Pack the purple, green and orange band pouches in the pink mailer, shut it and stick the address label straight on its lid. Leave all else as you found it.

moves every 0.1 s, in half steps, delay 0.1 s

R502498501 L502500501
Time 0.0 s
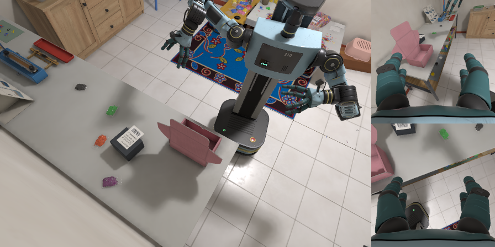C560 R491682450454586478441489580112t519434631i519566631m481566631r481434631e524661534 L615682389405529512518519596112t519566631i519434631m481434631r481566631e715722403

R500498500
R493498491498496503500
R480500479498490508500
R465500461496482514500e488498486
R446500442497474521500e481496477
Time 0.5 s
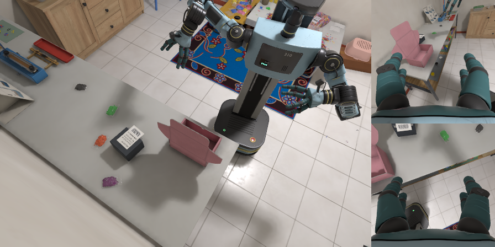C560 R489682449453585477439488579112t519434631i519566631m481566631r481434631e523661533 L615683388405529512518519596112t519566631i519434631m481434631r481566631e715722403

R429502423494466529500e477498472
R414506407495456539500e470502464
R403510393496448549500e466508459
R394518381501440561500e463512452
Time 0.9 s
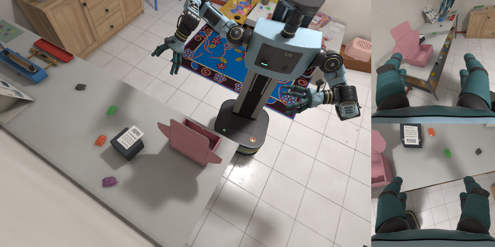C560 R481682440448580469431483570112t519434631i519566631m481566631r481434631e519660528 L615683388405529512518519596112t519566631i519434631m481434631r481566631e715722403

R391530375506430571500e462520450
R393546371514422585500e461530444
R395558375526414601500e461542444
R402558391537412617500
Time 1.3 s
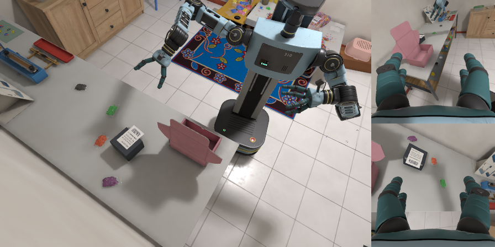C560 R461686417438560449421453540112t519434631i519566631m481566631r481434631e512664519 L615683388405529512518519596112t519566631i519434631m481434631r481566631e715722403

R407544414550416635500
R415522440561426648500
R422508458574436658500
R435510468584442664500
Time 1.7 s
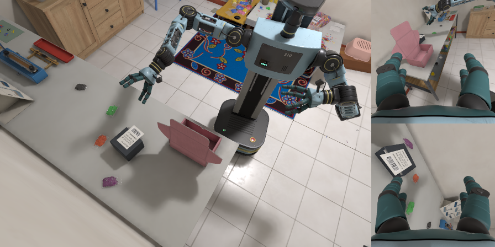C560 R445693401436531430463407492112t519434631i519566631m481566631r481434631e507672512 L615683388405529512518519596112t519566631i519434631m481434631r481566631e715722403

R452522471594446667500
R477534472598444668500
R505538475601436662500
R535542481605428653500 L503498502
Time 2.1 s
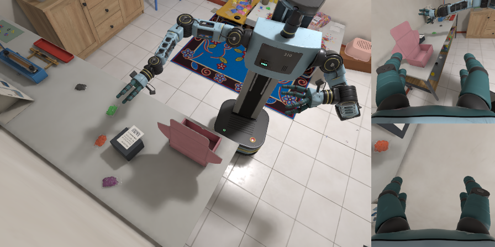C560 R436695396442510419554431452112t519434631i519566631m481566631r481434631e505681507 L615683388405529512518519596112t519566631i519434631m481434631r481566631e715722403

R556550489606420642500
R563562496609418634500
R556574503608418624500
R536582517608424615500
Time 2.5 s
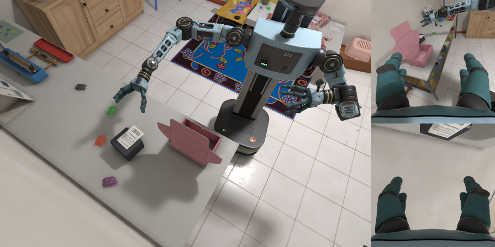C560 R443702392467522408593522472112t519434631i519566631m481566631r481434631e505683506 L615682389405529512518519596112t519566631i519434631m481434631r481566631e715722403

R509586536610432605500e495540462
R481580559609442595500e496542460
R457568579609454583500e498544457
R445554597606466572500e498538460
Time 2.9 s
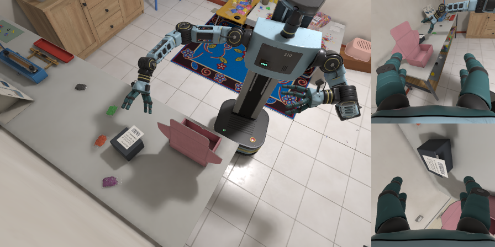C560 R447716396478559422561571536112t519434631i519566631m481566631r481434631e504688501 L615682389405529512518519596112t519566631i519434631m481434631r481566631e715722403

R439536606602476559500e499530458
R440520613597486548500e500526461
R447504613589492539500e499522462
R456494609580498529500e501522463
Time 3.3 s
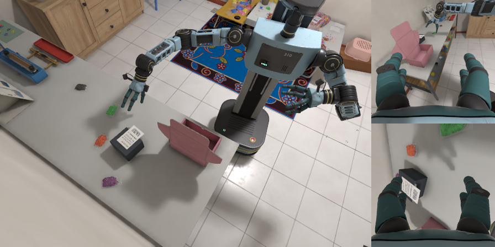C560 R439724410465581453529557577112t519434631i519566631m481566631r481434631e504693496 L615682389405529512518519596112t519566631i519434631m481434631r481566631e715722403

R467486599571504521500e502518466
R477482589561508515500e501514468
R486480575550508509500e502510473
R492482560540508507500e502510478
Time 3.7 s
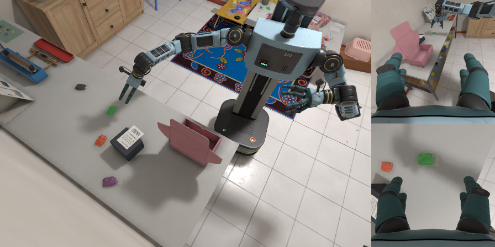C560 R430724430451587493521519596112t519434631i519566631m481566631r481434631e504695491 L615682389405530512518519596112t519566631i519434631m481434631r481566631e715722403

R497484545530506504500e503508483
R501488529520506502500
hold
R503496507
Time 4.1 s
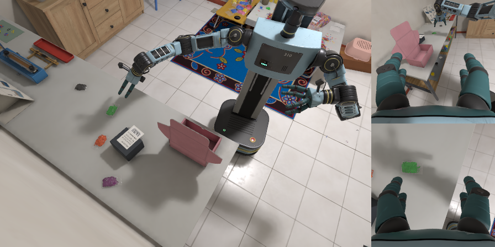C560 R429721438449585511523502597112t519434631i519566631m481566631r481434631e504696489 L615682389405529512518519596112t519566631i519434631m481434631r481566631e715722403

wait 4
R503496502
hold
R505496503
hold
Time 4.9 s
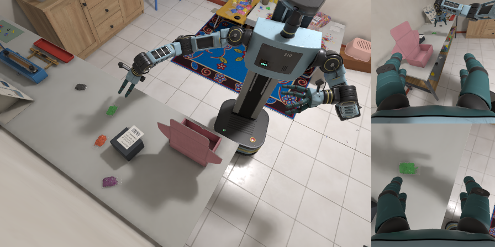C560 R429721439449585513525500597112t519434631i519566631m481566631r481434631e504696488 L615682389405529512518519596112t519566631i519434631m481434631r481566631e715722403

hold
hold
B500499501
B502495507
R502498501 B505486519
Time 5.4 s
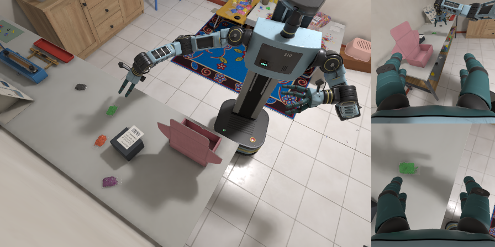C560 R429721439449585513525500597112t519434631i519566631m481566631r481434631e504696488 L615682389405529512518519596112t519566631i519434631m481434631r481566631e715722403

B508475533
B511464545
B515456556
B518450565
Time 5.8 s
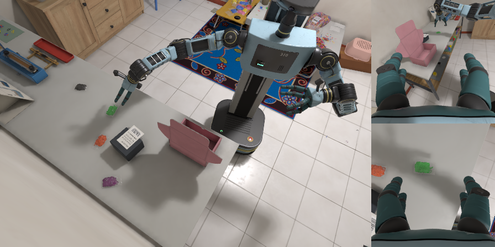C560 R425720421448585509516500599112t519434631i519566631m481566631r481434631e494696477 L614682388404529504510519598112t519566631i519434631m481434631r481566631e712722411

B520446571
B521443575
B521443576
B520444574
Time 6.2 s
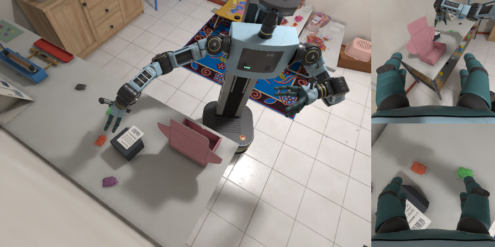C560 R417721379447585498495500600112t519434631i519566631m481566631r481434631e474696448 L609682385406529484490519598112t519566631i519434631m481434631r481566631e701722428

B519447569
B517452563
B514460553
B511468542
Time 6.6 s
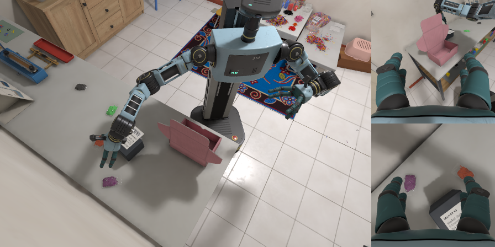C560 R418721341449585488477500597112t519434631i519566631m481566631r481434631e461696416 L606682383410530467472519594112t519566631i519434631m481434631r481566631e687722443

B508478529
B504489515
hold
hold
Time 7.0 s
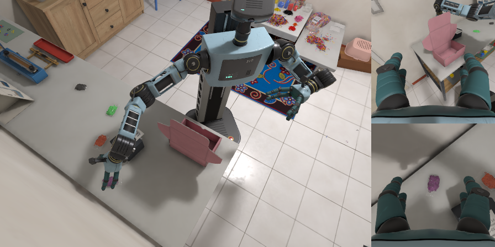C560 R423721317450585482466500594112t519434631i519566631m481566631r481434631e457696401 L605682380415530457461519590112t519566631i519434631m481434631r481566631e680722449

hold
hold
hold
hold
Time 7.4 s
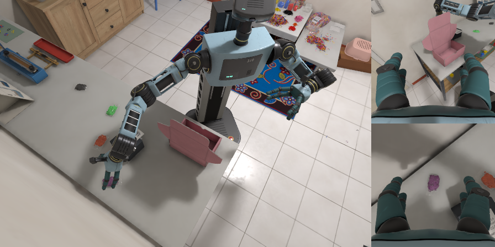C560 R423721318450585482466500594112t519434631i519566631m481566631r481434631e457696401 L605682381415529457461519590112t519566631i519434631m481434631r481566631e680722449

hold
R502498504t500501500i500499500m500499500r500501500 L505500503500498500500t500499500i500501500m500501500r500499500
R501504503t500512500i500488500m500488500r500512500 L514508499505492499500t500488500i500512500m500512500r500488500
R497510501 L526516495512482495500t500488500i500512500m500512500r500488500
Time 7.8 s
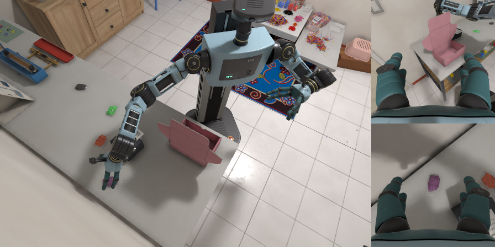C560 R423721318450585482466500594112t519434631i519566631m481566631r481434631e457696401 L605682381415529457461519590112t519566631i519434631m481434631r481566631e680722449

R497516501t500511500i500489500m500489500r500511500e496494502 L546530490521470492500t500489500i500511500m500511500r500489500
R496520500t500511499i500490499m500490499r500511499e495492504 L560540485530460488500t500489500i500511500m500511500r500489500
R496526500t500511500i500489500m500489500r500511500e496496507 L574546481536452486500t500489500i500511500m500511500r500489500
R493532500t500503500i500499500m500499500r500501500e499504502 L579550480538448483500t500497500i500502500m500502500r500498500
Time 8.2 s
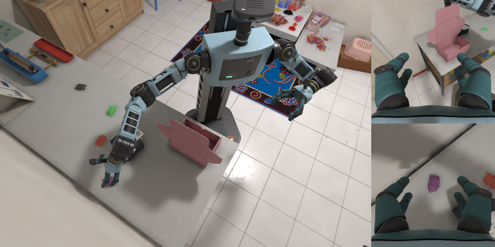C560 R422723318450585482466500594090t519447631i519553631m481553631r481446631e457696401 L610686379420535451452514587090t519553631i519446631m481446631r481554631e683720453

R491538499t500508500i500486500m500486500r500514500 L583552477538446483500t500493500i500513500m500513500r500487500
R489542498500498500500t500503500i500496500m500496500r500504500 L583554477541444482500t500497500i500504500m500504500r500496500
R488546497r500504500 L583554477540444484500
R489546496i500501500m500501500 L583552477541444482500t500491499i500512499m500512499r500488499
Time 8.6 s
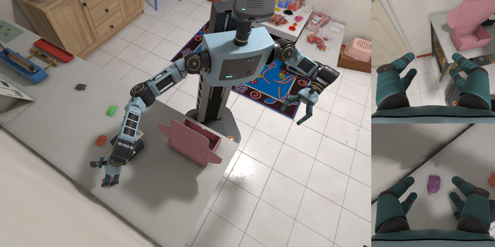C560 R421729317450585482466500594067t519458631i519541632m481542632r481459632e457697402 L624695375442555440428501569068t519542631i519458632m481458632r481542632e688713459

R489544498 L583552477541444482500t500500499i500500499m500500499r500500499
R492540498 L583554475541444482500t500502500
R492534498 L583554475539444481500
R494530499499500502500 L583554475538444483500i500497500m500497500r500503500
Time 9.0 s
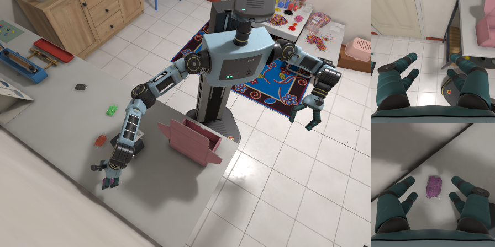C560 R419736316451585482465500594068t519458631i519542631m481542631r481458632e457699402 L636703371463571440412495547061t519539631i519462631m481462631r481538631e691705458

R495524501 L577550476538448483500
R496518502 L571544479534452485500
R497512501 L554534483526462488500
R497508501 L538524490520474491500
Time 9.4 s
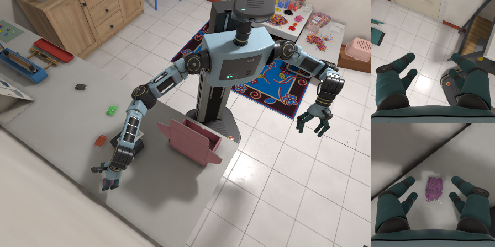C560 R418741316450585482465500594068t519458631i519543632m481543631r481458632e458700402 L651713366489586451401496515068t519542631i519458631m481458631r481542631e691704451

R499504502 L522514494510484494500
R501502503 L510506499505492496500
hold
hold
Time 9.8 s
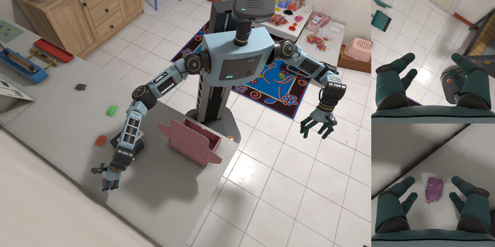C560 R417743316450585482465500594068t519458631i519543632m481543631r481458632e458700401 L656716365498591458400499503068t519542631i519458631m481458631r481542631e690704447

hold
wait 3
L502500504
hold
hold
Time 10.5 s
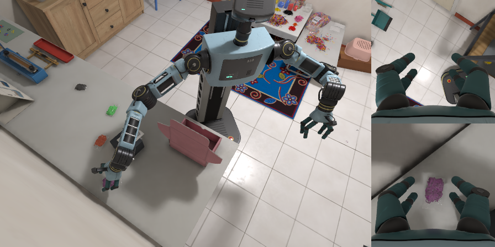C560 R418743316450585482465500594068t519458631i519543632m481543631r481458632e458700401 L656717365499591458400500503068t519542631i519458631m481458631r481542631e690704446

hold
hold
R499502502
R499506502
R496510502
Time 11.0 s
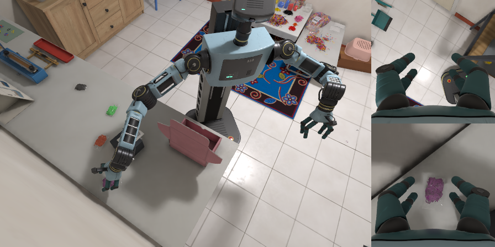C560 R417743316450585482465500594068t519458631i519543632m481543631r481458632e458700401 L656717365499591458400500503068t519542631i519458631m481458631r481542631e690704447

R496512502
R496514502
R496514502
R496512502
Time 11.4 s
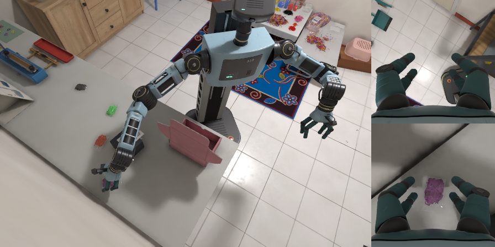C560 R417745316450585482465500594068t519458631i519543632m481543631r481458632e459701401 L656717365499591458400500503068t519542631i519458631m481458631r481542631e690704447

R499512502
R499512502
R501512503
R501512503
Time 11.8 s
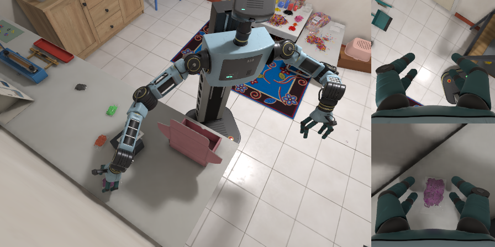C560 R416748316450585482465500594068t519458631i519543632m481543631r481458632e459702401 L656717365499591458400500503068t519542631i519458631m481458631r481542631e690704447

R501514503
R499514502
R499514502
R501498503
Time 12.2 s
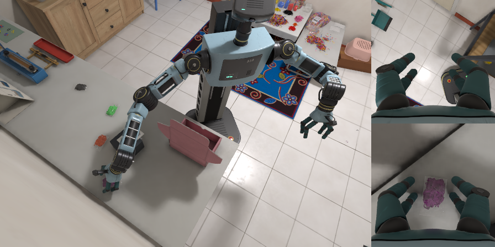C560 R416750316450585482465500594068t519458631i519543632m481543631r481458631e459702401 L656717365499591458400500503068t519542631i519458631m481458631r481542631e690704447

hold
hold
hold
hold
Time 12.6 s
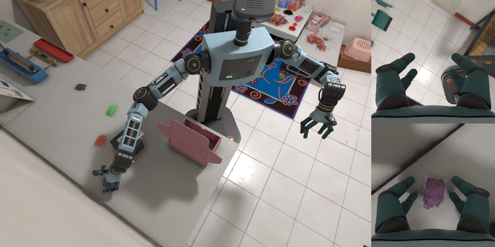C560 R416750316450585482465500594068t519458631i519543632m481542632r481458631e459702401 L656717365499591458400500503068t519542631i519458631m481458631r481542631e690704447

Rr500500499
Rt500503500i500497500m500497500r500503500
R500498500t500505500i500496500m500496500r500504500
R498498499498498499500r500505500
Rt500505500i500496500m500496500r500505500
Rt500505500i500496500m500496500r500505500
Rt500505500i500495500m500495500r500505500
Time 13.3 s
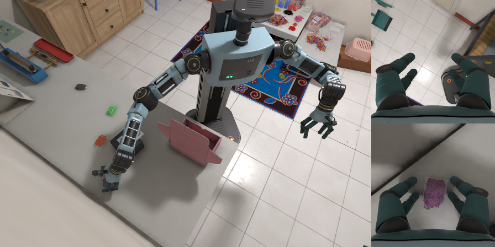C560 R416750315450585481465500594060t519462631i519539632m481540631r481462631e459702401 L656717365499591458400500503068t519542631i519458631m481458631r481542631e690704447

R499500502t500505500i500495500r500505500
R499502502t500505500i500495500m500495500r500505500
Rt500505500i500495500m500495500r500505500
R502504501t500505500i500495500r500505500
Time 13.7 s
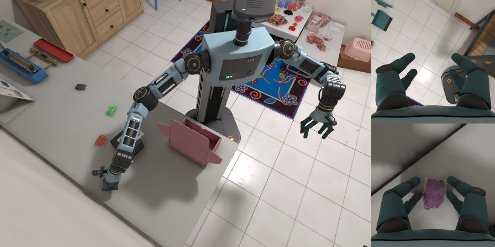C560 R416750315451585481464500593048t519469631i519534632m481537631r481468631e459702401 L656717365499591458400500503068t519542631i519458631m481458631r481542631e690704447

Rt500505500i500494500m500495500r500505500
Rt500505500i500494500r500505500
Rt500505500i500494500r500505500
Rt500505500i500494500m500500499r500505500
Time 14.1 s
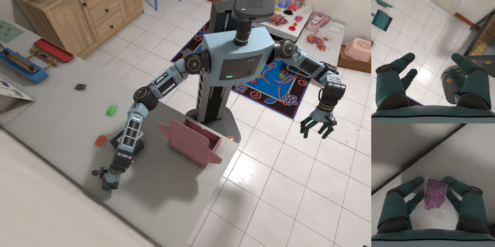C560 R416750315450585481464500593036t519476631i519527632m481536631r481473631e459702401 L656717365499591458400500503068t519542631i519458631m481458631r481542631e690704447

R500506500t500505500i500494500r500506500
Rt500505500i500494500r500506500
Rt500505500i500494500r500506500
R501508503t500505500i500494500m500500501r500506500
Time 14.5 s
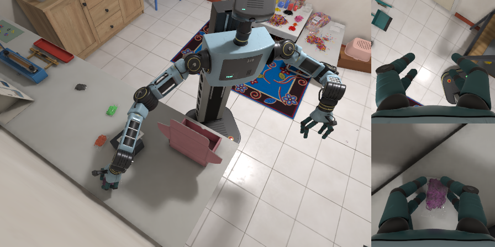C560 R416750315451585481464500593023t519482631i519521632m481538631r481477631e460702400 L656717365499591458400500503068t519542631i519458631m481458631r481542631e690704447

Rt500505500i500494500r500506500
R500510504t500505500i500494500r500507500
R498512503t500506500i500494500r500508499
R498514503t500506500i500494500
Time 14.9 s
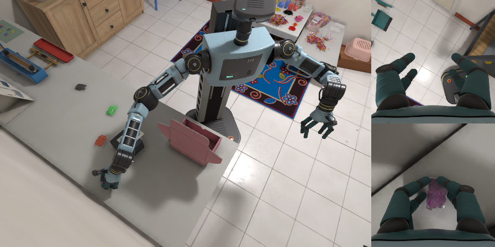C560 R416750315451585480464501593010t519488631i519514632m481538631r481478632e459702401 L656717365499591458400500503068t519542631i519458631m481458631r481542631e690704447

Rt500506500i500494500r500509499
Rt500506500i500494500
Rt500506500i500493500
Ri500492499
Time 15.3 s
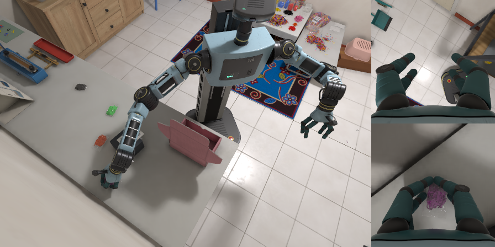C560 R416750315451585480464501593000t519494632i519508632m481538631r481479633e459702400 L657717365499591458400500503068t519542631i519458631m481458631r481542631e690704447

Rt500505499m500500499r500509499
hold
Rr500509498
Rr500510498
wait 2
R497506505
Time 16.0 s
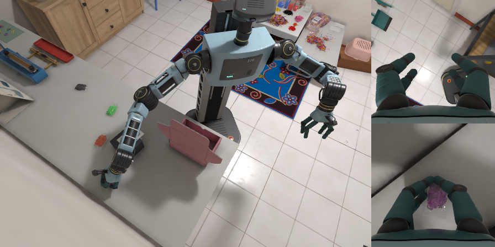C560 R416750315451585479465503593000t519495633i519508634m481539631r481480633e459702401 L657717365499591458400500503068t519542631i519458631m481458631r481542631e690704447

R497500505
hold
hold
R499504506m500499501r500508499
R500506504r500507499
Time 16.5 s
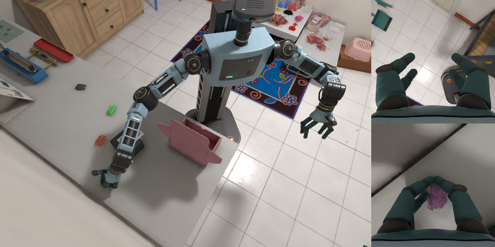C560 R416749315451585480464501593000t519495633i519508634m481539631r481484632e459702401 L656717365499591458400500503068t519542631i519458631m481458631r481542631e690704447

R500508504r500507499
R500510504m500499500r500508499
R500512504m500500499
R500514504r500508499
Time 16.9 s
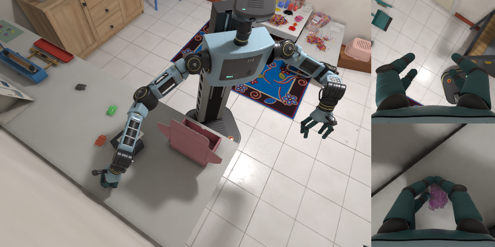C560 R416749315451585480465502594000t519495633i519508634m481540631r481486633e459702401 L656717365499591458400500503068t519542631i519458631m481458631r481542631e690704447

Rr500509498
R498516503m500499500
Rr500509498
hold
hold
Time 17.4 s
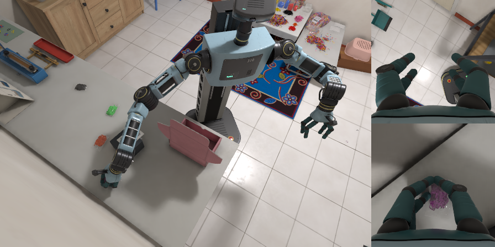C560 R416749315451585479465502594000t519495633i519508634m481541631r481488633e459702401 L657717365499591458400500503068t519542631i519458631m481458631r481542631e690704447

Rm500499500r500509498
Rt500508496i500488495m500494500r500509496
Rt500514493i500479489m500483499r500518491
Rt500521488i500469481m500471495r500529484
Rt500524485i500463475m500467492r500533480
Ri500463474m500471492r500522486
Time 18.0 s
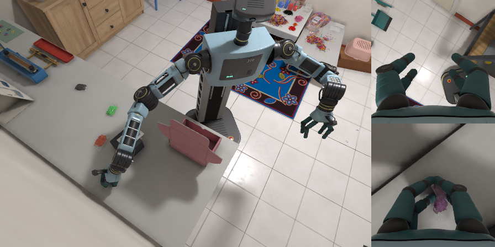C560 R416750315450585481465501594000t519497632i519507633m481533630r481500627e459702401 L656717365499591458400500503068t519542631i519458631m481458631r481542631e690704447

Rr500511493
hold
hold
hold
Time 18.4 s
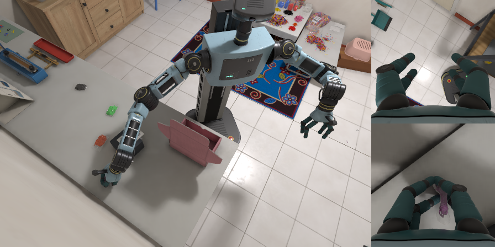C560 R415750316450585482464499593000t519497632i519507633m481527629r481509623e460702400 L656717365499591458400500503068t519542631i519458631m481458631r481542631e690704446

R502490497m500476493r500511492
R505468499
R511440504
R518418513r500512491
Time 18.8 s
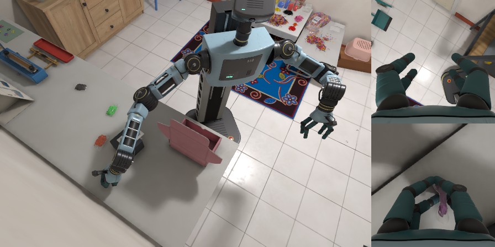C560 R416748315451585481464500593000t519497632i519507633m481526630r481509623e460702400 L656717365499591458400500503068t519542631i519458631m481458631r481542631e690704447

R522408518
R525410517
R520424514
R514440511m500478492
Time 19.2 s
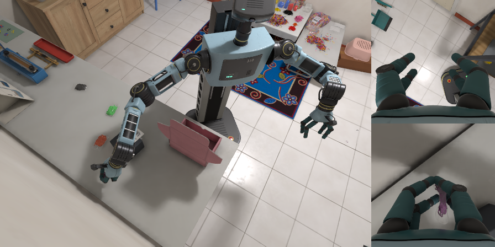C560 R419735317450585480464501593000t519497632i519507633m481525630r481508624e456697403 L656717365499591458400500503068t519542631i519458631m481458631r481542631e690704447

R509462508
hold
hold
hold
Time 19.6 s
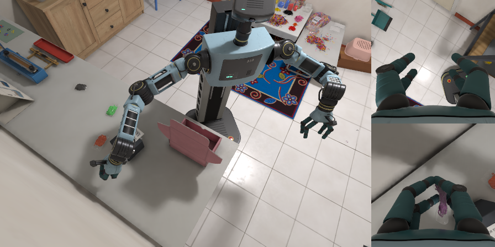C560 R421729318451585481464500593000t519497632i519507633m481525630r481508623e455695404 L656717365499591458400500503068t519542631i519458631m481458631r481542631e690704447

hold
hold
hold
hold
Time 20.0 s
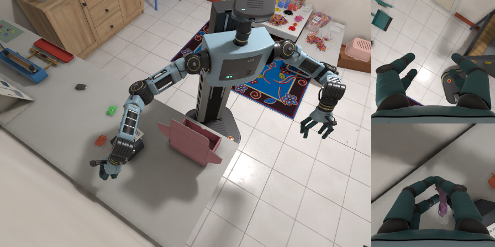C560 R421729318451585481464500593000t519497632i519507633m481525630r481508623e455695404 L656717365499591458400500503068t519542631i519458631m481458631r481542631e690704447

hold
hold
hold
hold
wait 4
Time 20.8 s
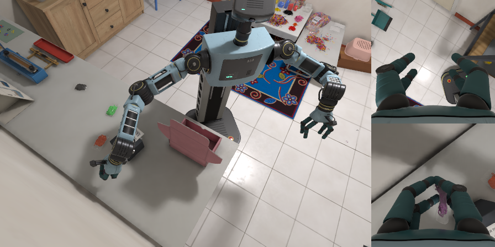C560 R421729318451585481464500593000t519497632i519507633m481525630r481508623e455695404 L656717365499591458400500503068t519542631i519458631m481458631r481542631e690704447

hold
hold
hold
hold
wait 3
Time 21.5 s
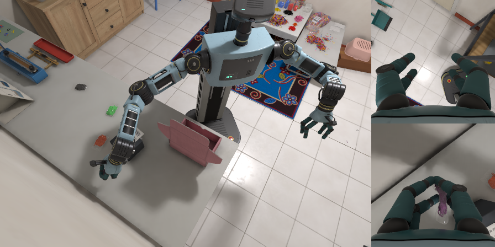C560 R421729318451585481464500593000t519497632i519507633m481525630r481508623e455695404 L656717365499591458400500503068t519542631i519458631m481458631r481542631e690704447

hold
hold
hold
hold
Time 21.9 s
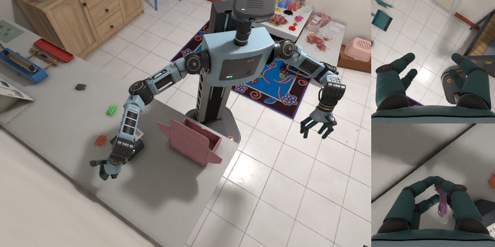C560 R421729318451585481464500593000t519497632i519507633m481525630r481508623e455695404 L656717365499591458400500503068t519542631i519458631m481458631r481542631e690704447

hold
hold
hold
R507482516500494500500
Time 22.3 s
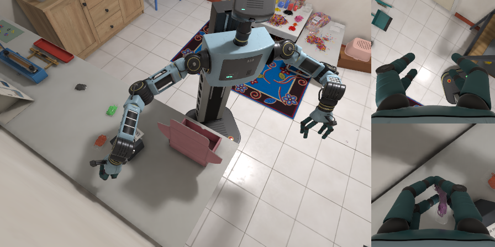C560 R421729318451585481464500593000t519497632i519507633m481525630r481508623e455695404 L656717365499591458400500503068t519542631i519458631m481458631r481542631e690704447

R514462531500486500500
R523436555500476500500
R538416574502466501500
R554406590504458500500
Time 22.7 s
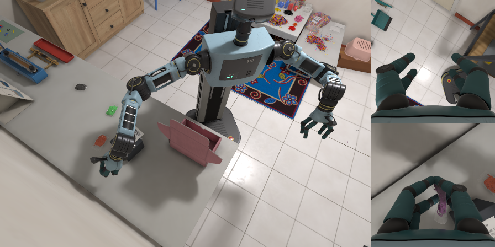C560 R422724321451585478459501591000t519497632i519507633m481525630r481508623e451690410 L656717365499591458400500503068t519542631i519458631m481458631r481542631e690704447

R567410603508456498500
R571424615510456494500
R569436622513458494500
R572448626514458492500
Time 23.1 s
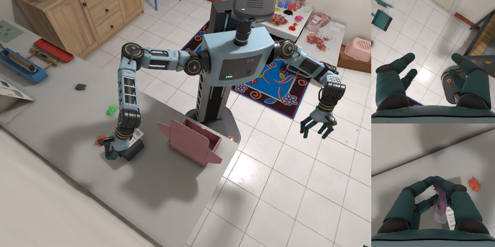C560 R431710335456584468439498579000t519497632i519507633m481525630r481508624e448659429 L656717365499591458400500503068t519542631i519458631m481458631r481542631e690704447

R577454625514460492500
R585458620514460492500
R590458614516460493500e519506605
R597456607516460493500e508534588
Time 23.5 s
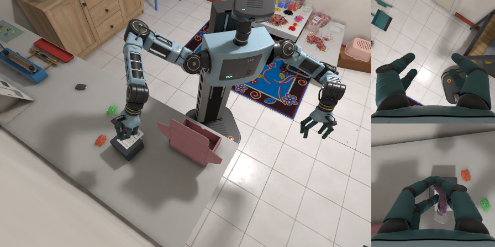C560 R441703352465587465424495565000t519497632i519507633m481525630r481508624e453649449 L656717365499591458400500503068t519542631i519458631m481458631r481542631e690704447

R603454596516460493500e495554567
R609452586516460493500e494550545
R617452574514460492500e493538524
R624454557512460491500
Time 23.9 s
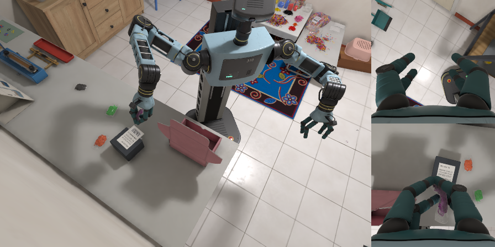C560 R459695370476590464411493544000t519497632i519507633m481525630r481508624e454654463 L656717365499591458400500503068t519542631i519458631m481458631r481542631e690704447

R632456541510460492500
R637464523507460492500
R640474507505462491500
R642486492502464492500
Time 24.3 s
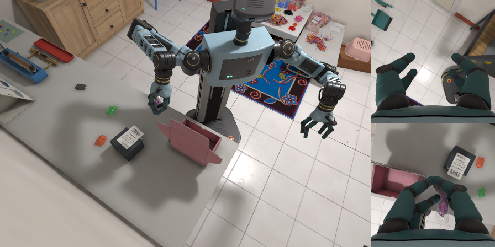C560 R480688377486593465403495524000t519497632i519507633m481525630r481508624e452657461 L656717365499591458400500503068t519542631i519458631m481458631r481542631e690704446

R643496478501466491500e487478381
R642508468498468492500e502466380
R640518460495470492500e522444392
R636526455495470492500e544426407
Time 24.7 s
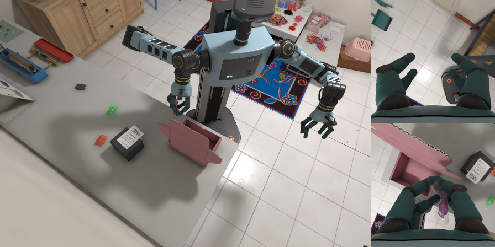C560 R502686374495593464400496506000t519497632i519507633m481525630r481508624e450653443 L656717365499591458400500503068t519542631i519458631m481458631r481542631e690704447

R635532450493470491500
R634538447492472493500r500513490
R630542445492472493500
R618540449492476493500
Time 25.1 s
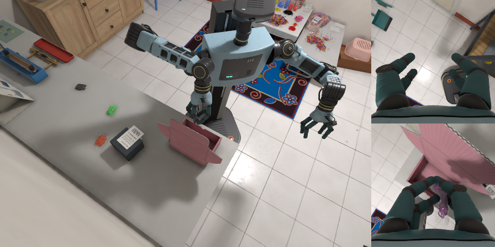C560 R524691366501592462400498491000t519497632i519507633m481525630r481508624e459639430 L656717365499591458400500503068t519542631i519458631m481458631r481542631e690704447

R603536456494478494500e563470417
R574528469494484494500e539494430
R549518480496488495500e519506448
Rr500514490e506508471
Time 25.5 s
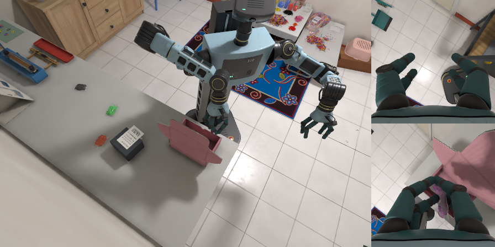C560 R541697358507591460402498480000t519497632i519507633m481525630r481508624e471631417 L656717365499591458400500503068t519542631i519458631m481458631r481542631e690704447

hold
hold
R502500501
hold
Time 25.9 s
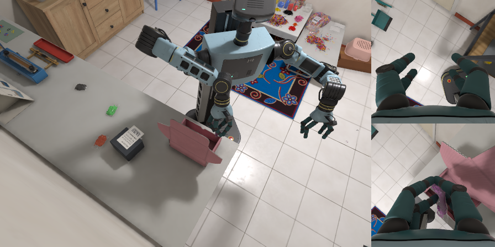C560 R544698357509591459403499477000t519497632i519507633m481524629r481507624e472631413 L656717365499591458400500503068t519542631i519458631m481458631r481542631e690704447

hold
hold
hold
R496500502
R495500501
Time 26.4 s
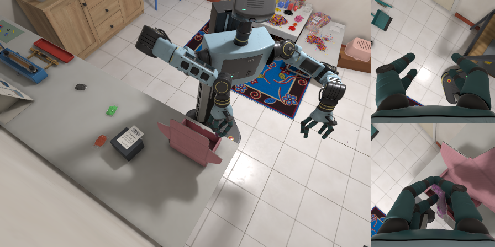C560 R544698357510591459403500477000t519497632i519507633m481524629r481507625e472632413 L656717365499591458400500503068t519542631i519458631m481458631r481542631e690704447

hold
hold
hold
hold
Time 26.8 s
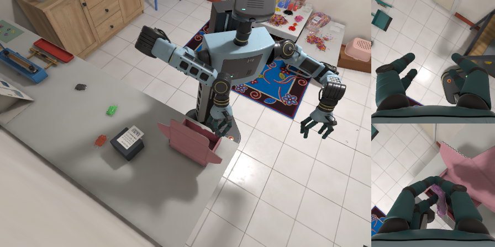C560 R544699357510591459403500477000t519497632i519507633m481524629r481507625e472632413 L656717365499591458400500503068t519542631i519458631m481458631r481542631e690704447

B499500497
B497501485
B493501468
B490502452
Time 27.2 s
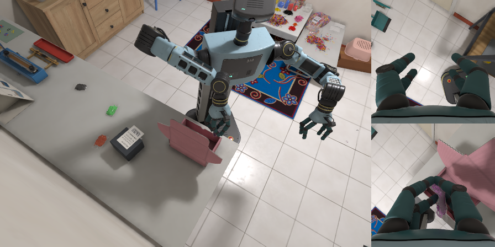C560 R541699358508591459402500480000t519497632i519507633m481524629r481507625e471632416 L653717363497591458400500506068t519542631i519458631m481458631r481542631e689704445

B488503441
B486504435
B486503434
B487503439
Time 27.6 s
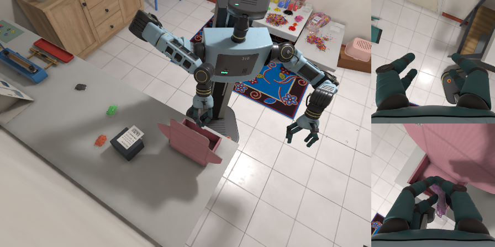C560 R521699370501591458400500497000t519497632i519507633m481524629r481507625e463632437 L633717355490591459403500523068t519542631i519458631m481458631r481542631e684704430

B489502448
B492502462
B496501480
hold
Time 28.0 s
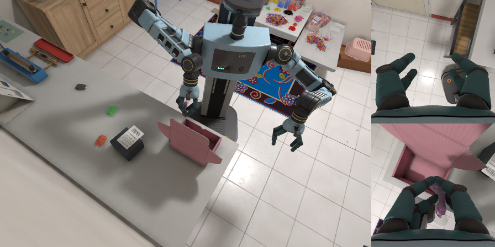C560 R508698382495590458401500511000t519497632i519507633m481524629r481507625e460632458 L617717351485591460407500536068t519542631i519458631m481458631r481542631e676704417

hold
hold
hold
hold
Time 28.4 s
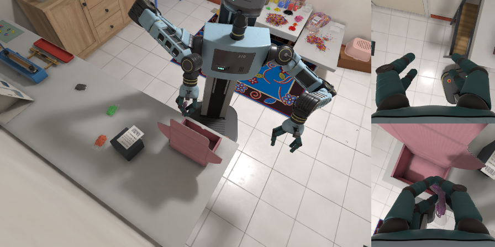C560 R508699381495591458401500511000t519497632i519507633m481524629r481507625e460632459 L617717351485591461407500537068t519542631i519458631m481458631r481542631e676704417

hold
R510514487e505502475
R524530472e511504446
R540552452e517514408
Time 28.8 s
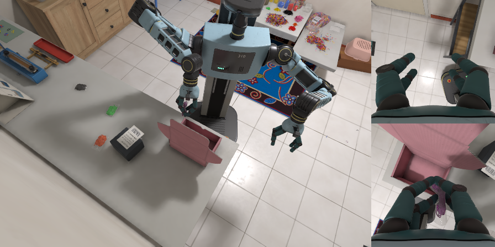C560 R508699381495591458401500511000t519497632i519507633m481524629r481507625e460632459 L617717351485591460407500537068t519542631i519458631m481458631r481542631e676704417

R554570437e523528383
R559586428e524546370
R556598429e521566371
R543606439e512580386
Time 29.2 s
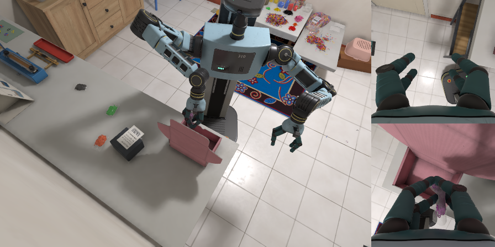C560 R517711371494591459401499512000t519497632i519507633m481524629r481507625e463635442 L617717351485591461407500537068t519542631i519458631m481458631r481542631e676704417

R529612452498502496500e514578406
R513616466e512566428
R503616476e515556444
R495612481e511556453
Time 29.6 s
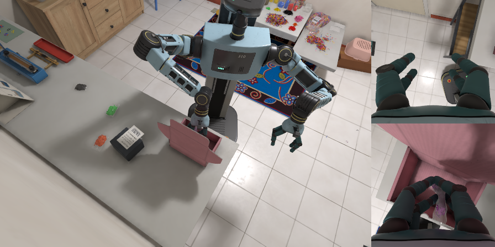C560 R521728362495591459401500513000t519497632i519507633m481524629r481507625e466646426 L617717351485591461407500537068t519542631i519458631m481458631r481542631e676704417

R492608486e506562459
R492588490e501558468
R492566493e497548477
R495540497e499532486
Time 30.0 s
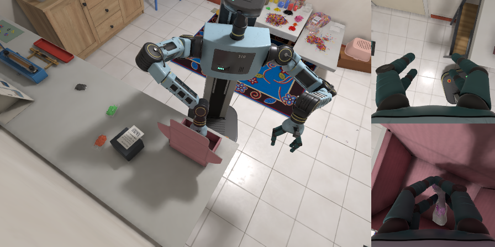C560 R520745360495591458401500512000t519497632i519507633m481524629r481507625e468655419 L617717351485591461407500537068t519542631i519458631m481458631r481542631e676704417

hold
hold
Rr500515489
hold
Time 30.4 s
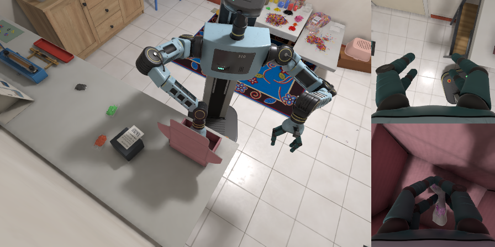C560 R520748359495591458401500512000t519497632i519507633m481524629r481507625e467659418 L617717351485591461407500537068t519542631i519458631m481458631r481542631e676704417

hold
Rt500518489i500468479m500482494r500510492
Rt500496498i500493493m500496499r500488503
Rt500473501i500524499m500512502r500461507
R499498502t500462500i500534499m500519502r500454506
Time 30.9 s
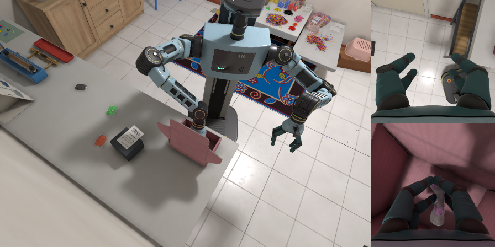C560 R520748359495591458401500512000t519496632i519506633m481523629r481504626e467659418 L617717351485591461407500537068t519542631i519458631m481458631r481542631e676704417

Ri500540498m500520501r500457500
Ri500523498m500515500r500469496
Rt500495499i500509499m500505500r500490499
Ri500501500m500499500r500502500
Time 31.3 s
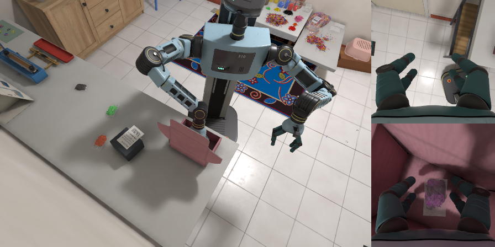C560 R520748359495591458401500512068t519459632i519543631m481545631r481452630e467659418 L617717351485591461407500537068t519542631i519458631m481458631r481542631e676704417

Ri500499500r500507501
Rr500505501
Ri500499500
hold
R500488504
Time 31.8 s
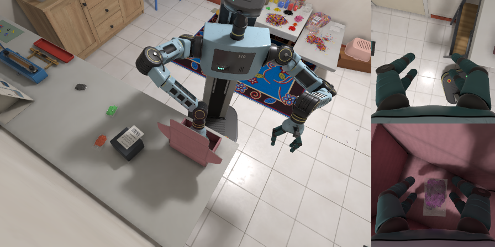C560 R520748359495591458401500512068t519458631i519543631m481543631r481457631e467659418 L617717351485591461407500537068t519542631i519458631m481458631r481542631e676704417

R500470507
R504444509
R506420513
R509402517
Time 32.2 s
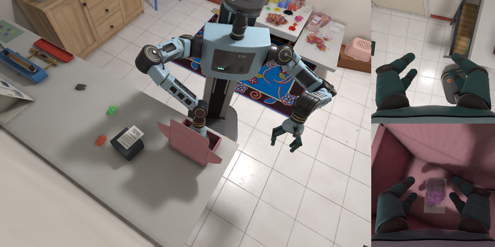C560 R520745360495591458401501512068t519458631i519542631m481542631r481458631e467657419 L617717351485591461407500537068t519542631i519458631m481458631r481542631e676704417

R508394518e488460535
R497390524e479464543
R482392534502502501500e469470552
R457402544502506501500
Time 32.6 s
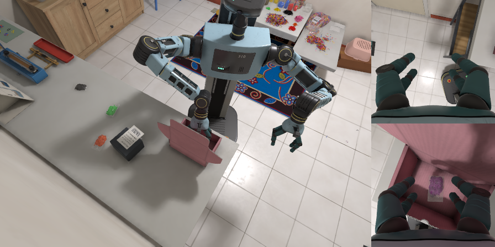C560 R521729362495590458401501512068t519458631i519542631m481542631r481458631e464650425 L617717351484591461407500537068t519542631i519458631m481458631r481542631e676704417

R432422555502508501500
R411440563500510500500
R398454570500512500500
R392460573502512501500e424554608
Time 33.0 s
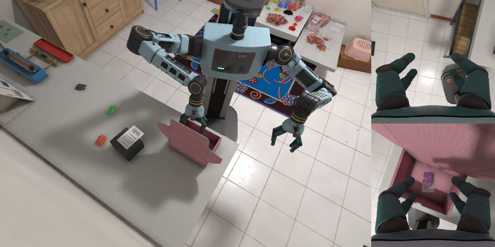C560 R514716369494590458401501515068t519458631i519542631m481542631r481458631e455648437 L617717351484591461407500537068t519542631i519458631m481458631r481542631e676703417

R390464572502514501500
R390466572502514501500
R389468574502514501500
R393470571503512502500
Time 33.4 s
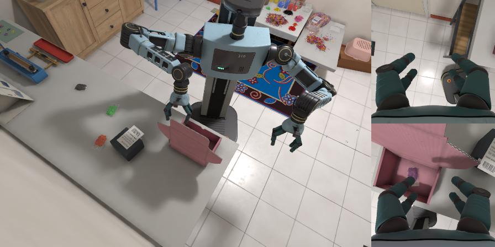C560 R497709379492590458402501521068t519458631i519542631m481542631r481458631e443658456 L617717351484591461407500537068t519542631i519458631m481458631r481542631e676703417

R400472566503512502500
R416476555502510504500
R438482542502508504500
R460490528
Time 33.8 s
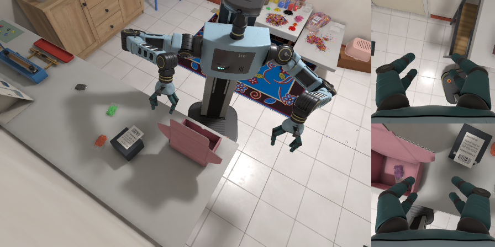C560 R480704390490590458404502527068t519458631i519542631m481542631r481458631e438676470 L617717351484591461407500537068t519542631i519458631m481458631r481542631e676703417

R479494516
hold
hold
R499498502500502500500
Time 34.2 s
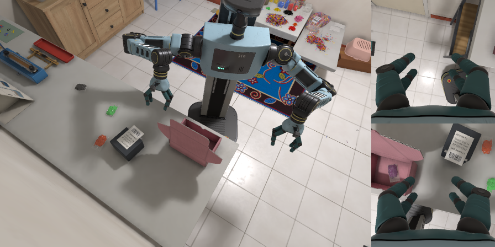C560 R474702394488591459404501530068t519458631i519542631m481542631r481458631e438682473 L617717351485591461407500537068t519542631i519458631m481458631r481542631e676703417

hold
R501500503
hold
hold
R497498501
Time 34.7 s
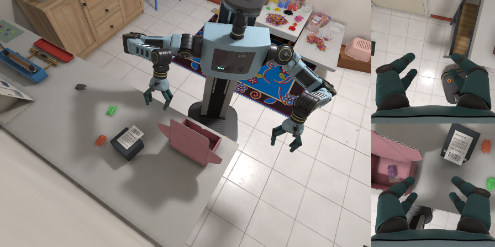C560 R474702394487591460405500530068t519458631i519542631m481542631r481458631e438682473 L617717351485591461407500537068t519542631i519458631m481458631r481542631e676703417

R483494490498502499500
R455490471494506494500
R418486449491510492500
R375488433487514490500e502528497 Le498502499
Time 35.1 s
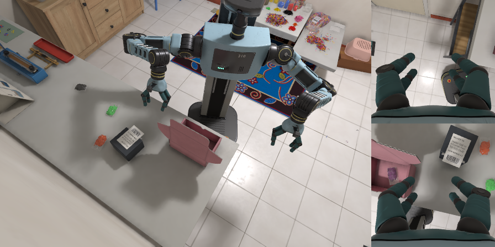C560 R470702392488590459405502532068t519458631i519542631m481542631r481458631e438682473 L617717351485591460407500537068t519542631i519458631m481458631r481542631e676703417

R336498424487518490500e502540489
R303516425488520493500e503548483
R284542432490520497500e505550473
R282568445496518502500e506550462
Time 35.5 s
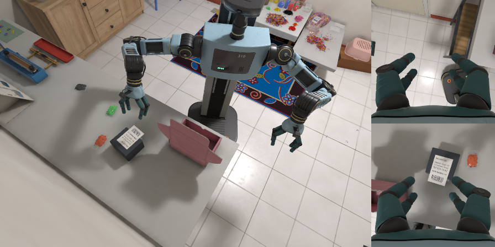C560 R444702379490588454409510540068t519458631i519542631m481542631r481458631e438687472 L617717351485591460407500537068t519542631i519458631m481458631r481542631e676704417

R294588459503514507500e508544456
R318598473508510510500e509538450
R349594485511506513500
R383582493512504514500
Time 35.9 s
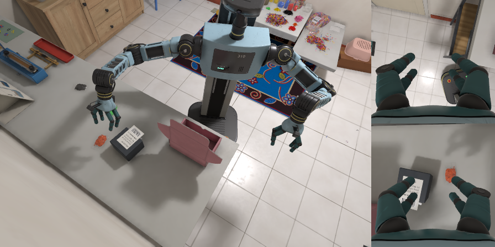C560 R412715373486589457412509547068t519458631i519542631m481542631r481458631e439694466 L616717351485591460407500537068t519542631i519458631m481458631r481542631e676704417

R417562499512502514500
R451538501
R476518502
hold
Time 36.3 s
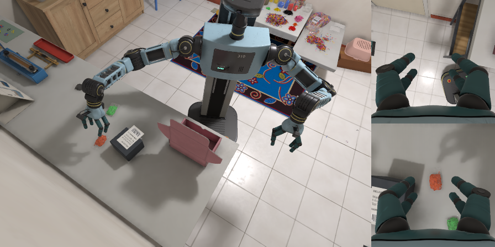C560 R398725372481591463412501548068t519458631i519542631m481542631r481458631e440697459 L616717351485591460407500537068t519542631i519458631m481458631r481542631e676704417

hold
hold
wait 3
R505498503
hold
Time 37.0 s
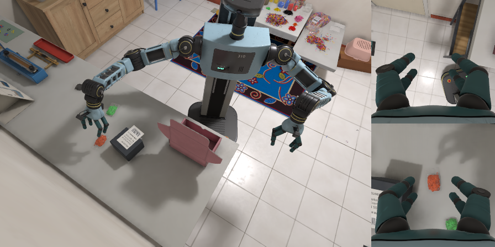C560 R398725372480591463412500548068t519458631i519542631m481542631r481458631e441697459 L617717351485591461407500537068t519542631i519458631m481458631r481542631e676704417

hold
hold
R500514500
R499532497
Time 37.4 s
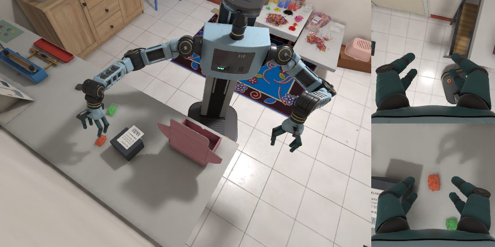C560 R398725372480591463412500548068t519458631i519542631m481542631r481458631e440697459 L617717351485591461407500537068t519542631i519458631m481458631r481542631e676704417

R497554493
R496564491
R496560491
R497546493
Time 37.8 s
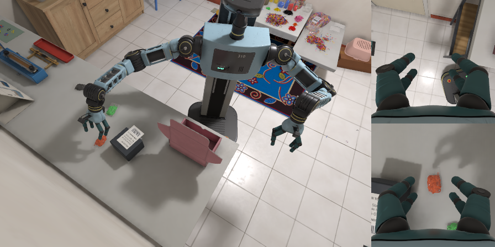C560 R397732371480591463412500548068t519458631i519542631m481542631r481458631e441699459 L617717351485591461407500537068t519542631i519458631m481458631r481542631e676704417

R499526497
hold
hold
hold
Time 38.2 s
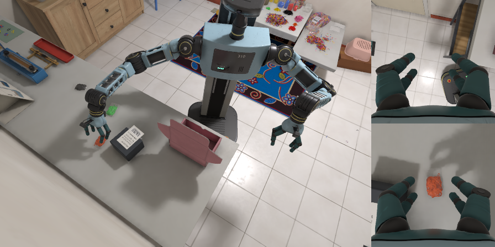C560 R397738370480591463412500548068t519458631i519542631m481542631r481458631e442701458 L616717351485591461407500537068t519542631i519458631m481458631r481542631e676704417

hold
R498518496
R493538491
R493552489
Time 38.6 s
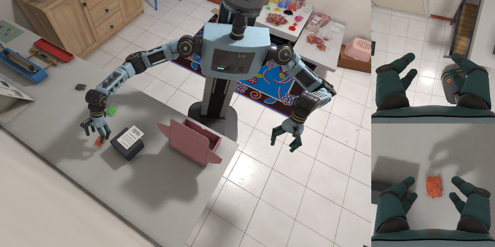C560 R397740370480591463412500548068t519458631i519542631m481542631r481458631e442701458 L617717351485591460407500537068t519542631i519458631m481458631r481542631e676704417

R493554491
R497546493
R498534496
R499520497
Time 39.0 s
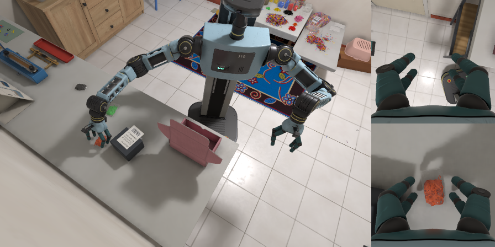C560 R395748368480591463412500548068t519458631i519542631m481542631r481458631e443704455 L616717351485591461407500537068t519542631i519458631m481458631r481542631e676704417

R500510500
hold
hold
Rt500504500i500495500m500495500r500505500
R501498503
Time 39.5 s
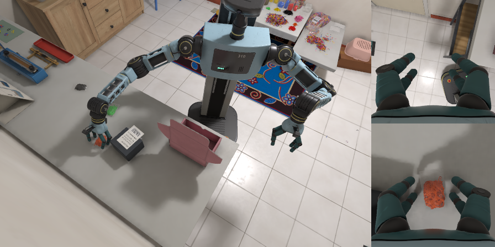C560 R395750367480591463412500548068t519458631i519542631m481542631r481458631e444705455 L617717351485591460407500537068t519542631i519458631m481458631r481542631e676704417

Rt500504500i500495500
Rt500505500i500495500m500495500r500505500
Rt500505500i500495500m500495500r500505500
R503500502t500505500i500495500m500495500r500505500
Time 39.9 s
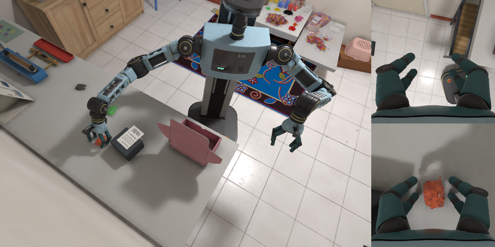C560 R395750368480591463412500548056t519464631i519536631m481538631r481462631e444705455 L617717351485591461407500537068t519542631i519458631m481458631r481542631e676704417

R502502501t500505500i500495500m500495500r500505500
Rt500505500i500495500m500495500r500505500
R502504501t500506500i500495500m500495500r500505500
Rt500506500i500495500m500495500r500505500
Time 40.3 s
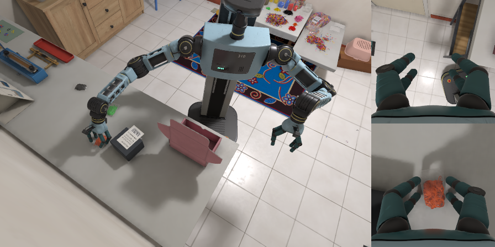C560 R395750368480591463412500548044t519470631i519531631m481535631r481465631e444705455 L617717351485591460407500537068t519542631i519458631m481458631r481542631e676704417

Rt500506500i500495500m500495500r500505500
Rt500506500i500495500m500495500r500505500
Rt500506500i500495500m500495500r500505500
R499506502t500506500i500495500m500495500r500505500
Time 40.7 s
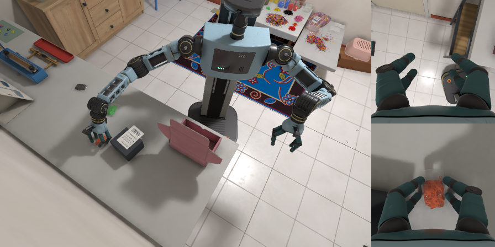C560 R395750368480591463412500548031t519478631i519525631m481533631r481467631e444705455 L617717351485591460407500537068t519542631i519458631m481458631r481542631e676704417

Rt500506500i500495500m500495500r500505500
R501508503t500506500i500495500m500495500r500505500
R502510501t500506500i500495500m500495500r500505500
Rt500506500i500495500r500506500
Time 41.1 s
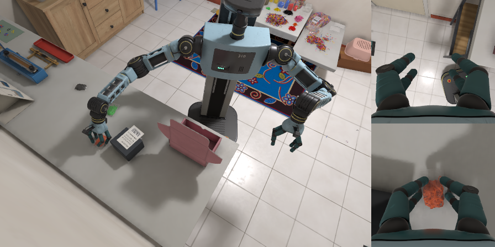C560 R395750368480591463412500548018t519485631i519519631m481533631r481468631e444705455 L617717351485591460407500537068t519542631i519458631m481458631r481542631e676704417

R500512500t500506500i500495500m500499500
Rt500506500i500495500
R499514502t500506500i500495500m500499500
Rt500506500i500495500m500499500r500506500
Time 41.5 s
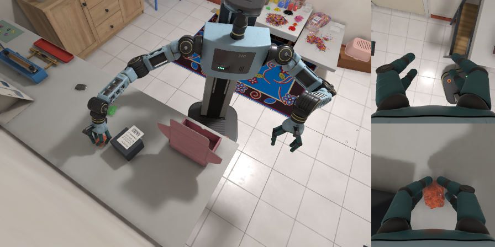C560 R395750368480591463412500548005t519493632i519514631m481534631r481469632e444705454 L617717351484591460407500537068t519542631i519458631m481458631r481542631e676704417

Rt500506500i500495500m500499500r500501500
Ri500495500
Rt500503499i500495500
R499514502i500493500r500501500
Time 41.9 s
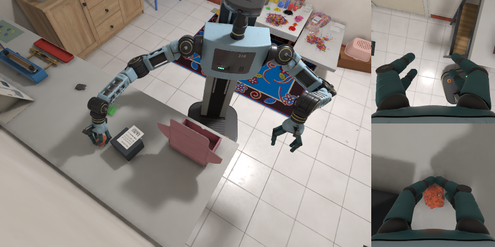C560 R395750368480591463412500548000t519497632i519511632m481534631r481469631e444705454 L617717351484591460407500537068t519542631i519458631m481458631r481542631e676704417

Ri500493499r500501500
Ri500491499
Ri500494498m500498500r500502500
Rt500509495i500487493m500490498r500510498
Rt500517491i500477486m500478495r500522494
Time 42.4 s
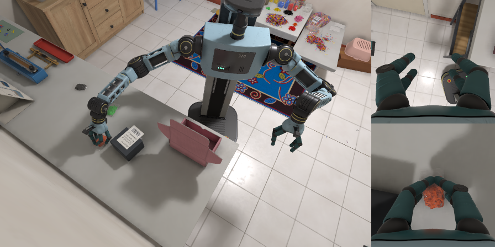C560 R395750368480591463412500548000t519496633i519508633m481533631r481468631e444705454 L617717351484591460407500537068t519542631i519458631m481458631r481542631e676704417

Rt500523486i500468478m500467489r500533489
Rt500523486i500467478m500469490r500530489
Ri500465477r500519492
Ri500464477r500510496
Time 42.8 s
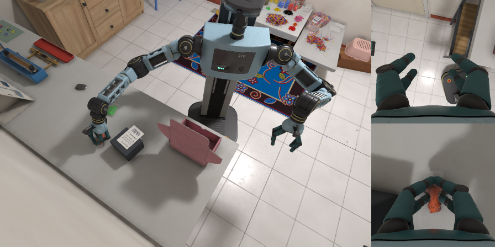C560 R395751368480591463412500548000t519498631i519507632m481512625r481492624e444705455 L617717351485591460407500537068t519542631i519458631m481458631r481542631e676704417

Rm500488496
Ri500464476
R503494499r500511495
R503476499m500487495
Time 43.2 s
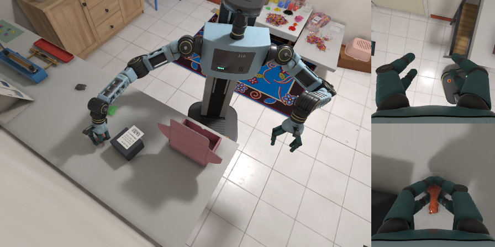C560 R395751368480591463412500548000t519498632i519507633m481511625r481492625e444705455 L617717351485591460407500537068t519542631i519458631m481458631r481542631e676704417

R506452501
R517428503t500521487i500466478m500489495r500509496
R525414505t500515492i500474486m500498500r500501500
R527410505t500513494i500477489m500502501r500497502
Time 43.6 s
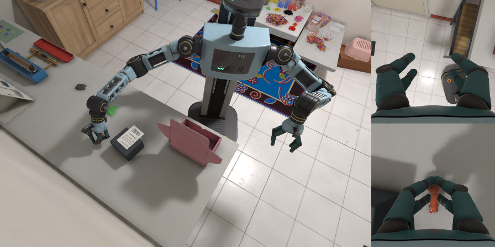C560 R396746367480591463412500548000t519498632i519507633m481511626r481492626e443703455 L616717351485591461407500537068t519542631i519458631m481458631r481542631e676704417

R526416504t500515492i500474486m500498499r500501500
R521430503t500518490i500471483m500494497r500506497
R515450502t500520488i500468480m500490495r500511495
R511470502t500519489i500469482m500492497r500508496
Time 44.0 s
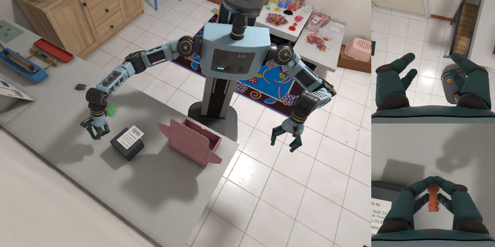C560 R400733368480591463412500548000t519497632i519507633m481512627r481489627e442699457 L617717351485591461407500537068t519542631i519458631m481458631r481542631e676704417

Rt500513493i500478489m500503501r500497501
Rt500513494
hold
R501498503
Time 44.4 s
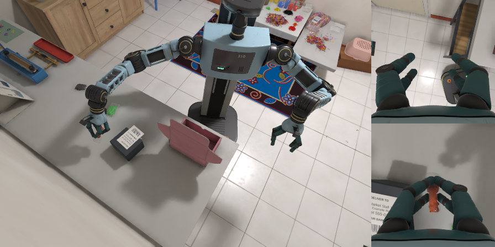C560 R401729368480591463412500548000t519497632i519507633m481513627r481489627e441698457 L617717351485591461407500537068t519542631i519458631m481458631r481542631e676704417

hold
hold
hold
B499502494
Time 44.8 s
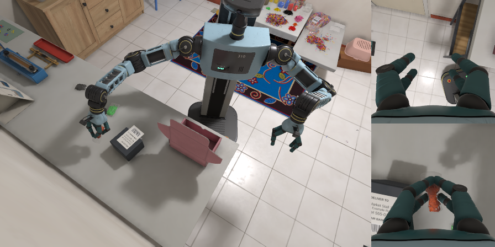C560 R401729368480591463412500548000t519497632i519507633m481515628r481486628e441698457 L616717351485591461407500537068t519542631i519458631m481458631r481542631e676704417

B498506482
B497512466
B496517452
B495521441
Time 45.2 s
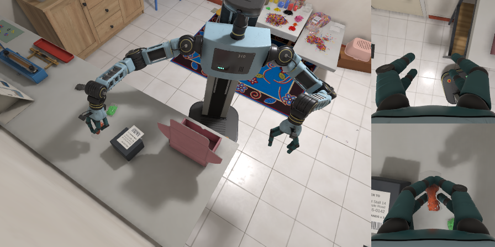C560 R397729377478591464415500552000t519497632i519507633m481516628r481486628e443698464 L612717349483591461409500541068t519542631i519458631m481458631r481542631e675704412

B495523433
B495525429
B494524430
B494522436
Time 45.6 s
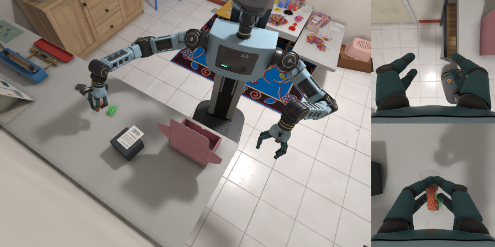C560 R391729412472591469426500568000t519497632i519507633m481516628r481486628e452698488 L596717344476591465418500558068t519542631i519458631m481458631r481542631e670704393

B496519445
B497515457
B497510472
B499504488
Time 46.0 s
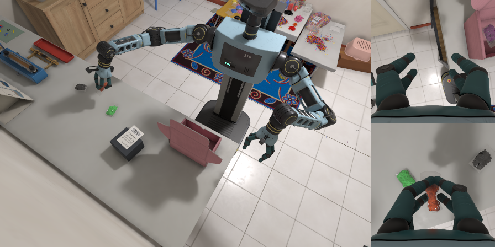C560 R391729443467591474438500579000t519497632i519507633m481516628r481486628e463698508 L582717341470591470429500571068t519542631i519458631m481458631r481542631e662704378

hold
hold
hold
hold
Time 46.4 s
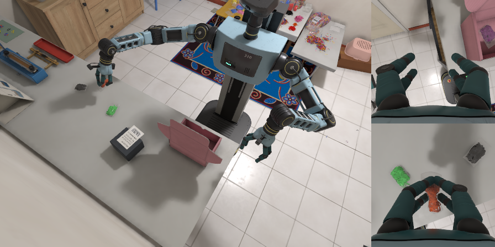C560 R391729447466591475440500580000t519497632i519507633m481516628r481486628e465698510 L580717341470591471431500572068t519542631i519458631m481458631r481542631e661704376

hold
hold
hold
hold
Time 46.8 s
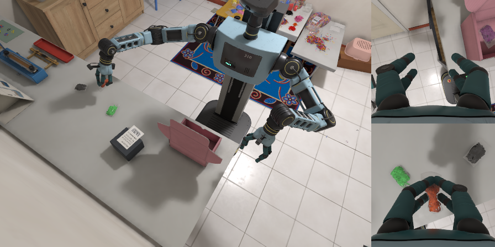C560 R391729447466591475440500580000t519497632i519507633m481516628r481486628e465698510 L580717341469591471431500572068t519542631i519458631m481458631r481542631e661704376

R521496489500496500500
R542492476500492500500
R571486459500488500500
R593482446500484500500t500514493i500476488m500496499r500504499
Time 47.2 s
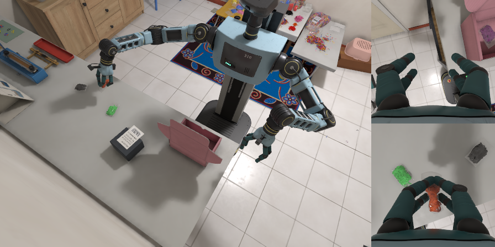C560 R393729445467591474439500579000t519497632i519507633m481516628r481486628e465698511 L580717341470591471431500572068t519542631i519458631m481458631r481542631e661704376

R609482434500480500500t500516491i500473485m500493497r500507497
R616482430500478500500t500518490i500471483m500490496r500510496
R620484427499476497500t500520488i500468480m500488495r500512495e501516487
R623486426499476497500t500522487i500466477m500488495r500512494e500524477
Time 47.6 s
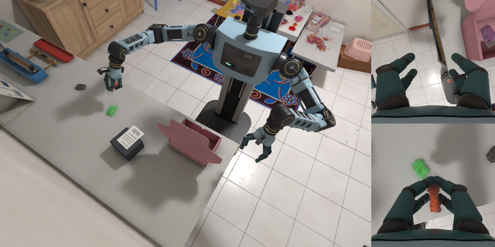C560 R408726436468590471432499573000t519497632i519507633m481512627r481489627e466698513 L580717341470591471431500572068t519542631i519458631m481458631r481542631e661704376

R624486425499476497500t500523485i500463474m500487494r500513493
R624484425498478499500
R624482425500478500500r500512494
R623480426500478500500
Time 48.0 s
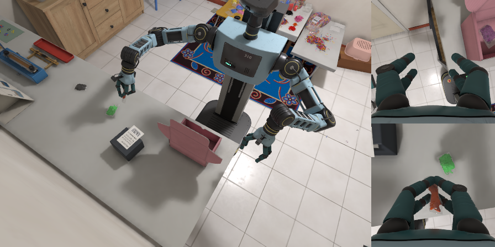C560 R427724424472591468423499564000t519498632i519507633m481510626r481492626e466701509 L580717341470591471431500572068t519542631i519458631m481458631r481542631e661704376

R623478426501476498500
R621476425499476497500r500513493
R621474425499476497500e506526411
R621474425498476499500e510518406
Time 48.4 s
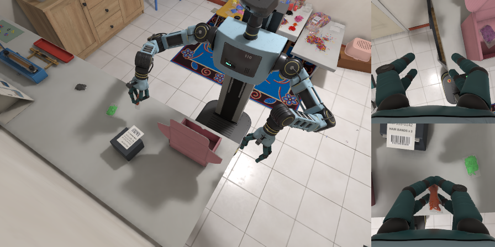C560 R444722413476591466417499556000t519498632i519507633m481509626r481491626e465705499 L580717341470591471431500572068t519542631i519458631m481458631r481542631e661704376

R621476425500476500500e506502411
R621480425500478500500e507492414
R620484427500478500500e507480418
R620488427498478499500e513484415
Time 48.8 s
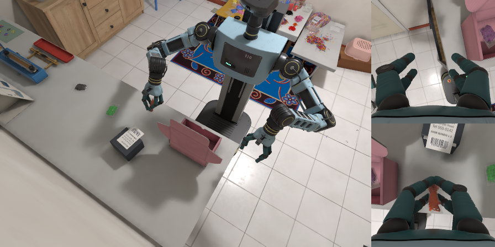C560 R466718399481591463410499543000t519498632i519507633m481509626r481491626e466706485 L580717341470591471431500572068t519542631i519458631m481458631r481542631e661704376

R620494427498478499500
R623498426498478499500
R623500426498478499500
R621502425498478499500
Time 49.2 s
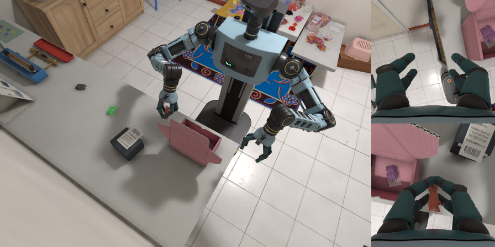C560 R483717389485591461406499534000t519498632i519507633m481509626r481491626e469704471 L580717341470591471431500572068t519542631i519458631m481458631r481542631e661704376

R620504427498478499500
R617510428498478499500e559504416
R604530431498480499500
R586554437498482499500
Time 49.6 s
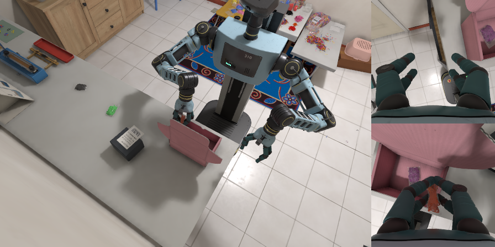C560 R502717377490591460403499522000t519498632i519507633m481509626r481491626e477704456 L580717341470591471431500572068t519542631i519458631m481458631r481542631e661704376

R557580450
R530596465497492498500
R509604477
R495602485
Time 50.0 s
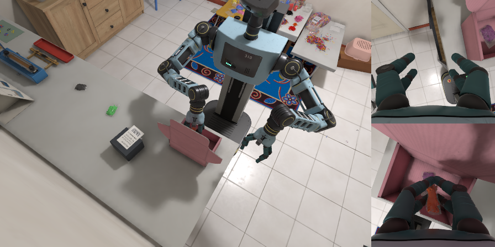C560 R515726366493591459401499514000t519498632i519507633m481509626r481491626e484707450 L580717341469591471431500572068t519542631i519458631m481458631r481542631e661704376

R492586490
R491566495
R494540499
Rt500520488i500466478m500491496r500509496
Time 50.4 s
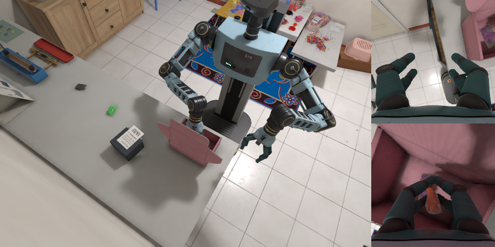C560 R516741363495591458401500512000t519498632i519507633m481509626r481492626e485712452 L580717341469591471431500572068t519542631i519458631m481458631r481542631e661704376

R496506502500500500500t500515492i500474486m500501500r500500501
Rt500512494i500478489m500504502r500496502
R499500502
hold
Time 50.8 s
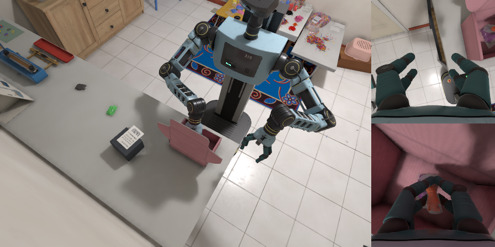C560 R515745363495591458401500512000t519497632i519507634m481511627r481490627e485713453 L580717341469591471431500572068t519542631i519458631m481458631r481542631e661704376

hold
Rr500501499
Rm500499499
Rr500502499
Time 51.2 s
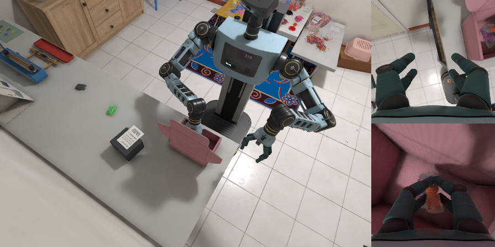C560 R515745363495591458401500512000t519497632i519507634m481514628r481487628e485713453 L580717341469591471431500572068t519542631i519458631m481458631r481542631e661704376

hold
hold
hold
hold
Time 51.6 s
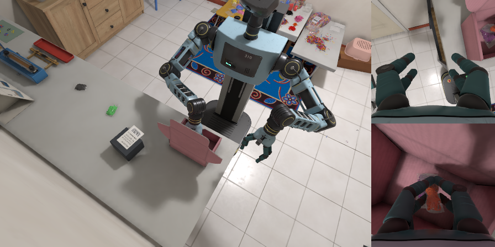C560 R515745363495591458401500512000t519497632i519507634m481514628r481487628e485713453 L580717341469591471431500572068t519542631i519458631m481458631r481542631e661704376

hold
hold
hold
hold
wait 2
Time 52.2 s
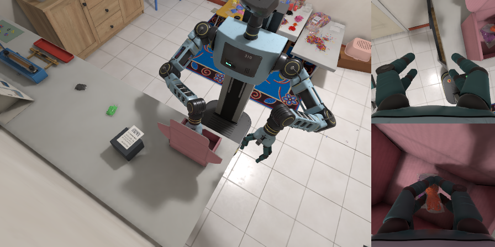C560 R515745363495591458401500512000t519497632i519507634m481514628r481487628e485713453 L580717341469591471431500572068t519542631i519458631m481458631r481542631e661704376

hold
Rt500509495i500481490m500501500r500499500
Rt500492500i500500497m500511503r500489503
Rt500475501i500525499m500522504r500477504
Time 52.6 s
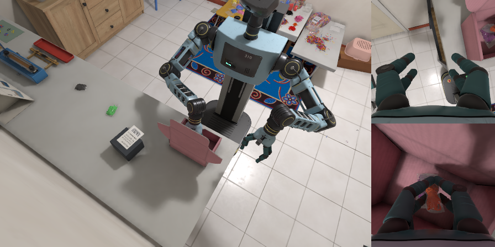C560 R515745363495591458401500512000t519497632i519507634m481514628r481487628e485713453 L580717341469591471431500572068t519542631i519458631m481458631r481542631e661704376

Rt500466500i500534499m500525503r500474503
Rt500472499i500533498m500519501r500479501
Rt500483498i500518498r500489500
hold
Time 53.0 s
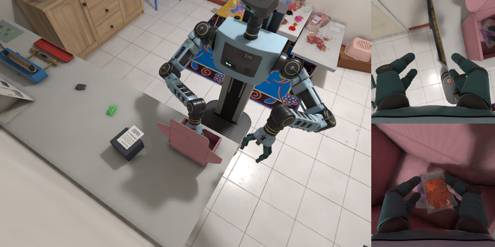C560 R515745363495591458401500512053t519465632i519535633m481538632r481462632e485713453 L580717341469591471431500572068t519542631i519458631m481458631r481542631e661704376

hold
hold
hold
hold
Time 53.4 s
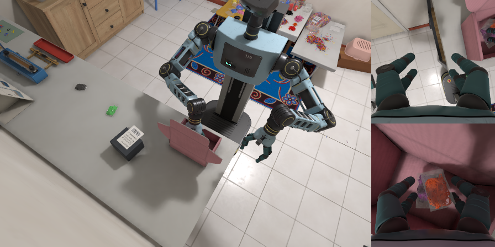C560 R515745363495591458401500512067t519458631i519542631m481542631r481458631e485713453 L580717341469591471431500572068t519542631i519458631m481458631r481542631e661704376

hold
R500488504
R503466507
R506440510e499484490
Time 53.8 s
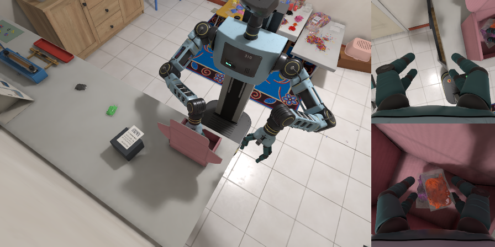C560 R515744363495591458401500512067t519458631i519542631m481542631r481458631e485713453 L580717341469591471431500572068t519542631i519458631m481458631r481542631e661704376

R508412514e499474483
R504396521e494466483
R493386528500502500500e487458487
R468398539500504500500e476464505
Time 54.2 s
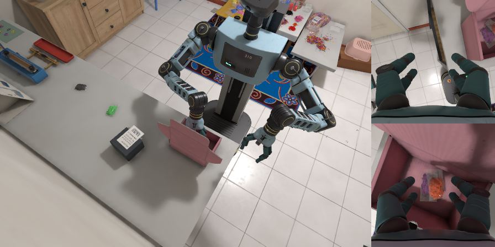C560 R516733365495591458401500512067t519458631i519542631m481542631r481458631e484709451 L580717341469591471431500572068t519542631i519458631m481458631r481542631e661704376

R433424551500508500500e461476530
R401456560500510500500e450490556
R381484567500512500500
R372500566502512501500
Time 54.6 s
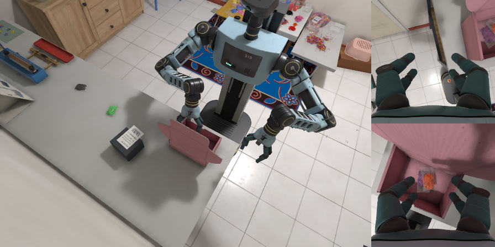C560 R508720371493590458401500516067t519458631i519542631m481542631r481458631e479705455 L580717341469591471431500572068t519542631i519458631m481458631r481542631e661704376

R368508566502512501500
R364510564501512503500
R365510562499512502500
R364510561499514502500
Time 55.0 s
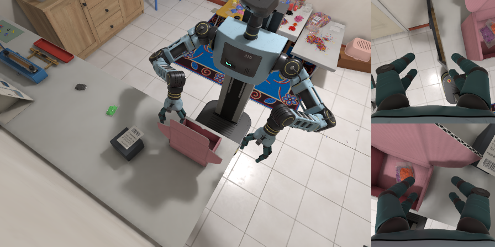C560 R487720381491590458402500522067t519458631i519542631m481542631r481458631e470705469 L580717341469591471431500572068t519542631i519458631m481458631r481542631e661704376

R365510559502514501500e476494579
R366510560502514501500e482492569
R366510560502512501500
R367510563502512501500
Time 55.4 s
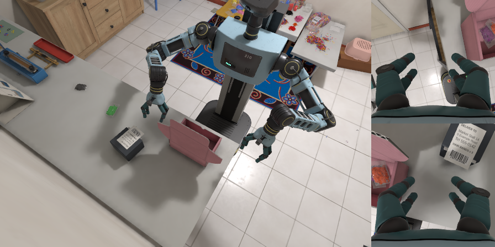C560 R466722390488590459404500529067t519458631i519542631m481542631r481458631e466704483 L580717341469591471431500572068t519542631i519458631m481458631r481542631e661704376

R367510563500512500500
R369510564500514500500
R367510563500514500500
R367510563502514501500
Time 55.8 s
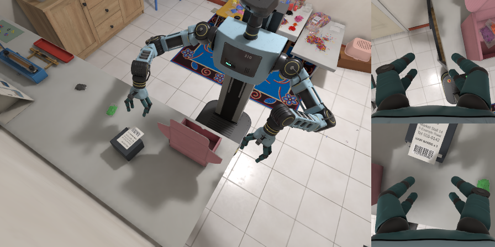C560 R447724399486591460406500534067t519458631i519542631m481542631r481458631e464701493 L580717341469591471431500572068t519542631i519458631m481458631r481542631e661704376

R367510563501512503500
R368510561501512503500
R368510561499514502500
R381522552499512502500
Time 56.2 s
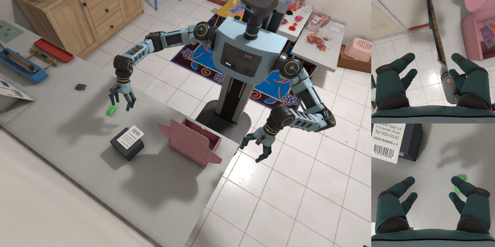C560 R423726410483591462409500541067t519458631i519542631m481542631r481458631e463699497 L580717341469591471431500572068t519542631i519458631m481458631r481542631e661704376

R404548536499510502500
R433566518501506503500
R463566504
R482550499
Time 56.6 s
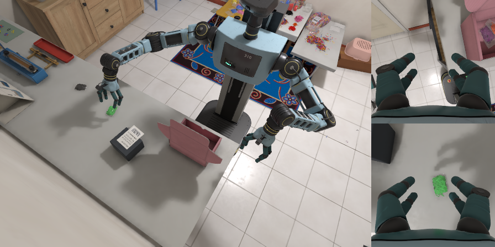C560 R405732416481591462411501546067t519458631i519542631m481542631r481458631e463698495 L580717341469591471431500572068t519542631i519458631m481458631r481542631e661704376

hold
R501512498
hold
hold
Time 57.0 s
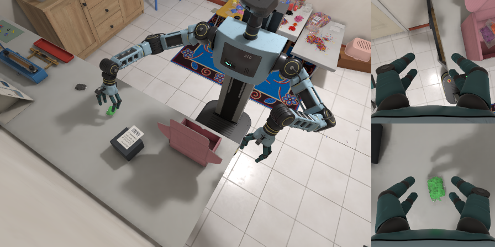C560 R403738416480591463412500547067t519458631i519542631m481542631r481458631e464700494 L580717341469591471431500572068t519542631i519458631m481458631r481542631e661704376

hold
R496518502
R491538504
R490552501
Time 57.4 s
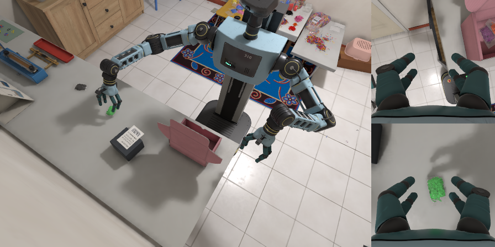C560 R403739416480591463412500547067t519458631i519542631m481542631r481458631e464700494 L580717341470591471431500572068t519542631i519458631m481458631r481542631e661704376

R492556498
R496548495
R498536496
R499522497
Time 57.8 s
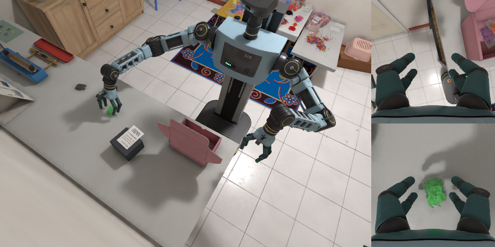C560 R401748416480591463412500547067t519458631i519542631m481542631r481458631e464703492 L580717341470591471431500572068t519542631i519458631m481458631r481542631e661704376

hold
hold
hold
hold
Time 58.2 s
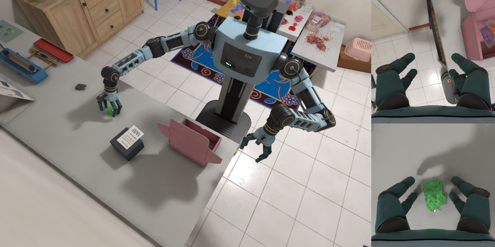C560 R401750415480591463412500547067t519458631i519542631m481542631r481458631e465703491 L580717341469591471431500572068t519542631i519458631m481458631r481542631e661704376

R502498501t500505500i500495500m500496500r500504500
hold
R502496501t500505500i500495500m500496500r500504500
Rt500505500i500495500m500495500r500505500
Rt500505500i500495500m500495500
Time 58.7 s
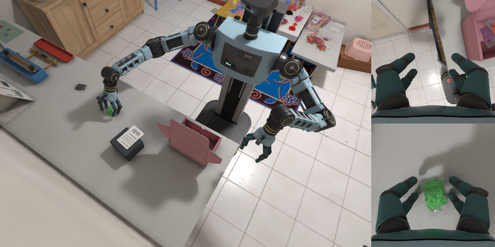C560 R401750415480591463412500547058t519463631i519537631m481539631r481461631e465703491 L580717341470591471431500572068t519542631i519458631m481458631r481542631e661704376

R502500501t500505500i500495500m500495500r500505500
Rt500505500i500495500m500495500r500505500
R503502502t500505500i500495500m500495500r500505500
R502504501t500505500i500495500m500495500r500505500
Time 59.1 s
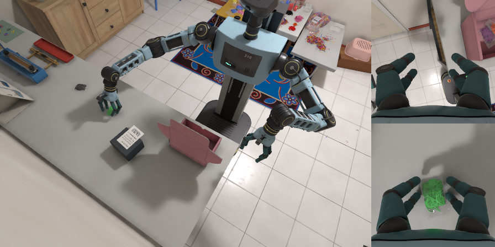C560 R401750415480591463412500547046t519469631i519532631m481534631r481465631e465703491 L580717341469591471431500572068t519542631i519458631m481458631r481542631e661704376

Rt500505500i500495500m500495500r500505500
Rt500505500i500495500m500494500r500505500
Rt500505500i500495500r500505500
Rt500505500i500495500m500494500r500505500
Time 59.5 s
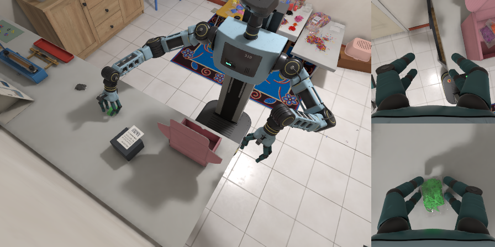C560 R401750415480591463412500547034t519476631i519526631m481531632r481467631e465703491 L580717341469591471431500572068t519542631i519458631m481458631r481542631e661704376

Rt500505500i500494500m500494500r500505500
R501506503t500505500i500495500r500506500
Rt500505500i500494500m500494500
R502508501t500505500i500495500m500493500r500506500
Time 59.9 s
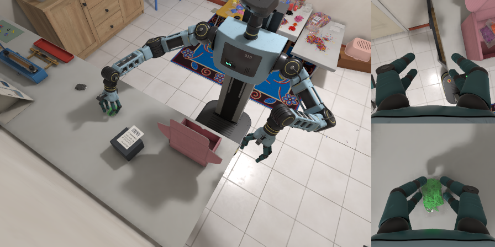C560 R401750415480591463412500547022t519482631i519520631m481529632r481469632e465703491 L580717341469591471431500572068t519542631i519458631m481458631r481542631e661704376

R502510501t500505500i500495500m500493499
R502512501t500505500i500495500m500493499r500506499
Rt500505500i500495500r500506499
Rt500505500i500495500m500493500
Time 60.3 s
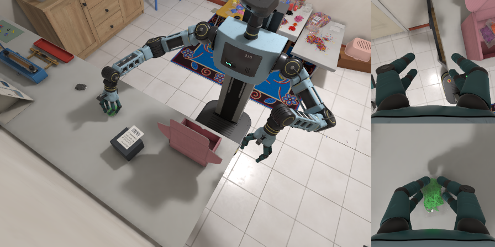C560 R401750415480591463412500547010t519488631i519514631m481528632r481471632e465703491 L580717341469591471431500572068t519542631i519458631m481458631r481542631e661704376

R501514503t500505500i500495500
Rt500505500i500495500m500493499
Rt500505500i500494500m500493499r500501500
Rt500506500i500494500
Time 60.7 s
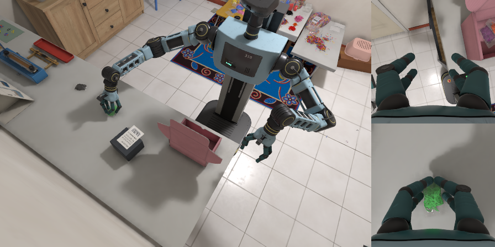C560 R401750415479590463412499547000t519493631i519509631m481527632r481472631e465703491 L580717341469591471431500572068t519542631i519458631m481458631r481542631e661704376

Ri500494499m500498499
Rt500505499i500492499
Rt500506497i500492496m500493498r500505499
Rt500512494i500482491m500482496r500515497
Rt500519489i500472483m500471490r500527492
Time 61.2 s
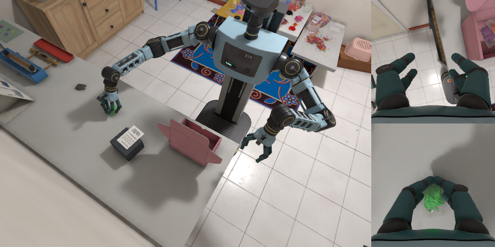C560 R401750415480590463411499547000t519496632i519508633m481527631r481472631e465703491 L580717341469591471431500572068t519542631i519458631m481458631r481542631e661704376

Rt500523486i500466477m500466486r500533487
Rm500476488r500531487
Rt500523486i500465476m500486493r500519491
hold
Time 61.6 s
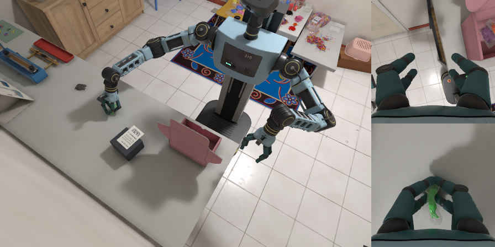C560 R401751415480591462412500547000t519498631i519507632m481506625r481488626e465704491 L580717341469591471431500572068t519542631i519458631m481458631r481542631e661704376

hold
R498484503i500464476
R500462504
R509436501
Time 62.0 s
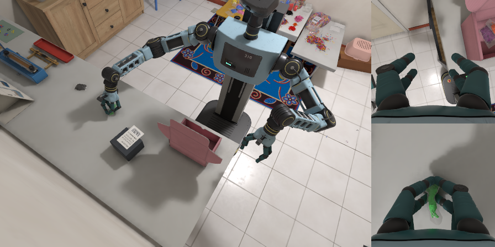C560 R401751415480591463412500547000t519498631i519507632m481506626r481488627e465704491 L580717341469591471431500572068t519542631i519458631m481458631r481542631e661704376

R521418496t500518490i500471483m500493497r500510496
R527410493t500512494i500479490m500501501r500501500e495482501
R527412493t500514493i500476488m500498500r500505499
R523424493t500516491i500473485m500493497r500509496
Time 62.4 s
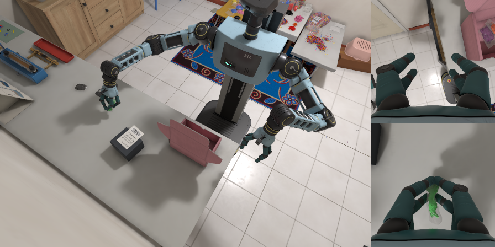C560 R404738415480591463412499547000t519497632i519508633m481508627r481487628e464700493 L580717341469591471431500572068t519542631i519458631m481458631r481542631e661704376

R516442496t500518489i500470482m500489494r500513494
R513464498t500517491i500472484m500491496r500510496
R507480500t500512494i500479489m500499499r500502499
Rm500499500
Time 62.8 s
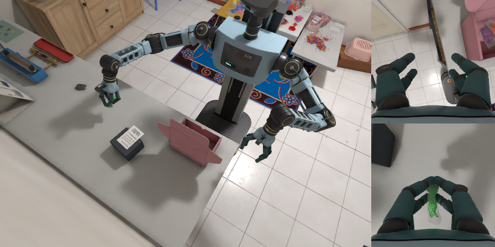C560 R406729414480591463412500547000t519497632i519507633m481507627r481488628e463698493 L580717341470591471431500572068t519542631i519458631m481458631r481542631e661704376

hold
hold
hold
hold
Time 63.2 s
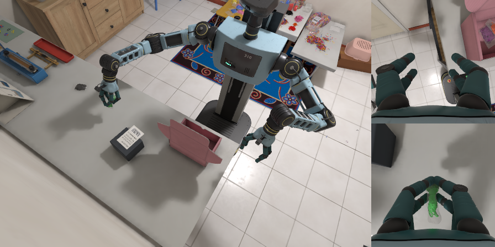C560 R406729414480591463412500547000t519497632i519507633m481509628r481487628e463698493 L580717341470591471431500572068t519542631i519458631m481458631r481542631e661704376

hold
hold
hold
hold
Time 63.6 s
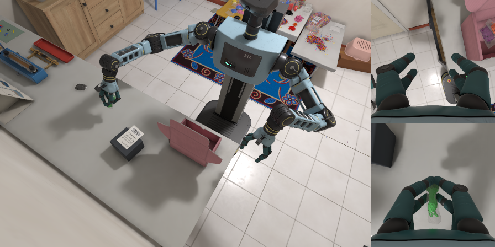C560 R406729414480591463412500547000t519497632i519507633m481509628r481487628e463698493 L580717341470591471431500572068t519542631i519458631m481458631r481542631e661704376

hold
hold
hold
hold
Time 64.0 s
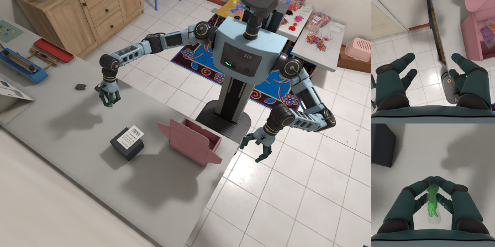C560 R406729414480591463412500547000t519497632i519507633m481509628r481488628e463698493 L580717341470591471431500572068t519542631i519458631m481458631r481542631e661704376

hold
hold
hold
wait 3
R524496495
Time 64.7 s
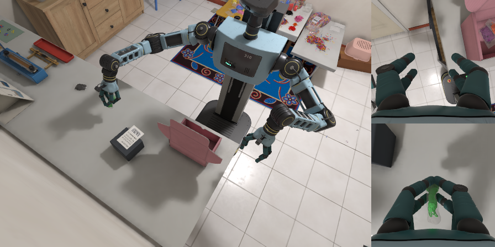C560 R406729414480591463412500547000t519497632i519507633m481509628r481488628e463698493 L580717341470591471431500572068t519542631i519458631m481458631r481542631e661704376

R548492489500496500500
R583488477500494500500
R611484470500492500500t500514493i500477488m500496498r500505498
R631484464501490498500t500516492i500474486m500493497r500508497
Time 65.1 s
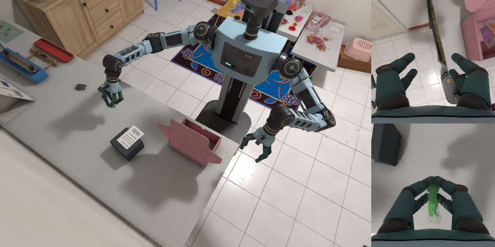C560 R412728412480591462411499546000t519497632i519507633m481509628r481488628e463698495 L580717341470591471431500572068t519542631i519458631m481458631r481542631e661704376

R640482460501488498500t500518490i500471483m500490495r500511496
R642480457499488497500t500520489i500468481m500487494r500513495
R643478455499488497500t500521487i500466478m500485492r500515493
R641472454501488498500t500523486i500463475m500482490r500518491
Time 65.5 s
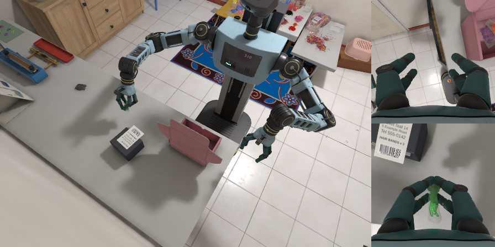C560 R433726406482591462409499541000t519497632i519507633m481508627r481489627e463700496 L580717341470591471431500572068t519542631i519458631m481458631r481542631e661704376

R641466451501486498500
R637460449501486498500e510514429
R637456446501486498500
R633456444501488498500
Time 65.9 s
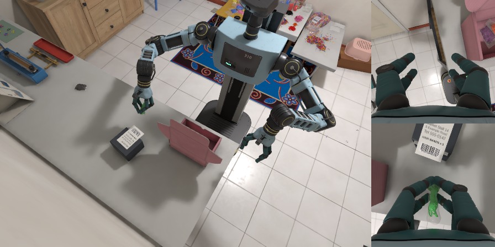C560 R455721398485591461406499534000t519498632i519507633m481508627r481490627e464701490 L580717341470591471431500572068t519542631i519458631m481458631r481542631e661704376

R634458442501488498500t500521488i500466479m500486493r500514493
R634468440499486497500t500515492i500475486m500495497r500505497
R633478437498486499500t500512494i500478489m500498499r500501499
R632490434498486499500
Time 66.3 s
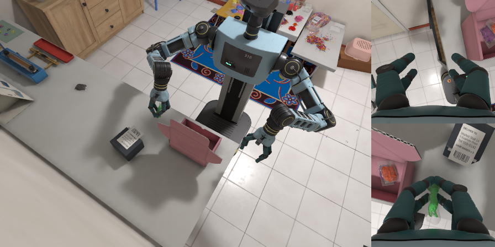C560 R476715388488591461404500528000t519497632i519507633m481508627r481489628e467702475 L580717341470591471431500572068t519542631i519458631m481458631r481542631e661704376

R630500433498486499500
R631510432498486499500t500515493i500475487m500494498r500506498e554506409
R630518433497486501500t500517491i500472484m500492496r500510496e561510413
R625528435497486501500t500519489i500469481m500489494r500513494
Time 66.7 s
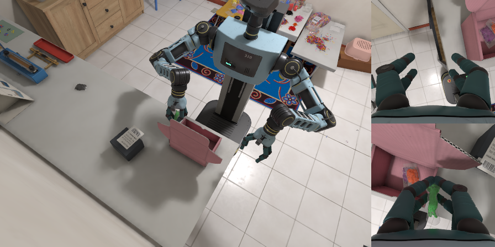C560 R497714377491591460402500521000t519497632i519507633m481508627r481488628e474702460 L580717341470591471431500572068t519542631i519458631m481458631r481542631e661704376

R616540438497488501500t500520488i500467479m500486493r500515493
R587564447498490499500t500522486i500464476m500484491r500517491
R558588458t500523485i500463474m500483490r500518490
R525604470498496499500
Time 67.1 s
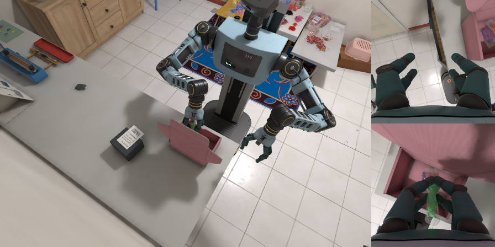C560 R516720367493591459401499514000t519498632i519507633m481507627r481489627e484703449 L580717341470591471431500572068t519542631i519458631m481458631r481542631e661704376

R504606481
R495590488
R492570493
R494542499
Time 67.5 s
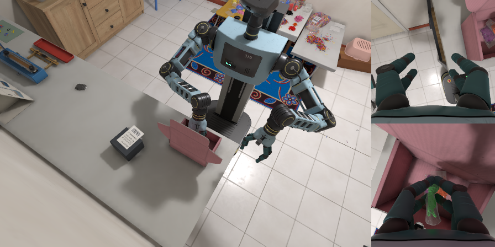C560 R519736362494591459401499512000t519498631i519507633m481507627r481489627e486709449 L580717341469591471431500572068t519542631i519458631m481458631r481542631e661704376

hold
R496508502t500517490i500470482m500491495r500511495
Rt500512494i500478489m500499500r500502499
hold
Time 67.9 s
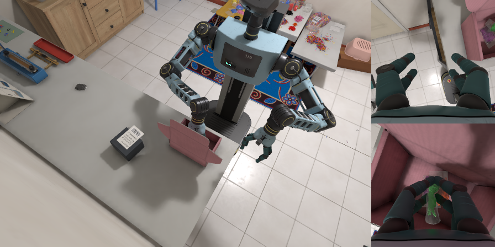C560 R518741362494591458401500512000t519498631i519507633m481507627r481489627e486711450 L580717341469591471431500572068t519542631i519458631m481458631r481542631e661704376

hold
Rr500503499
hold
R498498503
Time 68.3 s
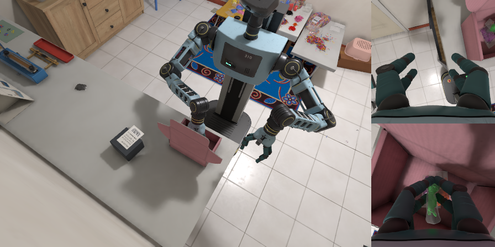C560 R518742362495591458401500512000t519497632i519508634m481509628r481488628e486711450 L580717341469591471431500572068t519542631i519458631m481458631r481542631e661704376

R496498502
hold
hold
hold
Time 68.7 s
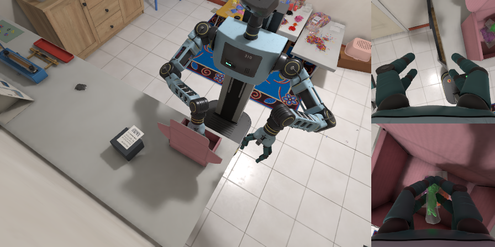C560 R518742362494591458401500512000t519497632i519508634m481509628r481488628e486711450 L580717341469591471431500572068t519542631i519458631m481458631r481542631e661704376

hold
hold
hold
hold
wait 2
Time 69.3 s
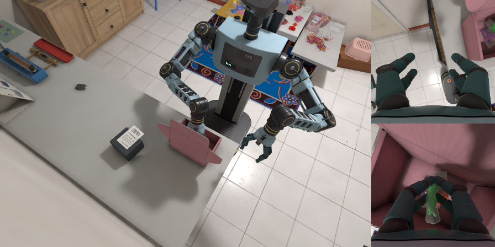C560 R518742362494591458401500512000t519497632i519508634m481509628r481488628e486711450 L580717341469591471431500572068t519542631i519458631m481458631r481542631e661704376

hold
hold
hold
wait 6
Rt500509495i500481490m500499499r500502499 Lt500489500i500512500m500512500r500488500
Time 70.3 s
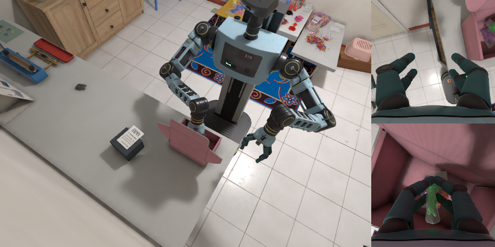C560 R518742362494591458401500512000t519497632i519508634m481509628r481488628e486711450 L580717341469591471431500572068t519542631i519458631m481458631r481542631e661704376

Rt500497498i500495495m500506501r500496501 Lt500488500
Rt500483499i500512497m500513503r500490503 Lt500489500i500512500m500512500r500488500
Rt500480499i500518498m500515503r500488503 Lt500497500i500504500m500504500r500496500
Rt500483500i500519499m500512502r500490502 Lt500487497i500519496m500519496r500481496
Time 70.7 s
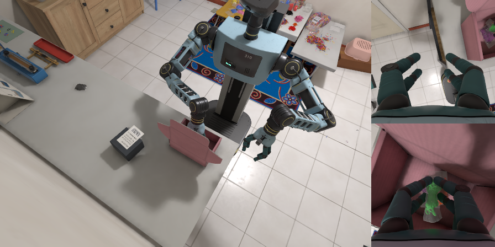C560 R518742362494591458401500512008t519488631i519512631m481518630r481480630e486711450 L580717341469591471431500572045t519530631i519469631m481469631r481531631e661704376

Ri500511500m500508501r500494501 Lt500497500i500503500m500503500r500497500
Ri500504500m500505500 Lt500487497i500518495m500518495r500482495
Rm500501500r500500501 Lt500501501i500497501m500497501r500503501
Rm500498500r500502500 Lt500502501
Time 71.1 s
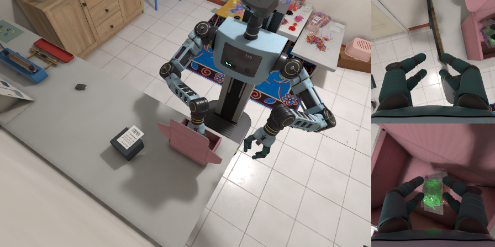C560 R518742362494591458401500512034t519475631i519525631m481528631r481473631e486711450 L580717341469591471431500572022t519520630i519482629m481482629r481518629e661704376

Rm500497500
Li500496501m500496501r500504501
hold
R500488504e503502499 L495494501500504500500
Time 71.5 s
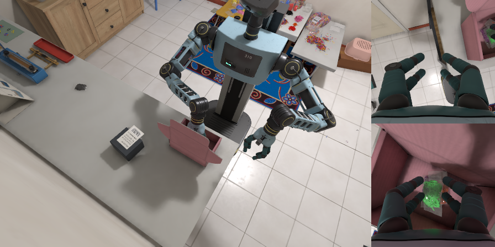C560 R518742362494591458401500512034t519475631i519525631m481526631r481474631e486711450 L580717341469591471431500572033t519525631i519476631m481476631r481524631e661704376

R502466508e502496497 L485488498499514497500
R505438512 L469478493500526496500
R507412516 L452468490500540496500
R499394521500494500500 L440460488500552493500
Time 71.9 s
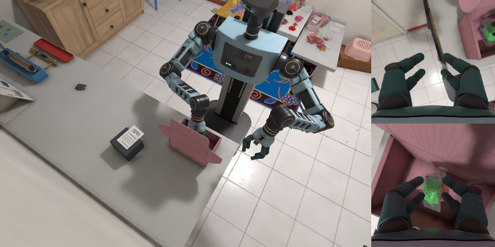C560 R518736363494591458401500512034t519475631i519525631m481526631r481475631e486710450 L578715340468591474437501578033t519525631i519476631m481476631r481524631e659704375

R482386526502482501500 L434454486500560493500e426466463
R456392534505466503500 L430450484500564493500e426452463
R429410541507450504500 L431448482500564493500e429442467
R411424547509436505500 L433448483500564493500e429434471
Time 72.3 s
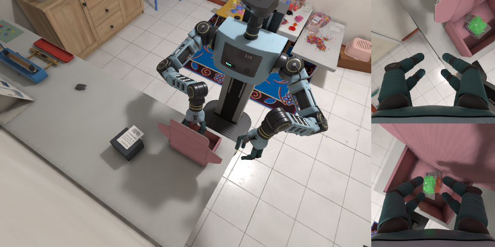C560 R515719367498591459400499502034t519475631i519525631m481525631r481475631e483703449 L567708338466593485465502594033t519525631i519476631m481476631r481524631e648700369

R400428555510430506500 L436450483500564493500e427432478
R397422555510428506500e451440543 L439454482498564492500
R398412551510428506500e458420536 L439460482498564492500e418436489
R402412532511428504500e471404522 L439468482498564492500e413438495
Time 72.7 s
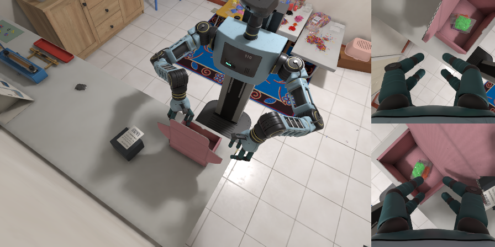C560 R500707374509593465406496465034t519475631i519525631m481525631r481475631e475696456 L557701335467594498501502600033t519525631i519476631m481476631r481524631e636689365

R405420507511428504500e492400493 L436474483500564493500e404438506
R416442480511430504500e522410462 L436480486500560493500e430462505
R431468459511434504500e547424437 L440486488500556493500e393448523
R451490453510442503500 L450490491500546493500e402454528
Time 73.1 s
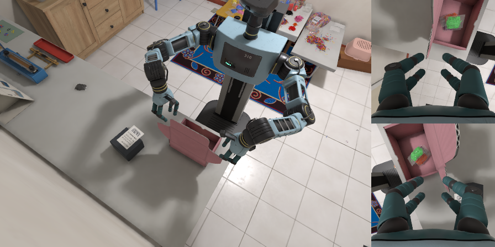C560 R485696375519595477427498431034t519475631i519525631m481525631r481475631e472681456 L547697332472596509535501594033t519525631i519476631m481476631r481524631e621679365

R468502460507456504500 L458494496499536495500e415460526
R480506474504472505500 L475496499498522496500e446474521
Le474484512
R499502497501494503500
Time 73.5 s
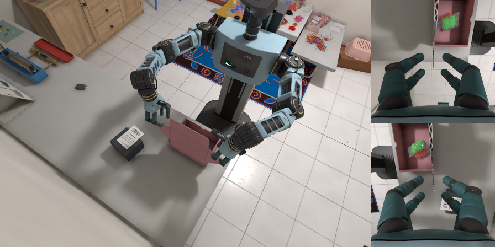C560 R479696369522596486446500416034t519475631i519525631m481525631r481475631e481673447 L540696331478596514552500585033t519525631i519476631m481476631r481524631e608673369

hold
R502500501 L501500503
hold
hold
hold
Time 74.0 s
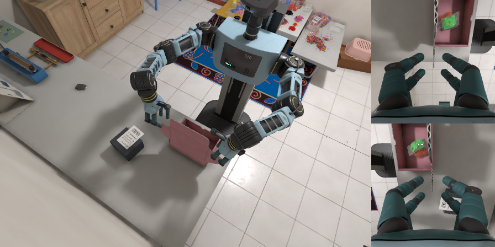C560 R479696369522597487447500415034t519475631i519525631m481525631r481475631e482672446 L540696331478597513553500585033t519525631i519476631m481476631r481524631e607672369

hold
hold
R505500503 L501500505
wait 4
R503508502t500504500i500495500m500495500r500506500 L501508505t500495500i500504500m500504500r500496500
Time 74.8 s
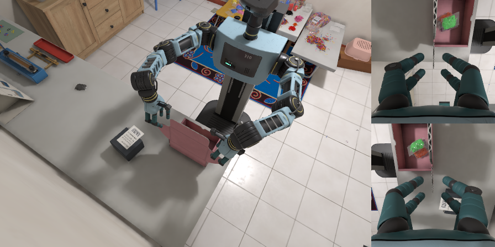C560 R479696369522597487447500415034t519475631i519525631m481525631r481475631e482672446 L540696331478597513553500585033t519525631i519476631m481476631r481524631e607672369

R506518501 L499518506
R508530498t500504500m500495500r500506500 L495530509t500495500i500504500m500504500r500496500
R511536497t500504500i500495500m500495500r500506500 L495536509t500495500i500504500m500504500r500496500
R509538496t500504500m500495500r500506500 L493538508t500495500i500504500m500504500r500496500
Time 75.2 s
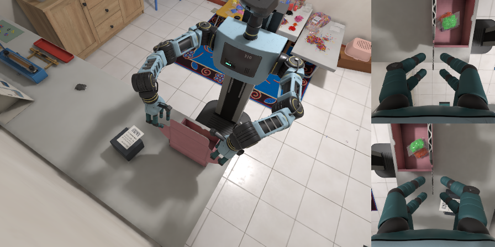C560 R480698368522597487447500415026t519479631i519521631m481521631r481480631e482674446 L540698332478597513553500585025t519520631i519479631m481479631r481521631e608674369

R510536499t500504500i500496500m500495500r500506500 L495536509t500495500i500504500m500504500r500496500
R507530500t500504500i500496500m500495500r500506500 L495530509t500495500i500504501m500504501r500496501
R507522500t500504500i500496500m500495500r500506500 L496522507t500495500i500504501m500504501r500496501
R504514500t500504500i500496500m500495500r500506500 Lt500495500i500504500m500505500r500495500
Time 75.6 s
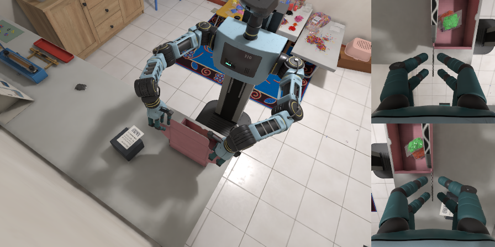C560 R481704368522597487447500415017t519483631i519517631m481515631r481487631e481677446 L538704332478597513553500585014t519514631i519483631m481483631r481517631e609677368

Rt500504500i500496500m500495500r500506500 L500506504t500495500i500506500m500506500r500494500
Rt500504500i500496500m500495500r500506500 Lt500495500i500506500m500506500r500494500
R502500504t500504500i500496500m500495500 Lt500495500i500505500m500505500r500495500
R504500505500508500500t500504500i500496500m500499500r500501499 L504500505500492500500i500506500m500506500r500494500
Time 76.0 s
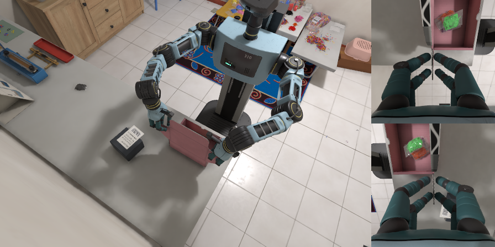C560 R481706367522597487447500415007t519488631i519512631m481510631r481493632e480678447 L538706333478597513553500585003t519508631i519489631m481489631r481511631e609678368

R505500508500516500500t500504500i500496500m500500499 L505500508500482500500t500497498i500505498m500504498r500496498
R508500510500530500500t500504500i500495500m500500499 L507500511500468500500t500491495i500513493m500513493r500488494
R511500513500544500500t500502499i500496499m500494498r500506498 L507500516502456501500t500485492i500521488m500521488r500481489
R516500516500560500500t499507496i500488494m500484493r500515493 L508498521502442501500t500484491i500523487m500523487r500479488
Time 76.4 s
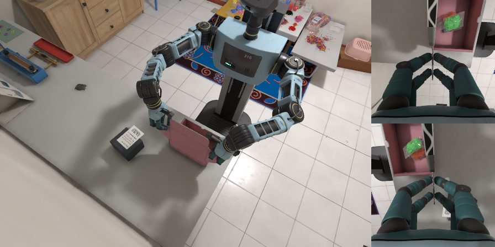C560 R482706368521597485441500419000t519492631i519509631m481511631r481493631e479679448 L538706333477597511546500589000t519507631i519492631m481492631r481507631e611679367

R521500519498572499500t499513493i500480488m500476488r500522488 L508498526502430501500
R525500520497582501500t500515492i500478487m500474486r500522487 L508498530499418502500i500521488
R530500520495588501500i500480488 L505500535498412503500r500481489e531526495
R534500520493592500500 L504500540496408507500
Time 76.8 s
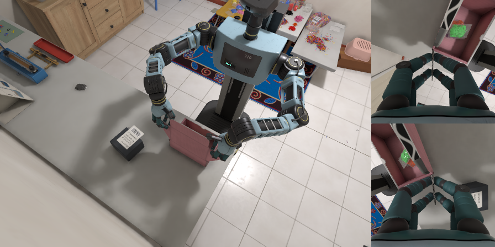C560 R484706370515597479419500441000t518493630i519507630m481510631r481496630e475682453 L539706336475597505518500598000t519506631i519493631m481492631r481506630e617683366

R537502520488594500500t500514493 L501502542495406509500
R540504519486592501500 L500504544493406512500
R541506517483590501500 L497506545491408515500
R543510518477586503500 L498508546488414521500
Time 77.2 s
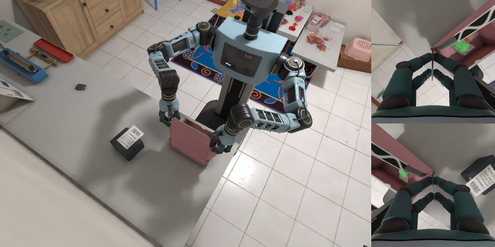C560 R489707373498595470400496493000t519493630i519507630m481509631r481496630e472685457 L539707342474595486462503593000t519506630i519493631m481492631r481506630e622686365

R543512518470580503500e500526504 L498512546483420525500
R542516520465570505500 L501516545481430528500
R540520523461562507500 L503518546479438532500
R538526527457550509500 L507524546475450534500
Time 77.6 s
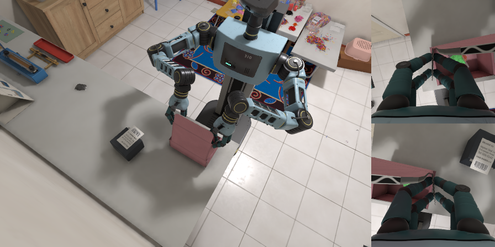C560 R495708375481590461408496538000t519493630i519507630m481509631r481496630e471688458 L539708348474590465425504566000t519506630i519492631m481492631r481506630e624689365

R535532530455540513500 L513530545470460535500
R532538533452524518500 L517536542462476536500
R528544535452512523500 L519542542459488534500
R525548536451504527500e485524540 L520546540456496532500e545524506
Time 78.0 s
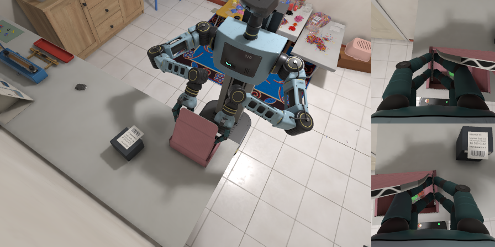C560 R500713379464577448419503559000t519493630i519507630m481509631r481496630e470693462 L540713355469577445411497546000t519506630i519493631m481492631r481506630e627694366

R523550535451500527500e484506535 L521548538454500531500e541508506
R522548529457498526500e485472517 L515546537458502528500e525460494
R523544523462496524500e493402484 L510542534462504524500e489386484
R521542519468496523500e519334444 L510542527467504520500e442314489
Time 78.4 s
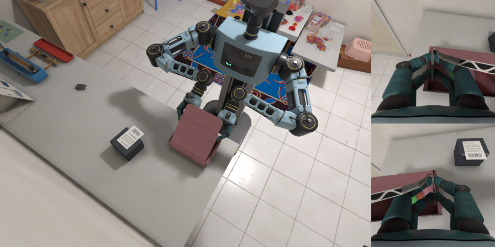C560 R503719384454558432420506560000t519493630i519507630m481509631r481496630e468695467 L543719359460557429411494545000t519506630i519492631m481492631r481506630e634696366

R510540518472498520500e555304416 L511540516469502517500i500524487m500523487e396292510
R497536517475500518500t500508496i500475487r500523487e582324409 L514534504472500511500t500490495i500527486m500523486r500480488e376316536
R491522511485500514500r500523485e573380432 L514520497480498507500e402376540
R490510506492502509500r500523486e549434461 Li500527486e442432526
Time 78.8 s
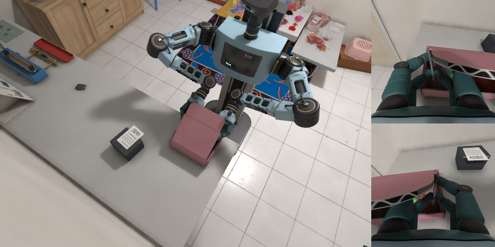C560 R507726387450536421418509556000t519498629i519511631m481509631r481495631e473670457 L544726364451535420413491549000t519502629i519489631m481493631r481506630e622669366

Rt500509495i500475486 L504500493
Rt500511494i499477487
hold
hold
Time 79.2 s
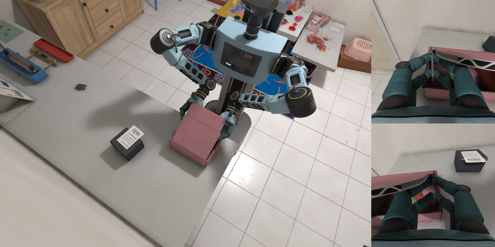C560 R506727387448530420418508556000t519494630i519507630m481509631r481496631e479661452 L545727363452530418413493549000t519505630i519492631m481493631r481506630e614661369

hold
hold
L500498500
L499498497
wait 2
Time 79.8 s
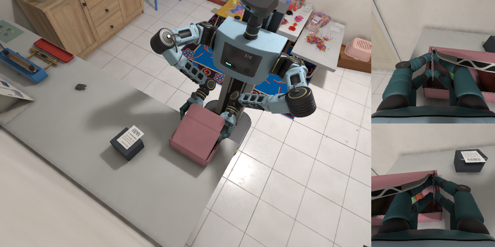C560 R506727387448531420418508557000t519494630i519507630m481509631r481496631e480661452 L545727363452531418413493548000t519505630i519492631m481493631r481506630e614660369

hold
hold
Rt500510495i499482490m499479489r499520488 Lt500488494i500520489m500520489r500483491
Rt500504498i500492496m500491496r500509496 Lt500495498i500509496m500509496r500493497
Rt500499500i500501500m500501500r500499500 Lt500501500i500499500m500499500r500501500
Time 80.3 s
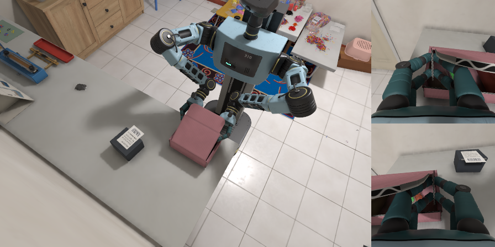C560 R506727387448531420418508557000t519494630i519507630m481509631r481496631e480661452 L545727363452531418413493548000t519505630i519492631m481493631r481506630e615660369

Rt500497500i500503500m500503500r500497500 Lt500503500i500497500m500497500r500503500
Rt500496500i500505500m500504500r500495500 L501498503t500504500i500496500m500496500r500505500
Rt500492500i500507500m500505499r500490500 Lt500509500i500493499m500493499r500508500
Rt500493501m500505499 Lm500493499
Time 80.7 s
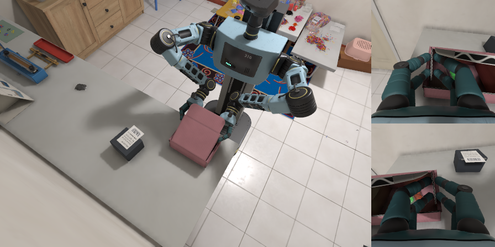C560 R505727387448531421418507557005t519490630i519511630m481514632r481492631e480661452 L545727362452531418413493548005t519509630i519488631m481487631r481510631e615660369

Rt500496501m500503499 Li500497500m500494499
R501498503m500501500 Lm500499500
R508494514m500499500 L510494515m500501500
R519488527 L519488530r500501500
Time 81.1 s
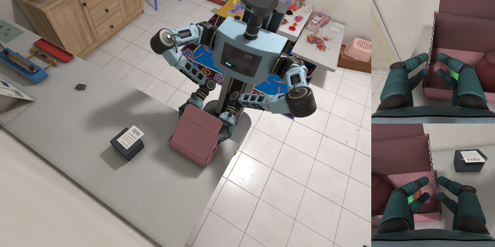C560 R505727387448531421418507557015t519484631i519516631m481517631r481485631e480661452 L545727363452531418413493548016t519516631i519484631m481482631r481515631e615660369

R529480541499502497500 L533478534507496500500
R537472548497506489500 L547470526514488499500
R542462539494514475500e509488496 L560464494530476497500
R544454528490524462500e517472494 L567460461545466494500
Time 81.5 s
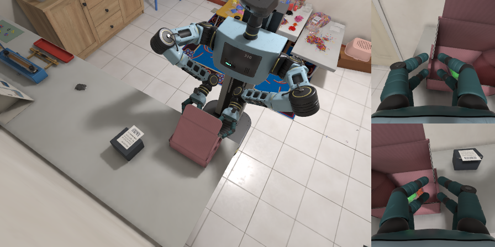C560 R510724393447532421419511558015t519484631i519516631m481516631r481484631e480661452 L550724367455535418411491545016t519516631i519484631m481483631r481516631e617659369

R544448517488530453500e527460493 L559456428557470494500
R544446512487534448500e527452497 L544456407564480498500
R542446511485534447500e521458503 L508460393563500500500
R542444511486536445500e519458507 L473466384557516501500
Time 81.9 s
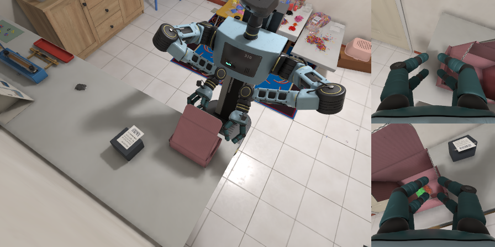C560 R516716396445541427435533568015t519484631i519516631m481516631r481484631e483656451 L559718356469560427405483527016t519516631i519484631m481483631r481516631e639655370

R541444510486536445500e511468509 L441474384551530500500
R541444510487536443500e504480509 L419482386547538503500
R538444506484534444500e503478514 L402494402545542503500
R536442503484534444500e504474516 L385506423545542503500
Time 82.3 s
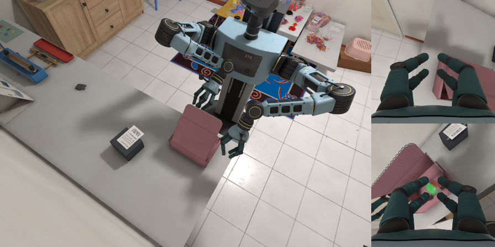C560 R523708398446553435463554575015t519484631i519516631m481516631r481484631e485650452 L551716338461579453409475534016t519516631i519484631m481483631r481516631e648656371

R533440492484534444500e500480516 L375522456541538501500
R528438480485534442500 L369536490539532500500
R521434464485534442500 L369550520535528500500
R515430451486534445500 L373556538533524499500
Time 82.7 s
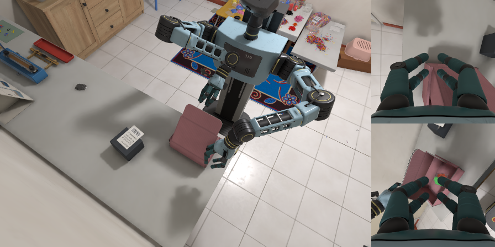C560 R529699396452564440496567574015t519484631i519516631m481516631r481484631e485647454 L532719331455587481417466544016t519516631i519484631m481483631r481516631e631661367

R510432443487532448500 L381558548530522497500
R508436444486530452500 L390556548528518496500
R504448454489524461500 L411548545523514497500
R504460465491516472500 L434538537515510498500
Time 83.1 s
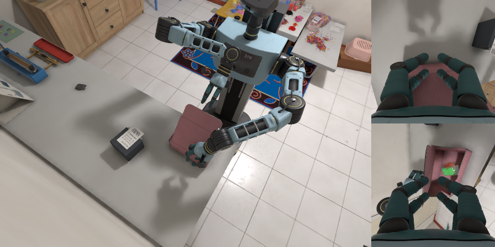C560 R530689387460572443529568567015t519484631i519516631m481516631r481484631e485648454 L513727337455589502422460547016t519516631i519484631m481483631r481516631e609671368

R502476480494510483500 L461524526508508498500
R503488490 L481512517504504500500
hold
L499502506500500500500
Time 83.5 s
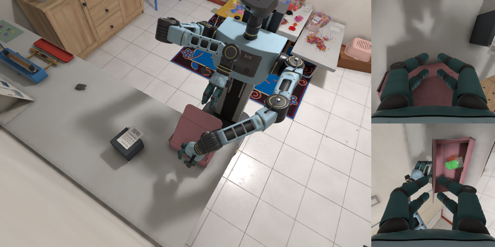C560 R531685384465575444539567563015t519484631i519516631m481516631r481484631e485648454 L506731340456589509423457548016t519516631i519484631m481483631r481516631e598676373

hold
hold
hold
hold
hold
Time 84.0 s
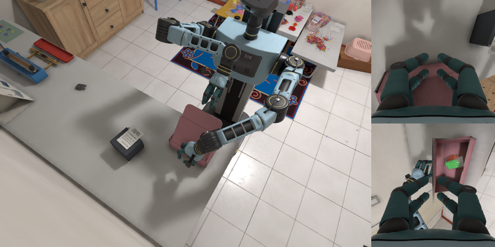C560 R531685384465574443539567563015t519484631i519516631m481516631r481484631e485648454 L506731341456589509423458548016t519516631i519484631m481483631r481516631e597677373

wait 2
R498506492500502500500t500504500i500496500m500496500r500505500 L506506506500502500500t500496500i500505500m500504500r500496500
R495514481 L508514510500504500500
R493522477t500504500m500496500r500505500 L511518513i500505500r500496500
R492524479499502502500t500504500i500496500m500496500r500505500 L511518513t500496500i500505500m500504500r500496500
R493522484t500504500i500496500m500496500r500505500 L509512512i500505500r500496500
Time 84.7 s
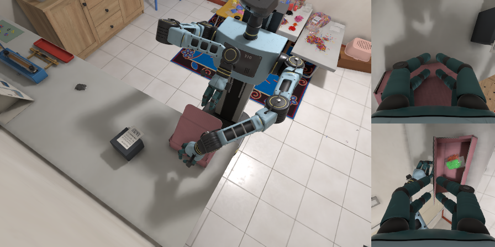C560 R530687381464575444540567563008t519488631i519513631m481512631r481488631e485649453 L507733341456589509424458549008t519512631i519488631m481487631r481513631e599677372

R495520492t500504500m500496500r500505500 L508506510t500496500i500505500m500504500r500496500
R508532514493500503500t500505500i500496500m500496500r500505500 Lt500496500i500505500m500504500r500496500
R522546537490500506500i500496500m500496500 L503500507t500496500r500496500
R531558549i500496500m500496500 Lt500496500m500504500r500496500
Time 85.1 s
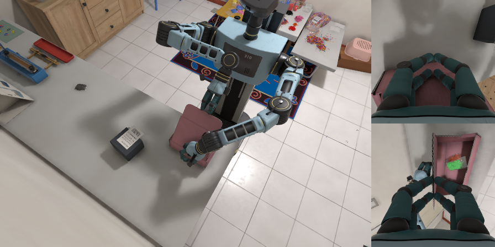C560 R529691379463574443540568562000t519493631i519509631m481508631r481494631e485651452 L508735343456589509424458549000t519508631i519493631m481491631r481508631e601677371

R532568552t500501500i500499500m500499500 Lm500504500
R527572544t500509496i500488494m500487494r500514493e507514484 Lt500499500m500503500r500499500
R522574537t500516492i500477487m500476486r500524486 Lt500496498i500508497m500506498r500495498
R519576527t500520488i500470480m500469479r500530479
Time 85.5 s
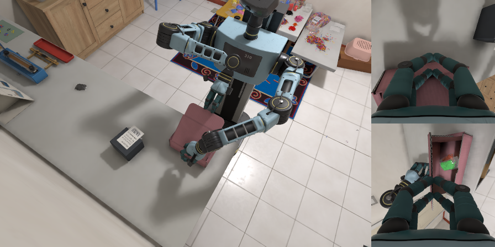C560 R534700387461570440538571559000t519495631i519508631m481508632r481495631e486653450 L508735343456589509424458549000t519506631i519493632m481492632r481506631e601677371

R512576519
R506572510t500515491i500474483m500473482r500525483
R499568502t500516490i500472482m500471481r500526482
R493564491i500472482m500471481r500525483
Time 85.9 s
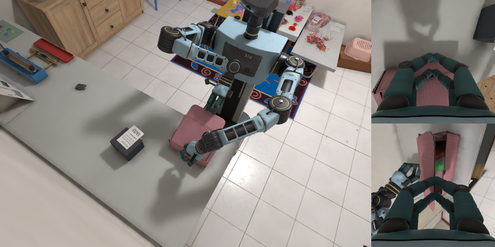C560 R537711391462570440538571559000t519499629i519507631m481507631r481499629e487656447 L508735343456589509424458550000t519506631i519494632m481492631r481505631e600678371

R490558485t500512494i500477487m500476486r500520488 Li500506497
R484550479503500499500t500507497i500483491m500482491r500513493 Lt500497499
R482540475504500498500t500503499i500489495m500488494r500508497 Lm500504498
R480528472508500495500t500502499i500492496m500490495r500504498
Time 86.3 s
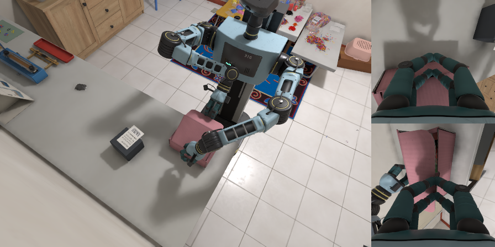C560 R536720390462571441538570560000t519499629i519508631m481508632r481500629e487660445 L508735343456589509424458549000t519506631i519494632m481493631r481505631e600677371

R479520469511500493500t500502499m500489495 Lt500497498
R479514469512500491500r500505498 Li500505497r500496498
R481510470515500490500t500503499i500489496
R483518474519500488500t500504499i500488495m500486494r500507497e490510506 Lt500497499
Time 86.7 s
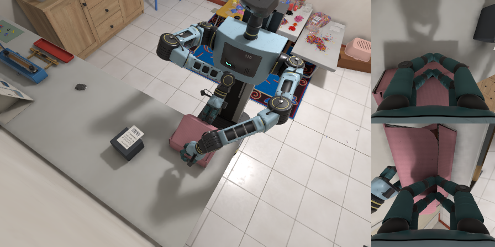C560 R533725385464575445541566563000t519498629i519509632m481510632r481499629e485663445 L508735343456589509424458549000t519507631i519494631m481493631r481505631e600677371

R485526477520500486500t500505498i500487494m500485493r500509496 Lt500498499m500503498
R486524480516500489500t500506497i500485493m500484492r500510495 L501494505i500505498
R489516484i500484492m500483492r500511494 L502486508
R492510490t500507496i500483491m500482491r500512493 L502474520r500497498
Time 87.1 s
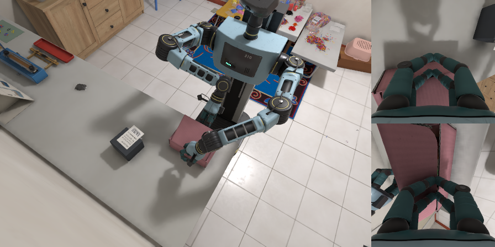C560 R531728382469583453545556570000t519498630i519509632m481509632r481499630e484665446 L508734343456589509424458549000t519507631i519494631m481492631r481505631e601677371

Rt500508496i500482491m500480490r500513493 L504464533
Ri500481490m500479489r500514492 L516460540
Rt500509495i500480489m500478488r500515491 L529460545
R500502500t500510495i500478488m500477487r500517490 L539466544500500500500t500498499
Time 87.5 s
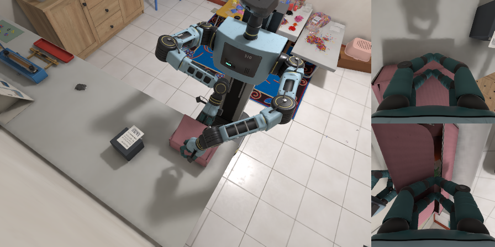C560 R530729380470584454545554571000t519499629i519509632m481509632r481499629e484666446 L508731345456589509424458549000t519507631i519494631m481492630r481505630e603674370

Rm500476487 L539474544499500502500i500504498
Rt500511494i500476487m500475486r500519489 L532484540497498501500
R502502501t500512494i500475486m500474485r500520488 L527496537496498502500
R502502504t500512493i500474485m500473484r500520487 L519504530495498501500
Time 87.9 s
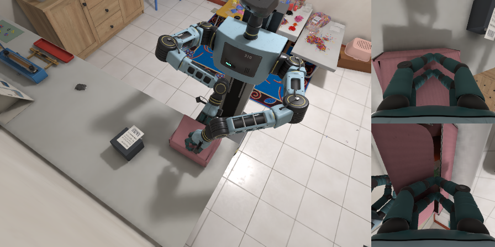C560 R530730380471584454545554571000t519499629i519509632m481509632r481499629e483666446 L514725353455589508424458549000t519507631i519494631m481494629r481506630e612669368

R505500508t500513493i500473484m500471483r500521486 L515512525492498498500e513484501
R508496514t500514492i500472483m500470482r500522485 L510516522491498495500m500499501e502484504
R513492522i500471482m500469481r500523485 L508520518488498493500m500497502r500494498e494482506
R522482537t500515491i500470481m500468480r500524484 L506524517486496492500
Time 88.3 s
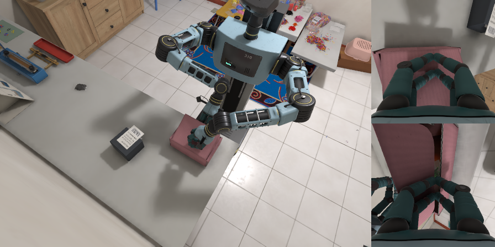C560 R530730381470584454545555570000t519499629i519509632m481509632r481500629e484666446 L516725356455589503423459550000t519507631i519494631m481499627r481509632e616666368

R531474549i500469480m500467479r500525483 L503522514483496490500m500496502
R539460560t500516490r500525482 L503520511482496492500r500494497
R539450563 L502518508484498493500
R538442557 L501520505486498492500
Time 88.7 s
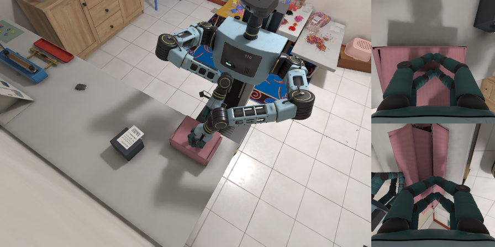C560 R535726388471584454545555570000t519499629i519509631m481509632r481500629e484664446 L517728358459591495421467551000t519507631i519494631m481497627r481509632e614663369

R533440550 L501518505490498494500t500499499m500496502
R522444534 L501516503492500493500r500495498
R512454519
R505470508t500510494i500476486m500475485r500518488 L500496500
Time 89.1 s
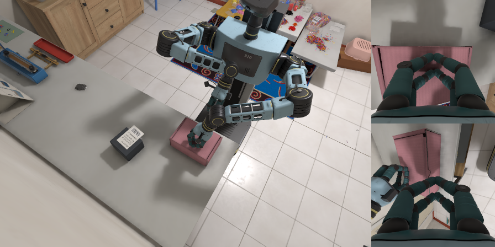C560 R540717396471584454545555570000t519499629i519509632m481509632r481500629e485659447 L517730359462592489419473552000t519507630i519494631m481497627r481509631e612661370

R502484504t500503498i500486493m500485492r500509495 L502480501
Rt500497501i500496498m500495498r500499500 L500456500500500500500
Rm500495497 L502434501
Rt500499500i500497498m500495497r500500499 L501428503t500501501i500498501m500497502r500501501
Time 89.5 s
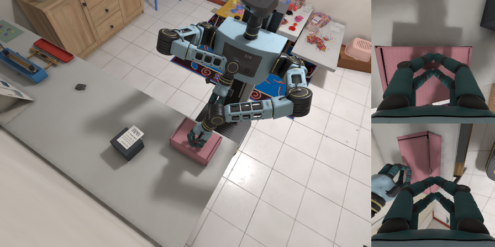C560 R540714397471584454545554571000t519497629i519509631m481509632r481498630e485658447 L517728358463592488419474552000t519508630i519494631m481493629r481507630e612660370

L501434503t500500501r500501501
Rm500496498 L501456503m500499501r500500501
Lt500498500i500501500m500501500
Lm500503500r500499500
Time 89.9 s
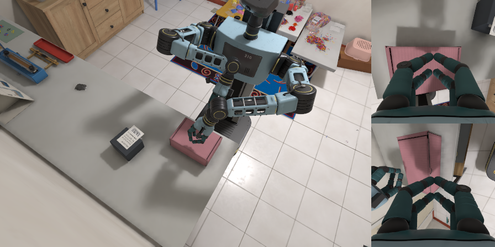C560 R540714397471584454545554571000t519495630i519509631m481508631r481495630e485658447 L517718359463592488419474552000t519508631i519493631m481491631r481507631e613657371

Lt500498500r500498500
Ri500496498 Lt500497498i500506497m500504498r500494497
Lt500489494i500518490m500515491r500482490
Lt500482489i500528482m500525483r500473482
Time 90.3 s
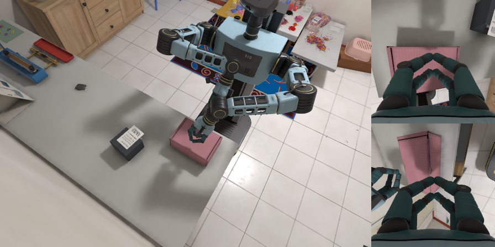C560 R540714397471584454545554571000t519495630i519509631m481508631r481495630e485658447 L517717358463592488419474552000t519506631i519494631m481493631r481506631e613656371

Lt500488494i500520489m500518490r500481489
R500498500 Lt500496497i500510495m500507496r500491495
Lt500501500i500502499m500500499r500498499
Rr500502499 Lr500499499
R500500500
Rt500501500 Lr500498499
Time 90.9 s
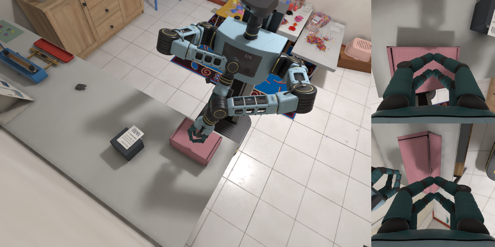C560 R540714397471584454545554571000t519495630i519509631m481508631r481495630e485658447 L517717358463592488419474552000t519507630i519494631m481492629r481506630e613656371

hold
Lm500502500
hold
R490500501499500502500t500499500i500498499m500499499r500500499 L504498500t500500499i500501499m500501500r500499500
R471502501495502504500t500488502i500508501m500509501r500488502 L511496497502500501500t500505500i500496500m500497500r500504500
R442504500491504507500t500477502i500519501m500520501r500476502e467498536 L519496495504502500500t500510501i500489501m500492501r500510501
R414508500488504509500t500476500i500522500m500523500r500475501 L528494491507502500500t500510501i500488501m500491501r500511501
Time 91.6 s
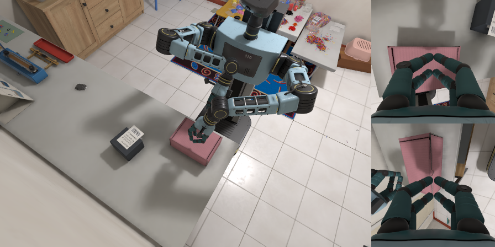C560 R538714396469583453545556570007t519489631i519512631m481512631r481490630e485658448 L518717358463592489419474552002t519510630i519492630m481490630r481507630e614656371

R390510497486506512500i500516500m500516500 L537494489508502498500t500506501i500492501
R377510496483506513500t500494499r500492499 L545494487510502499500t500502500m500497500
R369512497483506513500i500503500m500502500 L551492484513504498500i500499500
R368512499482508515500 L558492481514504499500t500499500
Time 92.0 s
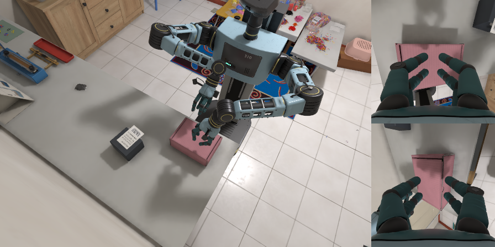C560 R523715395464578448544563564044t519469631i519530631m481531632r481469631e476659458 L523716357463593493419472552019t519518631i519483632m481483631r481517631e619657369

R367512497482508515500e449526593 L562490478515504498500i500500499r500500499e549508492
R367512497482508515500e456526593 L564490478515504498500
R367512497482508515500i500499500m500499500r500501501e462532591 L564490478515504498500t500499500i500501500m500501500r500499500
R367512497481508517500e468532588 L564490478515506498500i500501500
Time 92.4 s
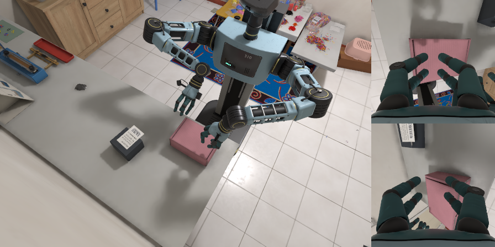C560 R499717394456569442541573555045t519469631i519531631m481531632r481469631e467663473 L533715353464593502420468551018t519517631i519483631m481483631r481517631e627659368

R365512496481508517500r500501500e475534585 L563490479515506498500
R365512496481506517500e481534582 L562490478514504499500
R366516495482506515500e487538569 L558492481513504498500
R367522489482506515500e491534555 L552492482513502498500
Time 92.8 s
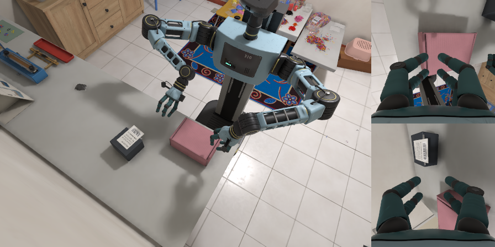C560 R477719393449559437537581546044t519469631i519530631m481530632r481470631e463668487 L543713349464593511422464550017t519516631i519483631m481484631r481516631e635661367

R380532480484506511500 L543494486511502497500
R399546466 L537496489508502498500
R427550462494502506500 L528496491505502499500
R453544465 L522496494505502499500
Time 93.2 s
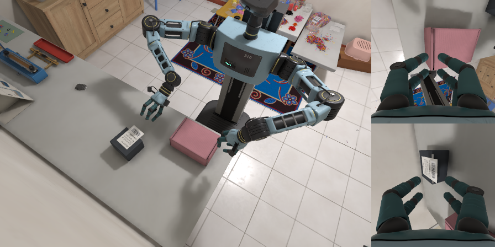C560 R459724389444551435533586539044t519469631i519530631m481530632r481470631e461673493 L550712347465592516422462550017t519516631i519483631m481484631r481516631e640662368

R473530475 L515496495
hold
hold
R501500498
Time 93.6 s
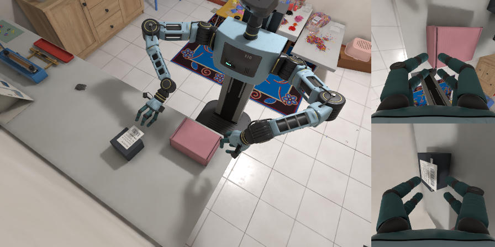C560 R454729385443550434532587538044t519469631i519530631m481530632r481470631e461676489 L552712346466592518422461549017t519516631i519483631m481484631r481516631e641663368

hold
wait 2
R495504492t500504500i500494499m500494499r500505500
R488512486
R479518476t500504501i500495500m500494500
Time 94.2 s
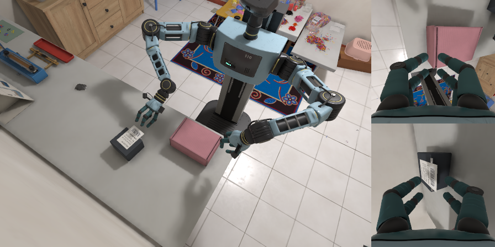C560 R453730384444550434532587538040t519471631i519528631m481528631r481472631e461676489 L552712346466592518422461549017t519516631i519483631m481484631r481516631e641663368

R475522471t500504500i500495500m500495500r500505500e504504465
R476522470t500505500i500496500m500495500r500505500e505500464
R477520472t500505500i500495500m500495500r500505500e505500468
R482514480t500505500i500495500m500495500r500505500e505504473
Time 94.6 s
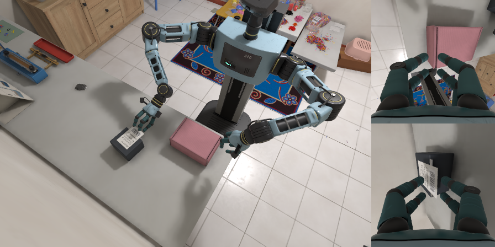C560 R449734379444550434532587538029t519477631i519522631m481522631r481477631e462676484 L552712346466592518422461549017t519516631i519483631m481484631r481516631e641663368

R487510487t500505500i500495500m500495500r500505500e502508485
R492506493t500505500i500495500m500495500r500505500e502506489
Rt500505500i500495500m500495500r500505500
Rt500505500i500495500m500495500r500505500
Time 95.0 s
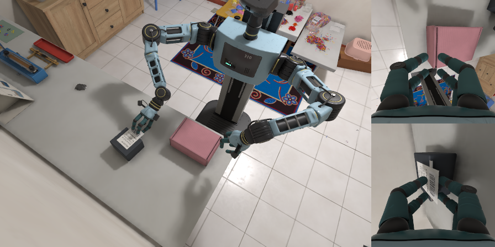C560 R447735377444550434532587538017t519483631i519516631m481516631r481483631e462677482 L552712346466592518422461549017t519516631i519483631m481484631r481516631e641663368

Rt500505500i500495500m500495500r500505500
Rt500505500i500495500m500495500r500505500
Rt500505500i500495500m500495500r500505500
Rt500505500i500495500m500495500r500505500
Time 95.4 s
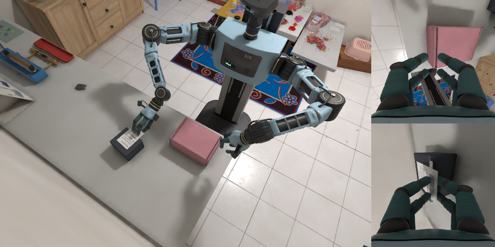C560 R447736377444550434532587538005t519489631i519511631m481510631r481489631e462677481 L552712346466592518422461549017t519516631i519483631m481484631r481516631e641663368

Rt500505500i500495500m500495500r500505500
Rt500505500i500495500m500496500r500505500
Rt500502498i500496498m500496498r500504498
Rt500506496i500490495m500490495r500509495
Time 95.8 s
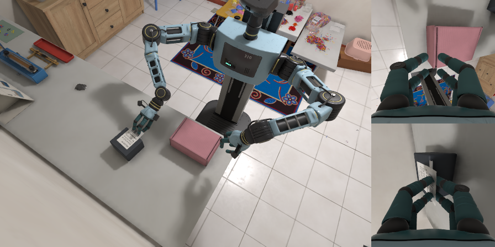C560 R447735377443550434532587538000t519493632i519508632m481507632r481492632e462677481 L552712346466592518422461549017t519516631i519483631m481484631r481516631e641663368

Rt500510494i500485491m500484491r500515491
R502496501r500515492
R503476502i500487493
R503452502
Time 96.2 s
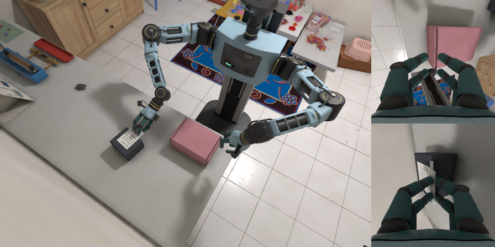C560 R447735377443550434532587538000t519493630i519506630m481505630r481493630e462677481 L552712346466592518422461549017t519516631i519483631m481484631r481516631e641663368

R505424503
R510404503m500487493e500462519
R523396500e504458509
R541396497500498500500e506456501
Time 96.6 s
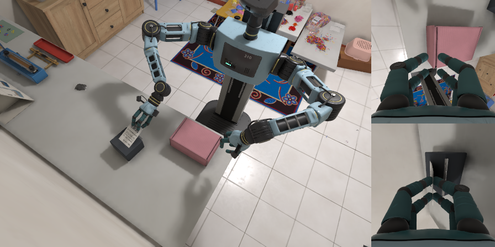C560 R448724377444550434532587538000t519494630i519505630m481505630r481493630e462674484 L552712346466592518422461549017t519516631i519483631m481484631r481516631e641663368

R574408493500496500500e509460489
R603422491499494502500e512460477
R627442490499494502500
R639462489499494502500
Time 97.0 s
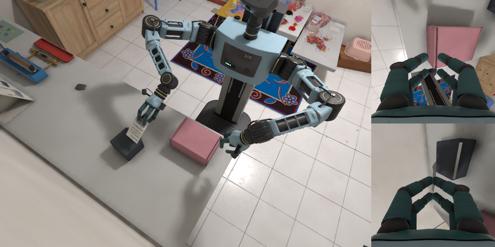C560 R459710376445549433531587538000t519494630i519505630m481505630r481493630e463667484 L552712346466592518422461549017t519516631i519483631m481484631r481516631e641663368

R644488488499492502500
R646512489499492502500e527490419
R646526489500492500500e535492409 L501500503
R646528489501492498500e543496404
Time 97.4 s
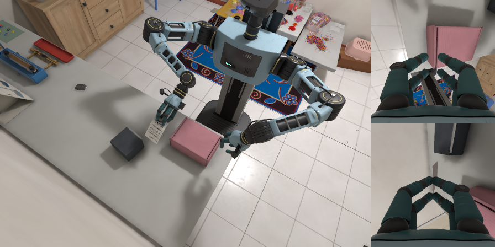C560 R479707374447549431529587539000t519494630i519505630m481505630r481493630e466664474 L552712346466592518422461549017t519516631i519483631m481484631r481516631e641663368

R649522488501492498500e551496402
R646516489501492498500e560498403
R642514489501492498500e564500408
R629514491501492498500
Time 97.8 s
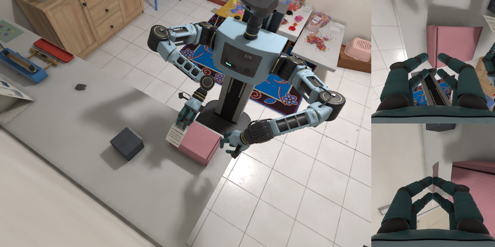C560 R502711372450549429528587541000t519494630i519505630m481505630r481493630e474663458 L552712346466592518422461549017t519516631i519483631m481484631r481516631e641663368

R604512494
R574510497 L501498503
R542506499
hold
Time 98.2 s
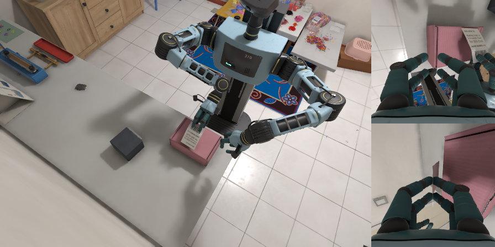C560 R521714370452550428527587542000t519494630i519505630m481505630r481493630e484663447 L552712346466592518422461549017t519516631i519483631m481484631r481516631e641663368

R506500501500498500500
R501500503
hold
hold
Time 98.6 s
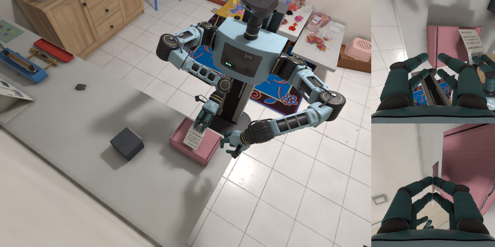C560 R523714370453550427527587542000t519494630i519505630m481505630r481493630e485664445 L552712346466592518422461549017t519516631i519483631m481484631r481516631e641663368

hold
R501510505 L489502507
R502522508 L473504514
R505534512501498498500 L452510523
R506540513502498497500 L434514528
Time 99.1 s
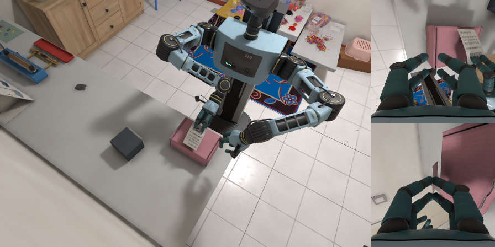C560 R523715370453550427527587542000t519494630i519505630m481505630r481493630e485664445 L552712347466592518422461549017t519516631i519483631m481484631r481516631e640663367

R507542516509500493500 L421516535
R509542520515500490500i500489495m500488494r500515492 L412518538
R509540520522500487500 L406520542
R510538518524500484500e493510503 L403520542
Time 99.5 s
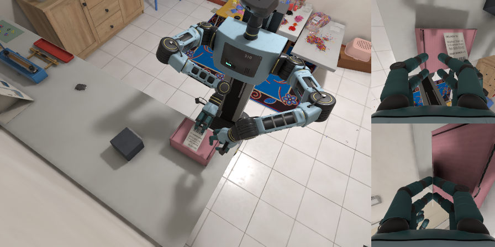C560 R524722372455554429529584546000t519494630i519505630m481505630r481493630e485668444 L540715351466592519422461549017t519516631i519483631m481484631r481516631e631663367

R508536514524500484500 L403520542
R506530510523500485500 L406522542e412506515
R505522508518500490500 L415532538
R503514507511500493500 L428546534
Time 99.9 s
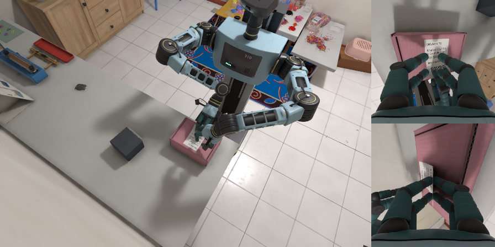C560 R526729374459566437535575556000t519494630i519505630m481505630r481493630e484669444 L524719357466592519422462549017t519516631i519483631m481484631r481516631e617664368

L451554524
L471554518
L488546509
R500500500501500498500 L495534504
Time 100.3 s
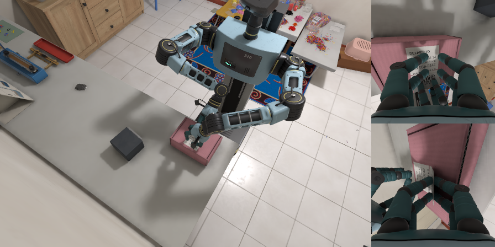C560 R526730375462570440537571559000t519494630i519505630m481505630r481493630e484670444 L514726362466592519422462549017t519516631i519483631m481484631r481516631e607667370

L499526502
L499520502
L501516503m500498501
Lm500497502
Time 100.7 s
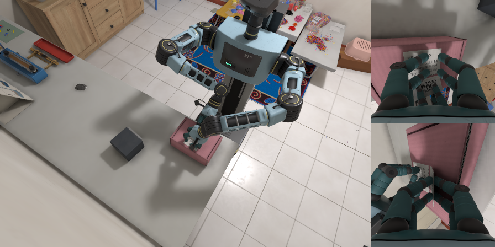C560 R526730375462571440538571560000t519494630i519505630m481505630r481493630e484670445 L514730362466592518422461549016t519516631i519484631m481486630r481516631e607669369

R501498503 Lm500496502
Li500497502m500495503
Li500496502m500494503
Li500495503m500493504
Lm500492504
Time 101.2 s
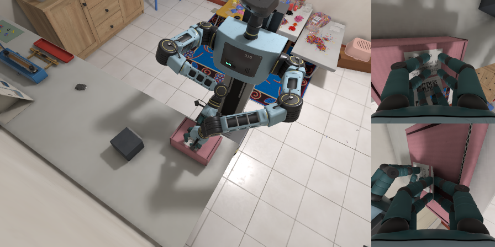C560 R526731375462571440538571560000t519494630i519505630m481505630r481493630e483670445 L514731362466592518422461549013t519516631i519487630m481488630r481516631e607670369

R499500502 Li500494503m500491503
Lm500491503
Li500493502m500490503
Lm500490503
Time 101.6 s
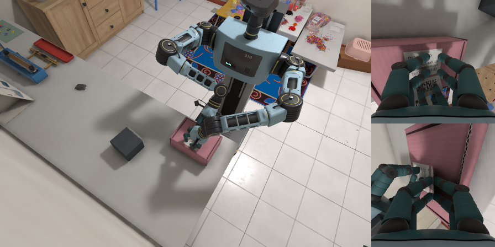C560 R526731375462571440538571560000t519494630i519505630m481505630r481493630e483670445 L514731362466592518422461549014t519516631i519486630m481487630r481516631e607670369

R499500502 Li500493503m500489503
Li500492503m500489503
hold
Rt500508496i500489495m500488494r500514492 Lm500488503
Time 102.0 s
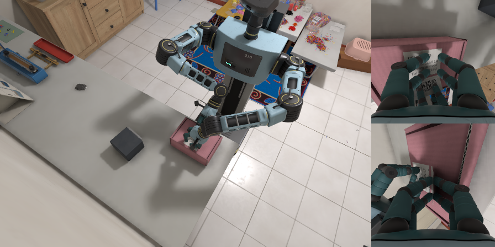C560 R526731375462571440538571560000t519494630i519505630m481505630r481493630e483671445 L514731362465592518422461549014t519516631i519486631m481486631r481516631e607670369

Rt500506497i500491495m500490495r500512493 Li500492503
R501496503t500502499i500497498m500497498r500504498 Li500491503m500488503
R501494503t500498500i500502500m500502500r500498500 Lm500487503
R502492504t500496500i500504500m500505500r500496500
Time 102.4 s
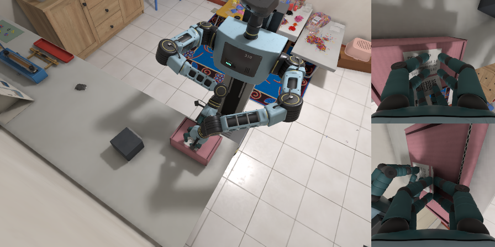C560 R526731375462571440538571560000t519493630i519506630m481505630r481493630e483671445 L514731362465592518422461549015t519516631i519485631m481486631r481516631e607670369

Rt500494500i500505500m500506500r500494500 Li500491503
Rt500486501i500516501m500516500r500485501 Li500491503m500487503
Rt500482501i500523500m500523499r500482501
Ri500521500m500522498 Li500490502m500486502
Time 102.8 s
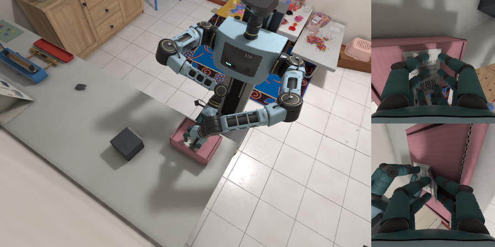C560 R526731375462571440538571559011t519486630i519513631m481514631r481486630e484670445 L514731362465592518422461549015t519516631i519485631m481485631r481516631e607670369

R503500507i500515500m500520498r500491500 Li500490503
Ri500513501m500518499r500496500
Ri500512501m500517500r500499500 Lm500488503
R503504507i500513502m500517501
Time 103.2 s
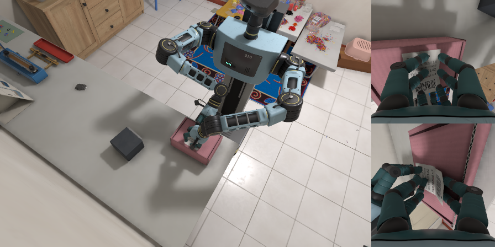C560 R525730375461570440538571559036t519472631i519524629m481524629r481472631e483670445 L514731362466592518422461549016t519516631i519484631m481483631r481516631e607669369

R503502507i500513502
R503500507i500514502m500517502 Lm500489503
R503496507i500514502m500517502
R505490508i500514502
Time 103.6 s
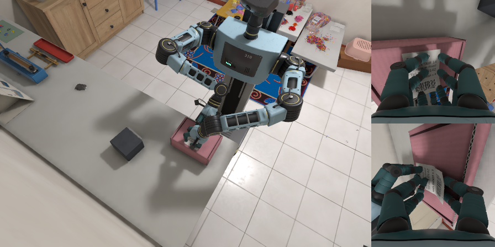C560 R526729375462570440538571559038t519472631i519526630m481527629r481472631e483670445 L514731362466592518422461549016t519516631i519484631m481483631r481516631e607669369

R506482510
R506476510m500513501
R507470509i500506501m500509501 Lm500490503
R509462512i500496500m500500501
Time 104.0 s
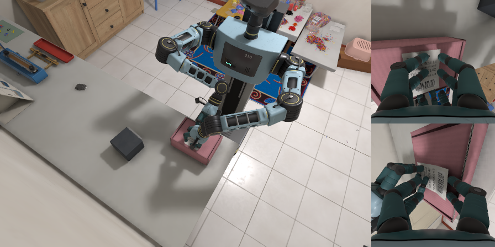C560 R526727376462571440538571559049t519472631i519537632m481539631r481472631e483669445 L514731362465592518422461549016t519516631i519484631m481483631r481516631e607670370

R510456515i500491499m500490500
R500454523503496499500i500491499m500487500
R483452532505490499500i500494499 Lm500490504
R460444548512484495500m500494500
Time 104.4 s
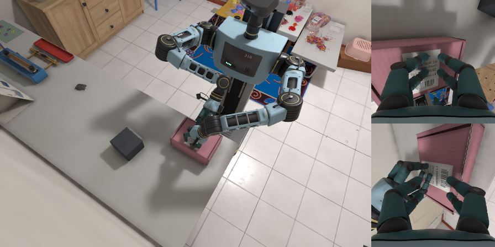C560 R528720378462571440538571560044t519472631i519532631m481534631r481472631e483666447 L514731362466592518422461549016t519516631i519484631m481483631r481516631e607670370

R437436563517478494500i500498500 Lm500490504
R413438572521474492500e421484637 L504510509i500491502m500490503
R393448574521472492500e423500657 L509508517
R380460573521470492500e436512667 L518508529
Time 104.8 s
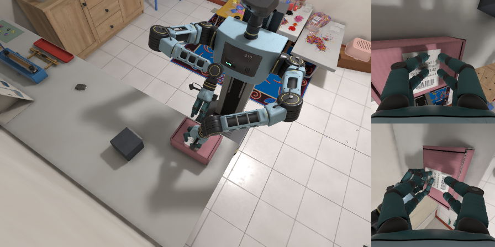C560 R519711387471576442533565569041t519472631i519529631m481529631r481472631e472662461 L514731362466592518422461549016t519516631i519484632m481484632r481516631e607670369

R374466574521470492500e451528664 L527508541
R376472571521472492500e468534648 L533510550
R384474566520474493500e482532629 L537510555m500491502
R406482553517480494500 L535510551i500494501
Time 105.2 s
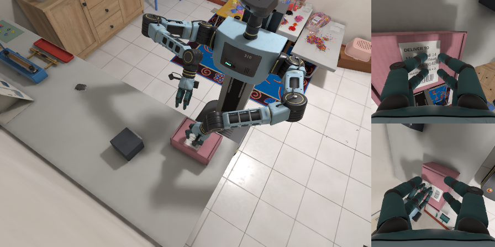C560 R500705399483584448523555580040t519472631i519528631m481528631r481472631e463665487 L517730367465592517422461550018t519516631i519482632m481483632r481516631e611667368

R429486537512484495500 L531510546i500495501m500492502
R458492524 L524510533m500492502
Li500496501
R492498505 Lm500493502
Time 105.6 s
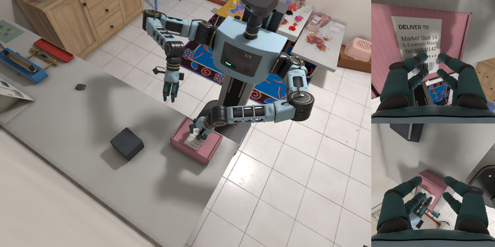C560 R488703405491588453517548586040t519472631i519528631m481528631r481472631e462669500 L521731374465592517422461549019t519516631i519481631m481483632r481516631e615665368

L506508506i500497501
Lm500493501
Li500497501
Li500498501m500493501
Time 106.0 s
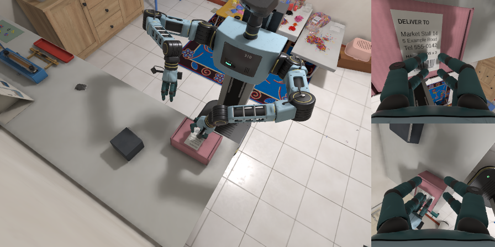C560 R486703406491588453516547587040t519472631i519528631m481528631r481472631e462669501 L522731375466592518422461550018t519516631i519482631m481483631r481516631e616665368

Lm500494502
Lm500494502
R504500500 Li500498502
Lm500494502
Lm500495502
Li500498501
hold
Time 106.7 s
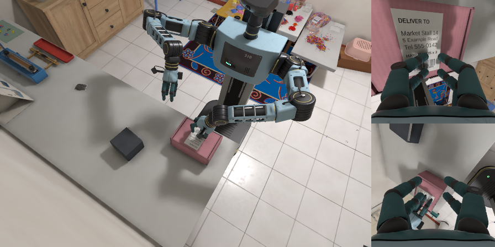C560 R487703406491588453516547587040t519472631i519528631m481528631r481472631e462669501 L522731375466592518422461549016t519516631i519484632m481483631r481516631e616665368

Lm500495501
hold
L503500502t500509500i500487500m500485500r500509500
L506482501t500512500i500482500m500480500r500512500
L512456495i500481500m500479500
R503498499 L524426487i500484500m500483500
L542410476i500498500m500498500
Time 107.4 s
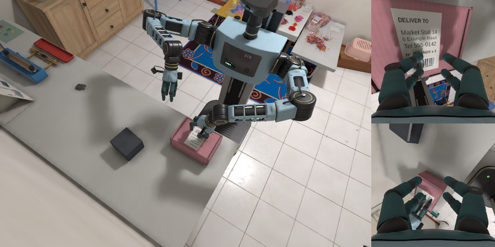C560 R486703406491588454516547587040t519472631i519528631m481528631r481472631e462669501 L522729375466592518422461549040t519527631i519471632m481469631r481526631e617664368

L566414463i500505500m500506500
L588428450m500509500
L603444440
L611452435e593496504
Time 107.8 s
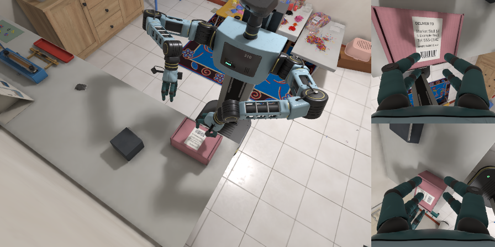C560 R486703406491588453516547587040t519472631i519528631m481528631r481472631e462669501 L531716370465592518422461549043t519528631i519469632m481468631r481528631e626660368

L612458434e591500507
L611460435e586502512
L603462440e574506512
L589466448e558504511
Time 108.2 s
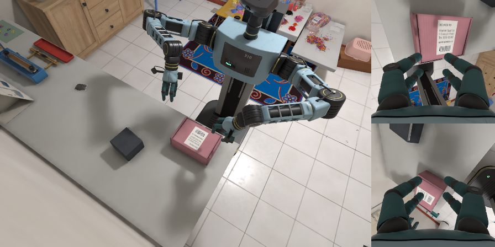C560 R486703406491588453516547587040t519472631i519528631m481528631r481472631e462669501 L548709359465592518422461549041t519528631i519471632m481471631r481528631e641660368

L567474461
L546484474
hold
L513496494
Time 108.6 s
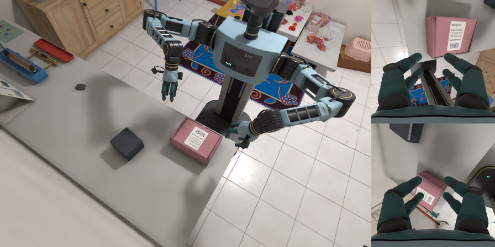C560 R487703406491588454516547587040t519472631i519528631m481528631r481472631e462669501 L560704352465592518422461549041t519528631i519471632m481471631r481528631e650661370

hold
hold
hold
hold
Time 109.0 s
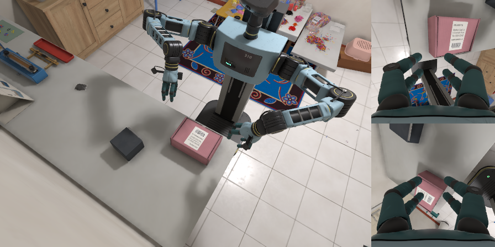C560 R486703406491588454516547587040t519472631i519528631m481528631r481472631e462669501 L561704351466592518422461549041t519528631i519471632m481471631r481528631e651661370

hold
hold
hold
hold
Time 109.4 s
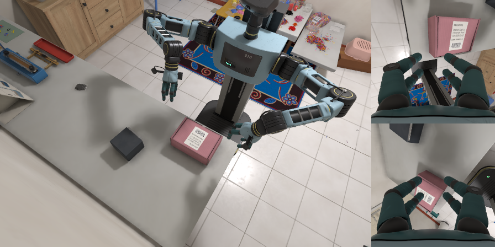C560 R487703406491588454516547587040t519472631i519528631m481528631r481472631e462669501 L561704351466592518422461549041t519528631i519471632m481471631r481528631e651661370

hold
hold
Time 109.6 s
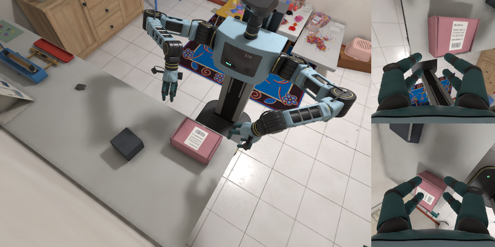C560 R487703406491588454516547587040t519472631i519528631m481528631r481472631e462669501 L561704351466592518422461549041t519528631i519471632m481471631r481528631e651661370

hold
hold
hold
hold
hold
hold
hold
hold
hold
L501498503
done
